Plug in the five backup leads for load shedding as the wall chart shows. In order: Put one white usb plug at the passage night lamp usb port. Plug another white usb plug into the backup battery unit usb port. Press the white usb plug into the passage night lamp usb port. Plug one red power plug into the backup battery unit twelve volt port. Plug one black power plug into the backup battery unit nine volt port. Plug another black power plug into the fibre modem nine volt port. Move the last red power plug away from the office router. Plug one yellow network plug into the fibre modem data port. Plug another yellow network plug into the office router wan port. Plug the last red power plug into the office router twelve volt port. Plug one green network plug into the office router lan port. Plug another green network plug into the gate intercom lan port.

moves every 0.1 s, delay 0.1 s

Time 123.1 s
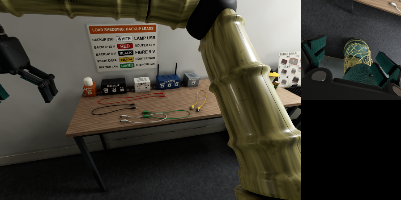C535 R414550322500600500599500515112e532505348 E491536

hold
R500500500 B504500497
B515500489
B528499479
B540499470
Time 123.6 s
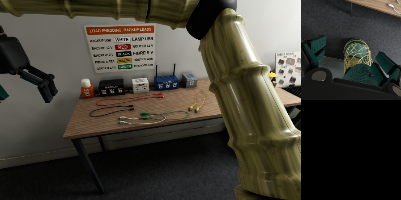C535 R414550322500600500599500515112e532505349 E491536

B550498465
R501500501 B557498459
B559498458
B557498459
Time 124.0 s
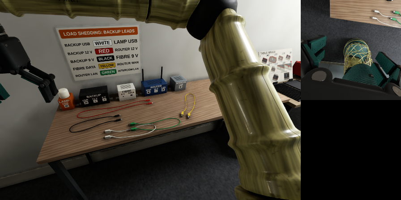C535 R415550322500600500599500515112e532505348 E491536

B552498463
B543499470
B531499479
R499499497 B517500488
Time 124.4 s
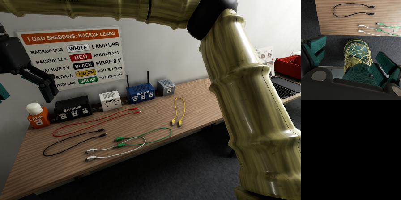C535 R415551322500600499599500515112e532505348 E491536

R499499496
hold
hold
hold
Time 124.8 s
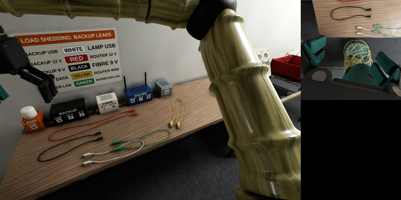C535 R414550322500600500599500515112e532505348 E491536

hold
hold
hold
hold
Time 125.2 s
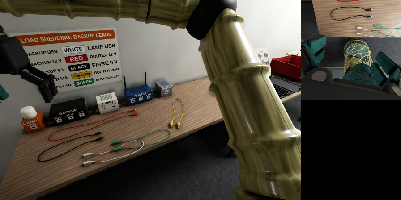C535 R414550322500600500599500515112e532505348 E491536

E503500
E520500
E546500
E566500
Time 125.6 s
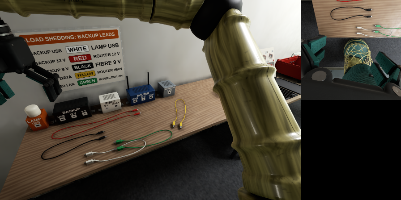C535 R421550328500600500600500508112e540505345 E496536

E567500
E547500
hold
hold
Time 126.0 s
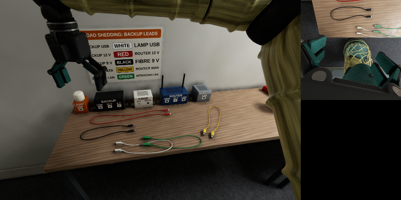C535 R446550342500600500599500485112e566505332 E509536

hold
hold
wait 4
R499501499502500500500
R498503498503499499500
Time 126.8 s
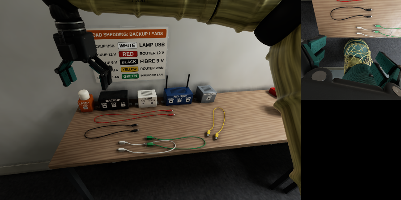C535 R447551343500600500599500484112e567505331 E510536

R497505497505499499500
R495507497507499499500
R495509497508498500500e496489492
R494510497510498500500e496486490
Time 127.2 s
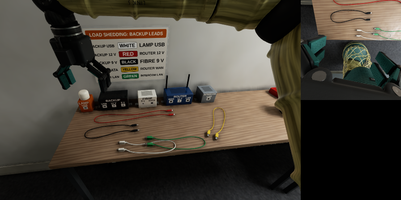C535 R445553342501600508599500486112e565502329 E510536

R493511498512498500500e495486490
R491512500513497501500e494486490
R489512503514496503500e495487490
R488510506515496504500e496488490
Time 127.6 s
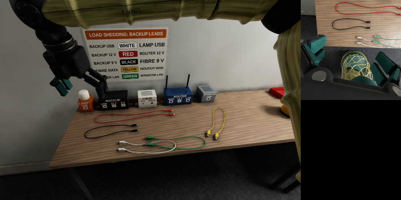C535 R442559342499596526599504490112e563496325 E510536

R486509507515496506500e496489491
R483507508515495507500e496490491
R482506509516493508500e497490491
R480504508515492509500e498491491
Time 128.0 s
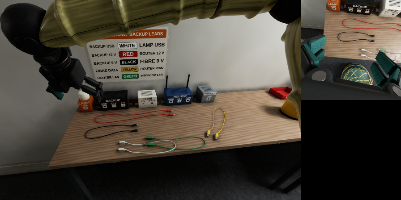C535 R435563345489588547599514498112e560491321 E510536

R479502506515491510500e498491492
R477502503514489510500e498492492
R477501500513487510500e499491492
R476500495512485510500e500492492
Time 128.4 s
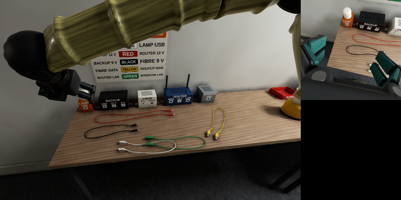C535 R424564347467571562594527520112e559487317 E510536

R475500492511483510500e500493493
R474499489510481510500e500494493
R474498487508481510500e501495495
R475497484506480510500e502497497
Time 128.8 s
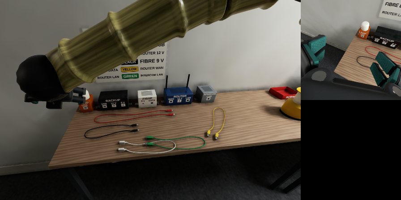C535 R415564344444557560583534545112e558484314 E510536

R477496484504479509500e503498499
R479496484503478508500e504500500
R482498483502478506500e505502502
R486500482501478504500e505504503
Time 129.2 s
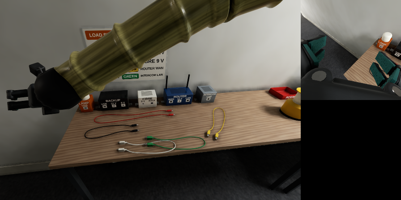C535 R405563337422545543560539570112e558484313 E510536

R491502482500478502500e506504503
R497507483500478499500e506504504
R503512484500479496500e505504504
R508517485500480493500
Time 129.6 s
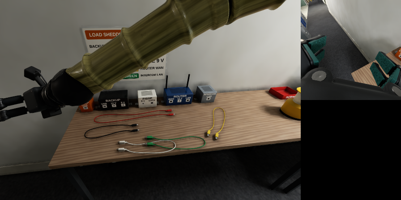C535 R402565329412545516535538585112e560485314 E510536

R513521487500481491500
R518524490501482489500e504502502
R523527494501484486500e503502502
R528528498501486484500e503502502
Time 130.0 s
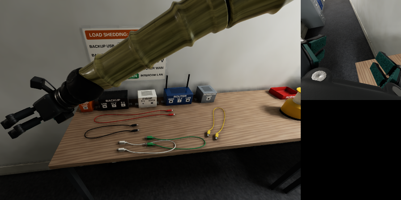C535 R408574323418557493515533593112e562486315 E510536

R531529502502488483500e502501501
R534529505503489482500e501501501
R536528509503491481500e501501501
R537526513504493481500e501501500
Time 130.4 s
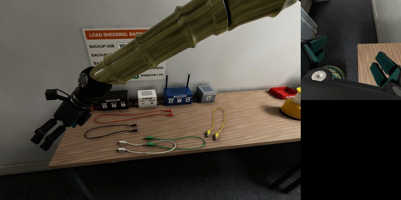C535 R422587324437576482506527596112e563487316 E510536

R538524515505494482500e500500500
R538522517505495482500e500500500
R536518519505497482500e499500500
R535516520505498483500e499500500
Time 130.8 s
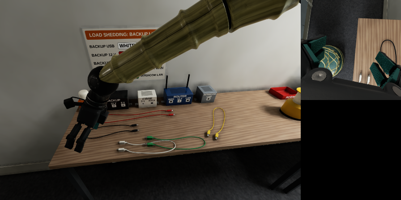C535 R439598331460590484504519598112e565488317 E510536

R534513520506498484500e499500500
R531510519506499485500e499500500
R528508519506500487500e499499500
R525506518505500488500e498499500
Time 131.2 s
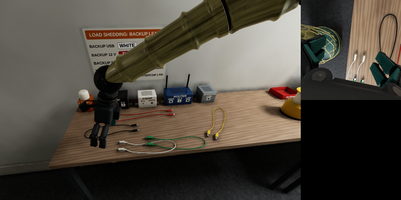C535 R453603339481598491505510599112e565488317 E510536

R522504516505500489500e498500500
R518503513504501491500e499500499
R515502511503501493500e499499499
R511501508503500495500e499499500
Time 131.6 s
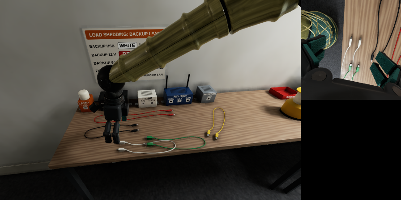C535 R462605345495600497507503600112e565488317 E510536

R508501506502500496500e499499500
Re499500500
R501500501
hold
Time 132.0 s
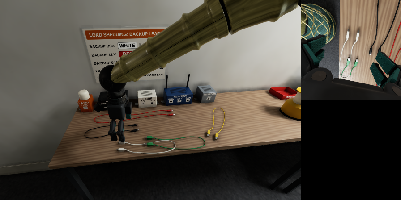C535 R465605348500600499507501600112e565488317 E510536

hold
R500501500501500500460
R499508503501499500460
R498516506500498500460
R497524510500497500465
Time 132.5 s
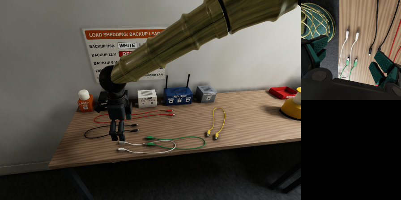C535 R465609349500600500505500600073e564490319 E510536

R496528512500496500500e490516517
R496525509500496500500e492516516
R498519507501497500500e494511510
R499510504
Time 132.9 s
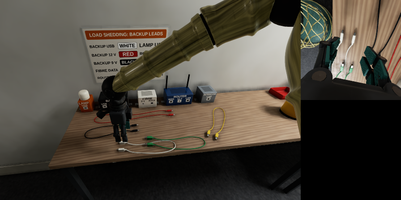C535 R463619353500600500500500600064e560496325 E510536

hold
hold
hold
R503508499500499503463
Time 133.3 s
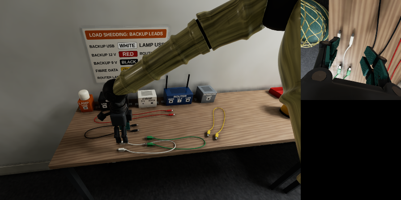C535 R463620354500600501500499600064e560496325 E510536

R506517498499498507500
R508522498499497509500
R508523499499498509500
R505521498499498507500e517516509
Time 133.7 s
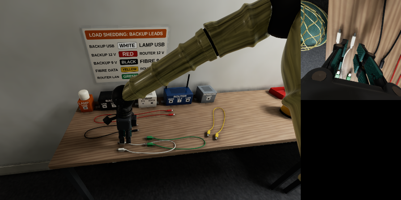C535 R466629353488599499496501600027e568502329 E510536

R504517499500499504500e510513508
R502513499
R500509500
R499505500
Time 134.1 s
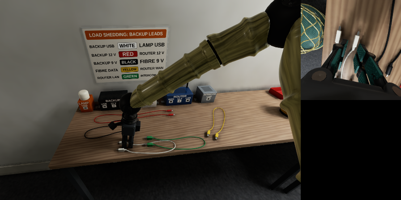C535 R467634353485599499495500600027e570506331 E510536

hold
hold
R500504501
R500503502500500501490
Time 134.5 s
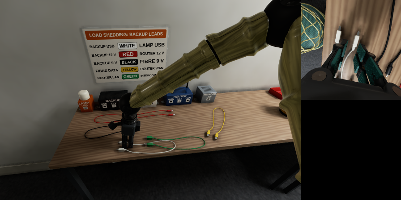C535 R467634353486599499495500600027e569505331 E510536

R500502502500500501490
R499502502500500501490
R499502500500500501483
hold
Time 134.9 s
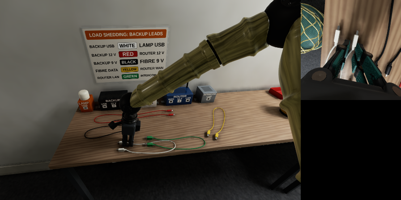C535 R467634354485599499495500600013e570506331 E510536

hold
hold
hold
hold
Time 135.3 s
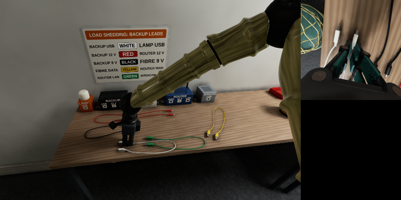C535 R467635354484599499495500600008e570506331 E510536

hold
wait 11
Re504506503
Re511515507
Re517522511
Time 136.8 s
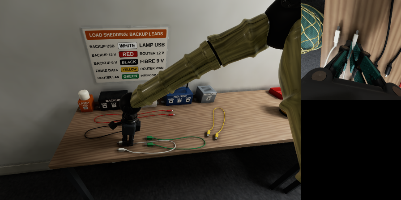C535 R467634354485599499495500600008e572508332 E510536

R500502499e519526512
Re519528512
Re519529512
Re518530512
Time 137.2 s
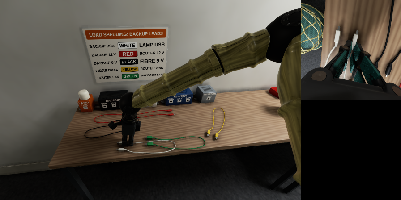C535 R467634353485599499495500600008e580519337 E510536

Re517531511
R499502500e516532510
Re515534510
Re514534509
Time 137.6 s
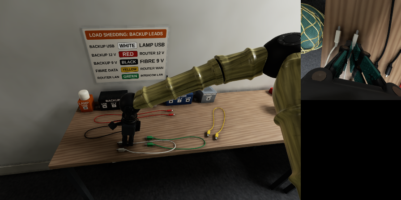C535 R467634354485599499495500600008e587532341 E510536

Re513536509
R499500500e511530507
R498492501e506513502
R497481501500500500500e502497498
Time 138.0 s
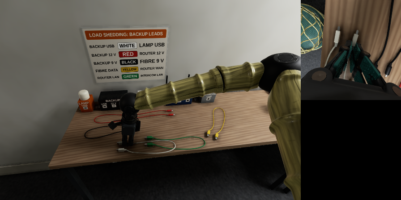C535 R467633354484599499495500600008e591542344 E510536

R494468501e498486496
R489460504499501499500e492481496
R480457510498506499500e482479498
R469462515497513499500e470479501
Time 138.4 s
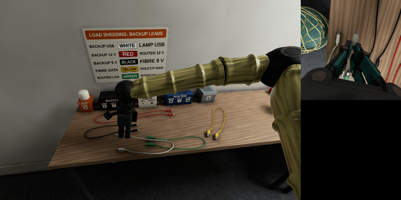C535 R462617356485599498499502600008e588535342 E510536

R459477522495523498500e456486506
R452493527493531498500e447495510
R449500530492535499500e446499509
R448500529492535501500e448502507
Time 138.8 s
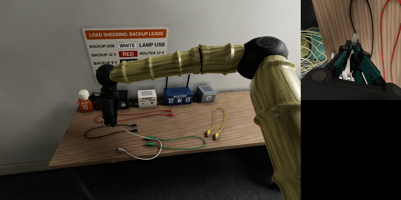C535 R440611368486599492546513588008e566531346 E510536

R449500529493535502500e452505505
R449500529493536503500e454506504
R448500529493536505500e457507502
R450501529494535506500e461511502
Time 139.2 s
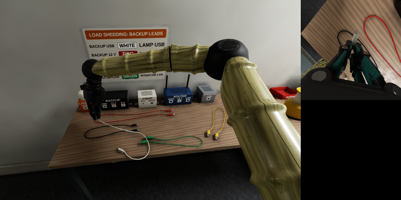C535 R420610379479597489580524555008e545534347 E510536

R455501526496532506500e468514502
R462500522497528505500e473509500
R471500517498521505500e479504499
R481500512499514504500e487502499
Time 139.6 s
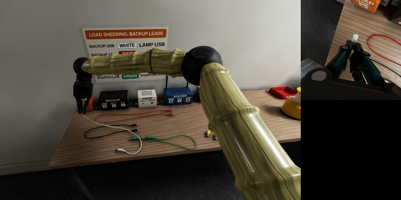C535 R403611388469595493593532518008e532539348 E510536

R492500506500507502500
R498500502
hold
hold
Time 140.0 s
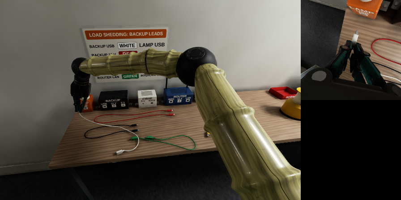C535 R400611390466594495593534512008e530539347 E510536

R501504495498497505500
R502508489496492510500
R503512483494488515500
R504514479492486518500e537554517
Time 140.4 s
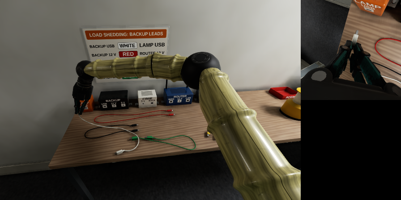C535 R401614386456589487587546519008e538547351 E510536

R503513480491487517500e532557514
R503510485492489513500
R501506492495493507500
hold
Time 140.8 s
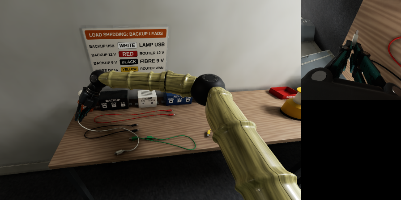C535 R402618379443577470573564526008e548565355 E510536

R500500499
hold
hold
Re498485498
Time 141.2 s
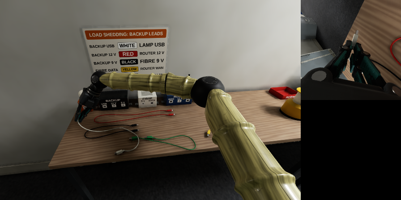C535 R402618379443577470572564526008e548566355 E510536

Re495468495
Re493462493
Re491463492
Re490465491
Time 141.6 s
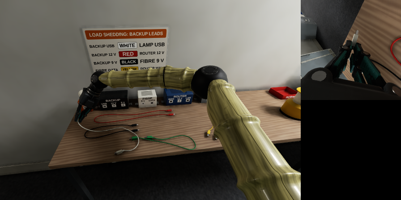C535 R402618379443577470572564526008e545551353 E510536

Re488468491
R501499500e487468490
Re486469489
Re485471488
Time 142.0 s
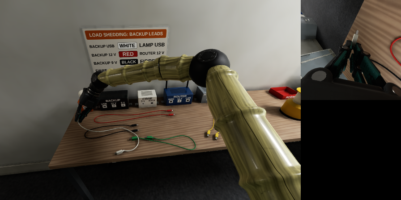C535 R402618379443577470572564526008e539538348 E510536

Re483472487
R500499500e482474487
R500499500500500500500e482475486
R500500500e480477486
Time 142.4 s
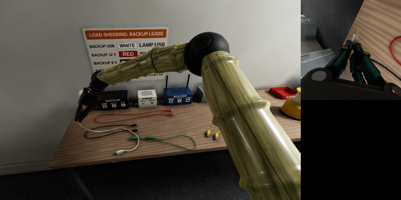C535 R402618379443577470572564526008e532526343 E510536

Re480478485
R500499500e479479485
Re479481485
Re486489490
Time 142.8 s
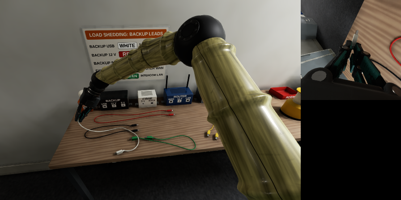C535 R402618379443577470572564526008e523517336 E510536

hold
hold
R501500500
hold
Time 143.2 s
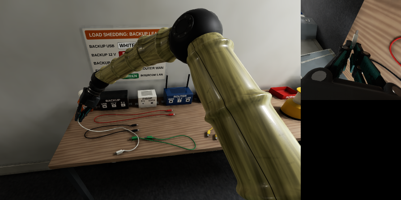C535 R402618379443577470572564526008e522516335 E510536

R500500500500501501500
R500501500498503504500
R500503501496505507500
R500504501495509511500
R499504502494512515500
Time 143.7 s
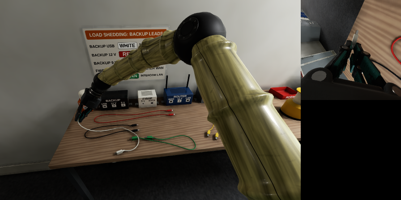C535 R402619380436571471569570519008e529521340 E510536

R499506501494514519500
R499507502493516522500e559553527
R500506502494516522500e555557523
R500505502496514519500e549560518
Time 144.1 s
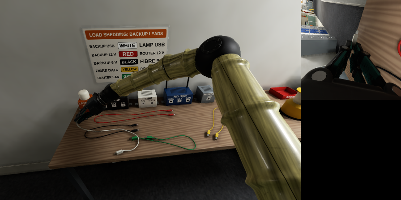C535 R401621381414547482549587498008e551540350 E510536

R499505501498513517500e546570515
R498508506498511516500e538579512
R497510511499509516500e528587508
R496511514499508516500e522587502
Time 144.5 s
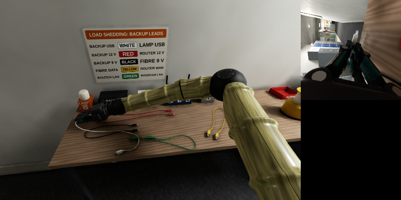C535 R401625384402522498522597488008e566571355 E510536

R495513518500506513500e508574499
R494513523501503510500e497552498
R493508521500501506500e491527499
R494503515e491510500
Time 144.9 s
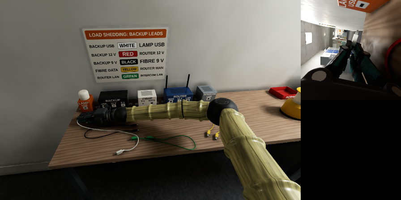C535 R399629392400507503507599487008e566592354 E510536

R497499508e493501501
Re499500500
hold
hold
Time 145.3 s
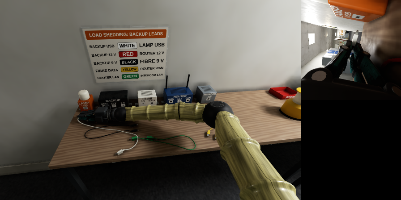C535 R398629395400507503507599486008e565593355 E510536

R502498505501501501500
R504496510501501502500
R503498510
R501499507500500501500
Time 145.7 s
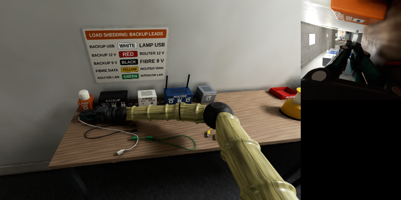C535 R399628397400505504505599487008e565594354 E510536

R499500505500500501500
R499500505
R497500505500500501500
R496500504
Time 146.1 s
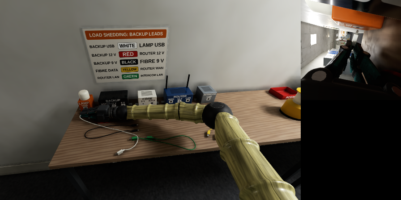C535 R399628400400504504504599487008e564594354 E510536

R498500503
R500500503
R500500504
R500500504
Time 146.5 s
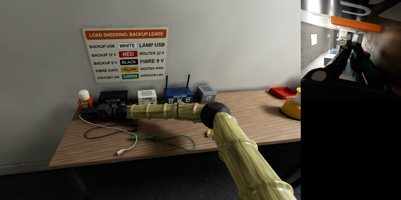C535 R398628401400504504503599487008e563594355 E510536

R500501504503501499500
R500502503506501498500
R500503504507500498500
R500503504507500498500
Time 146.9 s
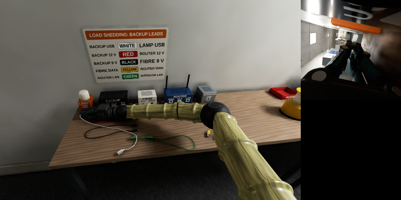C535 R398629401400505504505600493008e563594355 E510536

R500502504505501499500
hold
hold
R498499506498503500500
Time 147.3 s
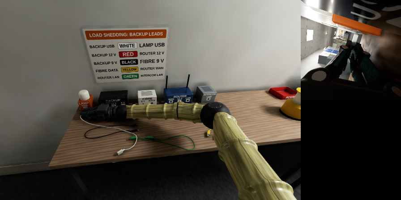C535 R398630401400506504506600498008e563594355 E510536

R496498508496505501500
R497499509497504501500
hold
R501499509500497500500e492482503
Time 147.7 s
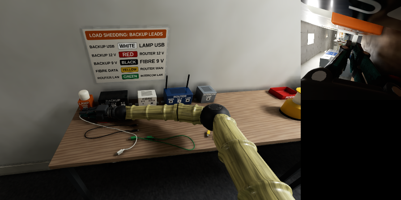C535 R397629402400505507505600494008e563597355 E510536

R503499510500493500500e487472504
R503499510500495500500
R501500509501500499500
R499501509503504499500
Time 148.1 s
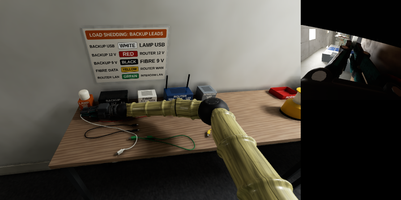C535 R398629403400505498505600494008e559589356 E510536

R498501509505507499500
R499501509
R500500508502503499500
hold
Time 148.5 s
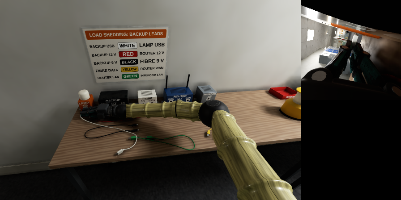C535 R397629403400505503505600497008e561592355 E510536

hold
R501500504
R502500501
R502499500
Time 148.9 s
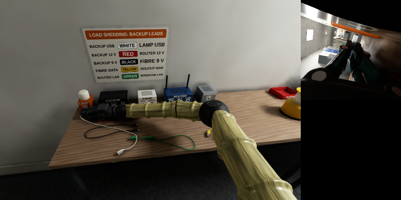C535 R397629402400506504506600498008e562592355 E510536

R502499500500501500512
hold
hold
R500500500
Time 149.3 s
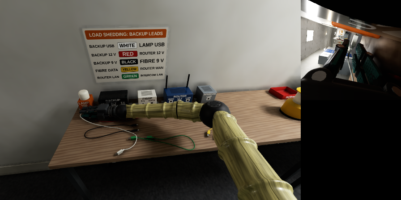C535 R398629402400506504506600498020e562593355 E510536

hold
hold
hold
R511498499
R522496497500500498500
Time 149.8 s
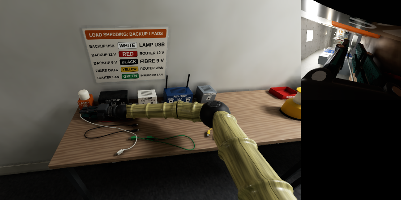C535 R398629402400506504506600498020e564592355 E510536

R525491496500500492500e520466500
R521486494499499486500e511437500
R517484492499499482500e500419498
R514485492500498481500e489415494
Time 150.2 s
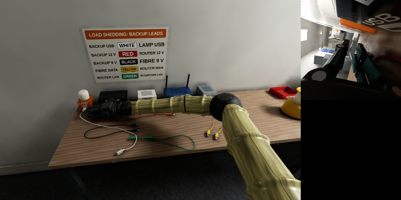C535 R408625400402520504520598497020e570570354 E510536

R512486492500497482500e479414489
R512487492499496482540e473416484
R519490481500489480540e473421479
R530495467502480478540e474427475
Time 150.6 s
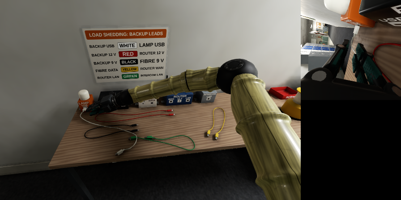C535 R414619396410544499544590499032e562537348 E510536

R538498459504473478521e474435474
R539500458505470478500e473446475
R536502460506468480500e471458478
R533502465508466482500e470468481
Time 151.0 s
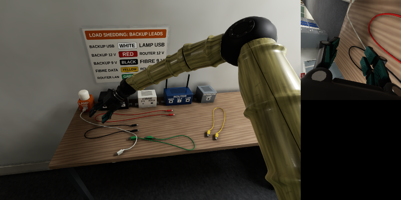C535 R429619378434570473564571527065e553514338 E510536

R529502470509464484500
R526503473510463486500
R523503475512463489500
R523502475513462491500
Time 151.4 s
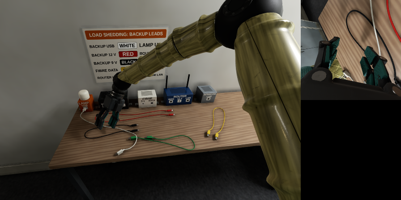C535 R442620365469586459551551569065e542504331 E510536

R524502475514461492500
R524503475516461494500
R523503475516461497500
R523502475516461500500
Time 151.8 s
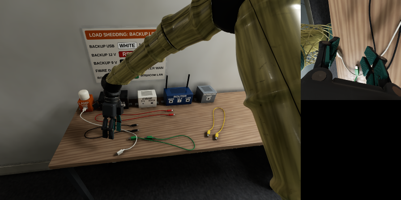C535 R452622355498596472507528596065e538493322 E510536

R522502477515463502500
R520502479514467503500
R515501482511473504500
R511500486507480504500
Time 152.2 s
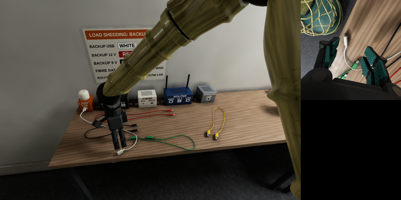C535 R461623345503600495456506589065e542483312 E510536

R507501492503488502500
hold
hold
R503510503497499504461
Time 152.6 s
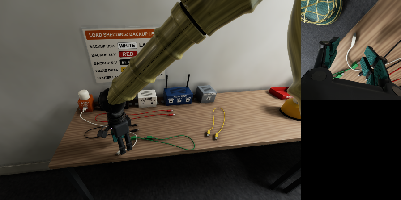C535 R463623342500600500442500582065e544482311 E510536

R506519506494497509500
R507523507493497509500
R504522505495498507500
R500517501
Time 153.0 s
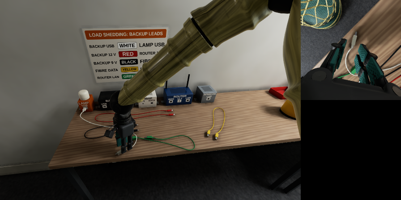C535 R465631344490599492440500580026e556493322 E510536

R499512500499499501500
R500506501
hold
R500504501500500500475
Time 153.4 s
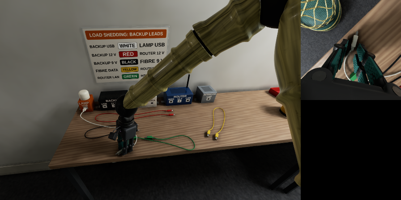C535 R465634345488599490438500579026e556495325 E510536

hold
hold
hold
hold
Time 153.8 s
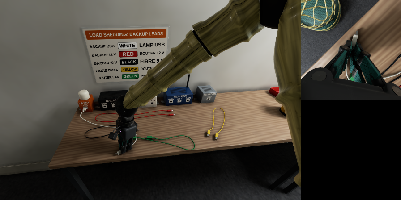C535 R465635345487599491438500579008e556495325 E510536

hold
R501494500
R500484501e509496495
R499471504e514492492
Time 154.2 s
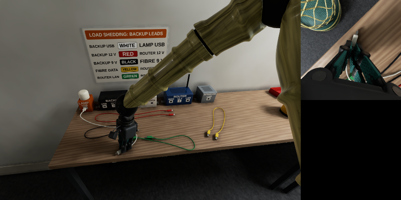C535 R465631345488599490439500579009e558494323 E510536

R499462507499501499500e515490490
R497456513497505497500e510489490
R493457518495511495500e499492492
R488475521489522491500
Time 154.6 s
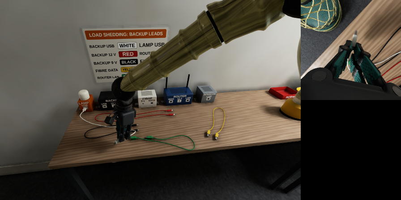C535 R464614351491599488445505584008e562490319 E510536

R483497521483531488500
R481508521479535489500
R482510520478535491500
R483509519478535495500
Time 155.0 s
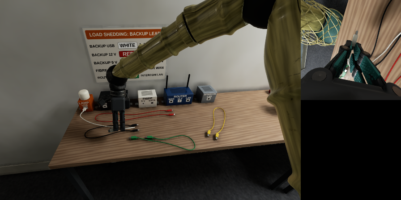C535 R456614361492591459500541591008e549499327 E510536

R482509518478535498500
R482509518478534502500
R482508518479534505500
R484507518481534507500
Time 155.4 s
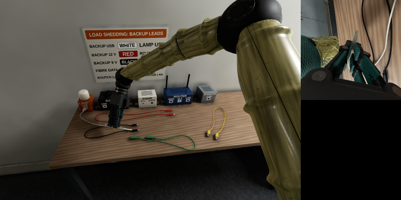C535 R449617368468576443535565567008e551514338 E510536

R484507518482533509500
R483507518484533512500
R483507518486533513500
R485506517487532515500
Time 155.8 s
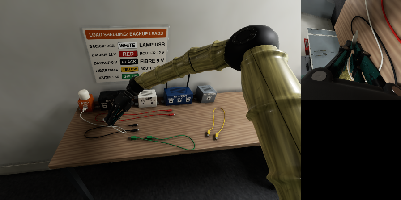C535 R441620376432554451547584527008e566528344 E510536

R485506517489532516500
R485506517491532517500
R485506518493531517500
R488508519496526516500e542575504
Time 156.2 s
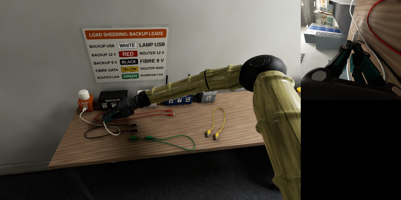C535 R434623385404526487527596492008e586552348 E510536

R490510520498520515500e529576502
R490512521499514513500
R491514524500508511500e504562501
R493512524501503509500e493542502
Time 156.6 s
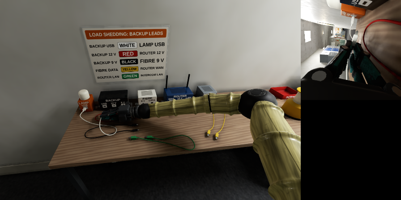C535 R430627394401510503509599487008e592581349 E510536

R493506519501501505500e489520503
R495502511
R498500504
hold
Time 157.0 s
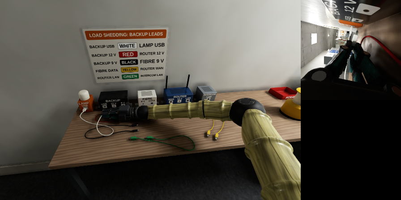C535 R428630400400505504505599487008e589586350 E510536

hold
R499498504
R499496508501499501500
R499497509
R499500507
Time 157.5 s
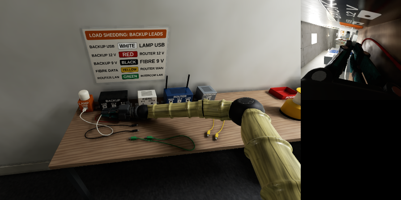C535 R428629402400505503504599488008e588585351 E510536

R499500505
R499499505
R498499504
R498500503
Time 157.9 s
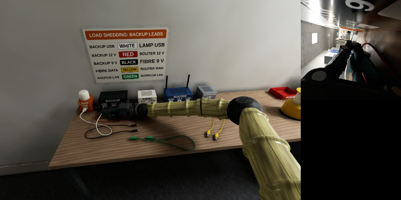C535 R428628404400504503504599488008e586585351 E510536

R499500504
R500500504
R500500506500501500500
hold
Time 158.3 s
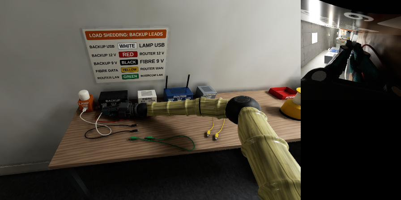C535 R427629405400504502504599488008e585584352 E510536

R500501507503502500500
R499502507506502499500
R499503508507501498500
R499503508507501498500
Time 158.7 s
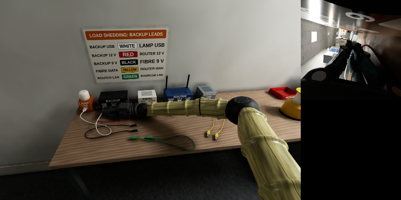C535 R427629405400505502505600493008e585584352 E510536

hold
hold
hold
hold
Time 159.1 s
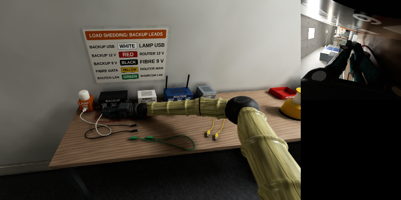C535 R427630405400506501506600498008e585585352 E510536

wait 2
R497499508498505500500
R497498508496507500500
R497499508497506501500
R498500509500503501500
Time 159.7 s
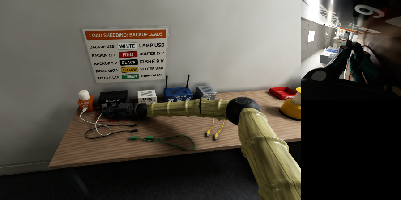C535 R427629405400506506506600494008e586587351 E510536

R501500511500497501500
R502500512500493500500
R500500511500496500500
hold
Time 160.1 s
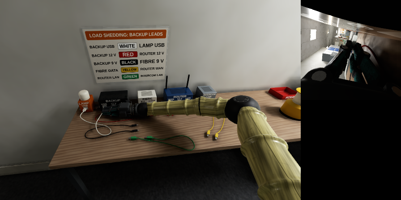C535 R428629406400505497505600494008e583582352 E510536

R497501509503505499500
R496502509505507498500
R497501509504506499500
hold
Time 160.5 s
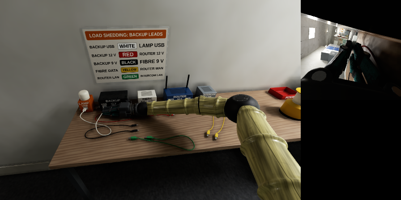C535 R428630406400507501507600498008e584584352 E510536

hold
R496499509498505500500
R495498508496507501500
hold
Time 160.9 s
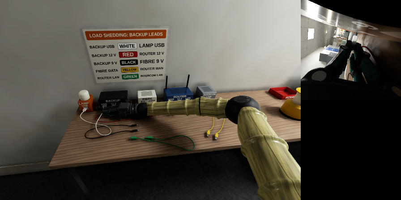C535 R427629406400506505506600495008e586586352 E510536

R497499510
R499500511500497501500
R501500512500494501500
R500500512500496500500
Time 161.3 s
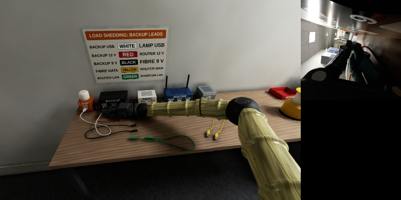C535 R428629406400505500505600494008e583583352 E510536

R498499511501501499500
R496500511503505499500
R495501510505507499500
R496501510504506499500
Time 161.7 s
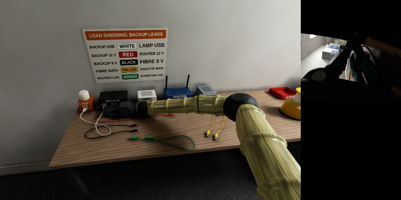C535 R428629407400506499506600496008e583583352 E510536

R496500510502504500500
hold
hold
hold
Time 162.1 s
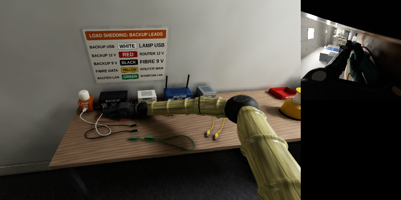C535 R428630407400507501507600498008e584584352 E510536

R495500509501505500500
R495500508501507500500
R495500509501506500500
R496500510501502500500
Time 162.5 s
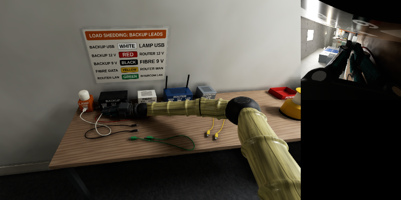C535 R427630406400507506507600498008e586587352 E510536

R498499512500497500500
R500499513500494500500
R499499512500497500500
R497499512
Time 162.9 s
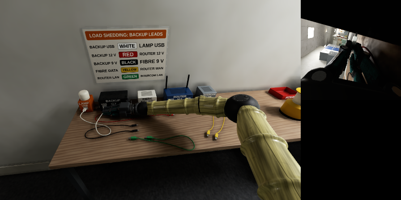C535 R428630407400507497507600499008e582581353 E510536

R496499511501505500500
R495500511501507500500
hold
R496499511501504501500
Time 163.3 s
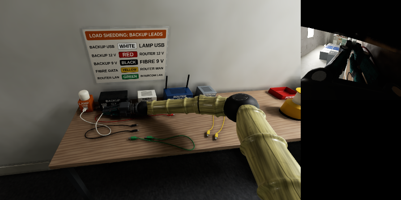C535 R428630407400507500507600498008e583583353 E510536

hold
hold
R497499505
R497499500
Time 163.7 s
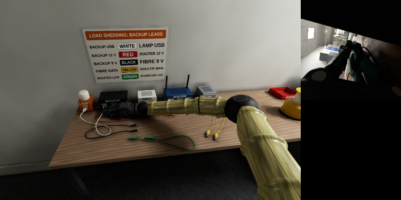C535 R428630407400507501507600498008e584584352 E510536

R498499500
R498499500500501500512
hold
hold
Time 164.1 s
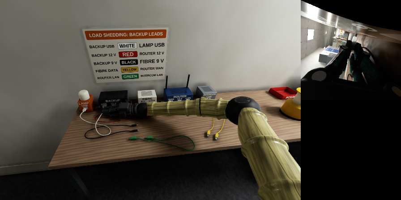C535 R428630406400507504507600498008e586585351 E510536

hold
hold
hold
R500500500
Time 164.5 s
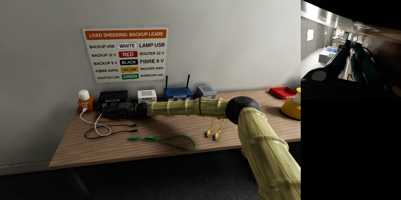C535 R427629406400507504507600498020e585585351 E510536

hold
hold
hold
R511499499
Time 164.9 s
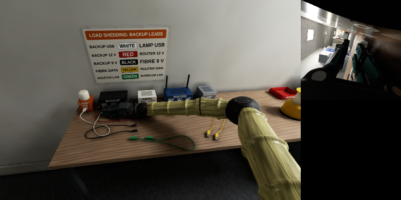C535 R427630406400507504507600498020e586585351 E510536

R522496498500500499500
R526489495500499492500
R523484493500499483500e509432494
R515481492499499479500e496420493
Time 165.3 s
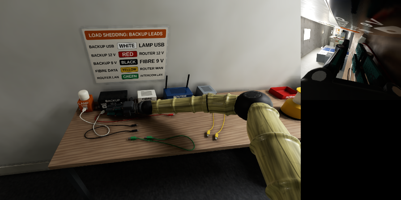C535 R437625404402519503519598499020e592569349 E510536

R509483492499500479500e481415491
R505484493499500478500e469412488
R503488494499500482500e474437489
R501493497e491476495
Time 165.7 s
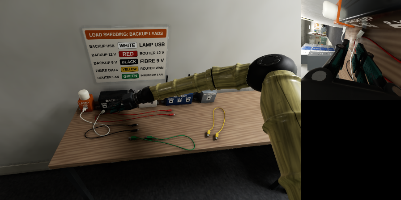C535 R441619401411545503545589497020e585538345 E510536

R501500500500499497500e504504500
Re509515502
R499500499e510518503
Re511519503
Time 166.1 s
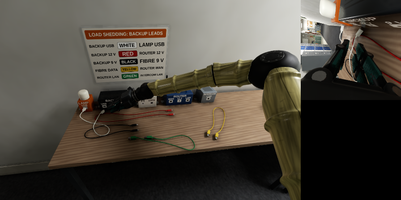C535 R440618401412548502548588498020e587542345 E510536

Re510520503
Re511521502
Re510521502
Re509521502
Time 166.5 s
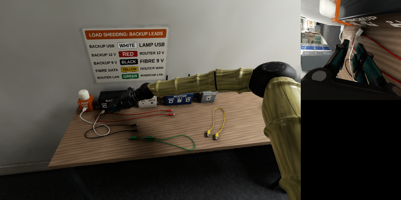C535 R441618401412548502548588498020e592551346 E510536

R499500500e510521501
Re508524502
Re509524501
Re508525501
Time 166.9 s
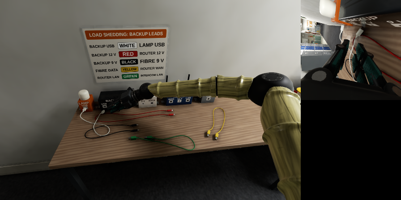C535 R440618401412548502548588498020e595561347 E510536

Re507527501
Re508529500
Re506529500
hold
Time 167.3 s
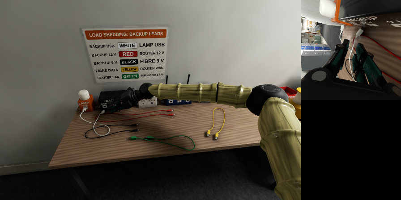C535 R441618401412548502548588498020e598572347 E510536

R496499497500500496540e499519501
R486494490500500486540e482489506
R478492485499501476540e461455510
R473487489500503470521e443436510
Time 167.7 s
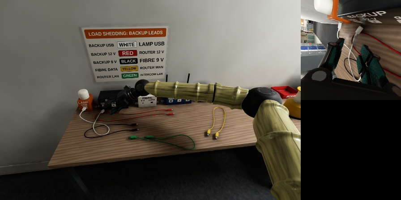C535 R435616397423563502563577497061e590567349 E510536

R474493497499505466500e428433506
R478492509498507466500e417436501
R479493514497508467500e414458499
R481494515497508469500e415478497
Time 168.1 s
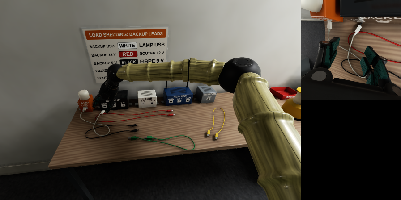C535 R425613399461592504591539488065e558544351 E510536

R484494516496508471500e416486493
R487494513496507476500
R489495508497505482500
R494497504499503489500
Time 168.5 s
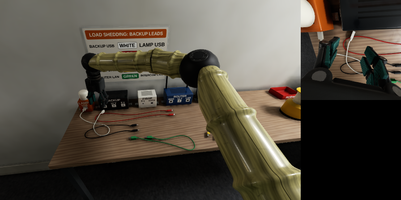C535 R420611405496600500597504477065e528540347 E510536

hold
hold
R498503499501503500460
R495508497500506500460
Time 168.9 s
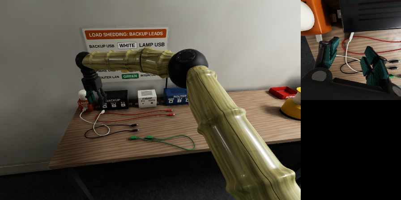C535 R418612405500600500596500473058e523540346 E510536

R495516497500505500460
R499523499500502500473e499512504
R500529499e501516505
R500532500e500517505
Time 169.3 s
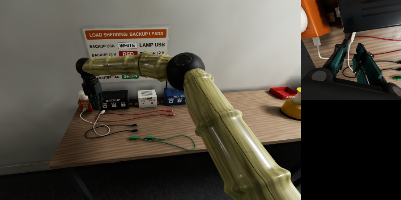C535 R418621404500600500595500470022e522544348 E510536

R499529500e499516504
R500525500
R500518500
R500512499
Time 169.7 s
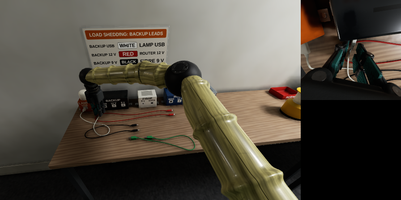C535 R417632404500600500595500470022e522550349 E510536

R500506500
hold
R500499500
R499500500500500500479
hold
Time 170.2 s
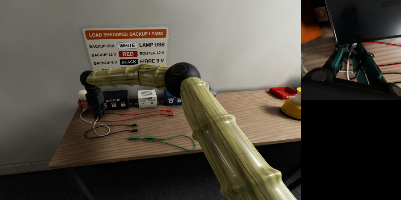C535 R417634404500600500595500470022e522551349 E510536

hold
hold
hold
hold
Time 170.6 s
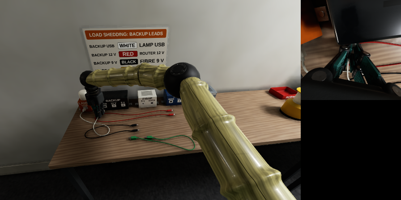C535 R417634404500600500595500470008e521551349 E510536

R501492493
R502485485
R504477476501497503500e522479499
R505474471501493507500e536481501
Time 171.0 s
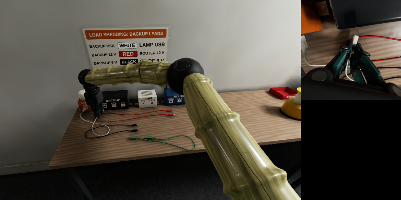C535 R418628398498600501596502472008e526545349 E510536

R508479475501485515500e554494506
R509488480500477523500e568515511
R509494484498474527500e572537513
R509496485496474527500e566551511
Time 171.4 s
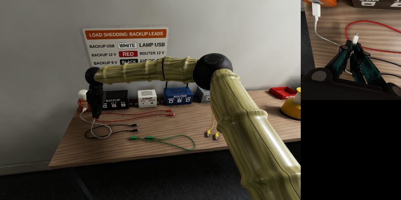C535 R421621389469595498595531501008e552549352 E510536

R508496486494476524500e552559508
R507496488493479521500e537559505
R506498491493483517500e525551502
R504499493494488512500e513540501
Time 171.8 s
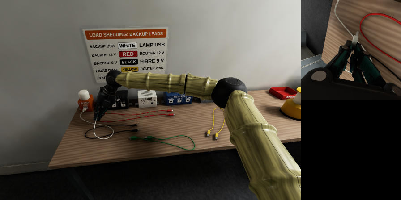C535 R425619383444579475575561525008e569571354 E510536

R501499496497494507500e507523500
R500500499499498502500
hold
hold
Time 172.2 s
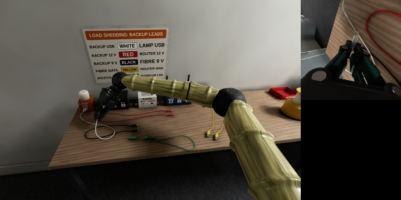C535 R425620383442576472572564526008e571577355 E510536

hold
Re500481499
Re498464498
R500499499e496459497
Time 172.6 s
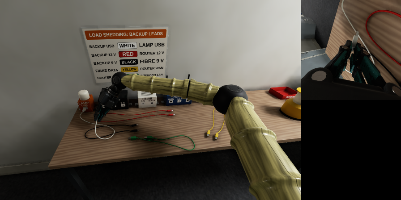C535 R425619383442576472572564526008e570569354 E510536

Re494459496
R501499501e492460495
Re490462494
Re489463493
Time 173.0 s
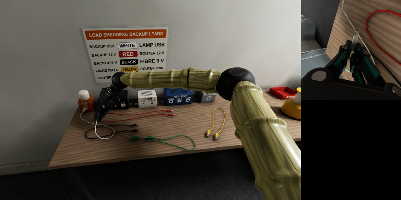C535 R425619383442576472572564526008e567552352 E510536

Re487464492
R501499500e486465491
Re485467491
Re483468490
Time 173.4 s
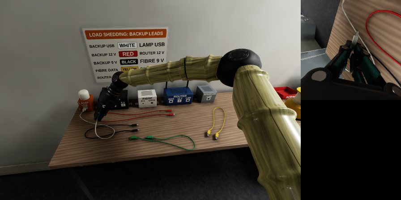C535 R425619383442576472572564526008e561537348 E510536

Re481470490
Re481472489
Re480473489
R501499500e479474488
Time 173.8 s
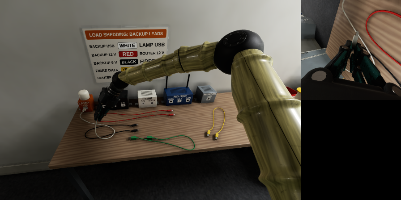C535 R425619383442577472572564526008e553525344 E510536

Re478475487
Re477477487
Re476479487
Re477481488
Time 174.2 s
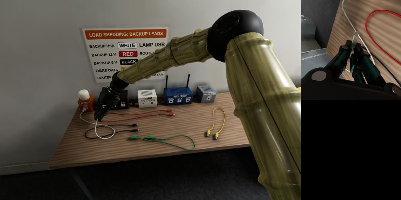C535 R425619383442577472572564526008e543515338 E510536

Re485489492
hold
hold
hold
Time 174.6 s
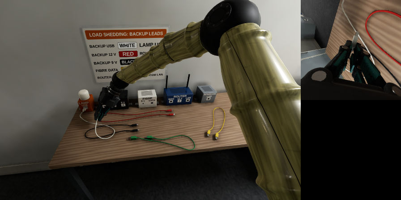C535 R425619383442577472572564527008e539512336 E510536

hold
R501500500498502504500
R502501501496505508500
R504503503495509512500
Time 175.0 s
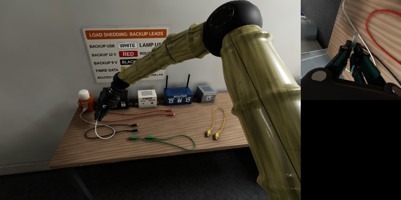C535 R426619383437573472569568522008e545514338 E510536

R504504502494511515500
R504504502493514520500
R506504503493516523500
R507504504494516523500e567568516
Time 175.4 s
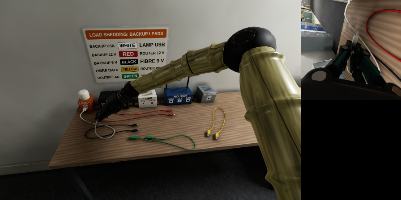C535 R427621384416550481551586503008e569533346 E510536

R506504503495515522500e559570510
R503505504496514521500e550577507
R502509511498512519500e540582504
R500512516499509518500e526587502
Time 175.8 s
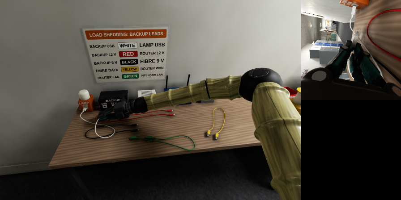C535 R429623388403522497523597490008e589563349 E510536

R496514519500506515500
R494513523500504512500e498555501
R493509521500502507500
R494504516
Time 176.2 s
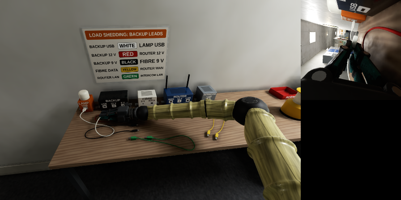C535 R427629397400505503505599488008e590586350 E510536

R496501509
hold
hold
hold
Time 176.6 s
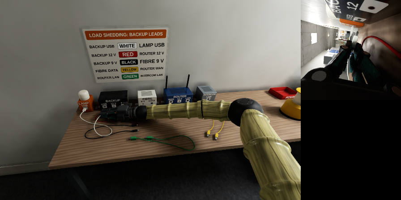C535 R427629399400505503505599488008e588587350 E510536

R500499504500501501500
R500499509501502501500
R500500509
R500500507
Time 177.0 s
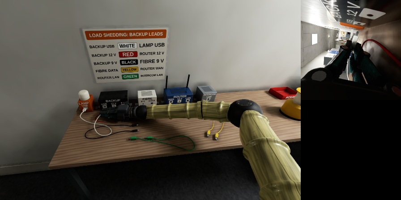C535 R427629402400504505504599489008e588588350 E510536

R499499505
R499499504
R498500504
R498500504
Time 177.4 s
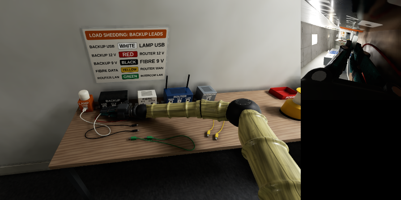C535 R426629404400504505504599489008e586587351 E510536

R499500504
R500500503500500501500
R500500503
R500500504
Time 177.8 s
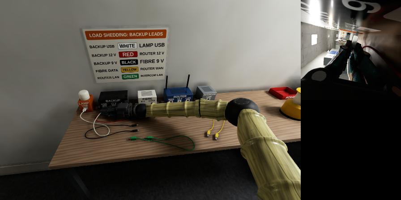C535 R426629405400504505504599489008e585587351 E510536

R500501503503500500500
R500502503506500499500
R500503503508500499500
R500503504507500499500
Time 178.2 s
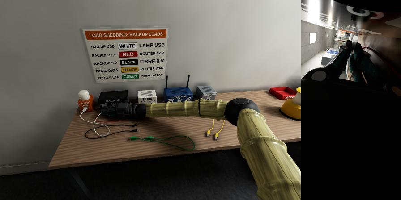C535 R426630406400506505506600495008e585587352 E510536

R500502504505500500500
hold
hold
R498499506498502501500
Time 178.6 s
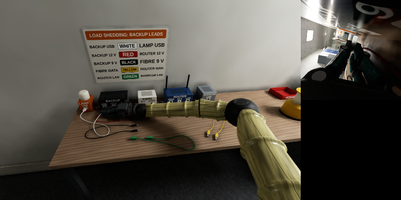C535 R426630406400507506507600499008e585587351 E510536

R497498508496504502500
R497498508497504502500
R498499509
R500500510500496500500
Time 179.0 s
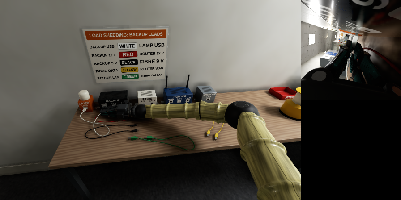C535 R425630406401505509505600495008e586590351 E510536

R502500511500492500500
R501499511
hold
R498501509503503499500
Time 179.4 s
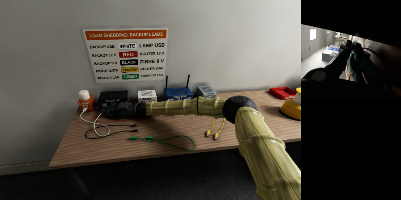C535 R426630407400505500505600495008e582585353 E510536

R497501509506505499500
R497501509504505499500
hold
R499500509501502499500
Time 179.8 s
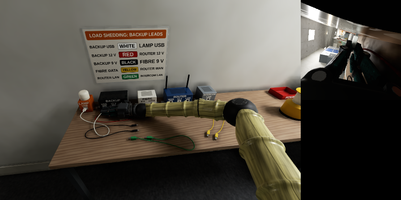C535 R426630407400505504505600499008e584587352 E510536

hold
hold
R497498509498504500500
R496498509496506500500
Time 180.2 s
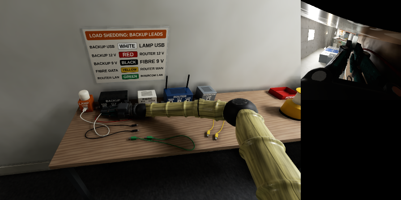C535 R425630407400505505505600498008e584588352 E510536

R497498509497505500500
hold
R501499510500497500500
R503499511500493500500
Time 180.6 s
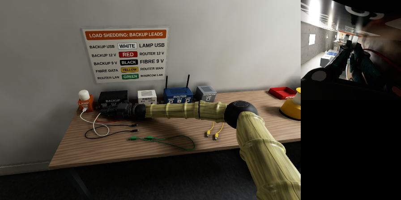C535 R425630407400504506504600494008e584588352 E510536

R502499511501495499500
R500500510
R498500510503504499500
R497501510505506499500
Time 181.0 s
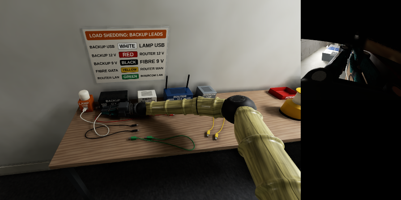C535 R426630407400505501505600496008e582585353 E510536

R498501509504505499500
R499500508
hold
hold
R500499504
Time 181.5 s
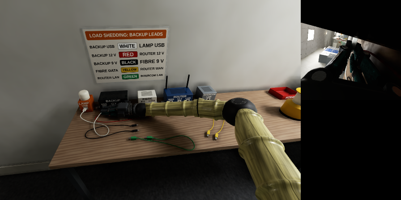C535 R425630408400506504506600499008e583587352 E510536

R500499501
R501499500
R501499500500501500512
hold
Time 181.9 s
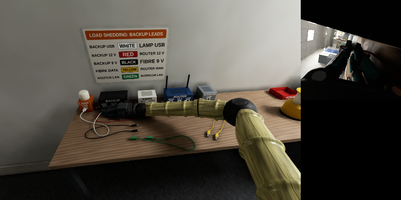C535 R426630407400506505506600499009e584587352 E510536

hold
hold
hold
hold
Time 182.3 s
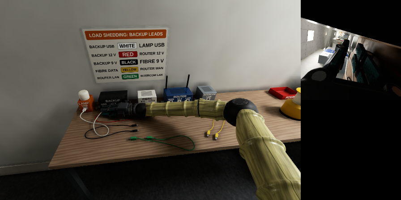C535 R426630407400506505506600499020e584587351 E510536

hold
R510499499
R521496497500500498500
R527490495500500491500
R524484493499500484500e511434495
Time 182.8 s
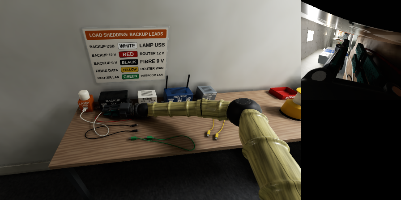C535 R432629406401509506509600499020e590580350 E510536

R517481493499500481500e500425494
R512483493499499480500e487420492
R509485495499499481500e478421490
R507488496499500484500e474431489
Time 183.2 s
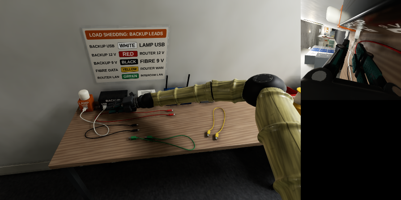C535 R439621403406535505534594498020e588548346 E510536

R504492498499500489500e478451491
R502497500e488476495
hold
hold
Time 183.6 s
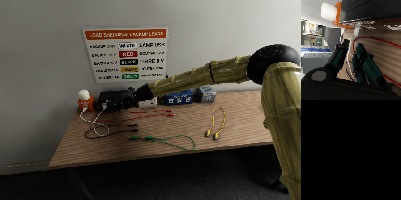C535 R440619403411546505546589497020e582536344 E510536

R500499499
R501499500 B501500501
R503500500 B501500503
R505501500500501500500 B501500507
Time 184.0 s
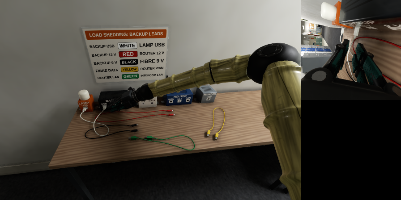C535 R441619403411546505546589497020e582535344 E510536

R506500499 B502500511
R507499500500501500500 B502500513
R511500501500502500500 B502500515
R515500501500503500500 B503500518
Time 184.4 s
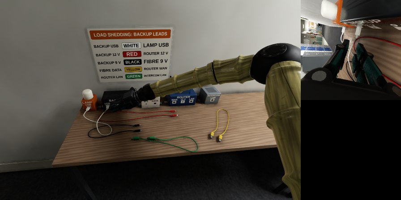C535 R445619403411546507546589496020e586535343 E510536

R518500501500503500500 B504500520
R520500501500503500500 B504500521
R523499502500504500500 B504500522
R524499501500504500500 B504500522
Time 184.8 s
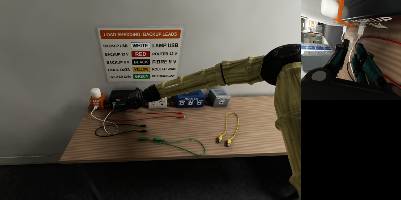C535 R452619403412546511546589494020e593535341 E510536

R525500501500504500500 B503500521
R525500501500504500500 B503500520
R525499501500504500500 B503500518
R523500501500503500500 B503500516
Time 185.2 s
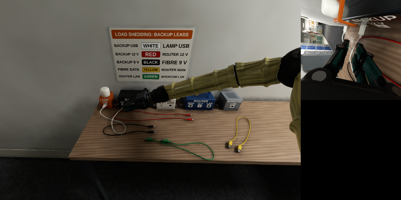C535 R463618404413546517545589492020e603535337 E510536

R521501500500503500500 B502500513
R519500501500503500500 B502500510
R516499500500502500500 B501500506
R512500501500502499500
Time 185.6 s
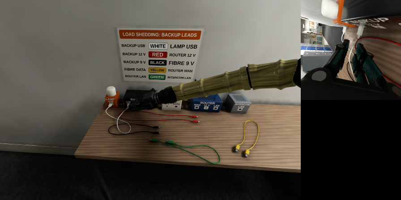C535 R472618404413546521544589490020e611535333 E510536

R510500501
R507499501500501500500
R504500501
hold
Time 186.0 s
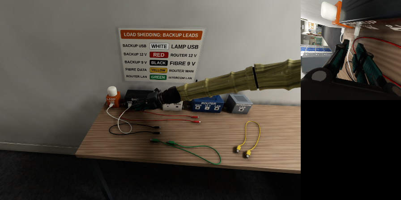C535 R476619405414546522545589489020e613535331 E510536

hold
R500500500
R501500500
hold
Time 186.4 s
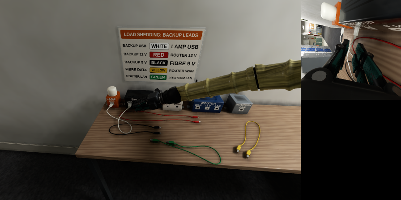C535 R477619405414546522545589489020e613535331 E510536

R499499499
R500500500 E499500
E485500
R500500500 E461500
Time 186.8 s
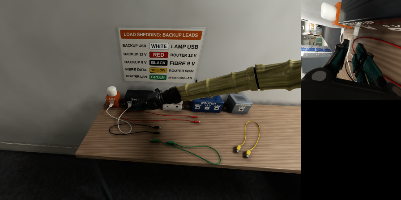C535 R475619404414546521545589489020e612535333 E509536

E441500
E438500
E456500
hold
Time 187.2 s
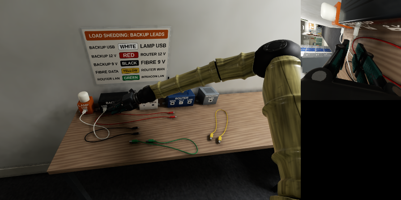C535 R432619394411546499546589501020e583535358 E494536

hold
hold
hold
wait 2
R491498492500497496500
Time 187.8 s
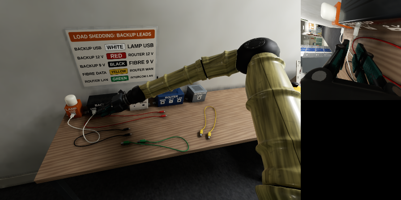C535 R429619393411546498546589501020e581535360 E493536

R481496484501493491500
R470493476502490485500e436445485
R465493471502489482500e425443478
R465493475503490479500e419446471
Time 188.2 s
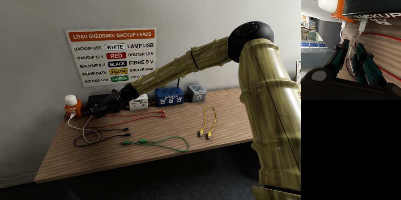C535 R418617383423562487561579510020e557515354 E493536

R466493483504492478500e417453466
R467493487505494478500e421462464
R478496491504497485500e453483480
R491499496502499494500e493503501
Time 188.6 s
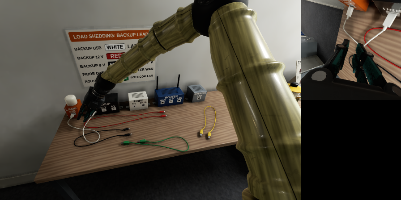C535 R406614377444581485578558521020e528500342 E493536

Re514514513
R502500501500500500500e519517516
Re518518516
R499500499e517519516
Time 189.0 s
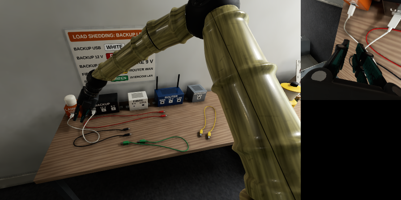C535 R405614376446583485580556521020e534507348 E493536

Re517520515
Re517522515
Re517524516
Re516525516
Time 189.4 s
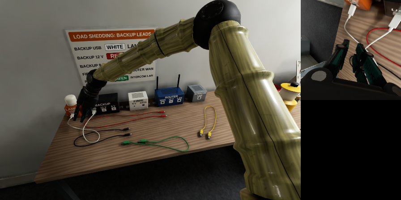C535 R405614376446583485580556521020e541516354 E493536

Re516527515
R492500501501500494514e496519509
R477497505505501482500e455502497
R464494507507502473500e425495487
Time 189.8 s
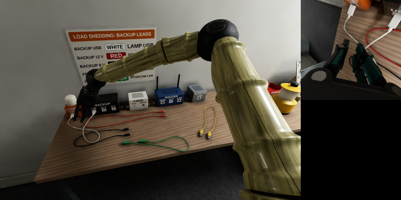C535 R402614377451586487584550522024e536523357 E493536

R461494508508503470500e415504484
R465495510508504471500e416516483
R473507514506503478500e432528489
R480521516504502486500e449530493
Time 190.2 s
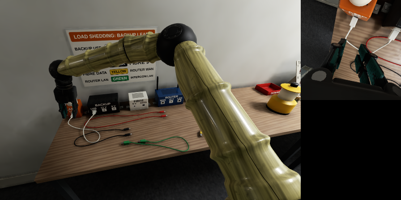C535 R388612381490599497597510521034e504530352 E493536

R489525516502501492500e468524496
R495520511
R498511505501500500500
R499504501
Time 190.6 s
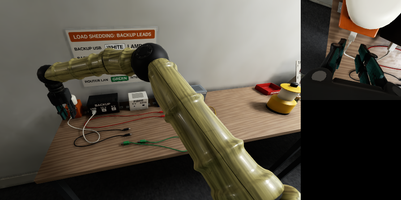C535 R383622387500600499598500520034e495538351 E493536

hold
hold
R499507503
R498513506
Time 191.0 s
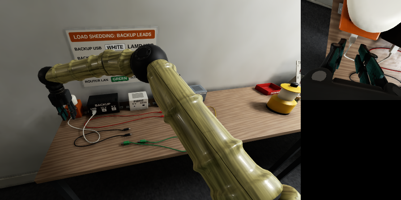C535 R383623387500600500598500520034e495538351 E493536

R498515504
R499512502
R500507499
hold
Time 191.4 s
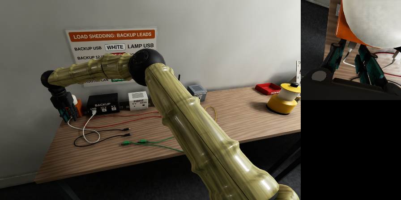C535 R383629389500600500598500520034e493541352 E493536

R500500500
hold
R500500500500500500466
hold
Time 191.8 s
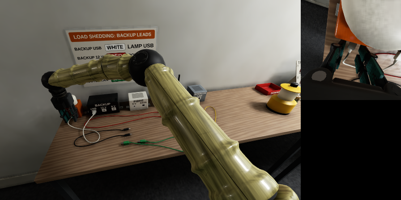C535 R383629389500600500598500520030e493541352 E493536

hold
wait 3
R500500501
R499500503
R499500505
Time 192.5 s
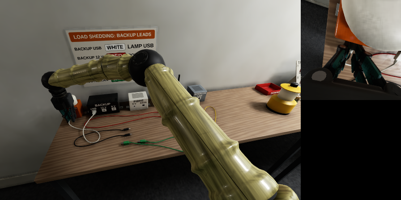C535 R383629389500600500598500520015e493542352 E493536

R499500506
R499500506
R499500506e500506502
R498500507e500503500
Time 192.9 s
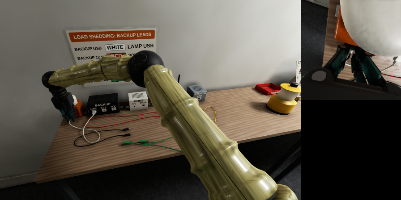C535 R382629390500600499598500520015e493543352 E493536

R498500508e499502500
R498500509
hold
hold
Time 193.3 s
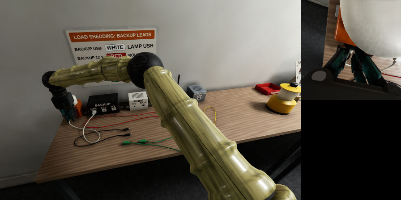C535 R382629390501600498598500520015e492544353 E493536

R499500504
R500500501
R500500500
R500500500501500500515
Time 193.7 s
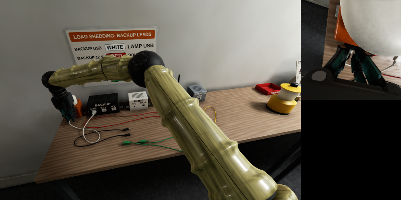C535 R382629390500600500598500520015e493542352 E493536

hold
hold
hold
hold
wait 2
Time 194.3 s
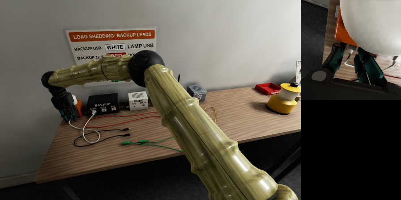C535 R382629390500600500598500520030e493542352 E493536

R500489499
R503478497500501500500
R515474494500503500500e520479501
R530476492500506500534e534474505
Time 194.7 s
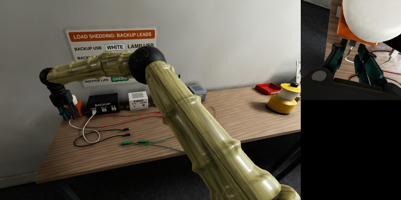C535 R385622388500600501598500518030e497536352 E493536

R546485492500510500500e547470507
R557493492499514500500e554470507
R561498495499516500500e556473505
R562499500499517500500e554477503
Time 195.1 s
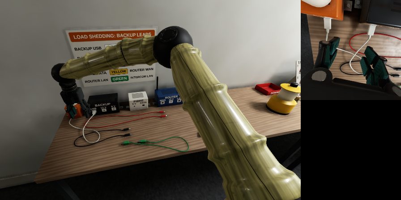C535 R407617385499600501600501499064e518523354 E493536

R562500505499520500500e551480501
R561501510499522500500e549483499
R561502513499522499500e546485498
R560503515499523499500e544487496
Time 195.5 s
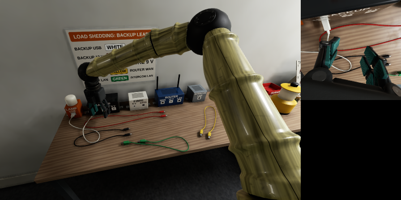C535 R434618389499600501595501469064e540515354 E493536

R559502516499523500500e543488495
R559503515499523500500e543489493
R559502515500523499500e541489492
R559503515500523499500e539491491
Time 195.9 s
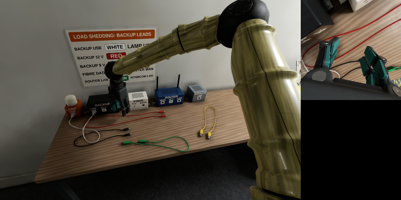C535 R459619396499600500578501438064e559510351 E493536

R559502515500523499500e539492489
R559502515499523499500e537493489
R558502515499522500500e536494488
R557502514500522500500e534495488
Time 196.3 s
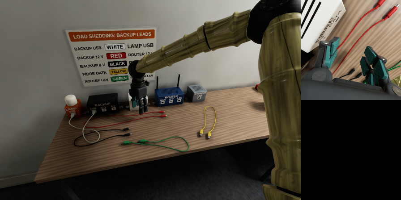C535 R485620403499600499552500415064e576507346 E493536

R553502513500520499500e530496489
R546501512500518499500e525497490
R535502509500514499500e518498492
R524501506500510499500e512499494
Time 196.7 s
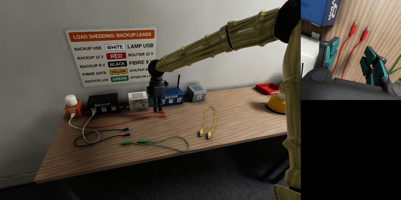C535 R505621408499600499527500404064e588506342 E493536

R513500503500505499500
R504500501
hold
hold
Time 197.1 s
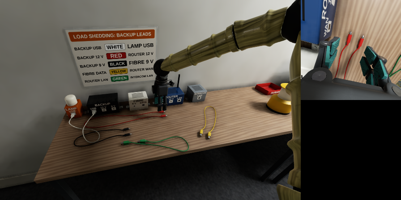C535 R509621409499600499523500403064e590506341 E493536

R497508502501500500463
R495517505501501500500
R494522506
R494522506500501499500e490511512
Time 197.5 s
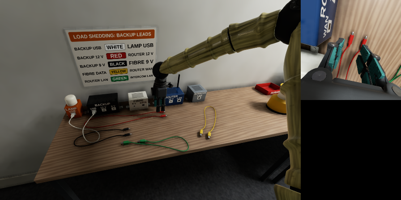C535 R507628411500600500522500402027e586508343 E493536

R496520504
R497518502
R498513500
R499508499
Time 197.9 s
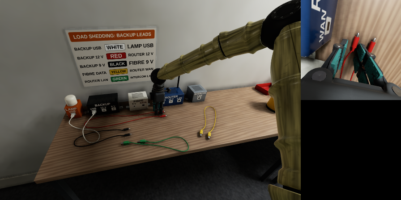C535 R506635412500600500522500402027e583512347 E493536

R500505498
R501505497
R501505498500500500490
R500505498500500499490
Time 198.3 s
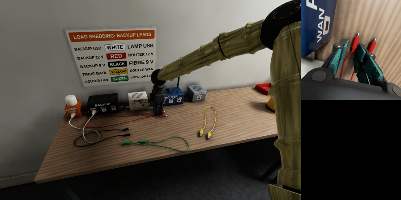C535 R506635412499600501521501402025e584512347 E493536

R500505498500500499490
R500505500500500499492
R500505500500500499484
hold
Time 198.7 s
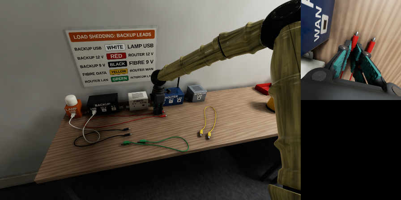C535 R506635412500600500522500402011e583512347 E493536

hold
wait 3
R500494501e503499498
R498484500500499500500
R488474495500493500500
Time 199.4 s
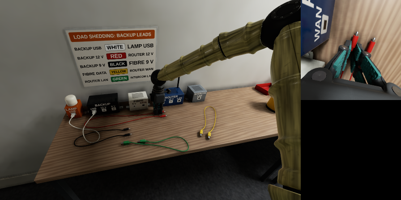C535 R506633411500600501522500402011e584511346 E493536

R475471489500485500500
R458481484500476499500e484497503
R447494480499469499500e477506511
R443501478499466500500e471509513
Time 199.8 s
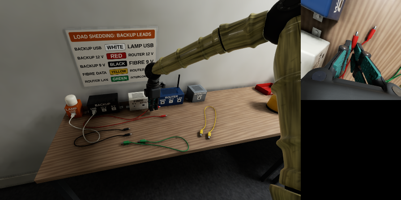C535 R492624406501600501548500412011e577509347 E493536

R442501477499465501500e470509513
R441500476500465501500e468511513
R441501477500466500500e466512512
R442501478500466500500e464514512
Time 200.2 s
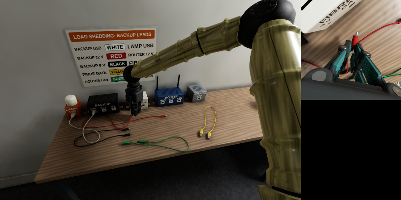C535 R467625396501600501586500449011e563513352 E493536

R442501477499465501500e463514511
R443500478499465501500e462514509
R444502481500467500500e461517509
R452504495500475500500e464519509
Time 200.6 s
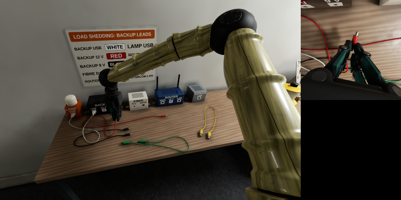C535 R442625386500600500600500499011e546519357 E493536

R462507509500483501500e470520508
R477507517500492501500e480518506
R489506517e489512504
R496503510501500501500
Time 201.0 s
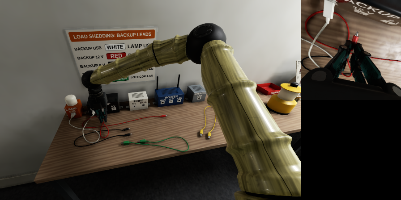C535 R428627389501600500598500520011e536527359 E493536

R500500504
hold
hold
R498500503499500499500
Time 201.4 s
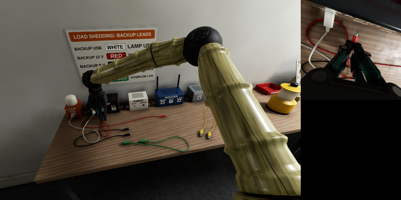C535 R427628391500600501598500521011e536527359 E493536

R497499506
R497499507499501500500
R499499507
R499500505
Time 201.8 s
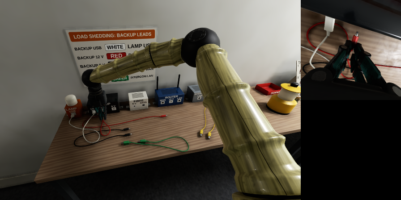C535 R426628394500600499598500520011e534529360 E493536

R499501504
R499501504
R499501503
R499501503
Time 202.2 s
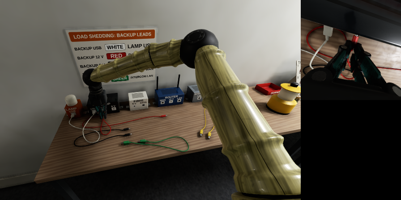C535 R426628396500600499598500520011e533529360 E493536

R499500504
R498500507
R498501508
hold
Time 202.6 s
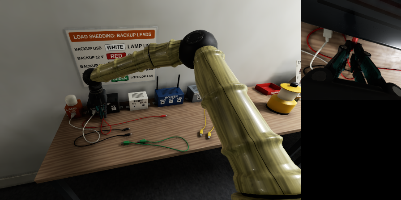C535 R425628397500600499598500520011e532530360 E493536

R499501505
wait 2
R498501507
R498501508e500505502
R499501507
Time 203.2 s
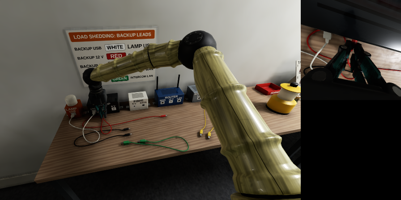C535 R425628398500600499598500520011e532531361 E493536

R499501505
hold
hold
R499501502
R500501500
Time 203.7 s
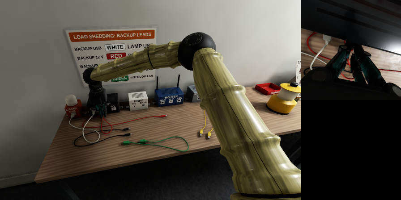C535 R425628398500600498598500520011e532531361 E493536

hold
R500501500500500500520
hold
hold
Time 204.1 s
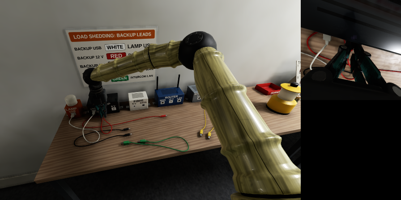C535 R425628398500600499598500520029e533531361 E493536

hold
hold
hold
R500489498
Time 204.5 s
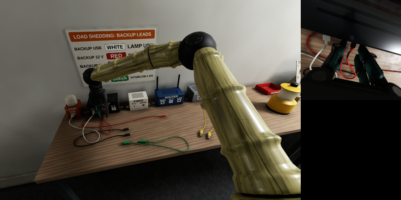C535 R425628398500600499598500520031e533531361 E493536

R502478495500501500500
R510473486501508500500e514478492
R519476478501516500533e522473490
R528487474500528500500e525469487
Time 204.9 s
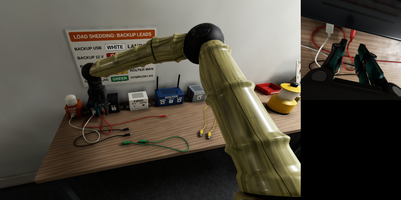C535 R431618391500600500600500502041e538522357 E493536

R532498473500538500500e524468484
R532505477500543500500e519470483
R531507481500544500500e514472483
R529507483500544500500e510473483
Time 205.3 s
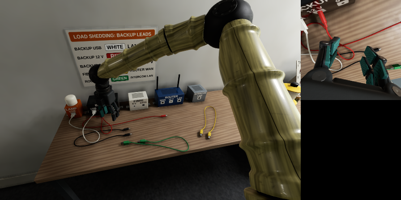C535 R443619382500600501586501449064e547508350 E493536

R528507484500543500500e507473482
R526507485500539500500e504475481
R522506487499534500500e501479483
R517504490499526500500e499484486
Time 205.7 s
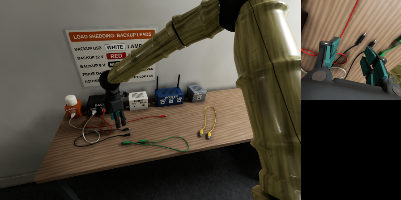C535 R454623376499600500542501409064e549497342 E493536

R512502493500519500500e499488490
R506501496500510499500
R502500499
hold
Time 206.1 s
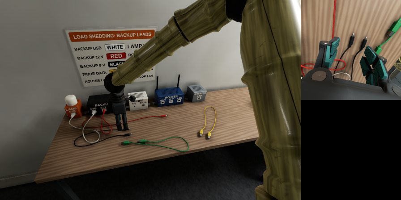C535 R458623374500600500525500403064e548494339 E493536

R500500500
R499501500500501500460
R494510500500504500500
R489519501500508500500
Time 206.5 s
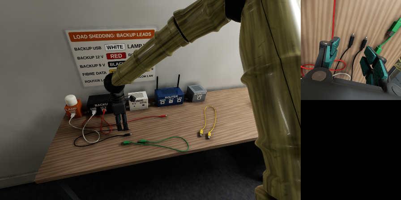C535 R456626374500600500521500402035e546494339 E493536

R488523501500509500500e479509506
R490522501500507500500e483510507
R496518500e488508505
R499513500e493505503
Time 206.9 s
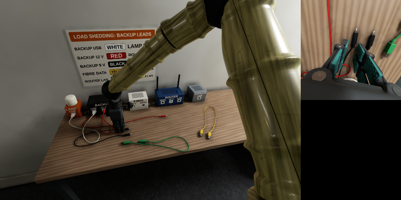C535 R453634374500600500513500401024e538498342 E493536

R500507499e498502502
R500504499500500500490e499501501
R500504499500500500490e499501500
R500504499500500500490e498501500
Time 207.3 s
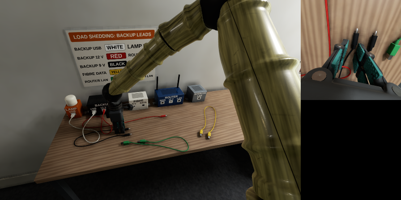C535 R453635374499600500513500401015e538499342 E493536

R500503500500500499485e498501501
hold
hold
hold
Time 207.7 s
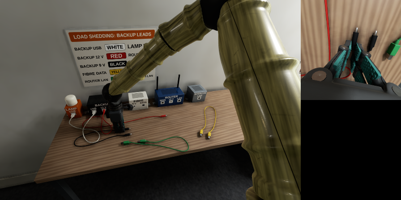C535 R453636375500600500513500401011e538499342 E493536

hold
R500501499500500500516
R500499499
hold
hold
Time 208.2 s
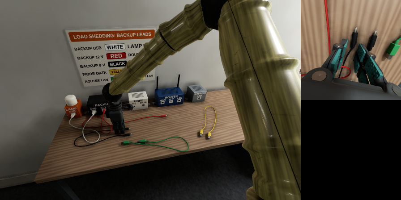C535 R453635374499600500513500401027e538498342 E493536

hold
R500488500
R501476500500501500538e509489492
R504471500500503500500e513487490
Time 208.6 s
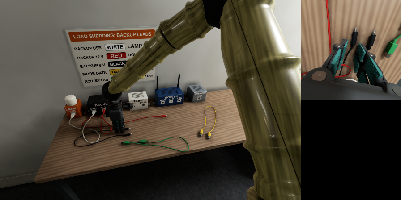C535 R453630374500600500512500401028e540496340 E493536

R506475500500504500500e512488490
R505486501e507493494
Re502498498
R500500500
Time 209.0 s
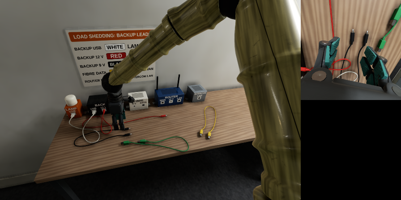C535 R455623375499600500509500400065e544492337 E493536

hold
hold
hold
hold
R497510500500497499460
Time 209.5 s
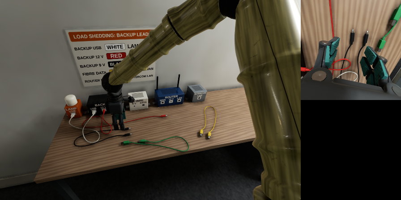C535 R455623374500600500509500400065e544492337 E493536

R494518500500494499500e491512510
R494522501500494500500e492513511
R497520501500496500500e493510509
R499515500e494508506
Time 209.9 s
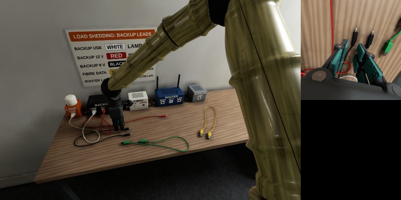C535 R453632375500600500516500401025e540498341 E493536

R499510500501499500500e496504503
R500505499
hold
hold
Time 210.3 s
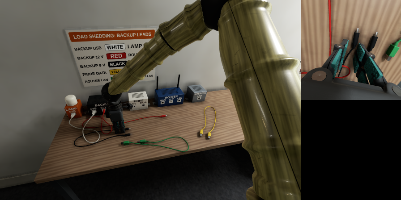C535 R453635375500600501517501402025e538499342 E493536

R500500500500500500476
hold
hold
hold
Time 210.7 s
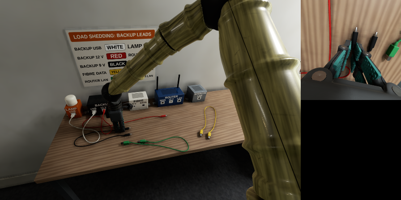C535 R453635375500600501517501402011e539499342 E493536

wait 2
R500500499500500500515
hold
R500499500
hold
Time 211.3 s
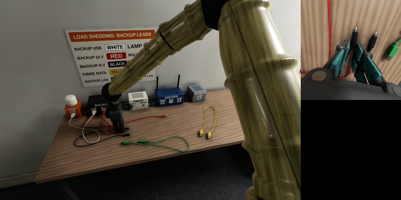C535 R453635374500600501517501402026e539499342 E493536

hold
hold
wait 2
R500489500
R501478500500501500538
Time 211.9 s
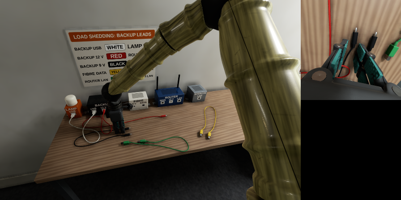C535 R453633374500600500517500402026e539498341 E493536

R504473500500503500500e513488491
R506477500500504500500e513490492
R504487500
hold
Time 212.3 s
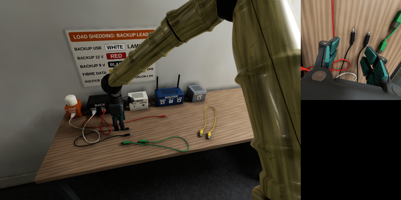C535 R455624375500600501513501401064e544493338 E493536

hold
hold
hold
hold
hold
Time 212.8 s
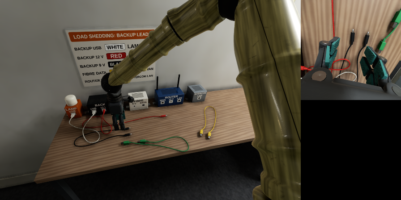C535 R455624375500600501513501401064e544493338 E493536

R498509500499498500460
R496518500499497500460
R496521501500497500461
R497519500e494510508
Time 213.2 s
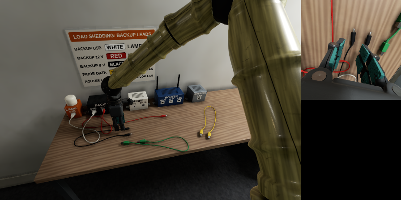C535 R454631375500600500517500401022e541496340 E493536

R499514499500499500500e497509507
R500510500
R500505500
hold
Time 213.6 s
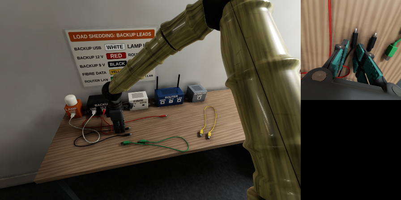C535 R453634375500600500518499402022e539499343 E493536

R500500500
R500500500500500500478
hold
hold
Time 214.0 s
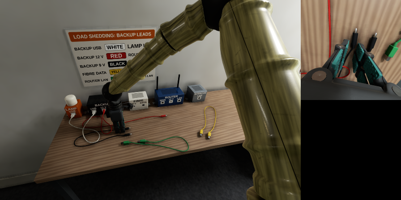C535 R453634375500600500518500402012e539499343 E493536

hold
hold
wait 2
R500491500
R500481501500498500500
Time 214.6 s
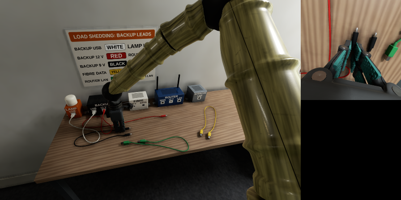C535 R453633375500600500518500402011e540498342 E493536

R498472502500491500500e515494497
R497471503500482500500e519500501
R495482507499471500500e519511510
R493495509499462501500e516522518
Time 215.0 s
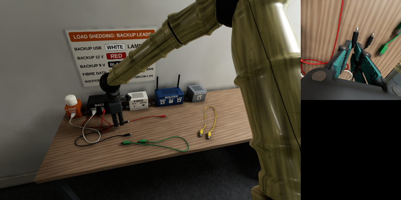C535 R452622377500600500543500410011e547498343 E493536

R492502510499458501500e513527520
R492503509499457500500e511528519
R493501509499457500500e509527518
R493501509499457500500e507525516
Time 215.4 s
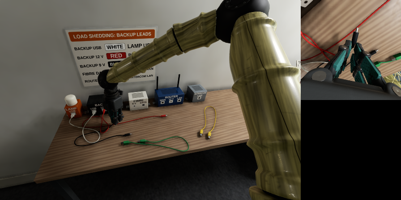C535 R449623381500600498589499454011e552510351 E493536

R493502509499457500500e505525515
R492503511499459500500e502524514
R489505519500468500500e496524513
R487507526500480501500
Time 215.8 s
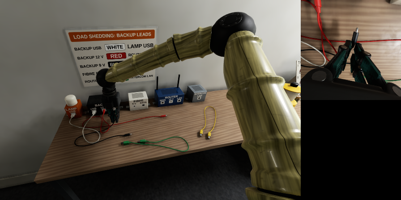C535 R444625388501600498599500514011e552521358 E493536

R489508525500490500500
R492505518
R496502508
hold
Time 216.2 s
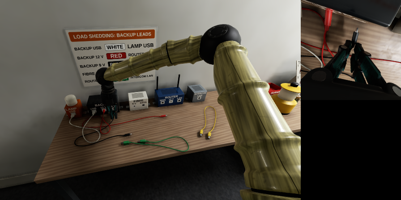C535 R442627394501600497598500520011e548526360 E493536

R500500500
R500500500
R500499499
R502494492
R503488483500501500500e509490495
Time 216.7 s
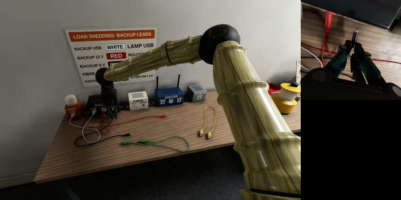C535 R442626394501600498598500520011e549525359 E493536

R504483474500506500500e510484492
R503483469500513500500e507478489
R499490475500526500500e499477488
R496499484500537500500e490479488
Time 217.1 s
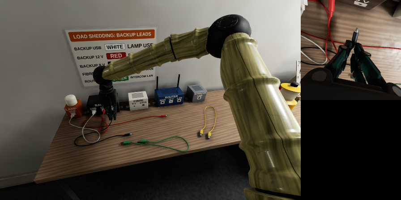C535 R443620382500600499600500498011e551516355 E493536

R494505488500542500500e484480488
R493505489500543500500e482479487
R494503489501543500500e481478485
R494504488501543500500e479478483
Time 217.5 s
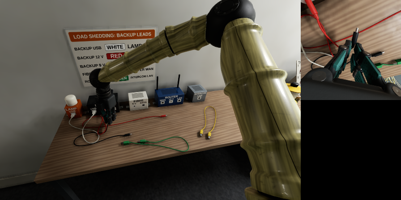C535 R441622378500600498583499445011e543507349 E493536

R494504488501542500500e477478481
R496505489501541500500e477479482
R505514493501534500500e484486487
R517523497500525500500
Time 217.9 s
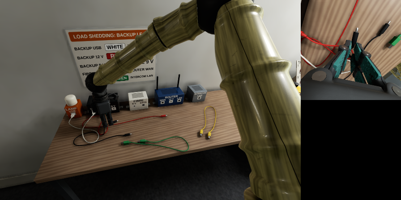C535 R439624373499600500535500406011e534499342 E493536

R527523502500514500500
R530517505500505500500e515500503
R525510505e517502504
R517506503e512501502
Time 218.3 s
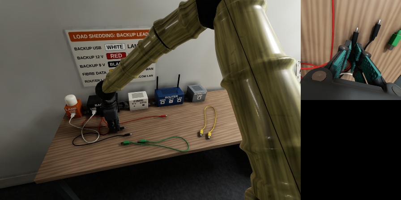C535 R450633374499600500518500402011e538499342 E493536

R509502501
R503500500500500499519
hold
hold
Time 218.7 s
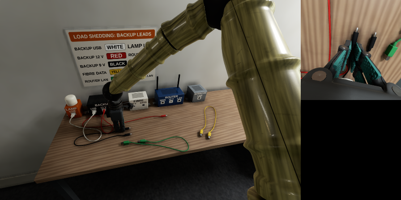C535 R453634375500600500518500402016e540498342 E493536

hold
hold
hold
R500489500
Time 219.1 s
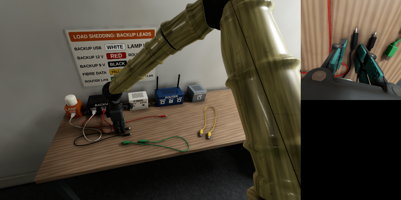C535 R453634374500600500518500402030e539498342 E493536

R501478500500500500534
R504474500500503500500e513488491
R506477500500505500500e513490492
R504487501e508494495
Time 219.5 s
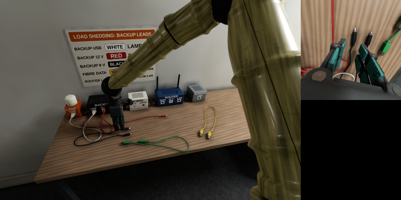C535 R455625375500600500515500401056e544494339 E493536

hold
hold
hold
hold
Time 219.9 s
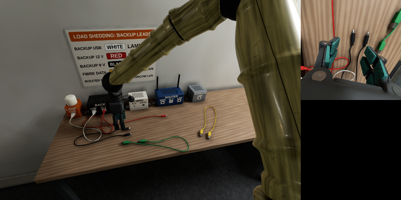C535 R455623375500600500513500401064e545493338 E493536

hold
R498510499500497500460
R496521498500494500460
R496525498500495500463
R497522499500496500500e491511509
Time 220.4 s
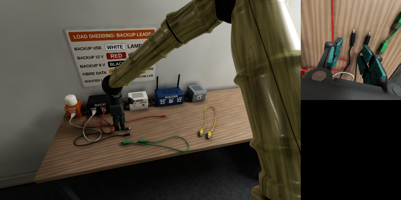C535 R454629374500600500519500402026e541496341 E493536

R499517499e494509508
R500512500e496506504
R500506500e498503502
R500504499501500500490e498502501
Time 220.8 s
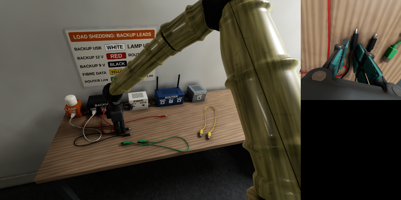C535 R454635374499600500521500402022e540499343 E493536

R500504499500500499490
R500503501500500499487
hold
hold
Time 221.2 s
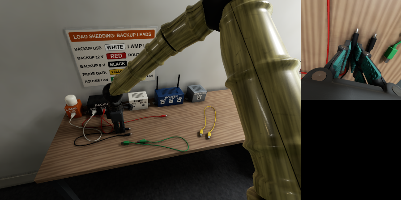C535 R454635374500600500522500402011e540499343 E493536

hold
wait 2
R500494500
R500484500500499500500
R498473501500492500500e514493496
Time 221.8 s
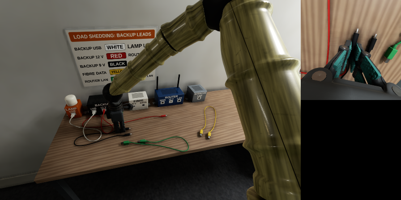C535 R454634374500600500522500402010e541497341 E493536

R497470504500483500500e518499501
R495481508500472500500e518510509
R493495509499462500500e515521517
R493501510499458500500e512526519
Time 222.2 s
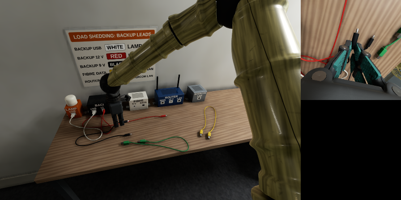C535 R452624376500600500552501415010e548501345 E493536

R493501510500457500500e511525518
R492500509500457500500e509525517
R492501509500458500500e507525516
R492502510500458500500e505525515
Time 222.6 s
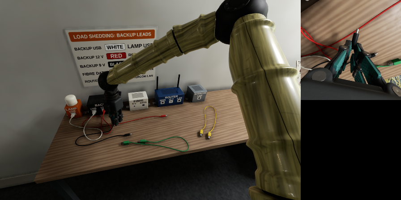C535 R449624380500600500593500464010e552512353 E493536

R492502511500460500500e503523513
R490504519500469500500e496522512
R487507526500480500500e490522512
R488507525500491500500e489518509
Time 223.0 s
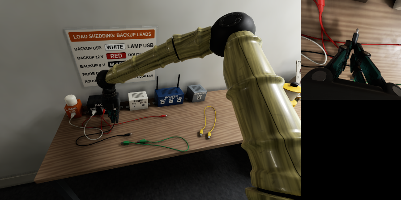C535 R445626388500600500599500515010e551522358 E493536

R493506518
R497502508501500500500
hold
R499500500
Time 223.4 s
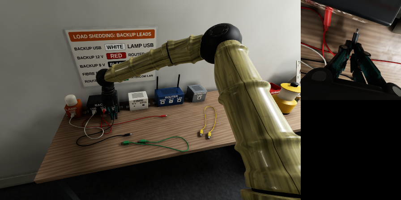C535 R442627394500600500598500520010e548525359 E493536

hold
hold
R498500502499500500500
R496500504
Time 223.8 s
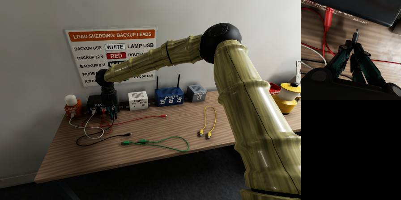C535 R441627394500600499598500520010e548526360 E493536

R496500506499500500500
R498500507
R499499506
R499500505
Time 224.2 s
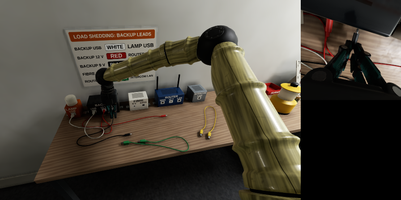C535 R440627397500600498598500520010e546527360 E493536

R499501503
R499501503
R499501504
R499501505
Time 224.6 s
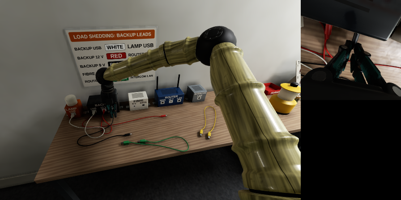C535 R440628398500600498598500520010e546527360 E493536

R498501507
R498501508
R498501508
hold
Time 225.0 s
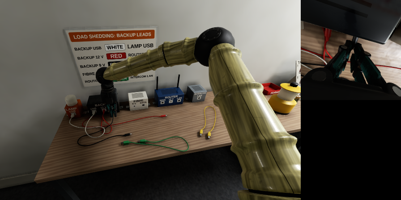C535 R440628400500600498598500520010e545528361 E493536

hold
R498501505
R498501507e500505502
R498501509
R497501511
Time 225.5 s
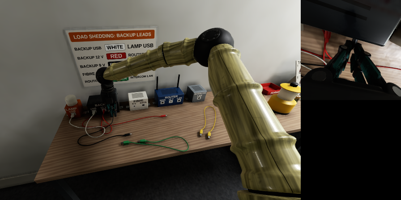C535 R440628400501600497598500520010e545529362 E493536

hold
hold
hold
R499500504
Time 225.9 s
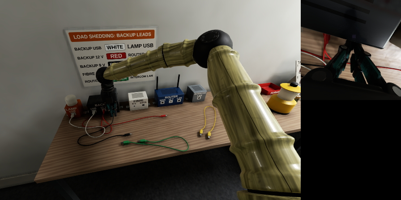C535 R439628401501600497598500520010e544530362 E493536

R499500501
R499500500
R499500500501500500520
hold
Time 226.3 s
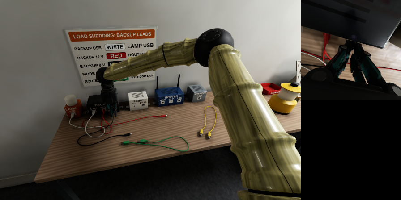C535 R439628400500600498598500520017e545529361 E493536

hold
hold
hold
hold
R500490498
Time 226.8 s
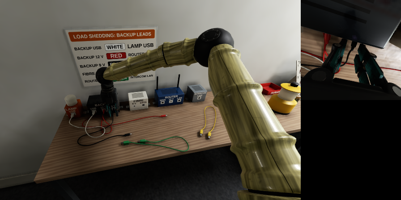C535 R439628400500600498598500520031e545529361 E493536

R502479495500501500500
R506473486500508500500e512481492
R511475476500516501534e517475488
R517486469501528501500e517469484
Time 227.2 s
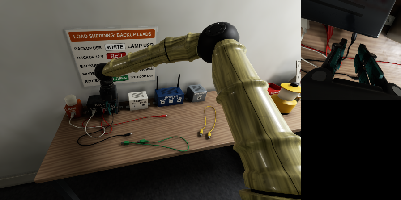C535 R441620396500600499599500512031e550520357 E493536

R520497464501538500500e514468482
R519504465500542500500e508469482
R518507468499542500500e503470481
R518508469499542500500e500470479
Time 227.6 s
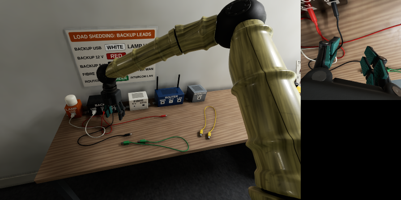C535 R449619381499600500590501457065e553506349 E493536

R518507470500541500500e497471478
R516506473500538499500e494473478
R514505476500533499500e492476480
R510504482500525500500
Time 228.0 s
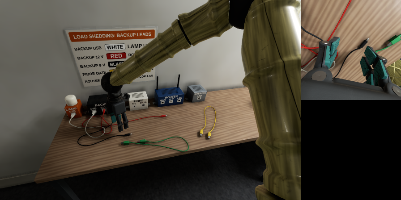C535 R457622369499600500550501414065e551494339 E493536

R507503487499518500500
R504502493499510500500
hold
hold
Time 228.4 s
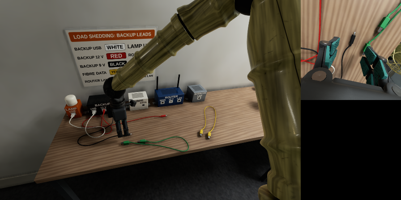C535 R460623364499600500529500404065e550490336 E493536

R498510501500500499463
R496521502500501499500e485509508
R496525502500502499500e485511509
R497522501e487510508
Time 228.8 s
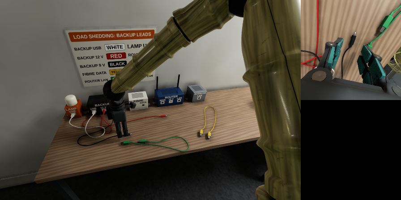C535 R459629365500600500528500404027e545493338 E493536

R499517500
R500511500
R501506499
R501504497
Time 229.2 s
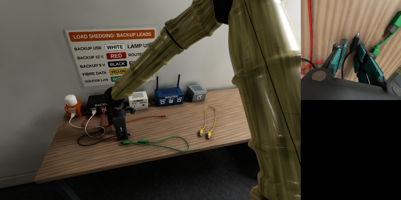C535 R458635365500600500527500404028e542495340 E493536

R501504497500500499490
R500504498500500499490
R500504498499500499490
R500504500500500499483
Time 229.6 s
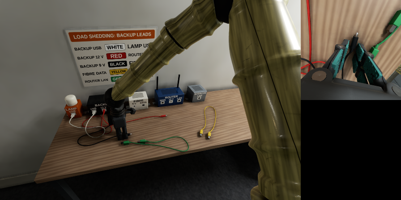C535 R458635365500600500527500404018e542495340 E493536

hold
hold
R500503499
hold
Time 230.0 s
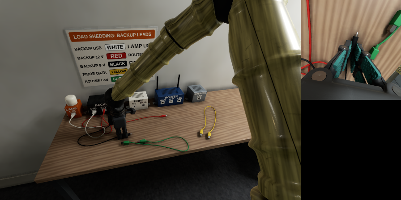C535 R458635364500600500527500404011e542495339 E493536

hold
R500494499
R501484500499499499500e510496497
R503474504500492500500e522496498
R507471510500484500500e530500501
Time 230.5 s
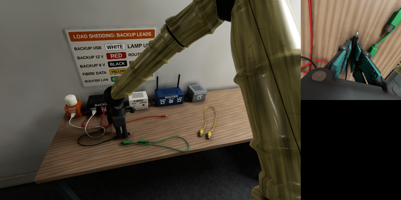C535 R459631365501600500529500404011e546493338 E493536

R512481517499473500500e534511510
R516494523499463500500e536523518
R518501526499459500500e536528520
R518501526499458500500e533529518
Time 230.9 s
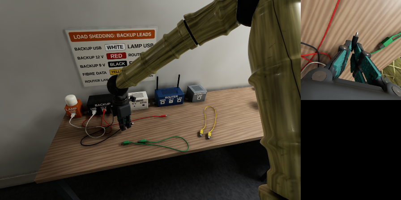C535 R464624373500600500569500427011e562501344 E493536

R518501525500458500500e531527515
R517501525500458500500e529527513
R517501526500458500500e526526511
R515501527500460500500e522525510
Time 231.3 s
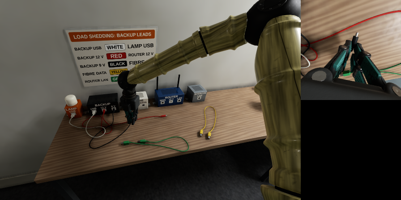C535 R472624384500600500598500482011e575513350 E493536

R507504530500471499500e509522511
R498507532500483499500e496520512
R493508526500492500500
R493506518501497500500
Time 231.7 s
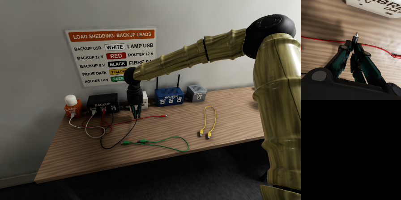C535 R474627398501600499598500521011e576522355 E493536

R497502509
hold
hold
hold
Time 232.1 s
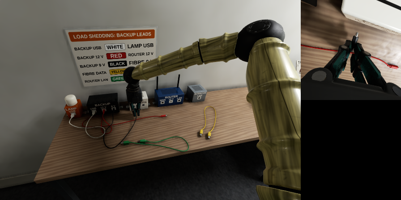C535 R473627401501600500598499521011e574523356 E493536

R497499503500500501500
R494498506
R495498507501500501500
R497499507
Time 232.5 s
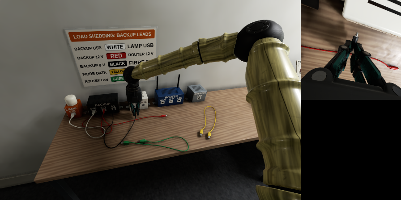C535 R471627403500600500598500521011e573523356 E493536

R499500506
R499501504
R499501503
R499501503
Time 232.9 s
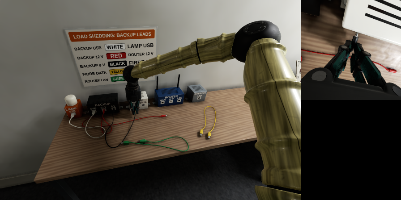C535 R471627405499600501598501521011e572524357 E493536

R499501503
R499500503
R499499505500500500500e500504502
R497499507e499505503
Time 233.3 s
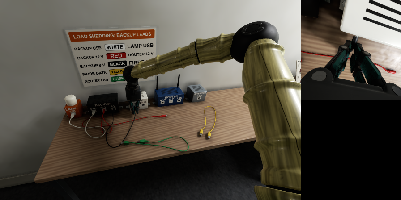C535 R471627406500600500598500521011e571525357 E493536

hold
R498499504
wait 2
R498500505
R497500507
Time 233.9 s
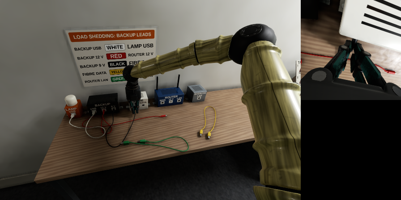C535 R471628407500600500598500520011e571526358 E493536

R497500509
R497500508
hold
R497500507
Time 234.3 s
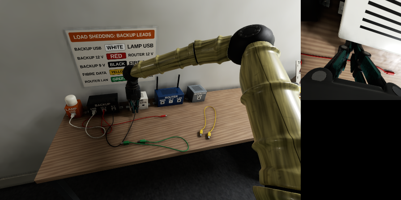C535 R470628409500600499598500521011e570526358 E493536

hold
hold
R498500503
R498500500
hold
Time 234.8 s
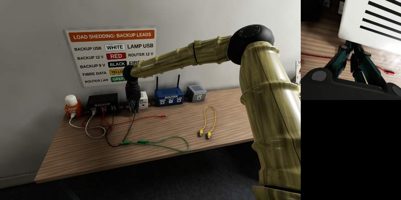C535 R471628408500600500598500521011e571525358 E493536

R498500500500499500520
hold
hold
R500499500
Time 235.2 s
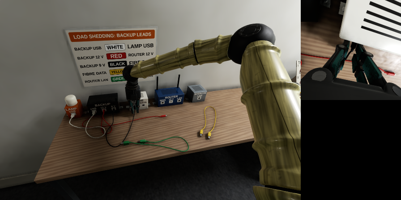C535 R470628408500600500598500521031e571525358 E493536

hold
hold
hold
R501488498
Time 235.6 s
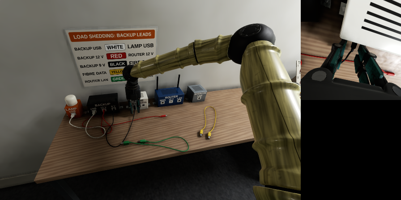C535 R470628408500600500598500521031e571525358 E493536

R501476495500503500500e507489493
R503473489501514500500e507483490
R505479484500527500534e505476486
R507486482500538500500e502473484
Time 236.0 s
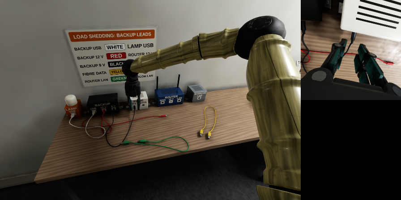C535 R472618404500600501600500500031e573517353 E493536

R507493479500544500500e500473484
R508496478500547500500e498472483
R508497479500547500500e496471482
R507497481499543500500e494474482
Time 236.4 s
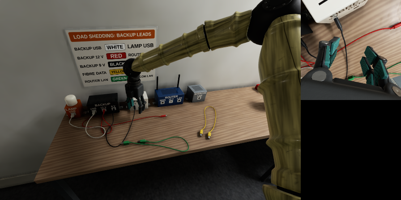C535 R475616395500600501577501436065e572505346 E493536

R506497483499537501500e494477483
R505498487500528500500e495482487
R504498491500519500500
R501500496500510500500
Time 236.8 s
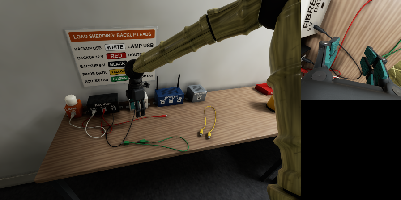C535 R478615389499600501542501409065e570497340 E493536

R500500499
hold
hold
B500500499
B500500489
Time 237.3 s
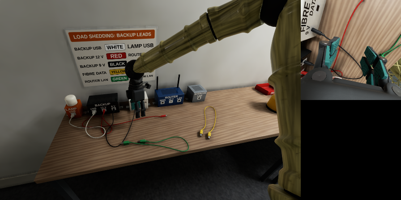C535 R478615389499600501540501408065e570496339 E493536

B500500472
R502499500 B500500456
B500500448
B500500448
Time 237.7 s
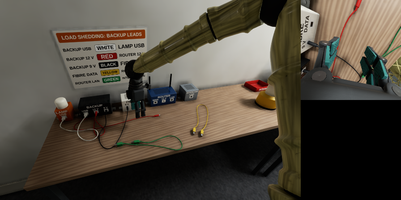C535 R478615389500600501540501408065e572496338 E493536

R500500499 B500500457
B500500473
R498500500
hold
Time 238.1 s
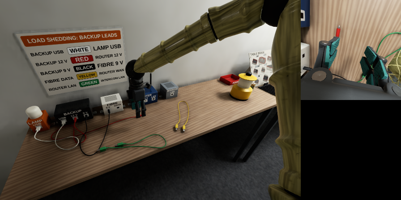C535 R478615389499600501540501408065e570496339 E493536

hold
hold
hold
R499500500
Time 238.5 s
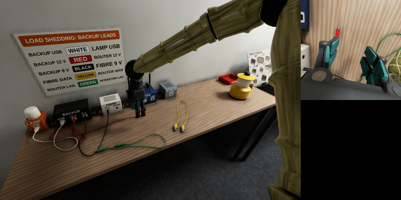C535 R478615389499600501540501408065e570496339 E493536

hold
hold
hold
R497504506
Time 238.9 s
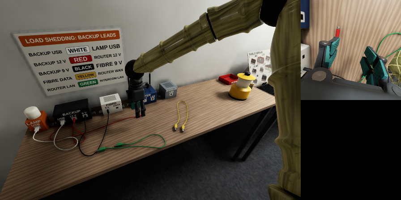C535 R478615389499600501540501408065e570496339 E493536

R493509512
R490514517
R490517519e486516515
R491514518500500500500e489516514
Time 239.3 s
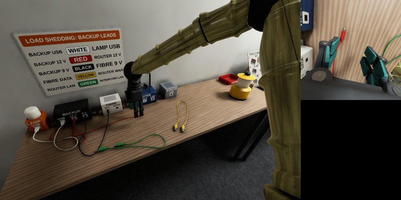C535 R474620395500600500540500408065e565501344 E493536

R493511513
R496505507
hold
R500499500
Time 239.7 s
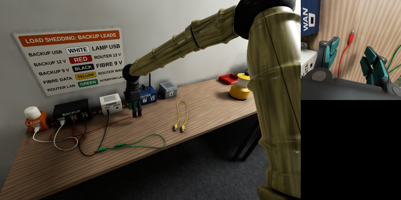C535 R472623399500600500540500408065e562505347 E493536

hold
R500502500500499500464
R500510501500498499500
R500518503500497499500
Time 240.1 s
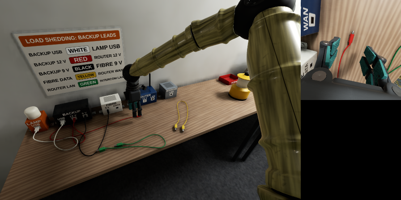C535 R472625399500600500541500409044e561505348 E493536

R499522504500497500500e497513509
R500521502500497500500e498513509
R501516501e498509506
R500510500
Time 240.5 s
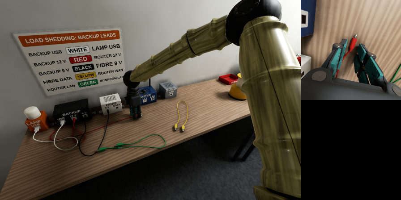C535 R472634401501600500545500411029e560510351 E493536

R499505499
hold
hold
hold
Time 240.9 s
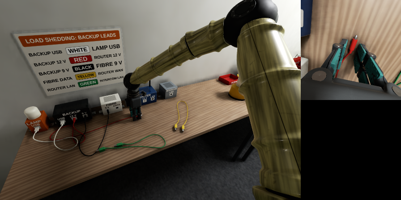C535 R472635400500600500545500411029e559511351 E493536

R500500500500500500472
hold
hold
hold
hold
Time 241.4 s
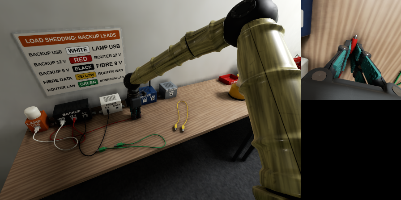C535 R472635400500600500545500411011e559511351 E493536

hold
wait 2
R502493500500501500500
R505487500
R512484499500503500500
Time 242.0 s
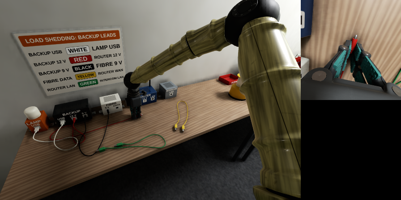C535 R473632401500600500544500410011e561509350 E493536

R521487498500505500500e519491491
R531491498500507500500e526492491
R539497498500509500500e529492490
R544499498500510500500e530492488
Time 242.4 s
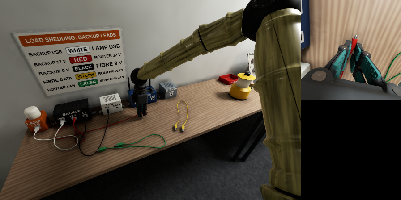C535 R486629400500600501534500406011e571505346 E493536

R546500498500511500500e531493487
R543501498499510499500e528495488
R537504498499509499500e522497491
R527510499500507499500e515500495
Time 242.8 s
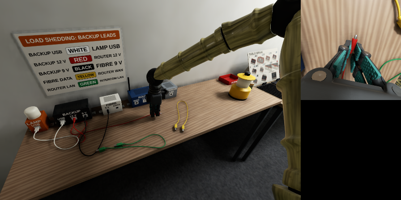C535 R504629399500600500520500402011e583502341 E493536

R518513499500504500500
R512513499500502500500
R507510499500502499500
R502505499
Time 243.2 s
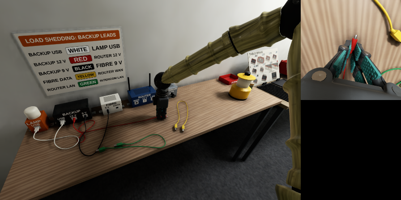C535 R510635399500600500515500401011e586504341 E493536

R500501500500500500520
hold
R500500500
hold
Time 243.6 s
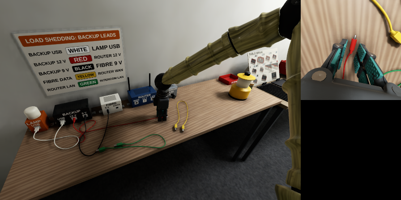C535 R511635399500600500515500401031e586504341 E493536

hold
hold
hold
R500489500
R500479500500497500500e507493492
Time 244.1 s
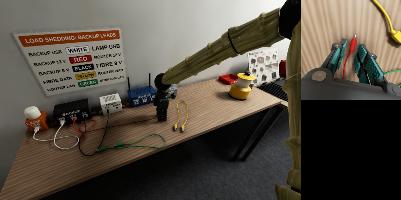C535 R511635399500600500515500401031e586503340 E493536

R502478498500485500500e516498493
R505485496500472500533e522506496
R506492496499463500500e525512498
R507497494499458500500e526516500
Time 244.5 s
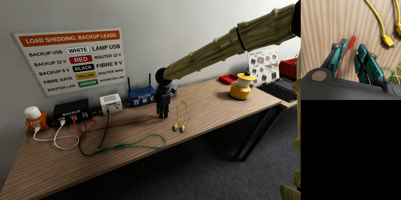C535 R512627398500600500543500410039e595505338 E493536

R507499494500456500500e525517501
R507499494500455500500e524517500
R507499494499455500500e522517500
R507499494499456500500e521517500
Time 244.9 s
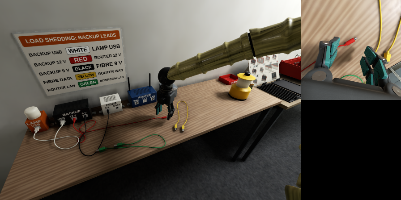C535 R515626396500600500590500456064e606512338 E493536

R507498494499456500500e520516499
R507499494500455500500e519516498
R508499495500455500500e518515498
R507499495499456500500e517514498
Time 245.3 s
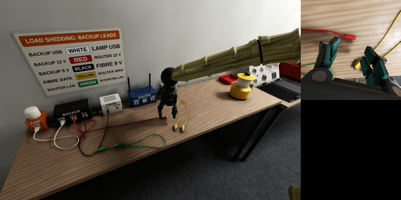C535 R519625393500600500597500523064e614519337 E493536

R507499494499456500500e516514498
R507499494499455500500e515514497
R507498494500455500500e514514497
R507499494500456500500e514513497
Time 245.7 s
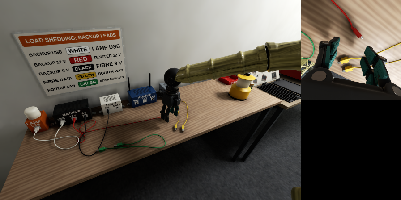C535 R523624390500600500554500584064e621525335 E493536

R507499494499456500500e513512497
R507499494499455500500e513512496
R507499494500455500500e512512496
R507499494500456500500e512511496
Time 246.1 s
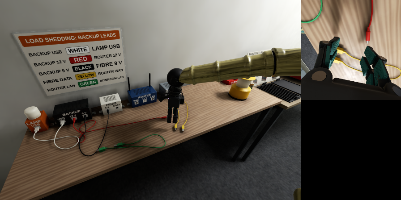C535 R526624388500600500498500600064e627530334 E493536

R507499494499455500500e511510496
R507499494499456500500e511510495
R506498495500460500500e510509495
R506498496500464500500e509508496
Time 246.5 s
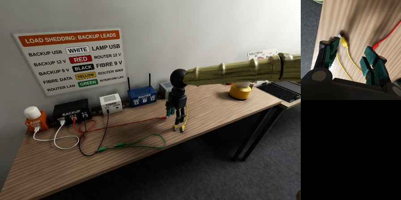C535 R529624386500600500437500577064e632534332 E493536

R505499496499472500500e507506497
R503500497499480500500e504504498
R501500499500490500500
hold
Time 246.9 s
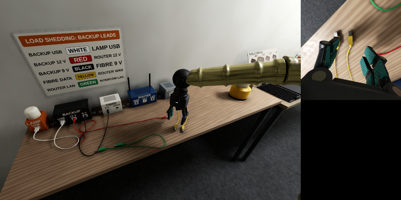C535 R531623384500600500412500548064e634536330 E493536

hold
hold
R501505501497495501466
R502510503494489502500
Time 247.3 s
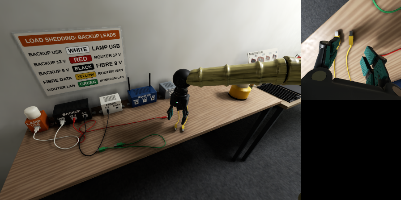C535 R531624385499600498411500545058e635537331 E493536

R502514505492486503500
R502515505491486503500
R502516504493489502500e499515508
R501517502496492501500
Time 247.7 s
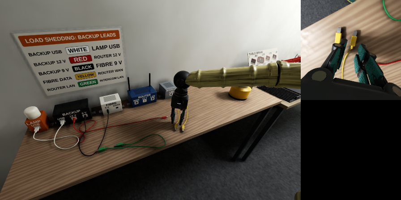C535 R532632387497599486403501525030e633543334 E493536

R501514501498496501500
R499509500
R498505500
R497505500
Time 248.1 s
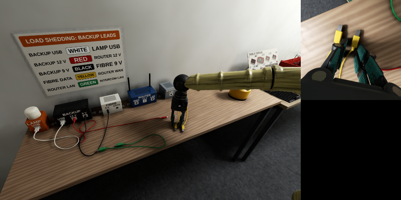C535 R532634388497599485403500523030e633545336 E493536

R498505500500500499490
R498505500499500500490
R499505500499500500490
R501505500499500500481
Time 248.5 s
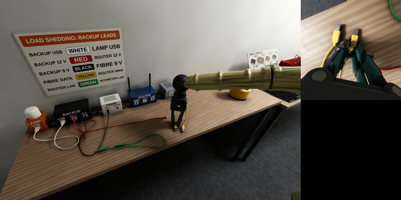C535 R531634388496599485403500523017e633545336 E493536

hold
hold
hold
hold
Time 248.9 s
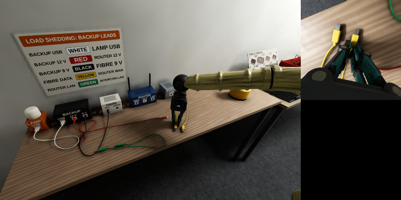C535 R531634388496599485403500523012e633545336 E493536

R500496500
R499486501
R494472504e495490500
R489463505500501499500e491486502
R482459506500507496500e481477506
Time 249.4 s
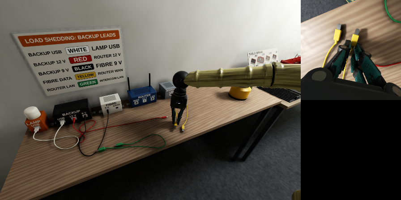C535 R530626389497599485403500523012e631540336 E493536

R476460504499514492500e471470510
R473473495497524486500e460468515
R473489487494533481500e452471519
R473499486491537480500e449477520
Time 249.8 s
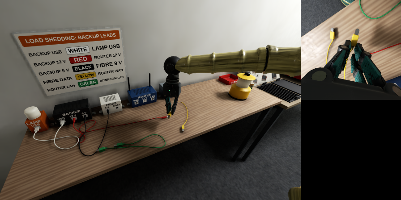C535 R520613388507598480414516549012e615528342 E493536

R472501488489537482500e451485520
R471503491487537484500e456495520
R470504494485537487500e462503519
R469505496483536490500e471510517
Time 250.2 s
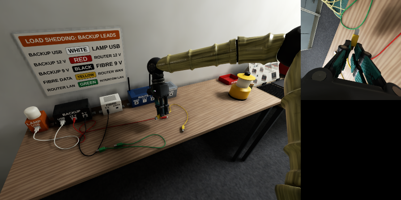C535 R507613383515589456460546580012e595524350 E493536

R469505496483535493500e481514514
R470505496482535495500e492518511
R471505497482535498500e501521509
R471506498483535501500e511522506
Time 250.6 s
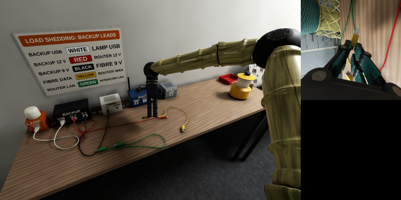C535 R492615381489570430513571569012e589531355 E493536

R471506498483535503500e518523503
R471505500484534505500e524525500
R471507503485534507500e528526498
R470508505486534509500e530529497
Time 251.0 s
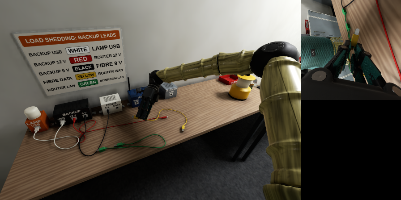C535 R481617381455553428535584541012e597541356 E493536

R469509507487533511500
R469509509489533513500
R470510511490533513500
R472512515492529514500
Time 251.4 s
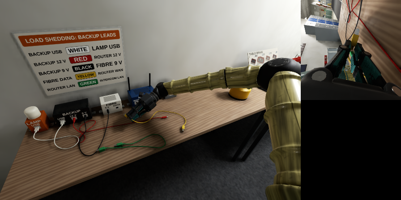C535 R467621385418531451532595506012e609556355 E493536

R474515519494523515500e514556501
R478517523495514513500
R483516523497506510500
R487509518500503506500
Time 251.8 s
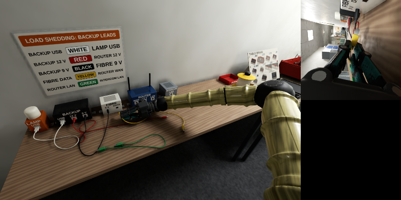C535 R456627393404510473514598489012e608576358 E493536

R491503513
R495499506
hold
R500500500
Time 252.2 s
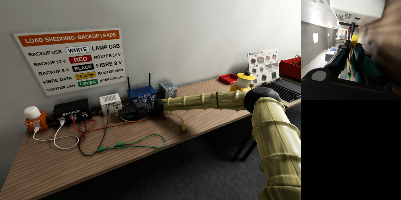C535 R453629398404507475510599489012e606579359 E493536

hold
R500499501
R500497504499500501500
R500496507498500502500
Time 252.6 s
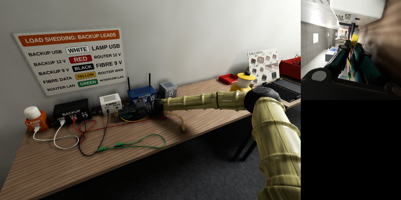C535 R453629399403507475510599489012e606579359 E493536

R500497508
R499499507500500501500
R497500505500500501500
R497501504
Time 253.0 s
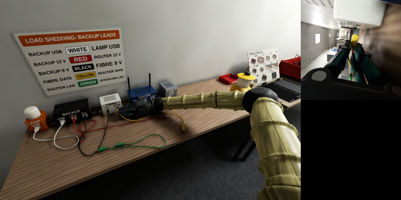C535 R452628402403504474507599488012e604580360 E493536

R496500503
R496499502
R497500502
R498500503
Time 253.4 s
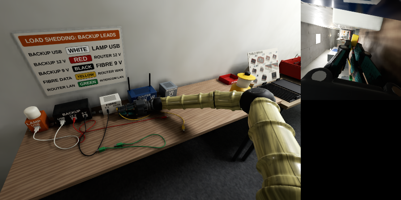C535 R451628403403504474507599488012e603580360 E493536

R498500504
R498500505
R498501505503501500500
R498502505506501500500
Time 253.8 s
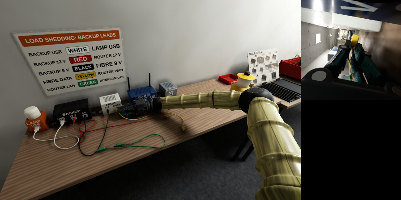C535 R451628404404504474507599488012e602580361 E493536

R498503506508501500500
R497503506508501500500
R497502505505501500500
hold
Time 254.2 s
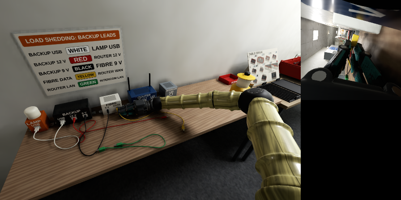C535 R451629404404506473506600498012e602581361 E493536

hold
R496499506499505499500
R495498507497507499500
R496499508497505500500
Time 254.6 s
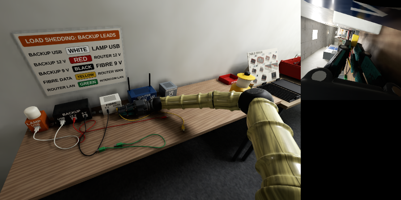C535 R451629404403506476507600496012e603581361 E493536

R497499508499502500500
R499499507500497500500
R501499509500493500500
hold
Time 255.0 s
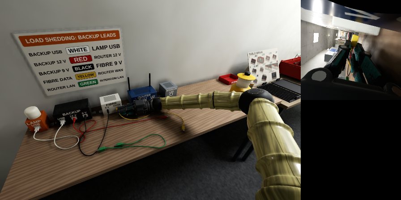C535 R451629405404505472507600494012e600581362 E493536

R498500508
R497500507503504500500
R496501506506506500500
R496501506
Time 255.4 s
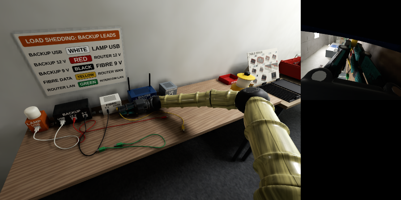C535 R451629405404505471506600497012e600581362 E493536

R497500506502504499500
hold
hold
R497500508
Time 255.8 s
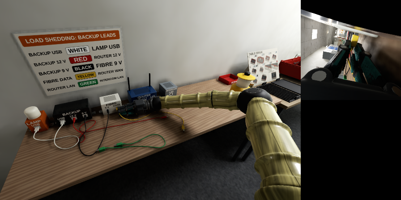C535 R451629405404506473507600498012e601581362 E493536

R496500509
R496500510
R495499511
hold
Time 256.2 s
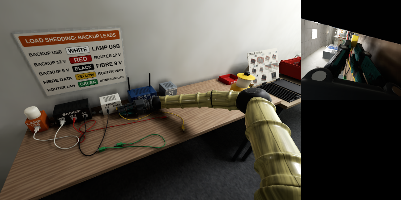C535 R450629406404506473507600498012e600581362 E493536

hold
R497499508
hold
hold
R499499503
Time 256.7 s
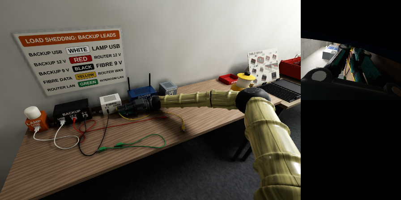C535 R450629407404506473507600498012e600581362 E493536

R500499501
hold
R501499501500501500512
hold
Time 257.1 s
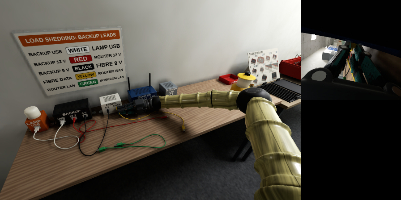C535 R450629406404507475507600498012e601581361 E493536

hold
R500500500
hold
hold
hold
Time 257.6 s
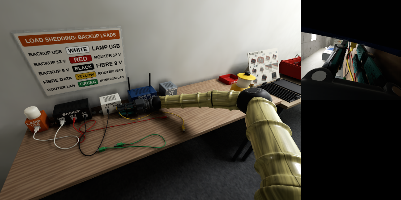C535 R450629407403506475507600498024e601581361 E493536

R511498502
R522496504501500499500
R528489503503499491500e520475490
R526482499505498481500e516455490
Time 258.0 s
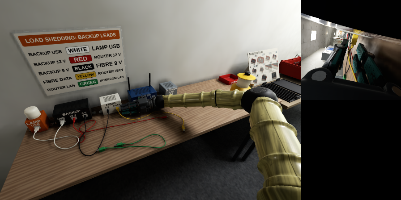C535 R458627408404512475512599500024e606576358 E493536

R523476496507496475500e509440490
R523476493508493472540e500434490
R530482490509485474500e492440492
R538488486510476478500e486452495
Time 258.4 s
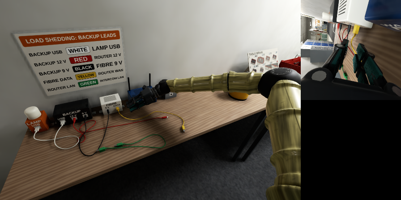C535 R470618405418548468546587515036e608552355 E493536

R540493485510469482500e482463498
R539496485510466484500e479472501
R536499485510464487500e478479503
R534502486511463489500e480483503
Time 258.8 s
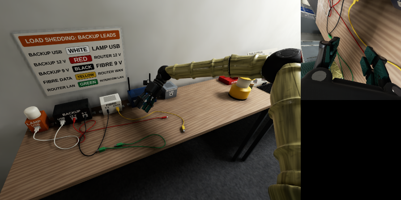C535 R487616398452570447548571552064e602539354 E493536

R534504487512462491500e483485502
R533504488513461493500e488485499
R533503488514461495500e495485496
R533504487514461497500
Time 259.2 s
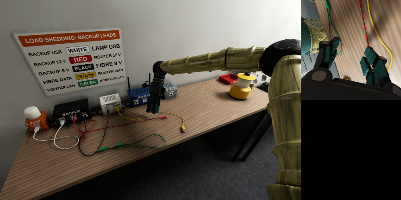C535 R504619392494586449509551586064e598533353 E493536

R534504488514460499500
R534504488514459501500e520490486
R533504488514459504500e530495482
R534504487513459506500e539499478
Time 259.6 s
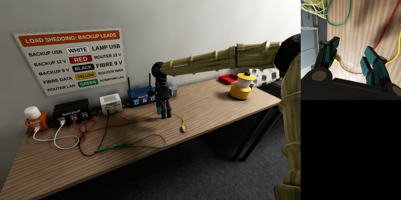C535 R517621388513594470461533586064e607529347 E493536

R534504487512459508500e547504473
R533504487511459510500e553511469
R531504488508462511500e554518467
R528503489506466511500e551522467
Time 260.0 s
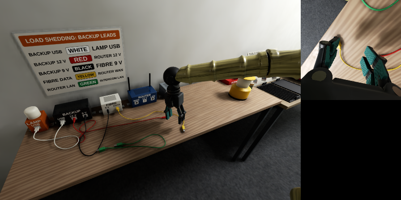C535 R533623382508600496412509546064e629533334 E493536

R522504491504472510500
R516503493502479507500
R508501496501489504500
R502500498
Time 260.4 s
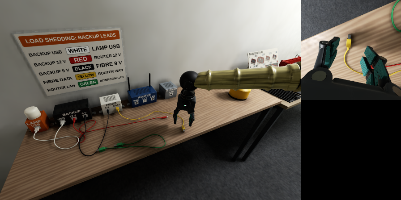C535 R539624380499600501402499522064e643541324 E493536

hold
hold
R501505504496497500463
R503511509492493501500
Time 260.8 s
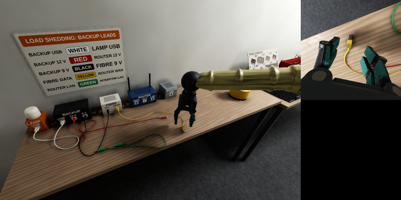C535 R539624380499600498402499520064e643541325 E493536

R504515512490492501500
R504516511491492500500
R503515508494494500500e493510511
R501514504496497500500
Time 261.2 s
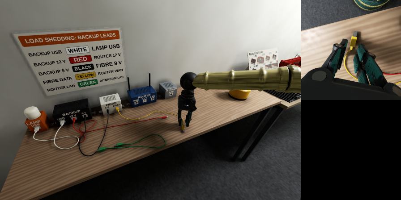C535 R541631385499599485400500509027e639545329 E493536

R501511502
R500508500
R498504500
R498504500
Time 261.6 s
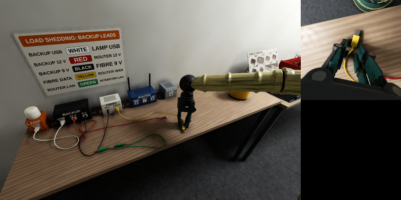C535 R541634385499599484400500508027e639546331 E493536

R499504500500500499473
R499504500
R499504500499500500500
hold
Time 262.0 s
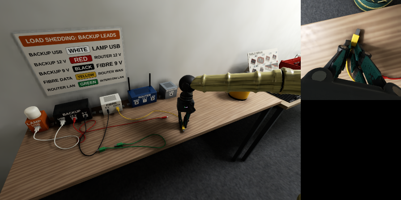C535 R540634385499599484400500508012e639546331 E493536

hold
hold
R499495499
R496486499
R487476498e493490503
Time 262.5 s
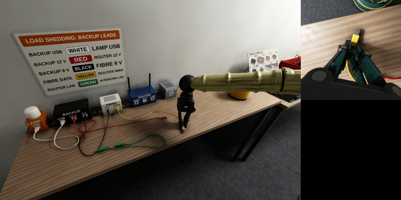C535 R540633385499599484400500508012e638544331 E493536

R477470495e488487506
R468466494e481481509
R463465492500503498500e475477512
R466471492500515492500e467472515
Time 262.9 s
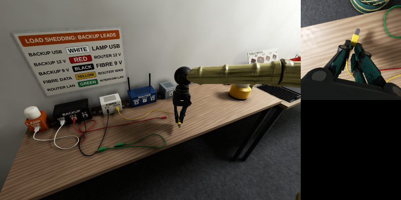C535 R529619383500599484400501508012e630537334 E493536

R473480493500527486500e461468515
R482490495497534482500e459471515
R489495497495536481500e460477515
R491499499492537482500e462485516
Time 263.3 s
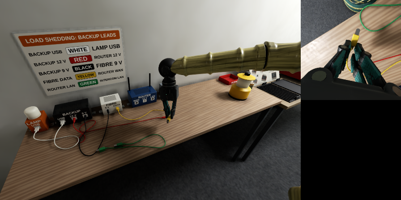C535 R519612380515596476419526553012e613525341 E493536

R489501501490537484500
R487504504488537486500
R487505507486537487500
R487505507485536490500e482513515
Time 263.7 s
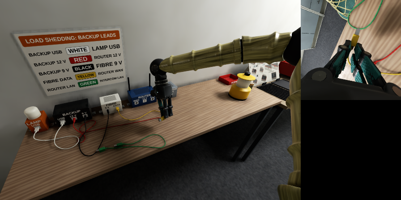C535 R514613381516587453460549577012e599523348 E493536

R486505507484535493500e492518512
R486504507484534496500e500519509
R486504507484534498500e508520506
R486505507484534500500
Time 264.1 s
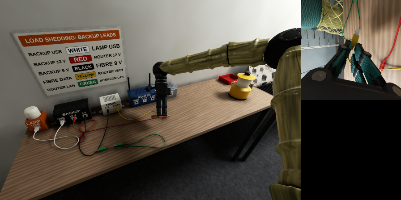C535 R508615384493572431507570571012e598530352 E493536

R486506508484534502500
R485506510485534505500
R484506512486534507500
R484507514487533508500
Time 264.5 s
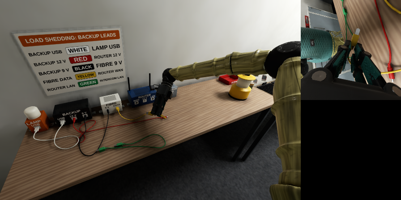C535 R501617389455553428533585542012e607539351 E493536

R484509516488533509500
R483509518490533511500
R483509519491532512500e536536488
R482513521492527513500
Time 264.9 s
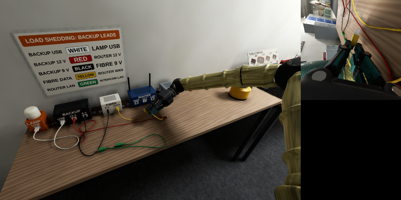C535 R494621396419533451533594508012e619552348 E493536

R481516524494522514500
R482517525496514512500
R484514522498506509500
R487508517500502506500
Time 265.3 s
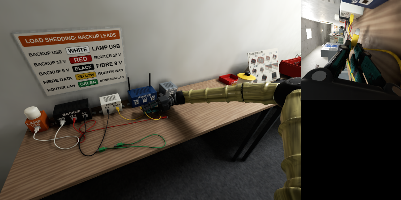C535 R486627407405513472516598492012e620568351 E493536

R490502512
R495499505
hold
hold
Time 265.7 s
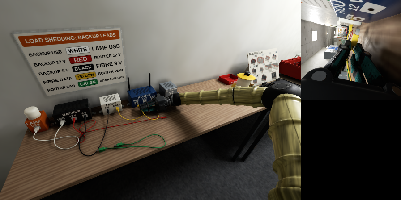C535 R483629411404510473512599492012e617571353 E493536

hold
R499499503499498501500
R498498507498496502500
R498499507498497503500
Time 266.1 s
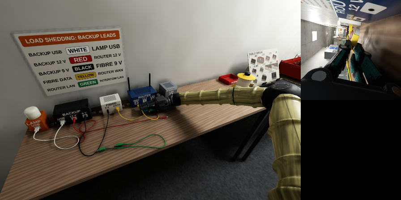C535 R483628412405509471512599491012e615572354 E493536

R498499506498500503500
R497499504499501503500
R497500504
R496501503
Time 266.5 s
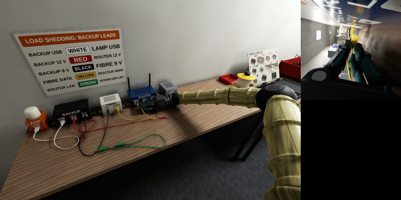C535 R482628415405504470508599489012e613574355 E493536

R496500502
R497500502
R498500503
R499499503
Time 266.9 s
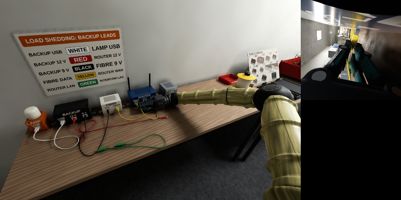C535 R481628416405504470507599489012e612575356 E493536

R499500504
R498501504503500500500
R498502504506501500500
R498503504507501500500
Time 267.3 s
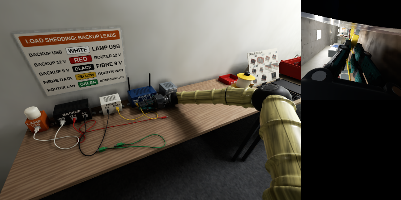C535 R481629417405504469507599492012e611575356 E493536

R498503504507501500500
R498502505505502500500
hold
hold
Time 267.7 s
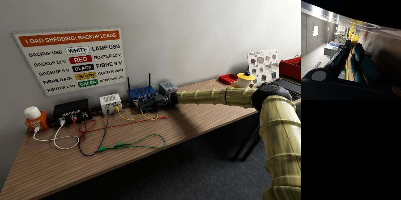C535 R481630417405506469507600500012e611575356 E493536

R496499506498504499500
R494498507496506499500
R494498507497505500500
R495500508
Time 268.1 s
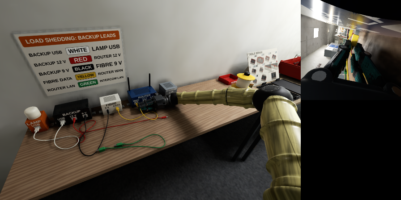C535 R480629417404506472507600496012e612575356 E493536

R497500510500498500500
R499500511500494499500
R498500510500496499500
R497499506
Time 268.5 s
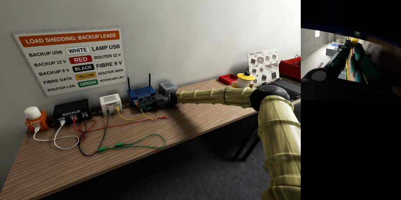C535 R481629418406504466506600496012e608576358 E493536

R496500505503504499500
R495501504505506500500
R496501504504505500500
hold
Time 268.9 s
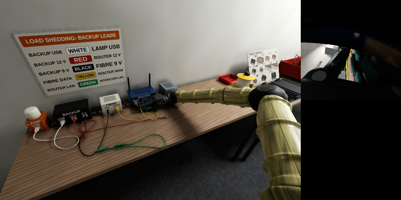C535 R480630418405506469506600500012e610576357 E493536

hold
R496499506
R496500507
R495500508
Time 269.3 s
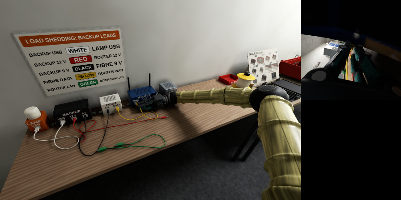C535 R480630419405506469506600500012e609576357 E493536

R495500509
hold
R496499507
hold
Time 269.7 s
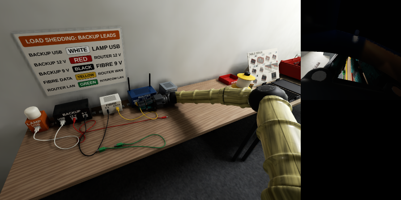C535 R479630420405506469506600500012e609576358 E493536

hold
R499499503
R500499501
hold
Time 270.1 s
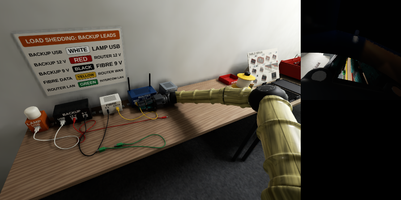C535 R479630419405506470507600500012e610576357 E493536

R499499501500501500512
hold
hold
hold
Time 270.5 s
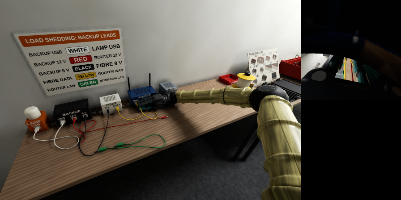C535 R479630419405506471506600500024e610576357 E493536

hold
R500500499
hold
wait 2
R510498503
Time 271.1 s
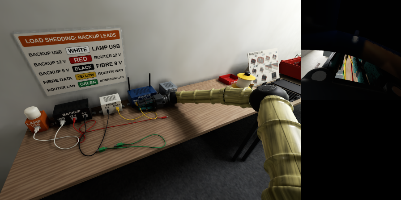C535 R479630419405506471507600500024e610576357 E493536

R521496505500500498500
R526489504503500491500
R525483501505499483500e511455489
R522478496508499475500e512448486
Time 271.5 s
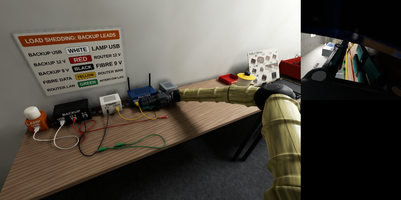C535 R488627421406515471515599503024e614565353 E493536

R519478491509499470540e512448483
R519484484509499470500e509447481
R519492478509500472500e503443480
R517498477507504474500
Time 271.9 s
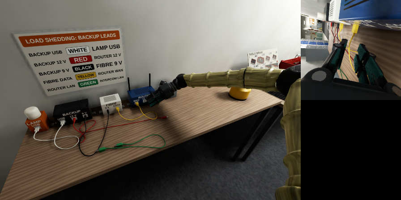C535 R497619416420555475553583514050e619543345 E493536

R514499480505511477500
R512501482504516479500
R510502486503523481500
R507502491501528483500
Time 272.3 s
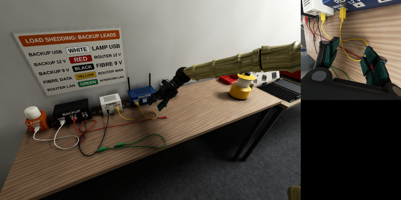C535 R503620407441581497581559502064e612515335 E493536

R506501493499530485500
R506501493498529486500e433436480
R506501493497528486500e433448483
R506502493495529487500e436461485
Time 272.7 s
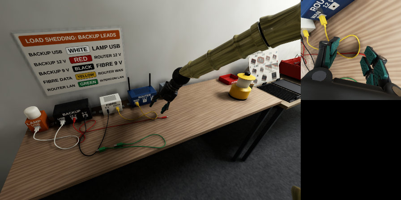C535 R506621404459590514584543468064e588489327 E493536

R506502494493530487500e436469487
R506502492491532487500e427473487
R506502491489535487500
R505502490488535489500
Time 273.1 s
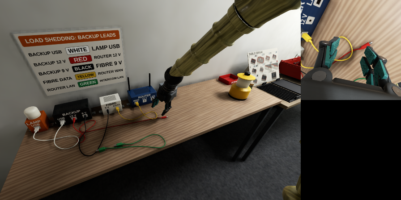C535 R509622401483597516566523428064e558477321 E493536

R504502491488532491500
R504502493489527494500
R503502495492520496500
R501501496495512498500e490503503
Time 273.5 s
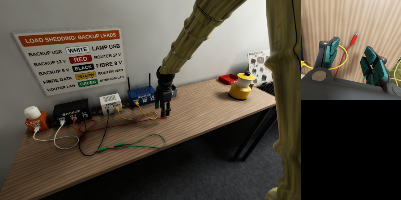C535 R511622398499600503529503404064e540476320 E493536

hold
hold
hold
R500502500500500500460
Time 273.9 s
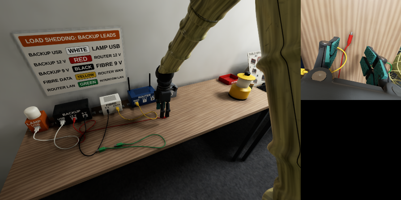C535 R511623397500600500522500402064e540477320 E493536

R503510503500501500500
R505519506500502500500
R505523506500502500500
R503521504
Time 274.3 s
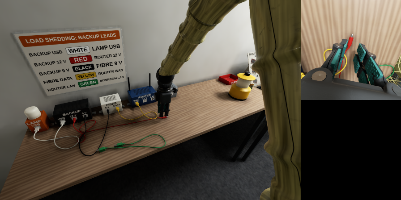C535 R513628399500600500520500402024e539481325 E493536

R501516502
R499511501500500500500
R495507499
R491502498
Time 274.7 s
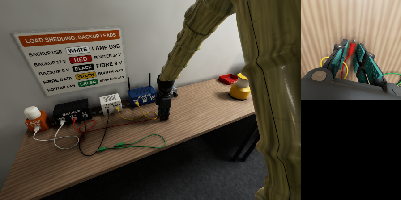C535 R513635400500600500520500402024e537484328 E493536

R489499497
R489499498
R493502499
R498504500
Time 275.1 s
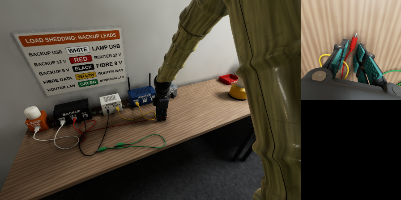C535 R509635399500600500520500402024e534484328 E493536

hold
R500502499
hold
R500502499500500499476
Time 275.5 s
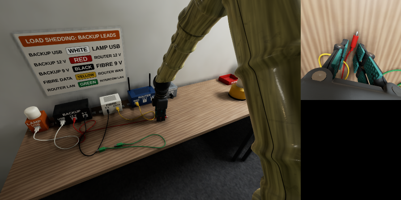C535 R509636399500600500520500402024e535484328 E493536

hold
hold
hold
hold
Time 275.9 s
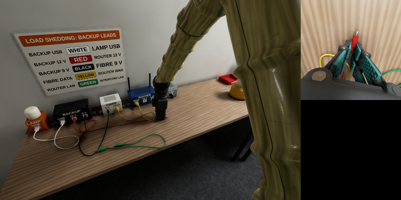C535 R509636399500600500520500402010e534484328 E493536

hold
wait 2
R504492500
R508482501499499500500e514491492
R509473504500490500500e524489491
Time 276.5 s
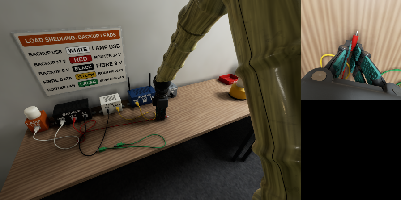C535 R510632399500600500520500402010e537482326 E493536

R506472506500479500500e528491493
R497482507499467500500
R489495507499457500500
R486502508499453500500
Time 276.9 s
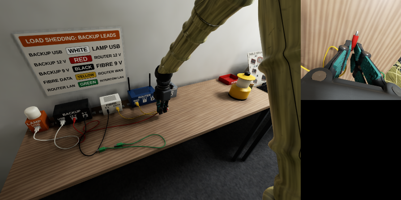C535 R510624402501600500563499422010e548481326 E493536

R486501508499453501500e529515516
R486501507500454501500e530517517
R486501508500454501500e527518517
R486501508499453500500e524520517
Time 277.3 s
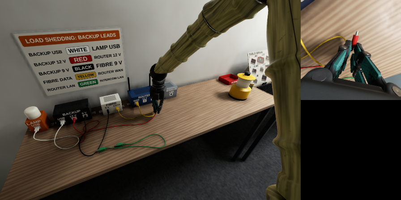C535 R503625405500600500598500482010e560489334 E493536

R486501509500455500500e521521517
R483504516500464501500
R479507522500474501500
R481508522500486500500
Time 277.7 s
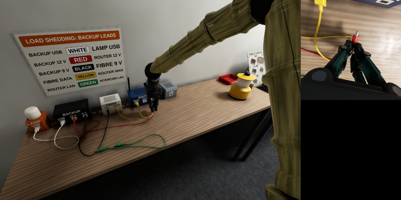C535 R496626412500600499593500537010e564499342 E493536

R486506517
R493502509
hold
R500500500
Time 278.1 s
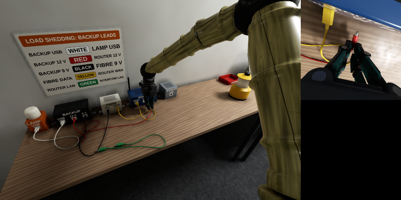C535 R492628416500600500592500540010e561502345 E493536

hold
hold
R497498502
R494497505
R494498507
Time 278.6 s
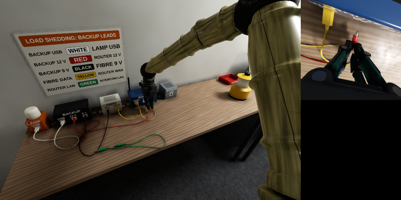C535 R492628417500600500592500540010e560503346 E493536

R496499506
R498500505500500501500
R498500504
R498501503
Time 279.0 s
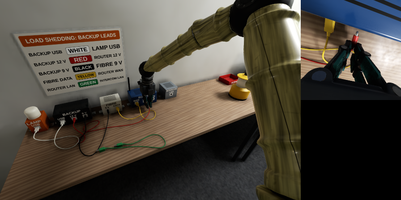C535 R490627420500600500592500540010e560504347 E493536

R498502503
R498501503
R498500503
R498500504501500500500
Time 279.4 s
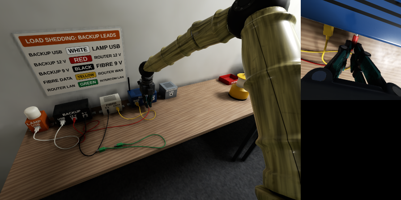C535 R489628421500600499592501540010e559505348 E493536

R497499506
hold
hold
hold
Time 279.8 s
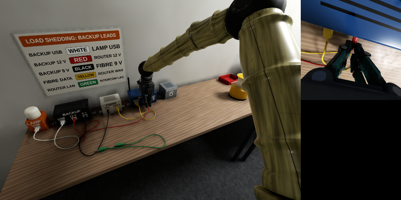C535 R489628422500600499592500540010e558505348 E493536

R498500505
R497500507
R496500508
R496501508e500505503
R497500506
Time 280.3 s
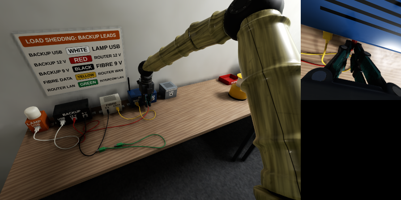C535 R488628423500600499592500540010e558507349 E493536

hold
hold
R499500503
R500500500
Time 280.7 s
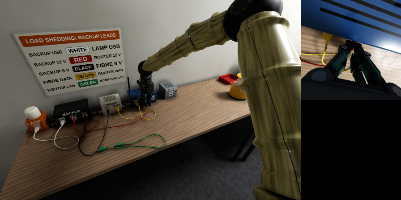C535 R488628423500600499592500540011e558507349 E493536

hold
R500500500500500500520
hold
hold
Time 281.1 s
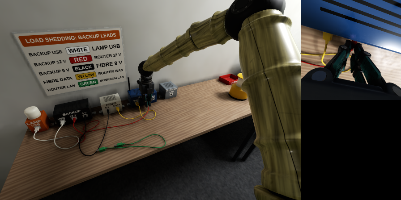C535 R489628423500600500592500540025e558506348 E493536

hold
hold
hold
R500489498
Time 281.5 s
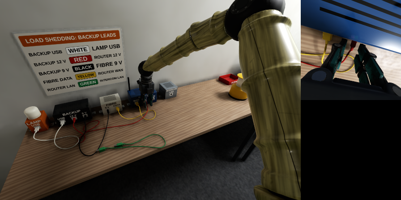C535 R489628423500600500592500540031e558506348 E493536

R499478494500499500500
R493473483500495500500
R485477472500491500534
R476487461500485500500e500484487
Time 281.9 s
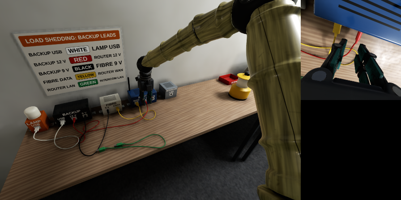C535 R486618416500600500589500546034e559499343 E493536

R470496452500480500500e498488491
R468502449500476500500e495491493
R467504449499473500500e492494495
R466505449499471500500e491497498
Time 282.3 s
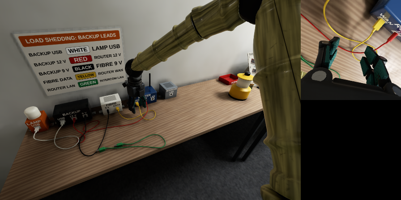C535 R472618395500600501567500574065e557494339 E493536

R467505448499470500500e490498499
R467505448499470500500e489500500
R467505449499470500500e487501502
R467506449499470500500e484502503
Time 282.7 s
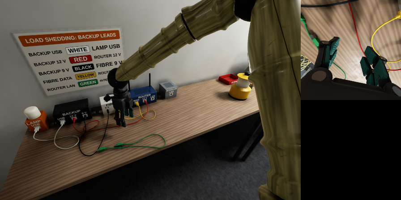C535 R458620372500600501527499596065e551494339 E493536

R467506450499470501500e482503503
R470505454499473501500e482504502
R474504460500476500500e482505503
R480504468500481500500e486505503
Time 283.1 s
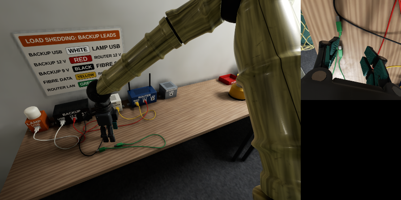C535 R445623352500600501486499599065e542495339 E493536

R486503477499487500500e490504502
R493501488499494501500e495502501
hold
hold
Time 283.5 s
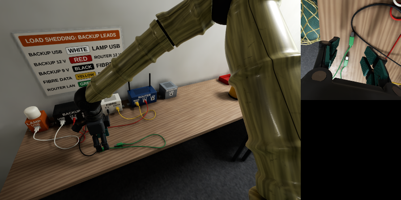C535 R441623345500600501474499597065e539495340 E493536

hold
R504509501498496505464
R508518501496493509500
R511523502496493510500
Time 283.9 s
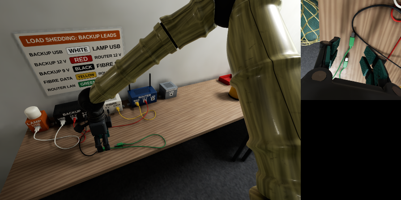C535 R444628346491600496468501595031e545499343 E493536

R508522501497495508500
R503517499498497504500e511517512
R501512499
R500507501
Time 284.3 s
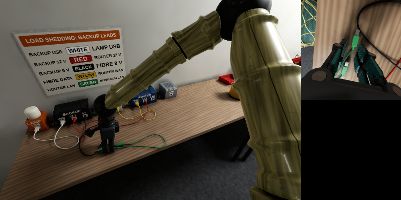C535 R445634346486599494464501593029e550506348 E493536

R499505502500500500490
R499504502500500500490
R500504502499500501490
R500504499499500500482
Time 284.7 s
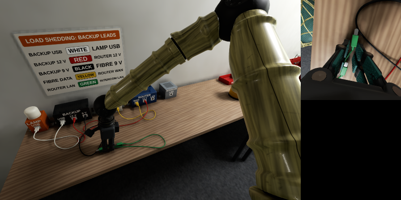C535 R445634347486599494464500593019e550506349 E493536

hold
hold
hold
hold
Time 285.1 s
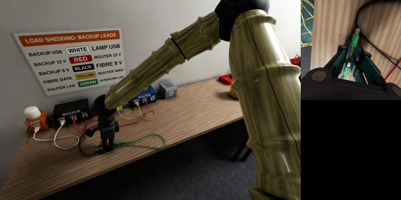C535 R445634347486599494464500593012e550506349 E493536

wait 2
R501495500
R502486501
R504474504
R508466508500501500500e524492494
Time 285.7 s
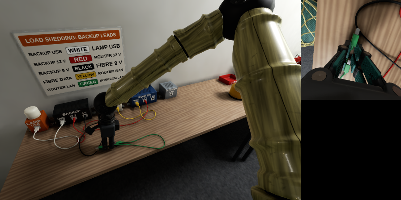C535 R446628347486599494464501593012e554504347 E493536

R515463515497504498500
R524466523492508496500
R535481531484517493500
R542498536478525491500e533528513
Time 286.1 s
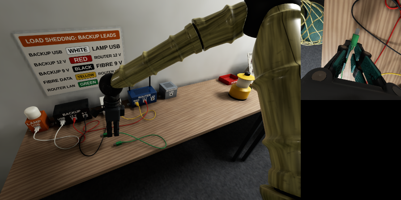C535 R456615357490598484478514597012e568505347 E493536

R544507538474528492500e535537517
R544508538473528494500e536538515
R543507536474528498500e540539511
R541507535475528501500e543540507
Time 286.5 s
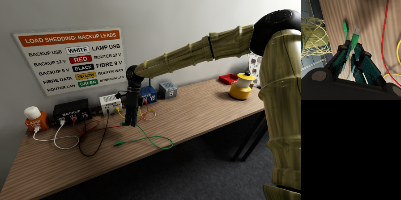C535 R475618373483586452519551584012e585521352 E493536

R540506535475528504500e545542504
R539506535476528506500e546542500
R538506534478528508500e548542495
R536506533480528510500
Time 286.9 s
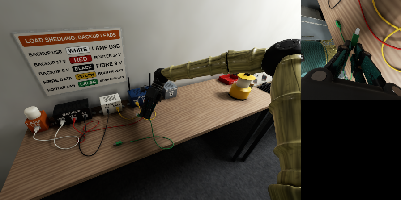C535 R492620389453563438542578547012e605539352 E493536

R535505532481528512500
R534505532483527514500
R533505532485527516500
R531506532486527517500
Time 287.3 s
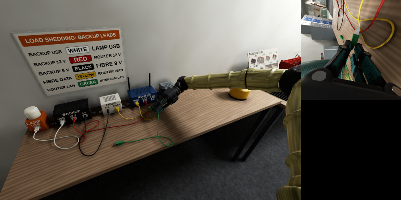C535 R507621403420535451535593508012e624555345 E493536

R522509533488523517500
R510513533491518516500
R496515529494511513500
R487514523497505510500
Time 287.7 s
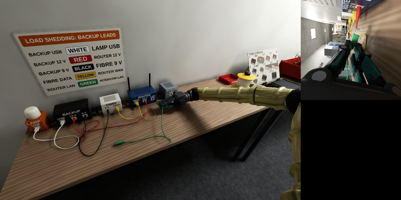C535 R513626417405509471513598487012e630571343 E493536

R485508517
R488503512
R493499505
hold
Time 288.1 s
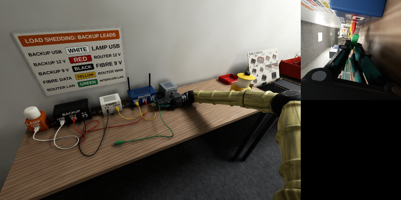C535 R509628423404504472508599487012e625576348 E493536

hold
hold
hold
hold
R499500500
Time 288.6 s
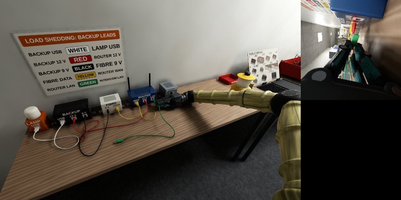C535 R509628423404504472508599487012e625576348 E493536

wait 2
R499499499
hold
R499500500
R499499505499499501500
R498497509
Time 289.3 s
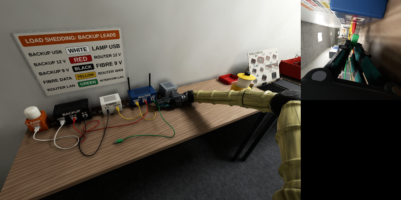C535 R509628423404504472508599487012e624576349 E493536

R497498508
R497499505500499500500
R497499503
R496500503500500500500
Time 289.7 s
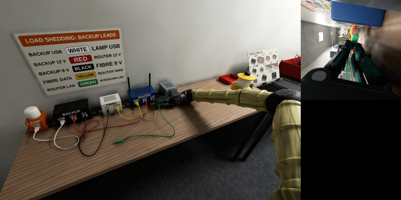C535 R508628427405503470508599486012e621576351 E493536

R497500503
R498499503
R499499503
R499500503
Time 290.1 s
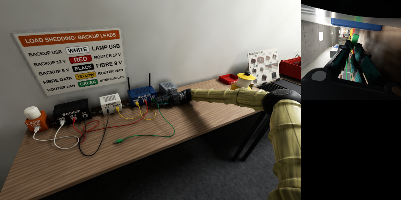C535 R507628428405503470508599486012e620577351 E493536

R498501503503501500500
R498503503507501500500e502505499
R499503503508500500500
R499503503507501500500
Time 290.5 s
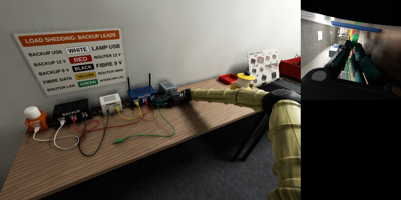C535 R507628428405505470507599492012e620578352 E493536

R498502503505501500500
hold
hold
R497500505
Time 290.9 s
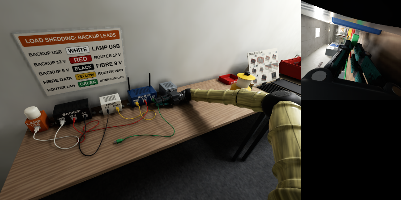C535 R507629428405505470506600497012e620578351 E493536

R496500507
R495500509
R494500511
R494499510
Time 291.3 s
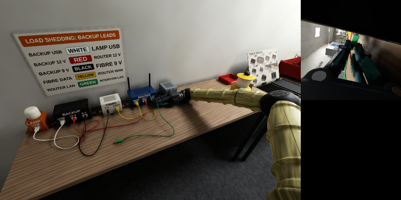C535 R506629430405505469507600497012e618579353 E493536

R494499511
hold
hold
hold
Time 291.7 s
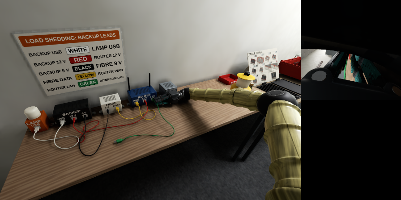C535 R505629431405505469507600497012e617579354 E493536

R496499507
hold
R496499506
R498499503
R499499500
R499499499
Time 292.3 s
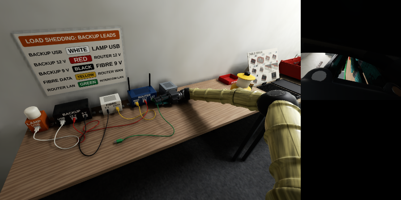C535 R506629430405505470507600497012e618579353 E493536

R499499499500501499512
hold
R500499499
hold
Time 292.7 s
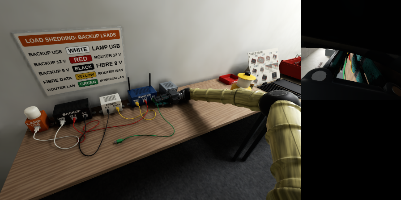C535 R506629430405506471507600497024e618578352 E493536

hold
R499500500
hold
hold
hold
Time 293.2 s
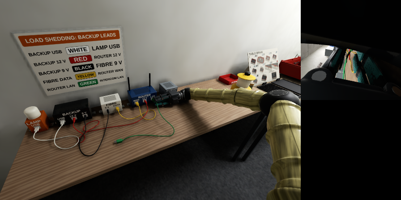C535 R506629430405506471507600497024e618578352 E493536

hold
R499499499
R500499498500500500476
hold
R500500499
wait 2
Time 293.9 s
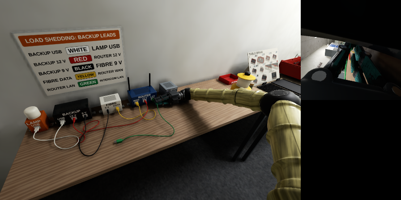C535 R506629430405506471507600497012e619578352 E493536

hold
R499499502
R498499503
R497499505
R496499507
R496499508
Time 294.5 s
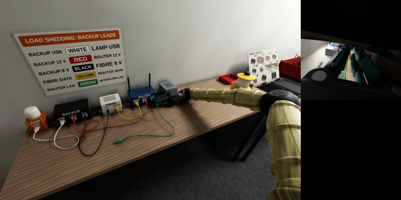C535 R506629430405506469507600497012e617579353 E493536

R495499509
R495499509
hold
hold
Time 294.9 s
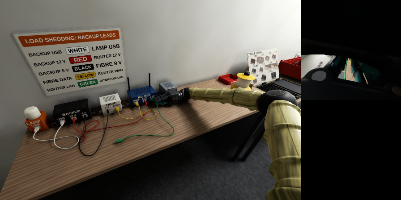C535 R505629431405506470507600497012e617579354 E493536

hold
hold
R496499507
R495499508
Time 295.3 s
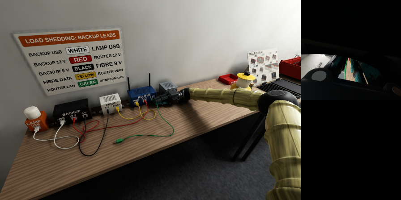C535 R505629431404506471507600497012e617579353 E493536

hold
hold
hold
hold
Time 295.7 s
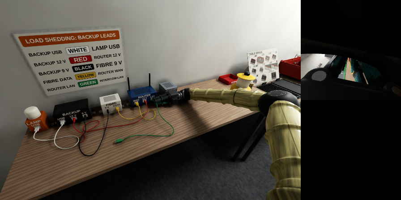C535 R505629432404505473506600497012e618579353 E493536

hold
hold
hold
R498499502
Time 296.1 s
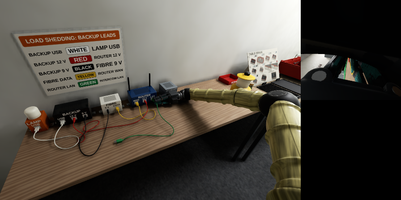C535 R505629432404505474506600498012e618579353 E493536

R499499499
hold
R499499499499497499512
hold
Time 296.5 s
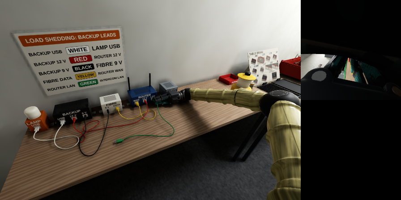C535 R505629431404505473506600497012e618579352 E493536

R500499499
hold
hold
R498500500
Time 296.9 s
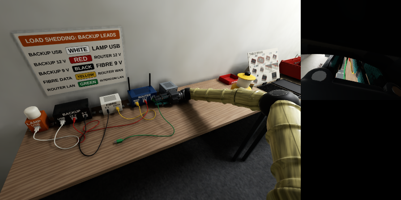C535 R506629431404506472507600497024e618578352 E493536

hold
hold
R510499502
R521496505501499498500
R527489504503499491500
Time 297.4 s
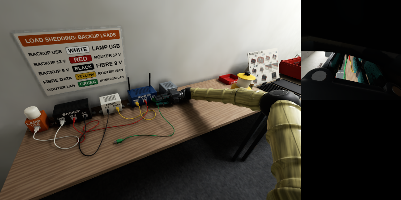C535 R510628432404507471508600497024e619577352 E493536

R525482501505498482500
R519477497507498476500e511458489
R512477495509497472510e509458487
R503482493510496469500e496449492
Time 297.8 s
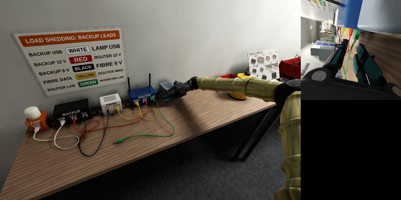C535 R519619431415545472544589510031e623561347 E493536

R493487492511496468500
R485489491512495467500
R483490490513494467500
R483491490514494468500
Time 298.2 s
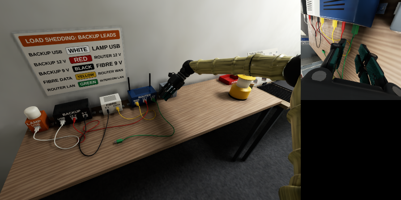C535 R514616428443579477575561525034e612534346 E493536

R483491491514495468500
R483490491514495468500e435436493
R482491492514496469500e430443491
R484505500511497476500
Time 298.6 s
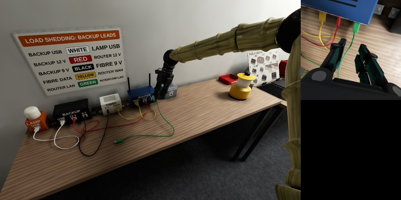C535 R507612424486599494591515539034e587507343 E493536

R487521509507498485500
R491527512503499493500
R494521510
R497510504
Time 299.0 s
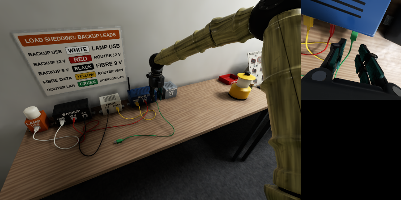C535 R502621428500600500591501541034e571507347 E493536

hold
hold
hold
R500488498
R499477494500499500500e505489492
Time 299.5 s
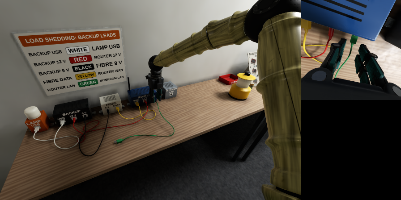C535 R502621428499600500591501541034e571506346 E493536

R491476480500494500500e506485489
R481485466500488500530e503484488
R473496455500481499500e499487489
R467505449500475499500
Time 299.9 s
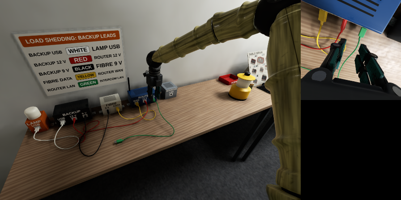C535 R497614418499600501585500552048e573500341 E493536

R466509446499471500500
R466509446499469500500e496497499
R466509446499467500500
R466509446499467500500
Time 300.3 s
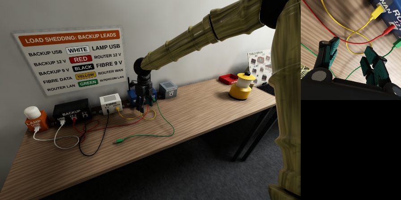C535 R483617394501600501554499584064e570497340 E493536

R466509445499467500500e489502504
R466509446499467500500
R469509451499469501500
R472508456499473501500
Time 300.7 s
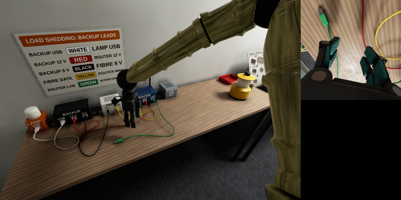C535 R468621370501600501507499600064e563497341 E493536

R478506465499479500500e487505506
R484504476499485500500e491506505
R492502488499492500500
R498501496
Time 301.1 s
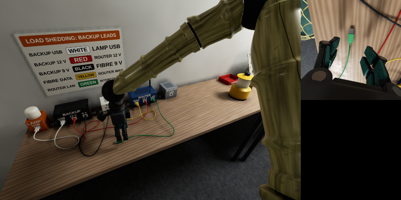C535 R460624357501600501478499598064e558498342 E493536

hold
hold
hold
hold
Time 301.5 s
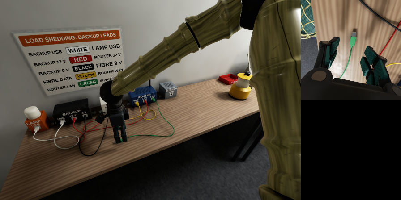C535 R460624356501600500478500597064e558498343 E493536

hold
R500500501
hold
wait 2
R502510501499495500462
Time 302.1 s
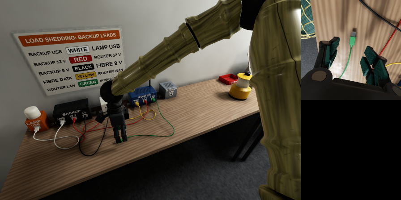C535 R460624357500600500478500597064e558499343 E493536

R504520502499490501500
R504524503500491501500
R503522502500494500500e498513510
R500517500500496500500
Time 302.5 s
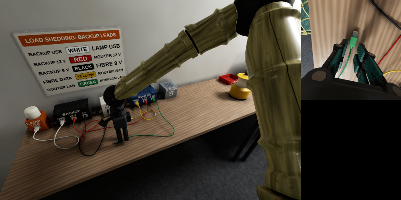C535 R461632358500600500467500594026e558505347 E493536

R500512500
hold
R501504499
R500504499499500499490
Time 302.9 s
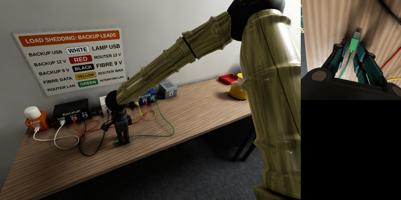C535 R461635358499600500465500594026e558506348 E493536

R500504499499500499490
R500504499500500500490
hold
hold
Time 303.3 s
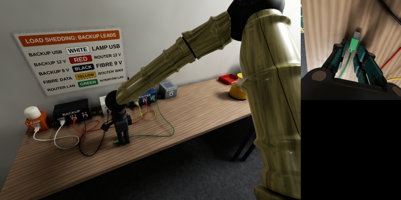C535 R461635358499600500465500593026e558506348 E493536

hold
R500504500499500499491
R500504500499501499492
R500504500500501500492
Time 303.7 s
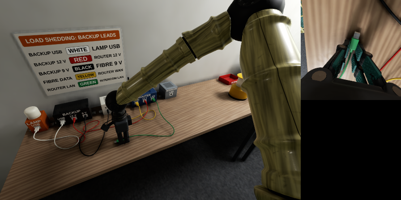C535 R461635358500600499465501594015e558506348 E493536

R500504500500500500492
hold
hold
R502493500
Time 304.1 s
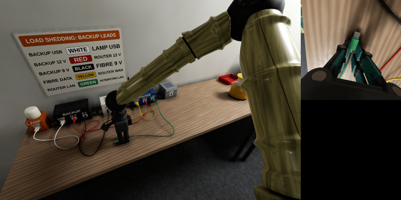C535 R461635358499600500465500594015e558506348 E493536

R504481502
R509467506e522489491
R517460512500502500500e531489488
R530467523500510500500e537490486
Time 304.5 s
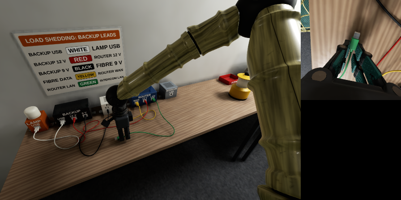C535 R464625360499600500465500594015e567502344 E493536

R541479533500517499500e539495487
R547492539500523499500e536499490
R549502541500526499500
R549506541500528500500
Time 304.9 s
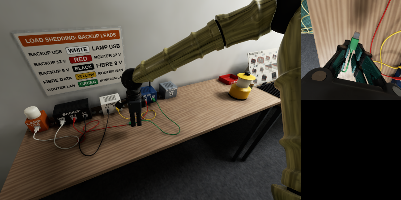C535 R482618375499600499492501600015e583501339 E493536

R549506541500528499500e525504494
R550506542501528499500e522505495
R550507542501527499500e520505496
R549506541501527499500e517505497
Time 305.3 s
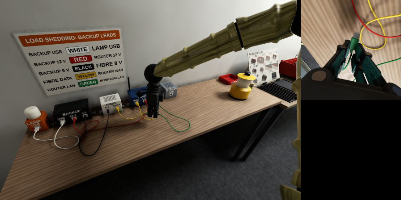C535 R504620393499600499534501594015e594503337 E493536

R549506541501528499500e514506498
R549506542501528499500e512507499
R549506542500528499500e510508501
R549506542500528499500e507509503
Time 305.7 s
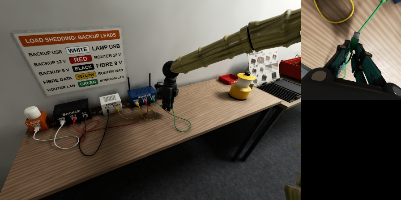C535 R525623411499600499569501572015e600507337 E493536

R545506542501526499500e504510506
R530508542501521499500e495513512
R513509540501514499500e486515518
R498509532501507499500e482513517
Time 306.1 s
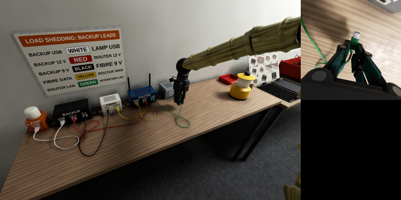C535 R541626430499600499590502544015e598513342 E493536

R491506521e484509513
R492503509e491505507
Re497501502
R498499500
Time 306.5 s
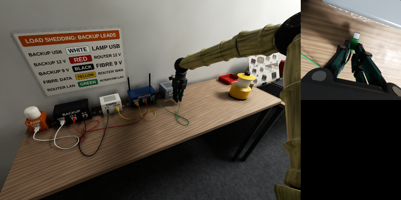C535 R540629437499600500591501541015e595516345 E493536

R499499500
hold
hold
R496497503501501500500
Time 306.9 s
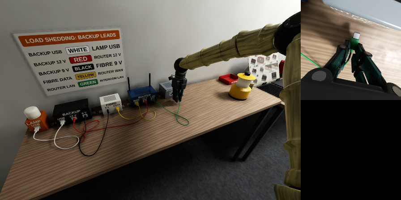C535 R539628438499600500591501541015e594516345 E493536

R493496507
R493496508501500499500
R495499507
R497500505
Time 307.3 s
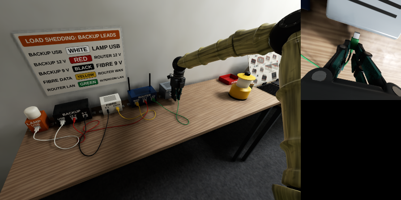C535 R537627441500600501592500540015e591516347 E493536

R498501504
R498501503
R498501503
R499500503
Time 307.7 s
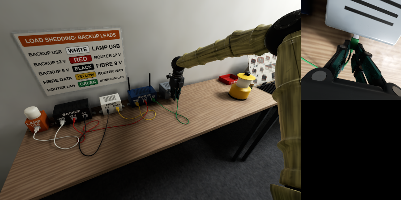C535 R536628442500600501592500540015e590517348 E493536

R498500503
R497499504
R497499505
R497499505
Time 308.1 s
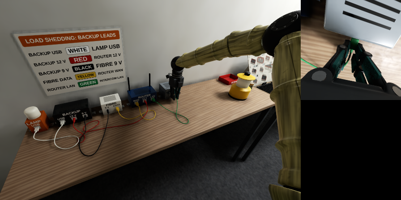C535 R535628444500600501592500540015e589518349 E493536

hold
hold
R498500504
R497500506
R496500507
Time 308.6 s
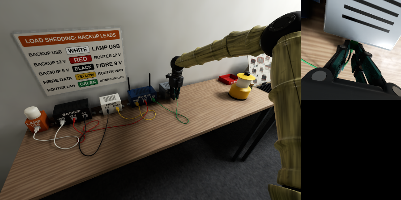C535 R535628444500600500592500540015e588518350 E493536

R496501508e500505503
R496500507
R496501509
hold
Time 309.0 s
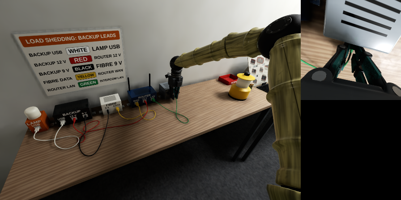C535 R535628446500600500592500540015e587520351 E493536

R496501509
hold
hold
R498501504
R500501500
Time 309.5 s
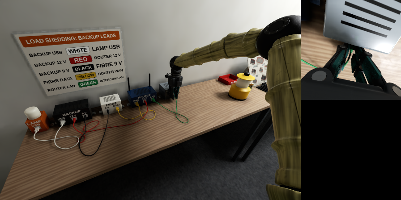C535 R535628446500600500592500540015e588520351 E493536

hold
R499500500501500501515
hold
R500500500500500500500
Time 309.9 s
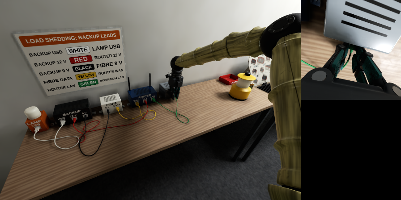C535 R535628445499600501592500540031e589519349 E493536

hold
R500500499
hold
hold
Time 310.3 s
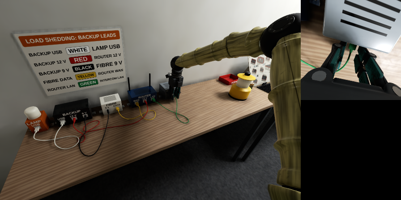C535 R535628445500600501592500540030e589519350 E493536

R498499500
hold
R499500500
hold
R500495499
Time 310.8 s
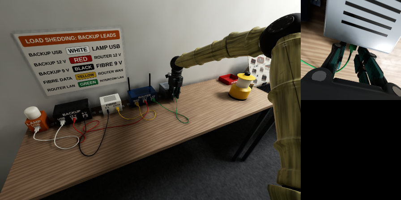C535 R535628445500600501592500540030e588519350 E493536

R501485498
R502473494
R505464488e512482484
R508458480
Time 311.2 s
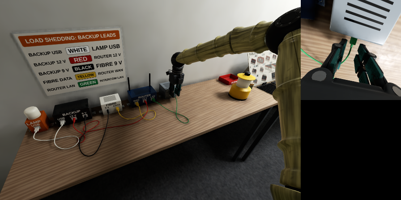C535 R537616441500600501592500540030e591513345 E493536

R512456472
R514455468500500500540
R515456466499500500540e525475466
R514459469499500500540e524480468
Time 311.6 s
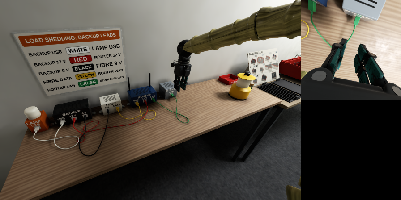C535 R542599429499600502592500540044e601500331 E493536

R512464473499500500540e520483472
R509471478499500500521
R506479484
R504488491
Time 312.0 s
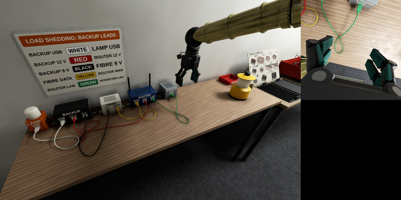C535 R546586420499600502592500540090e608494321 E493536

R502495496
hold
R499500500
hold
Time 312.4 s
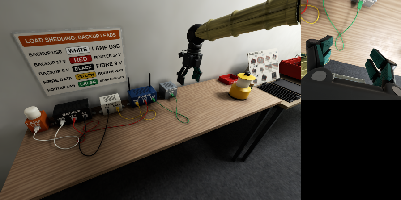C535 R547585419499600501592500540090e609494319 E493536

hold
hold
hold
hold
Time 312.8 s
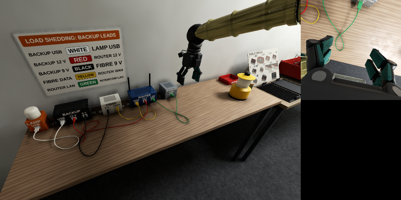C535 R547585419499600501592500540090e608494320 E493536

hold
hold
hold
hold
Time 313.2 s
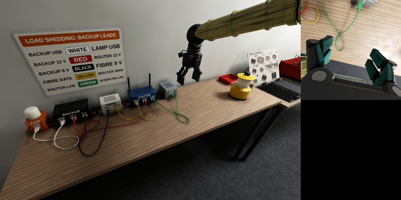C535 R547585419499600501592500540090e608494320 E493536

done
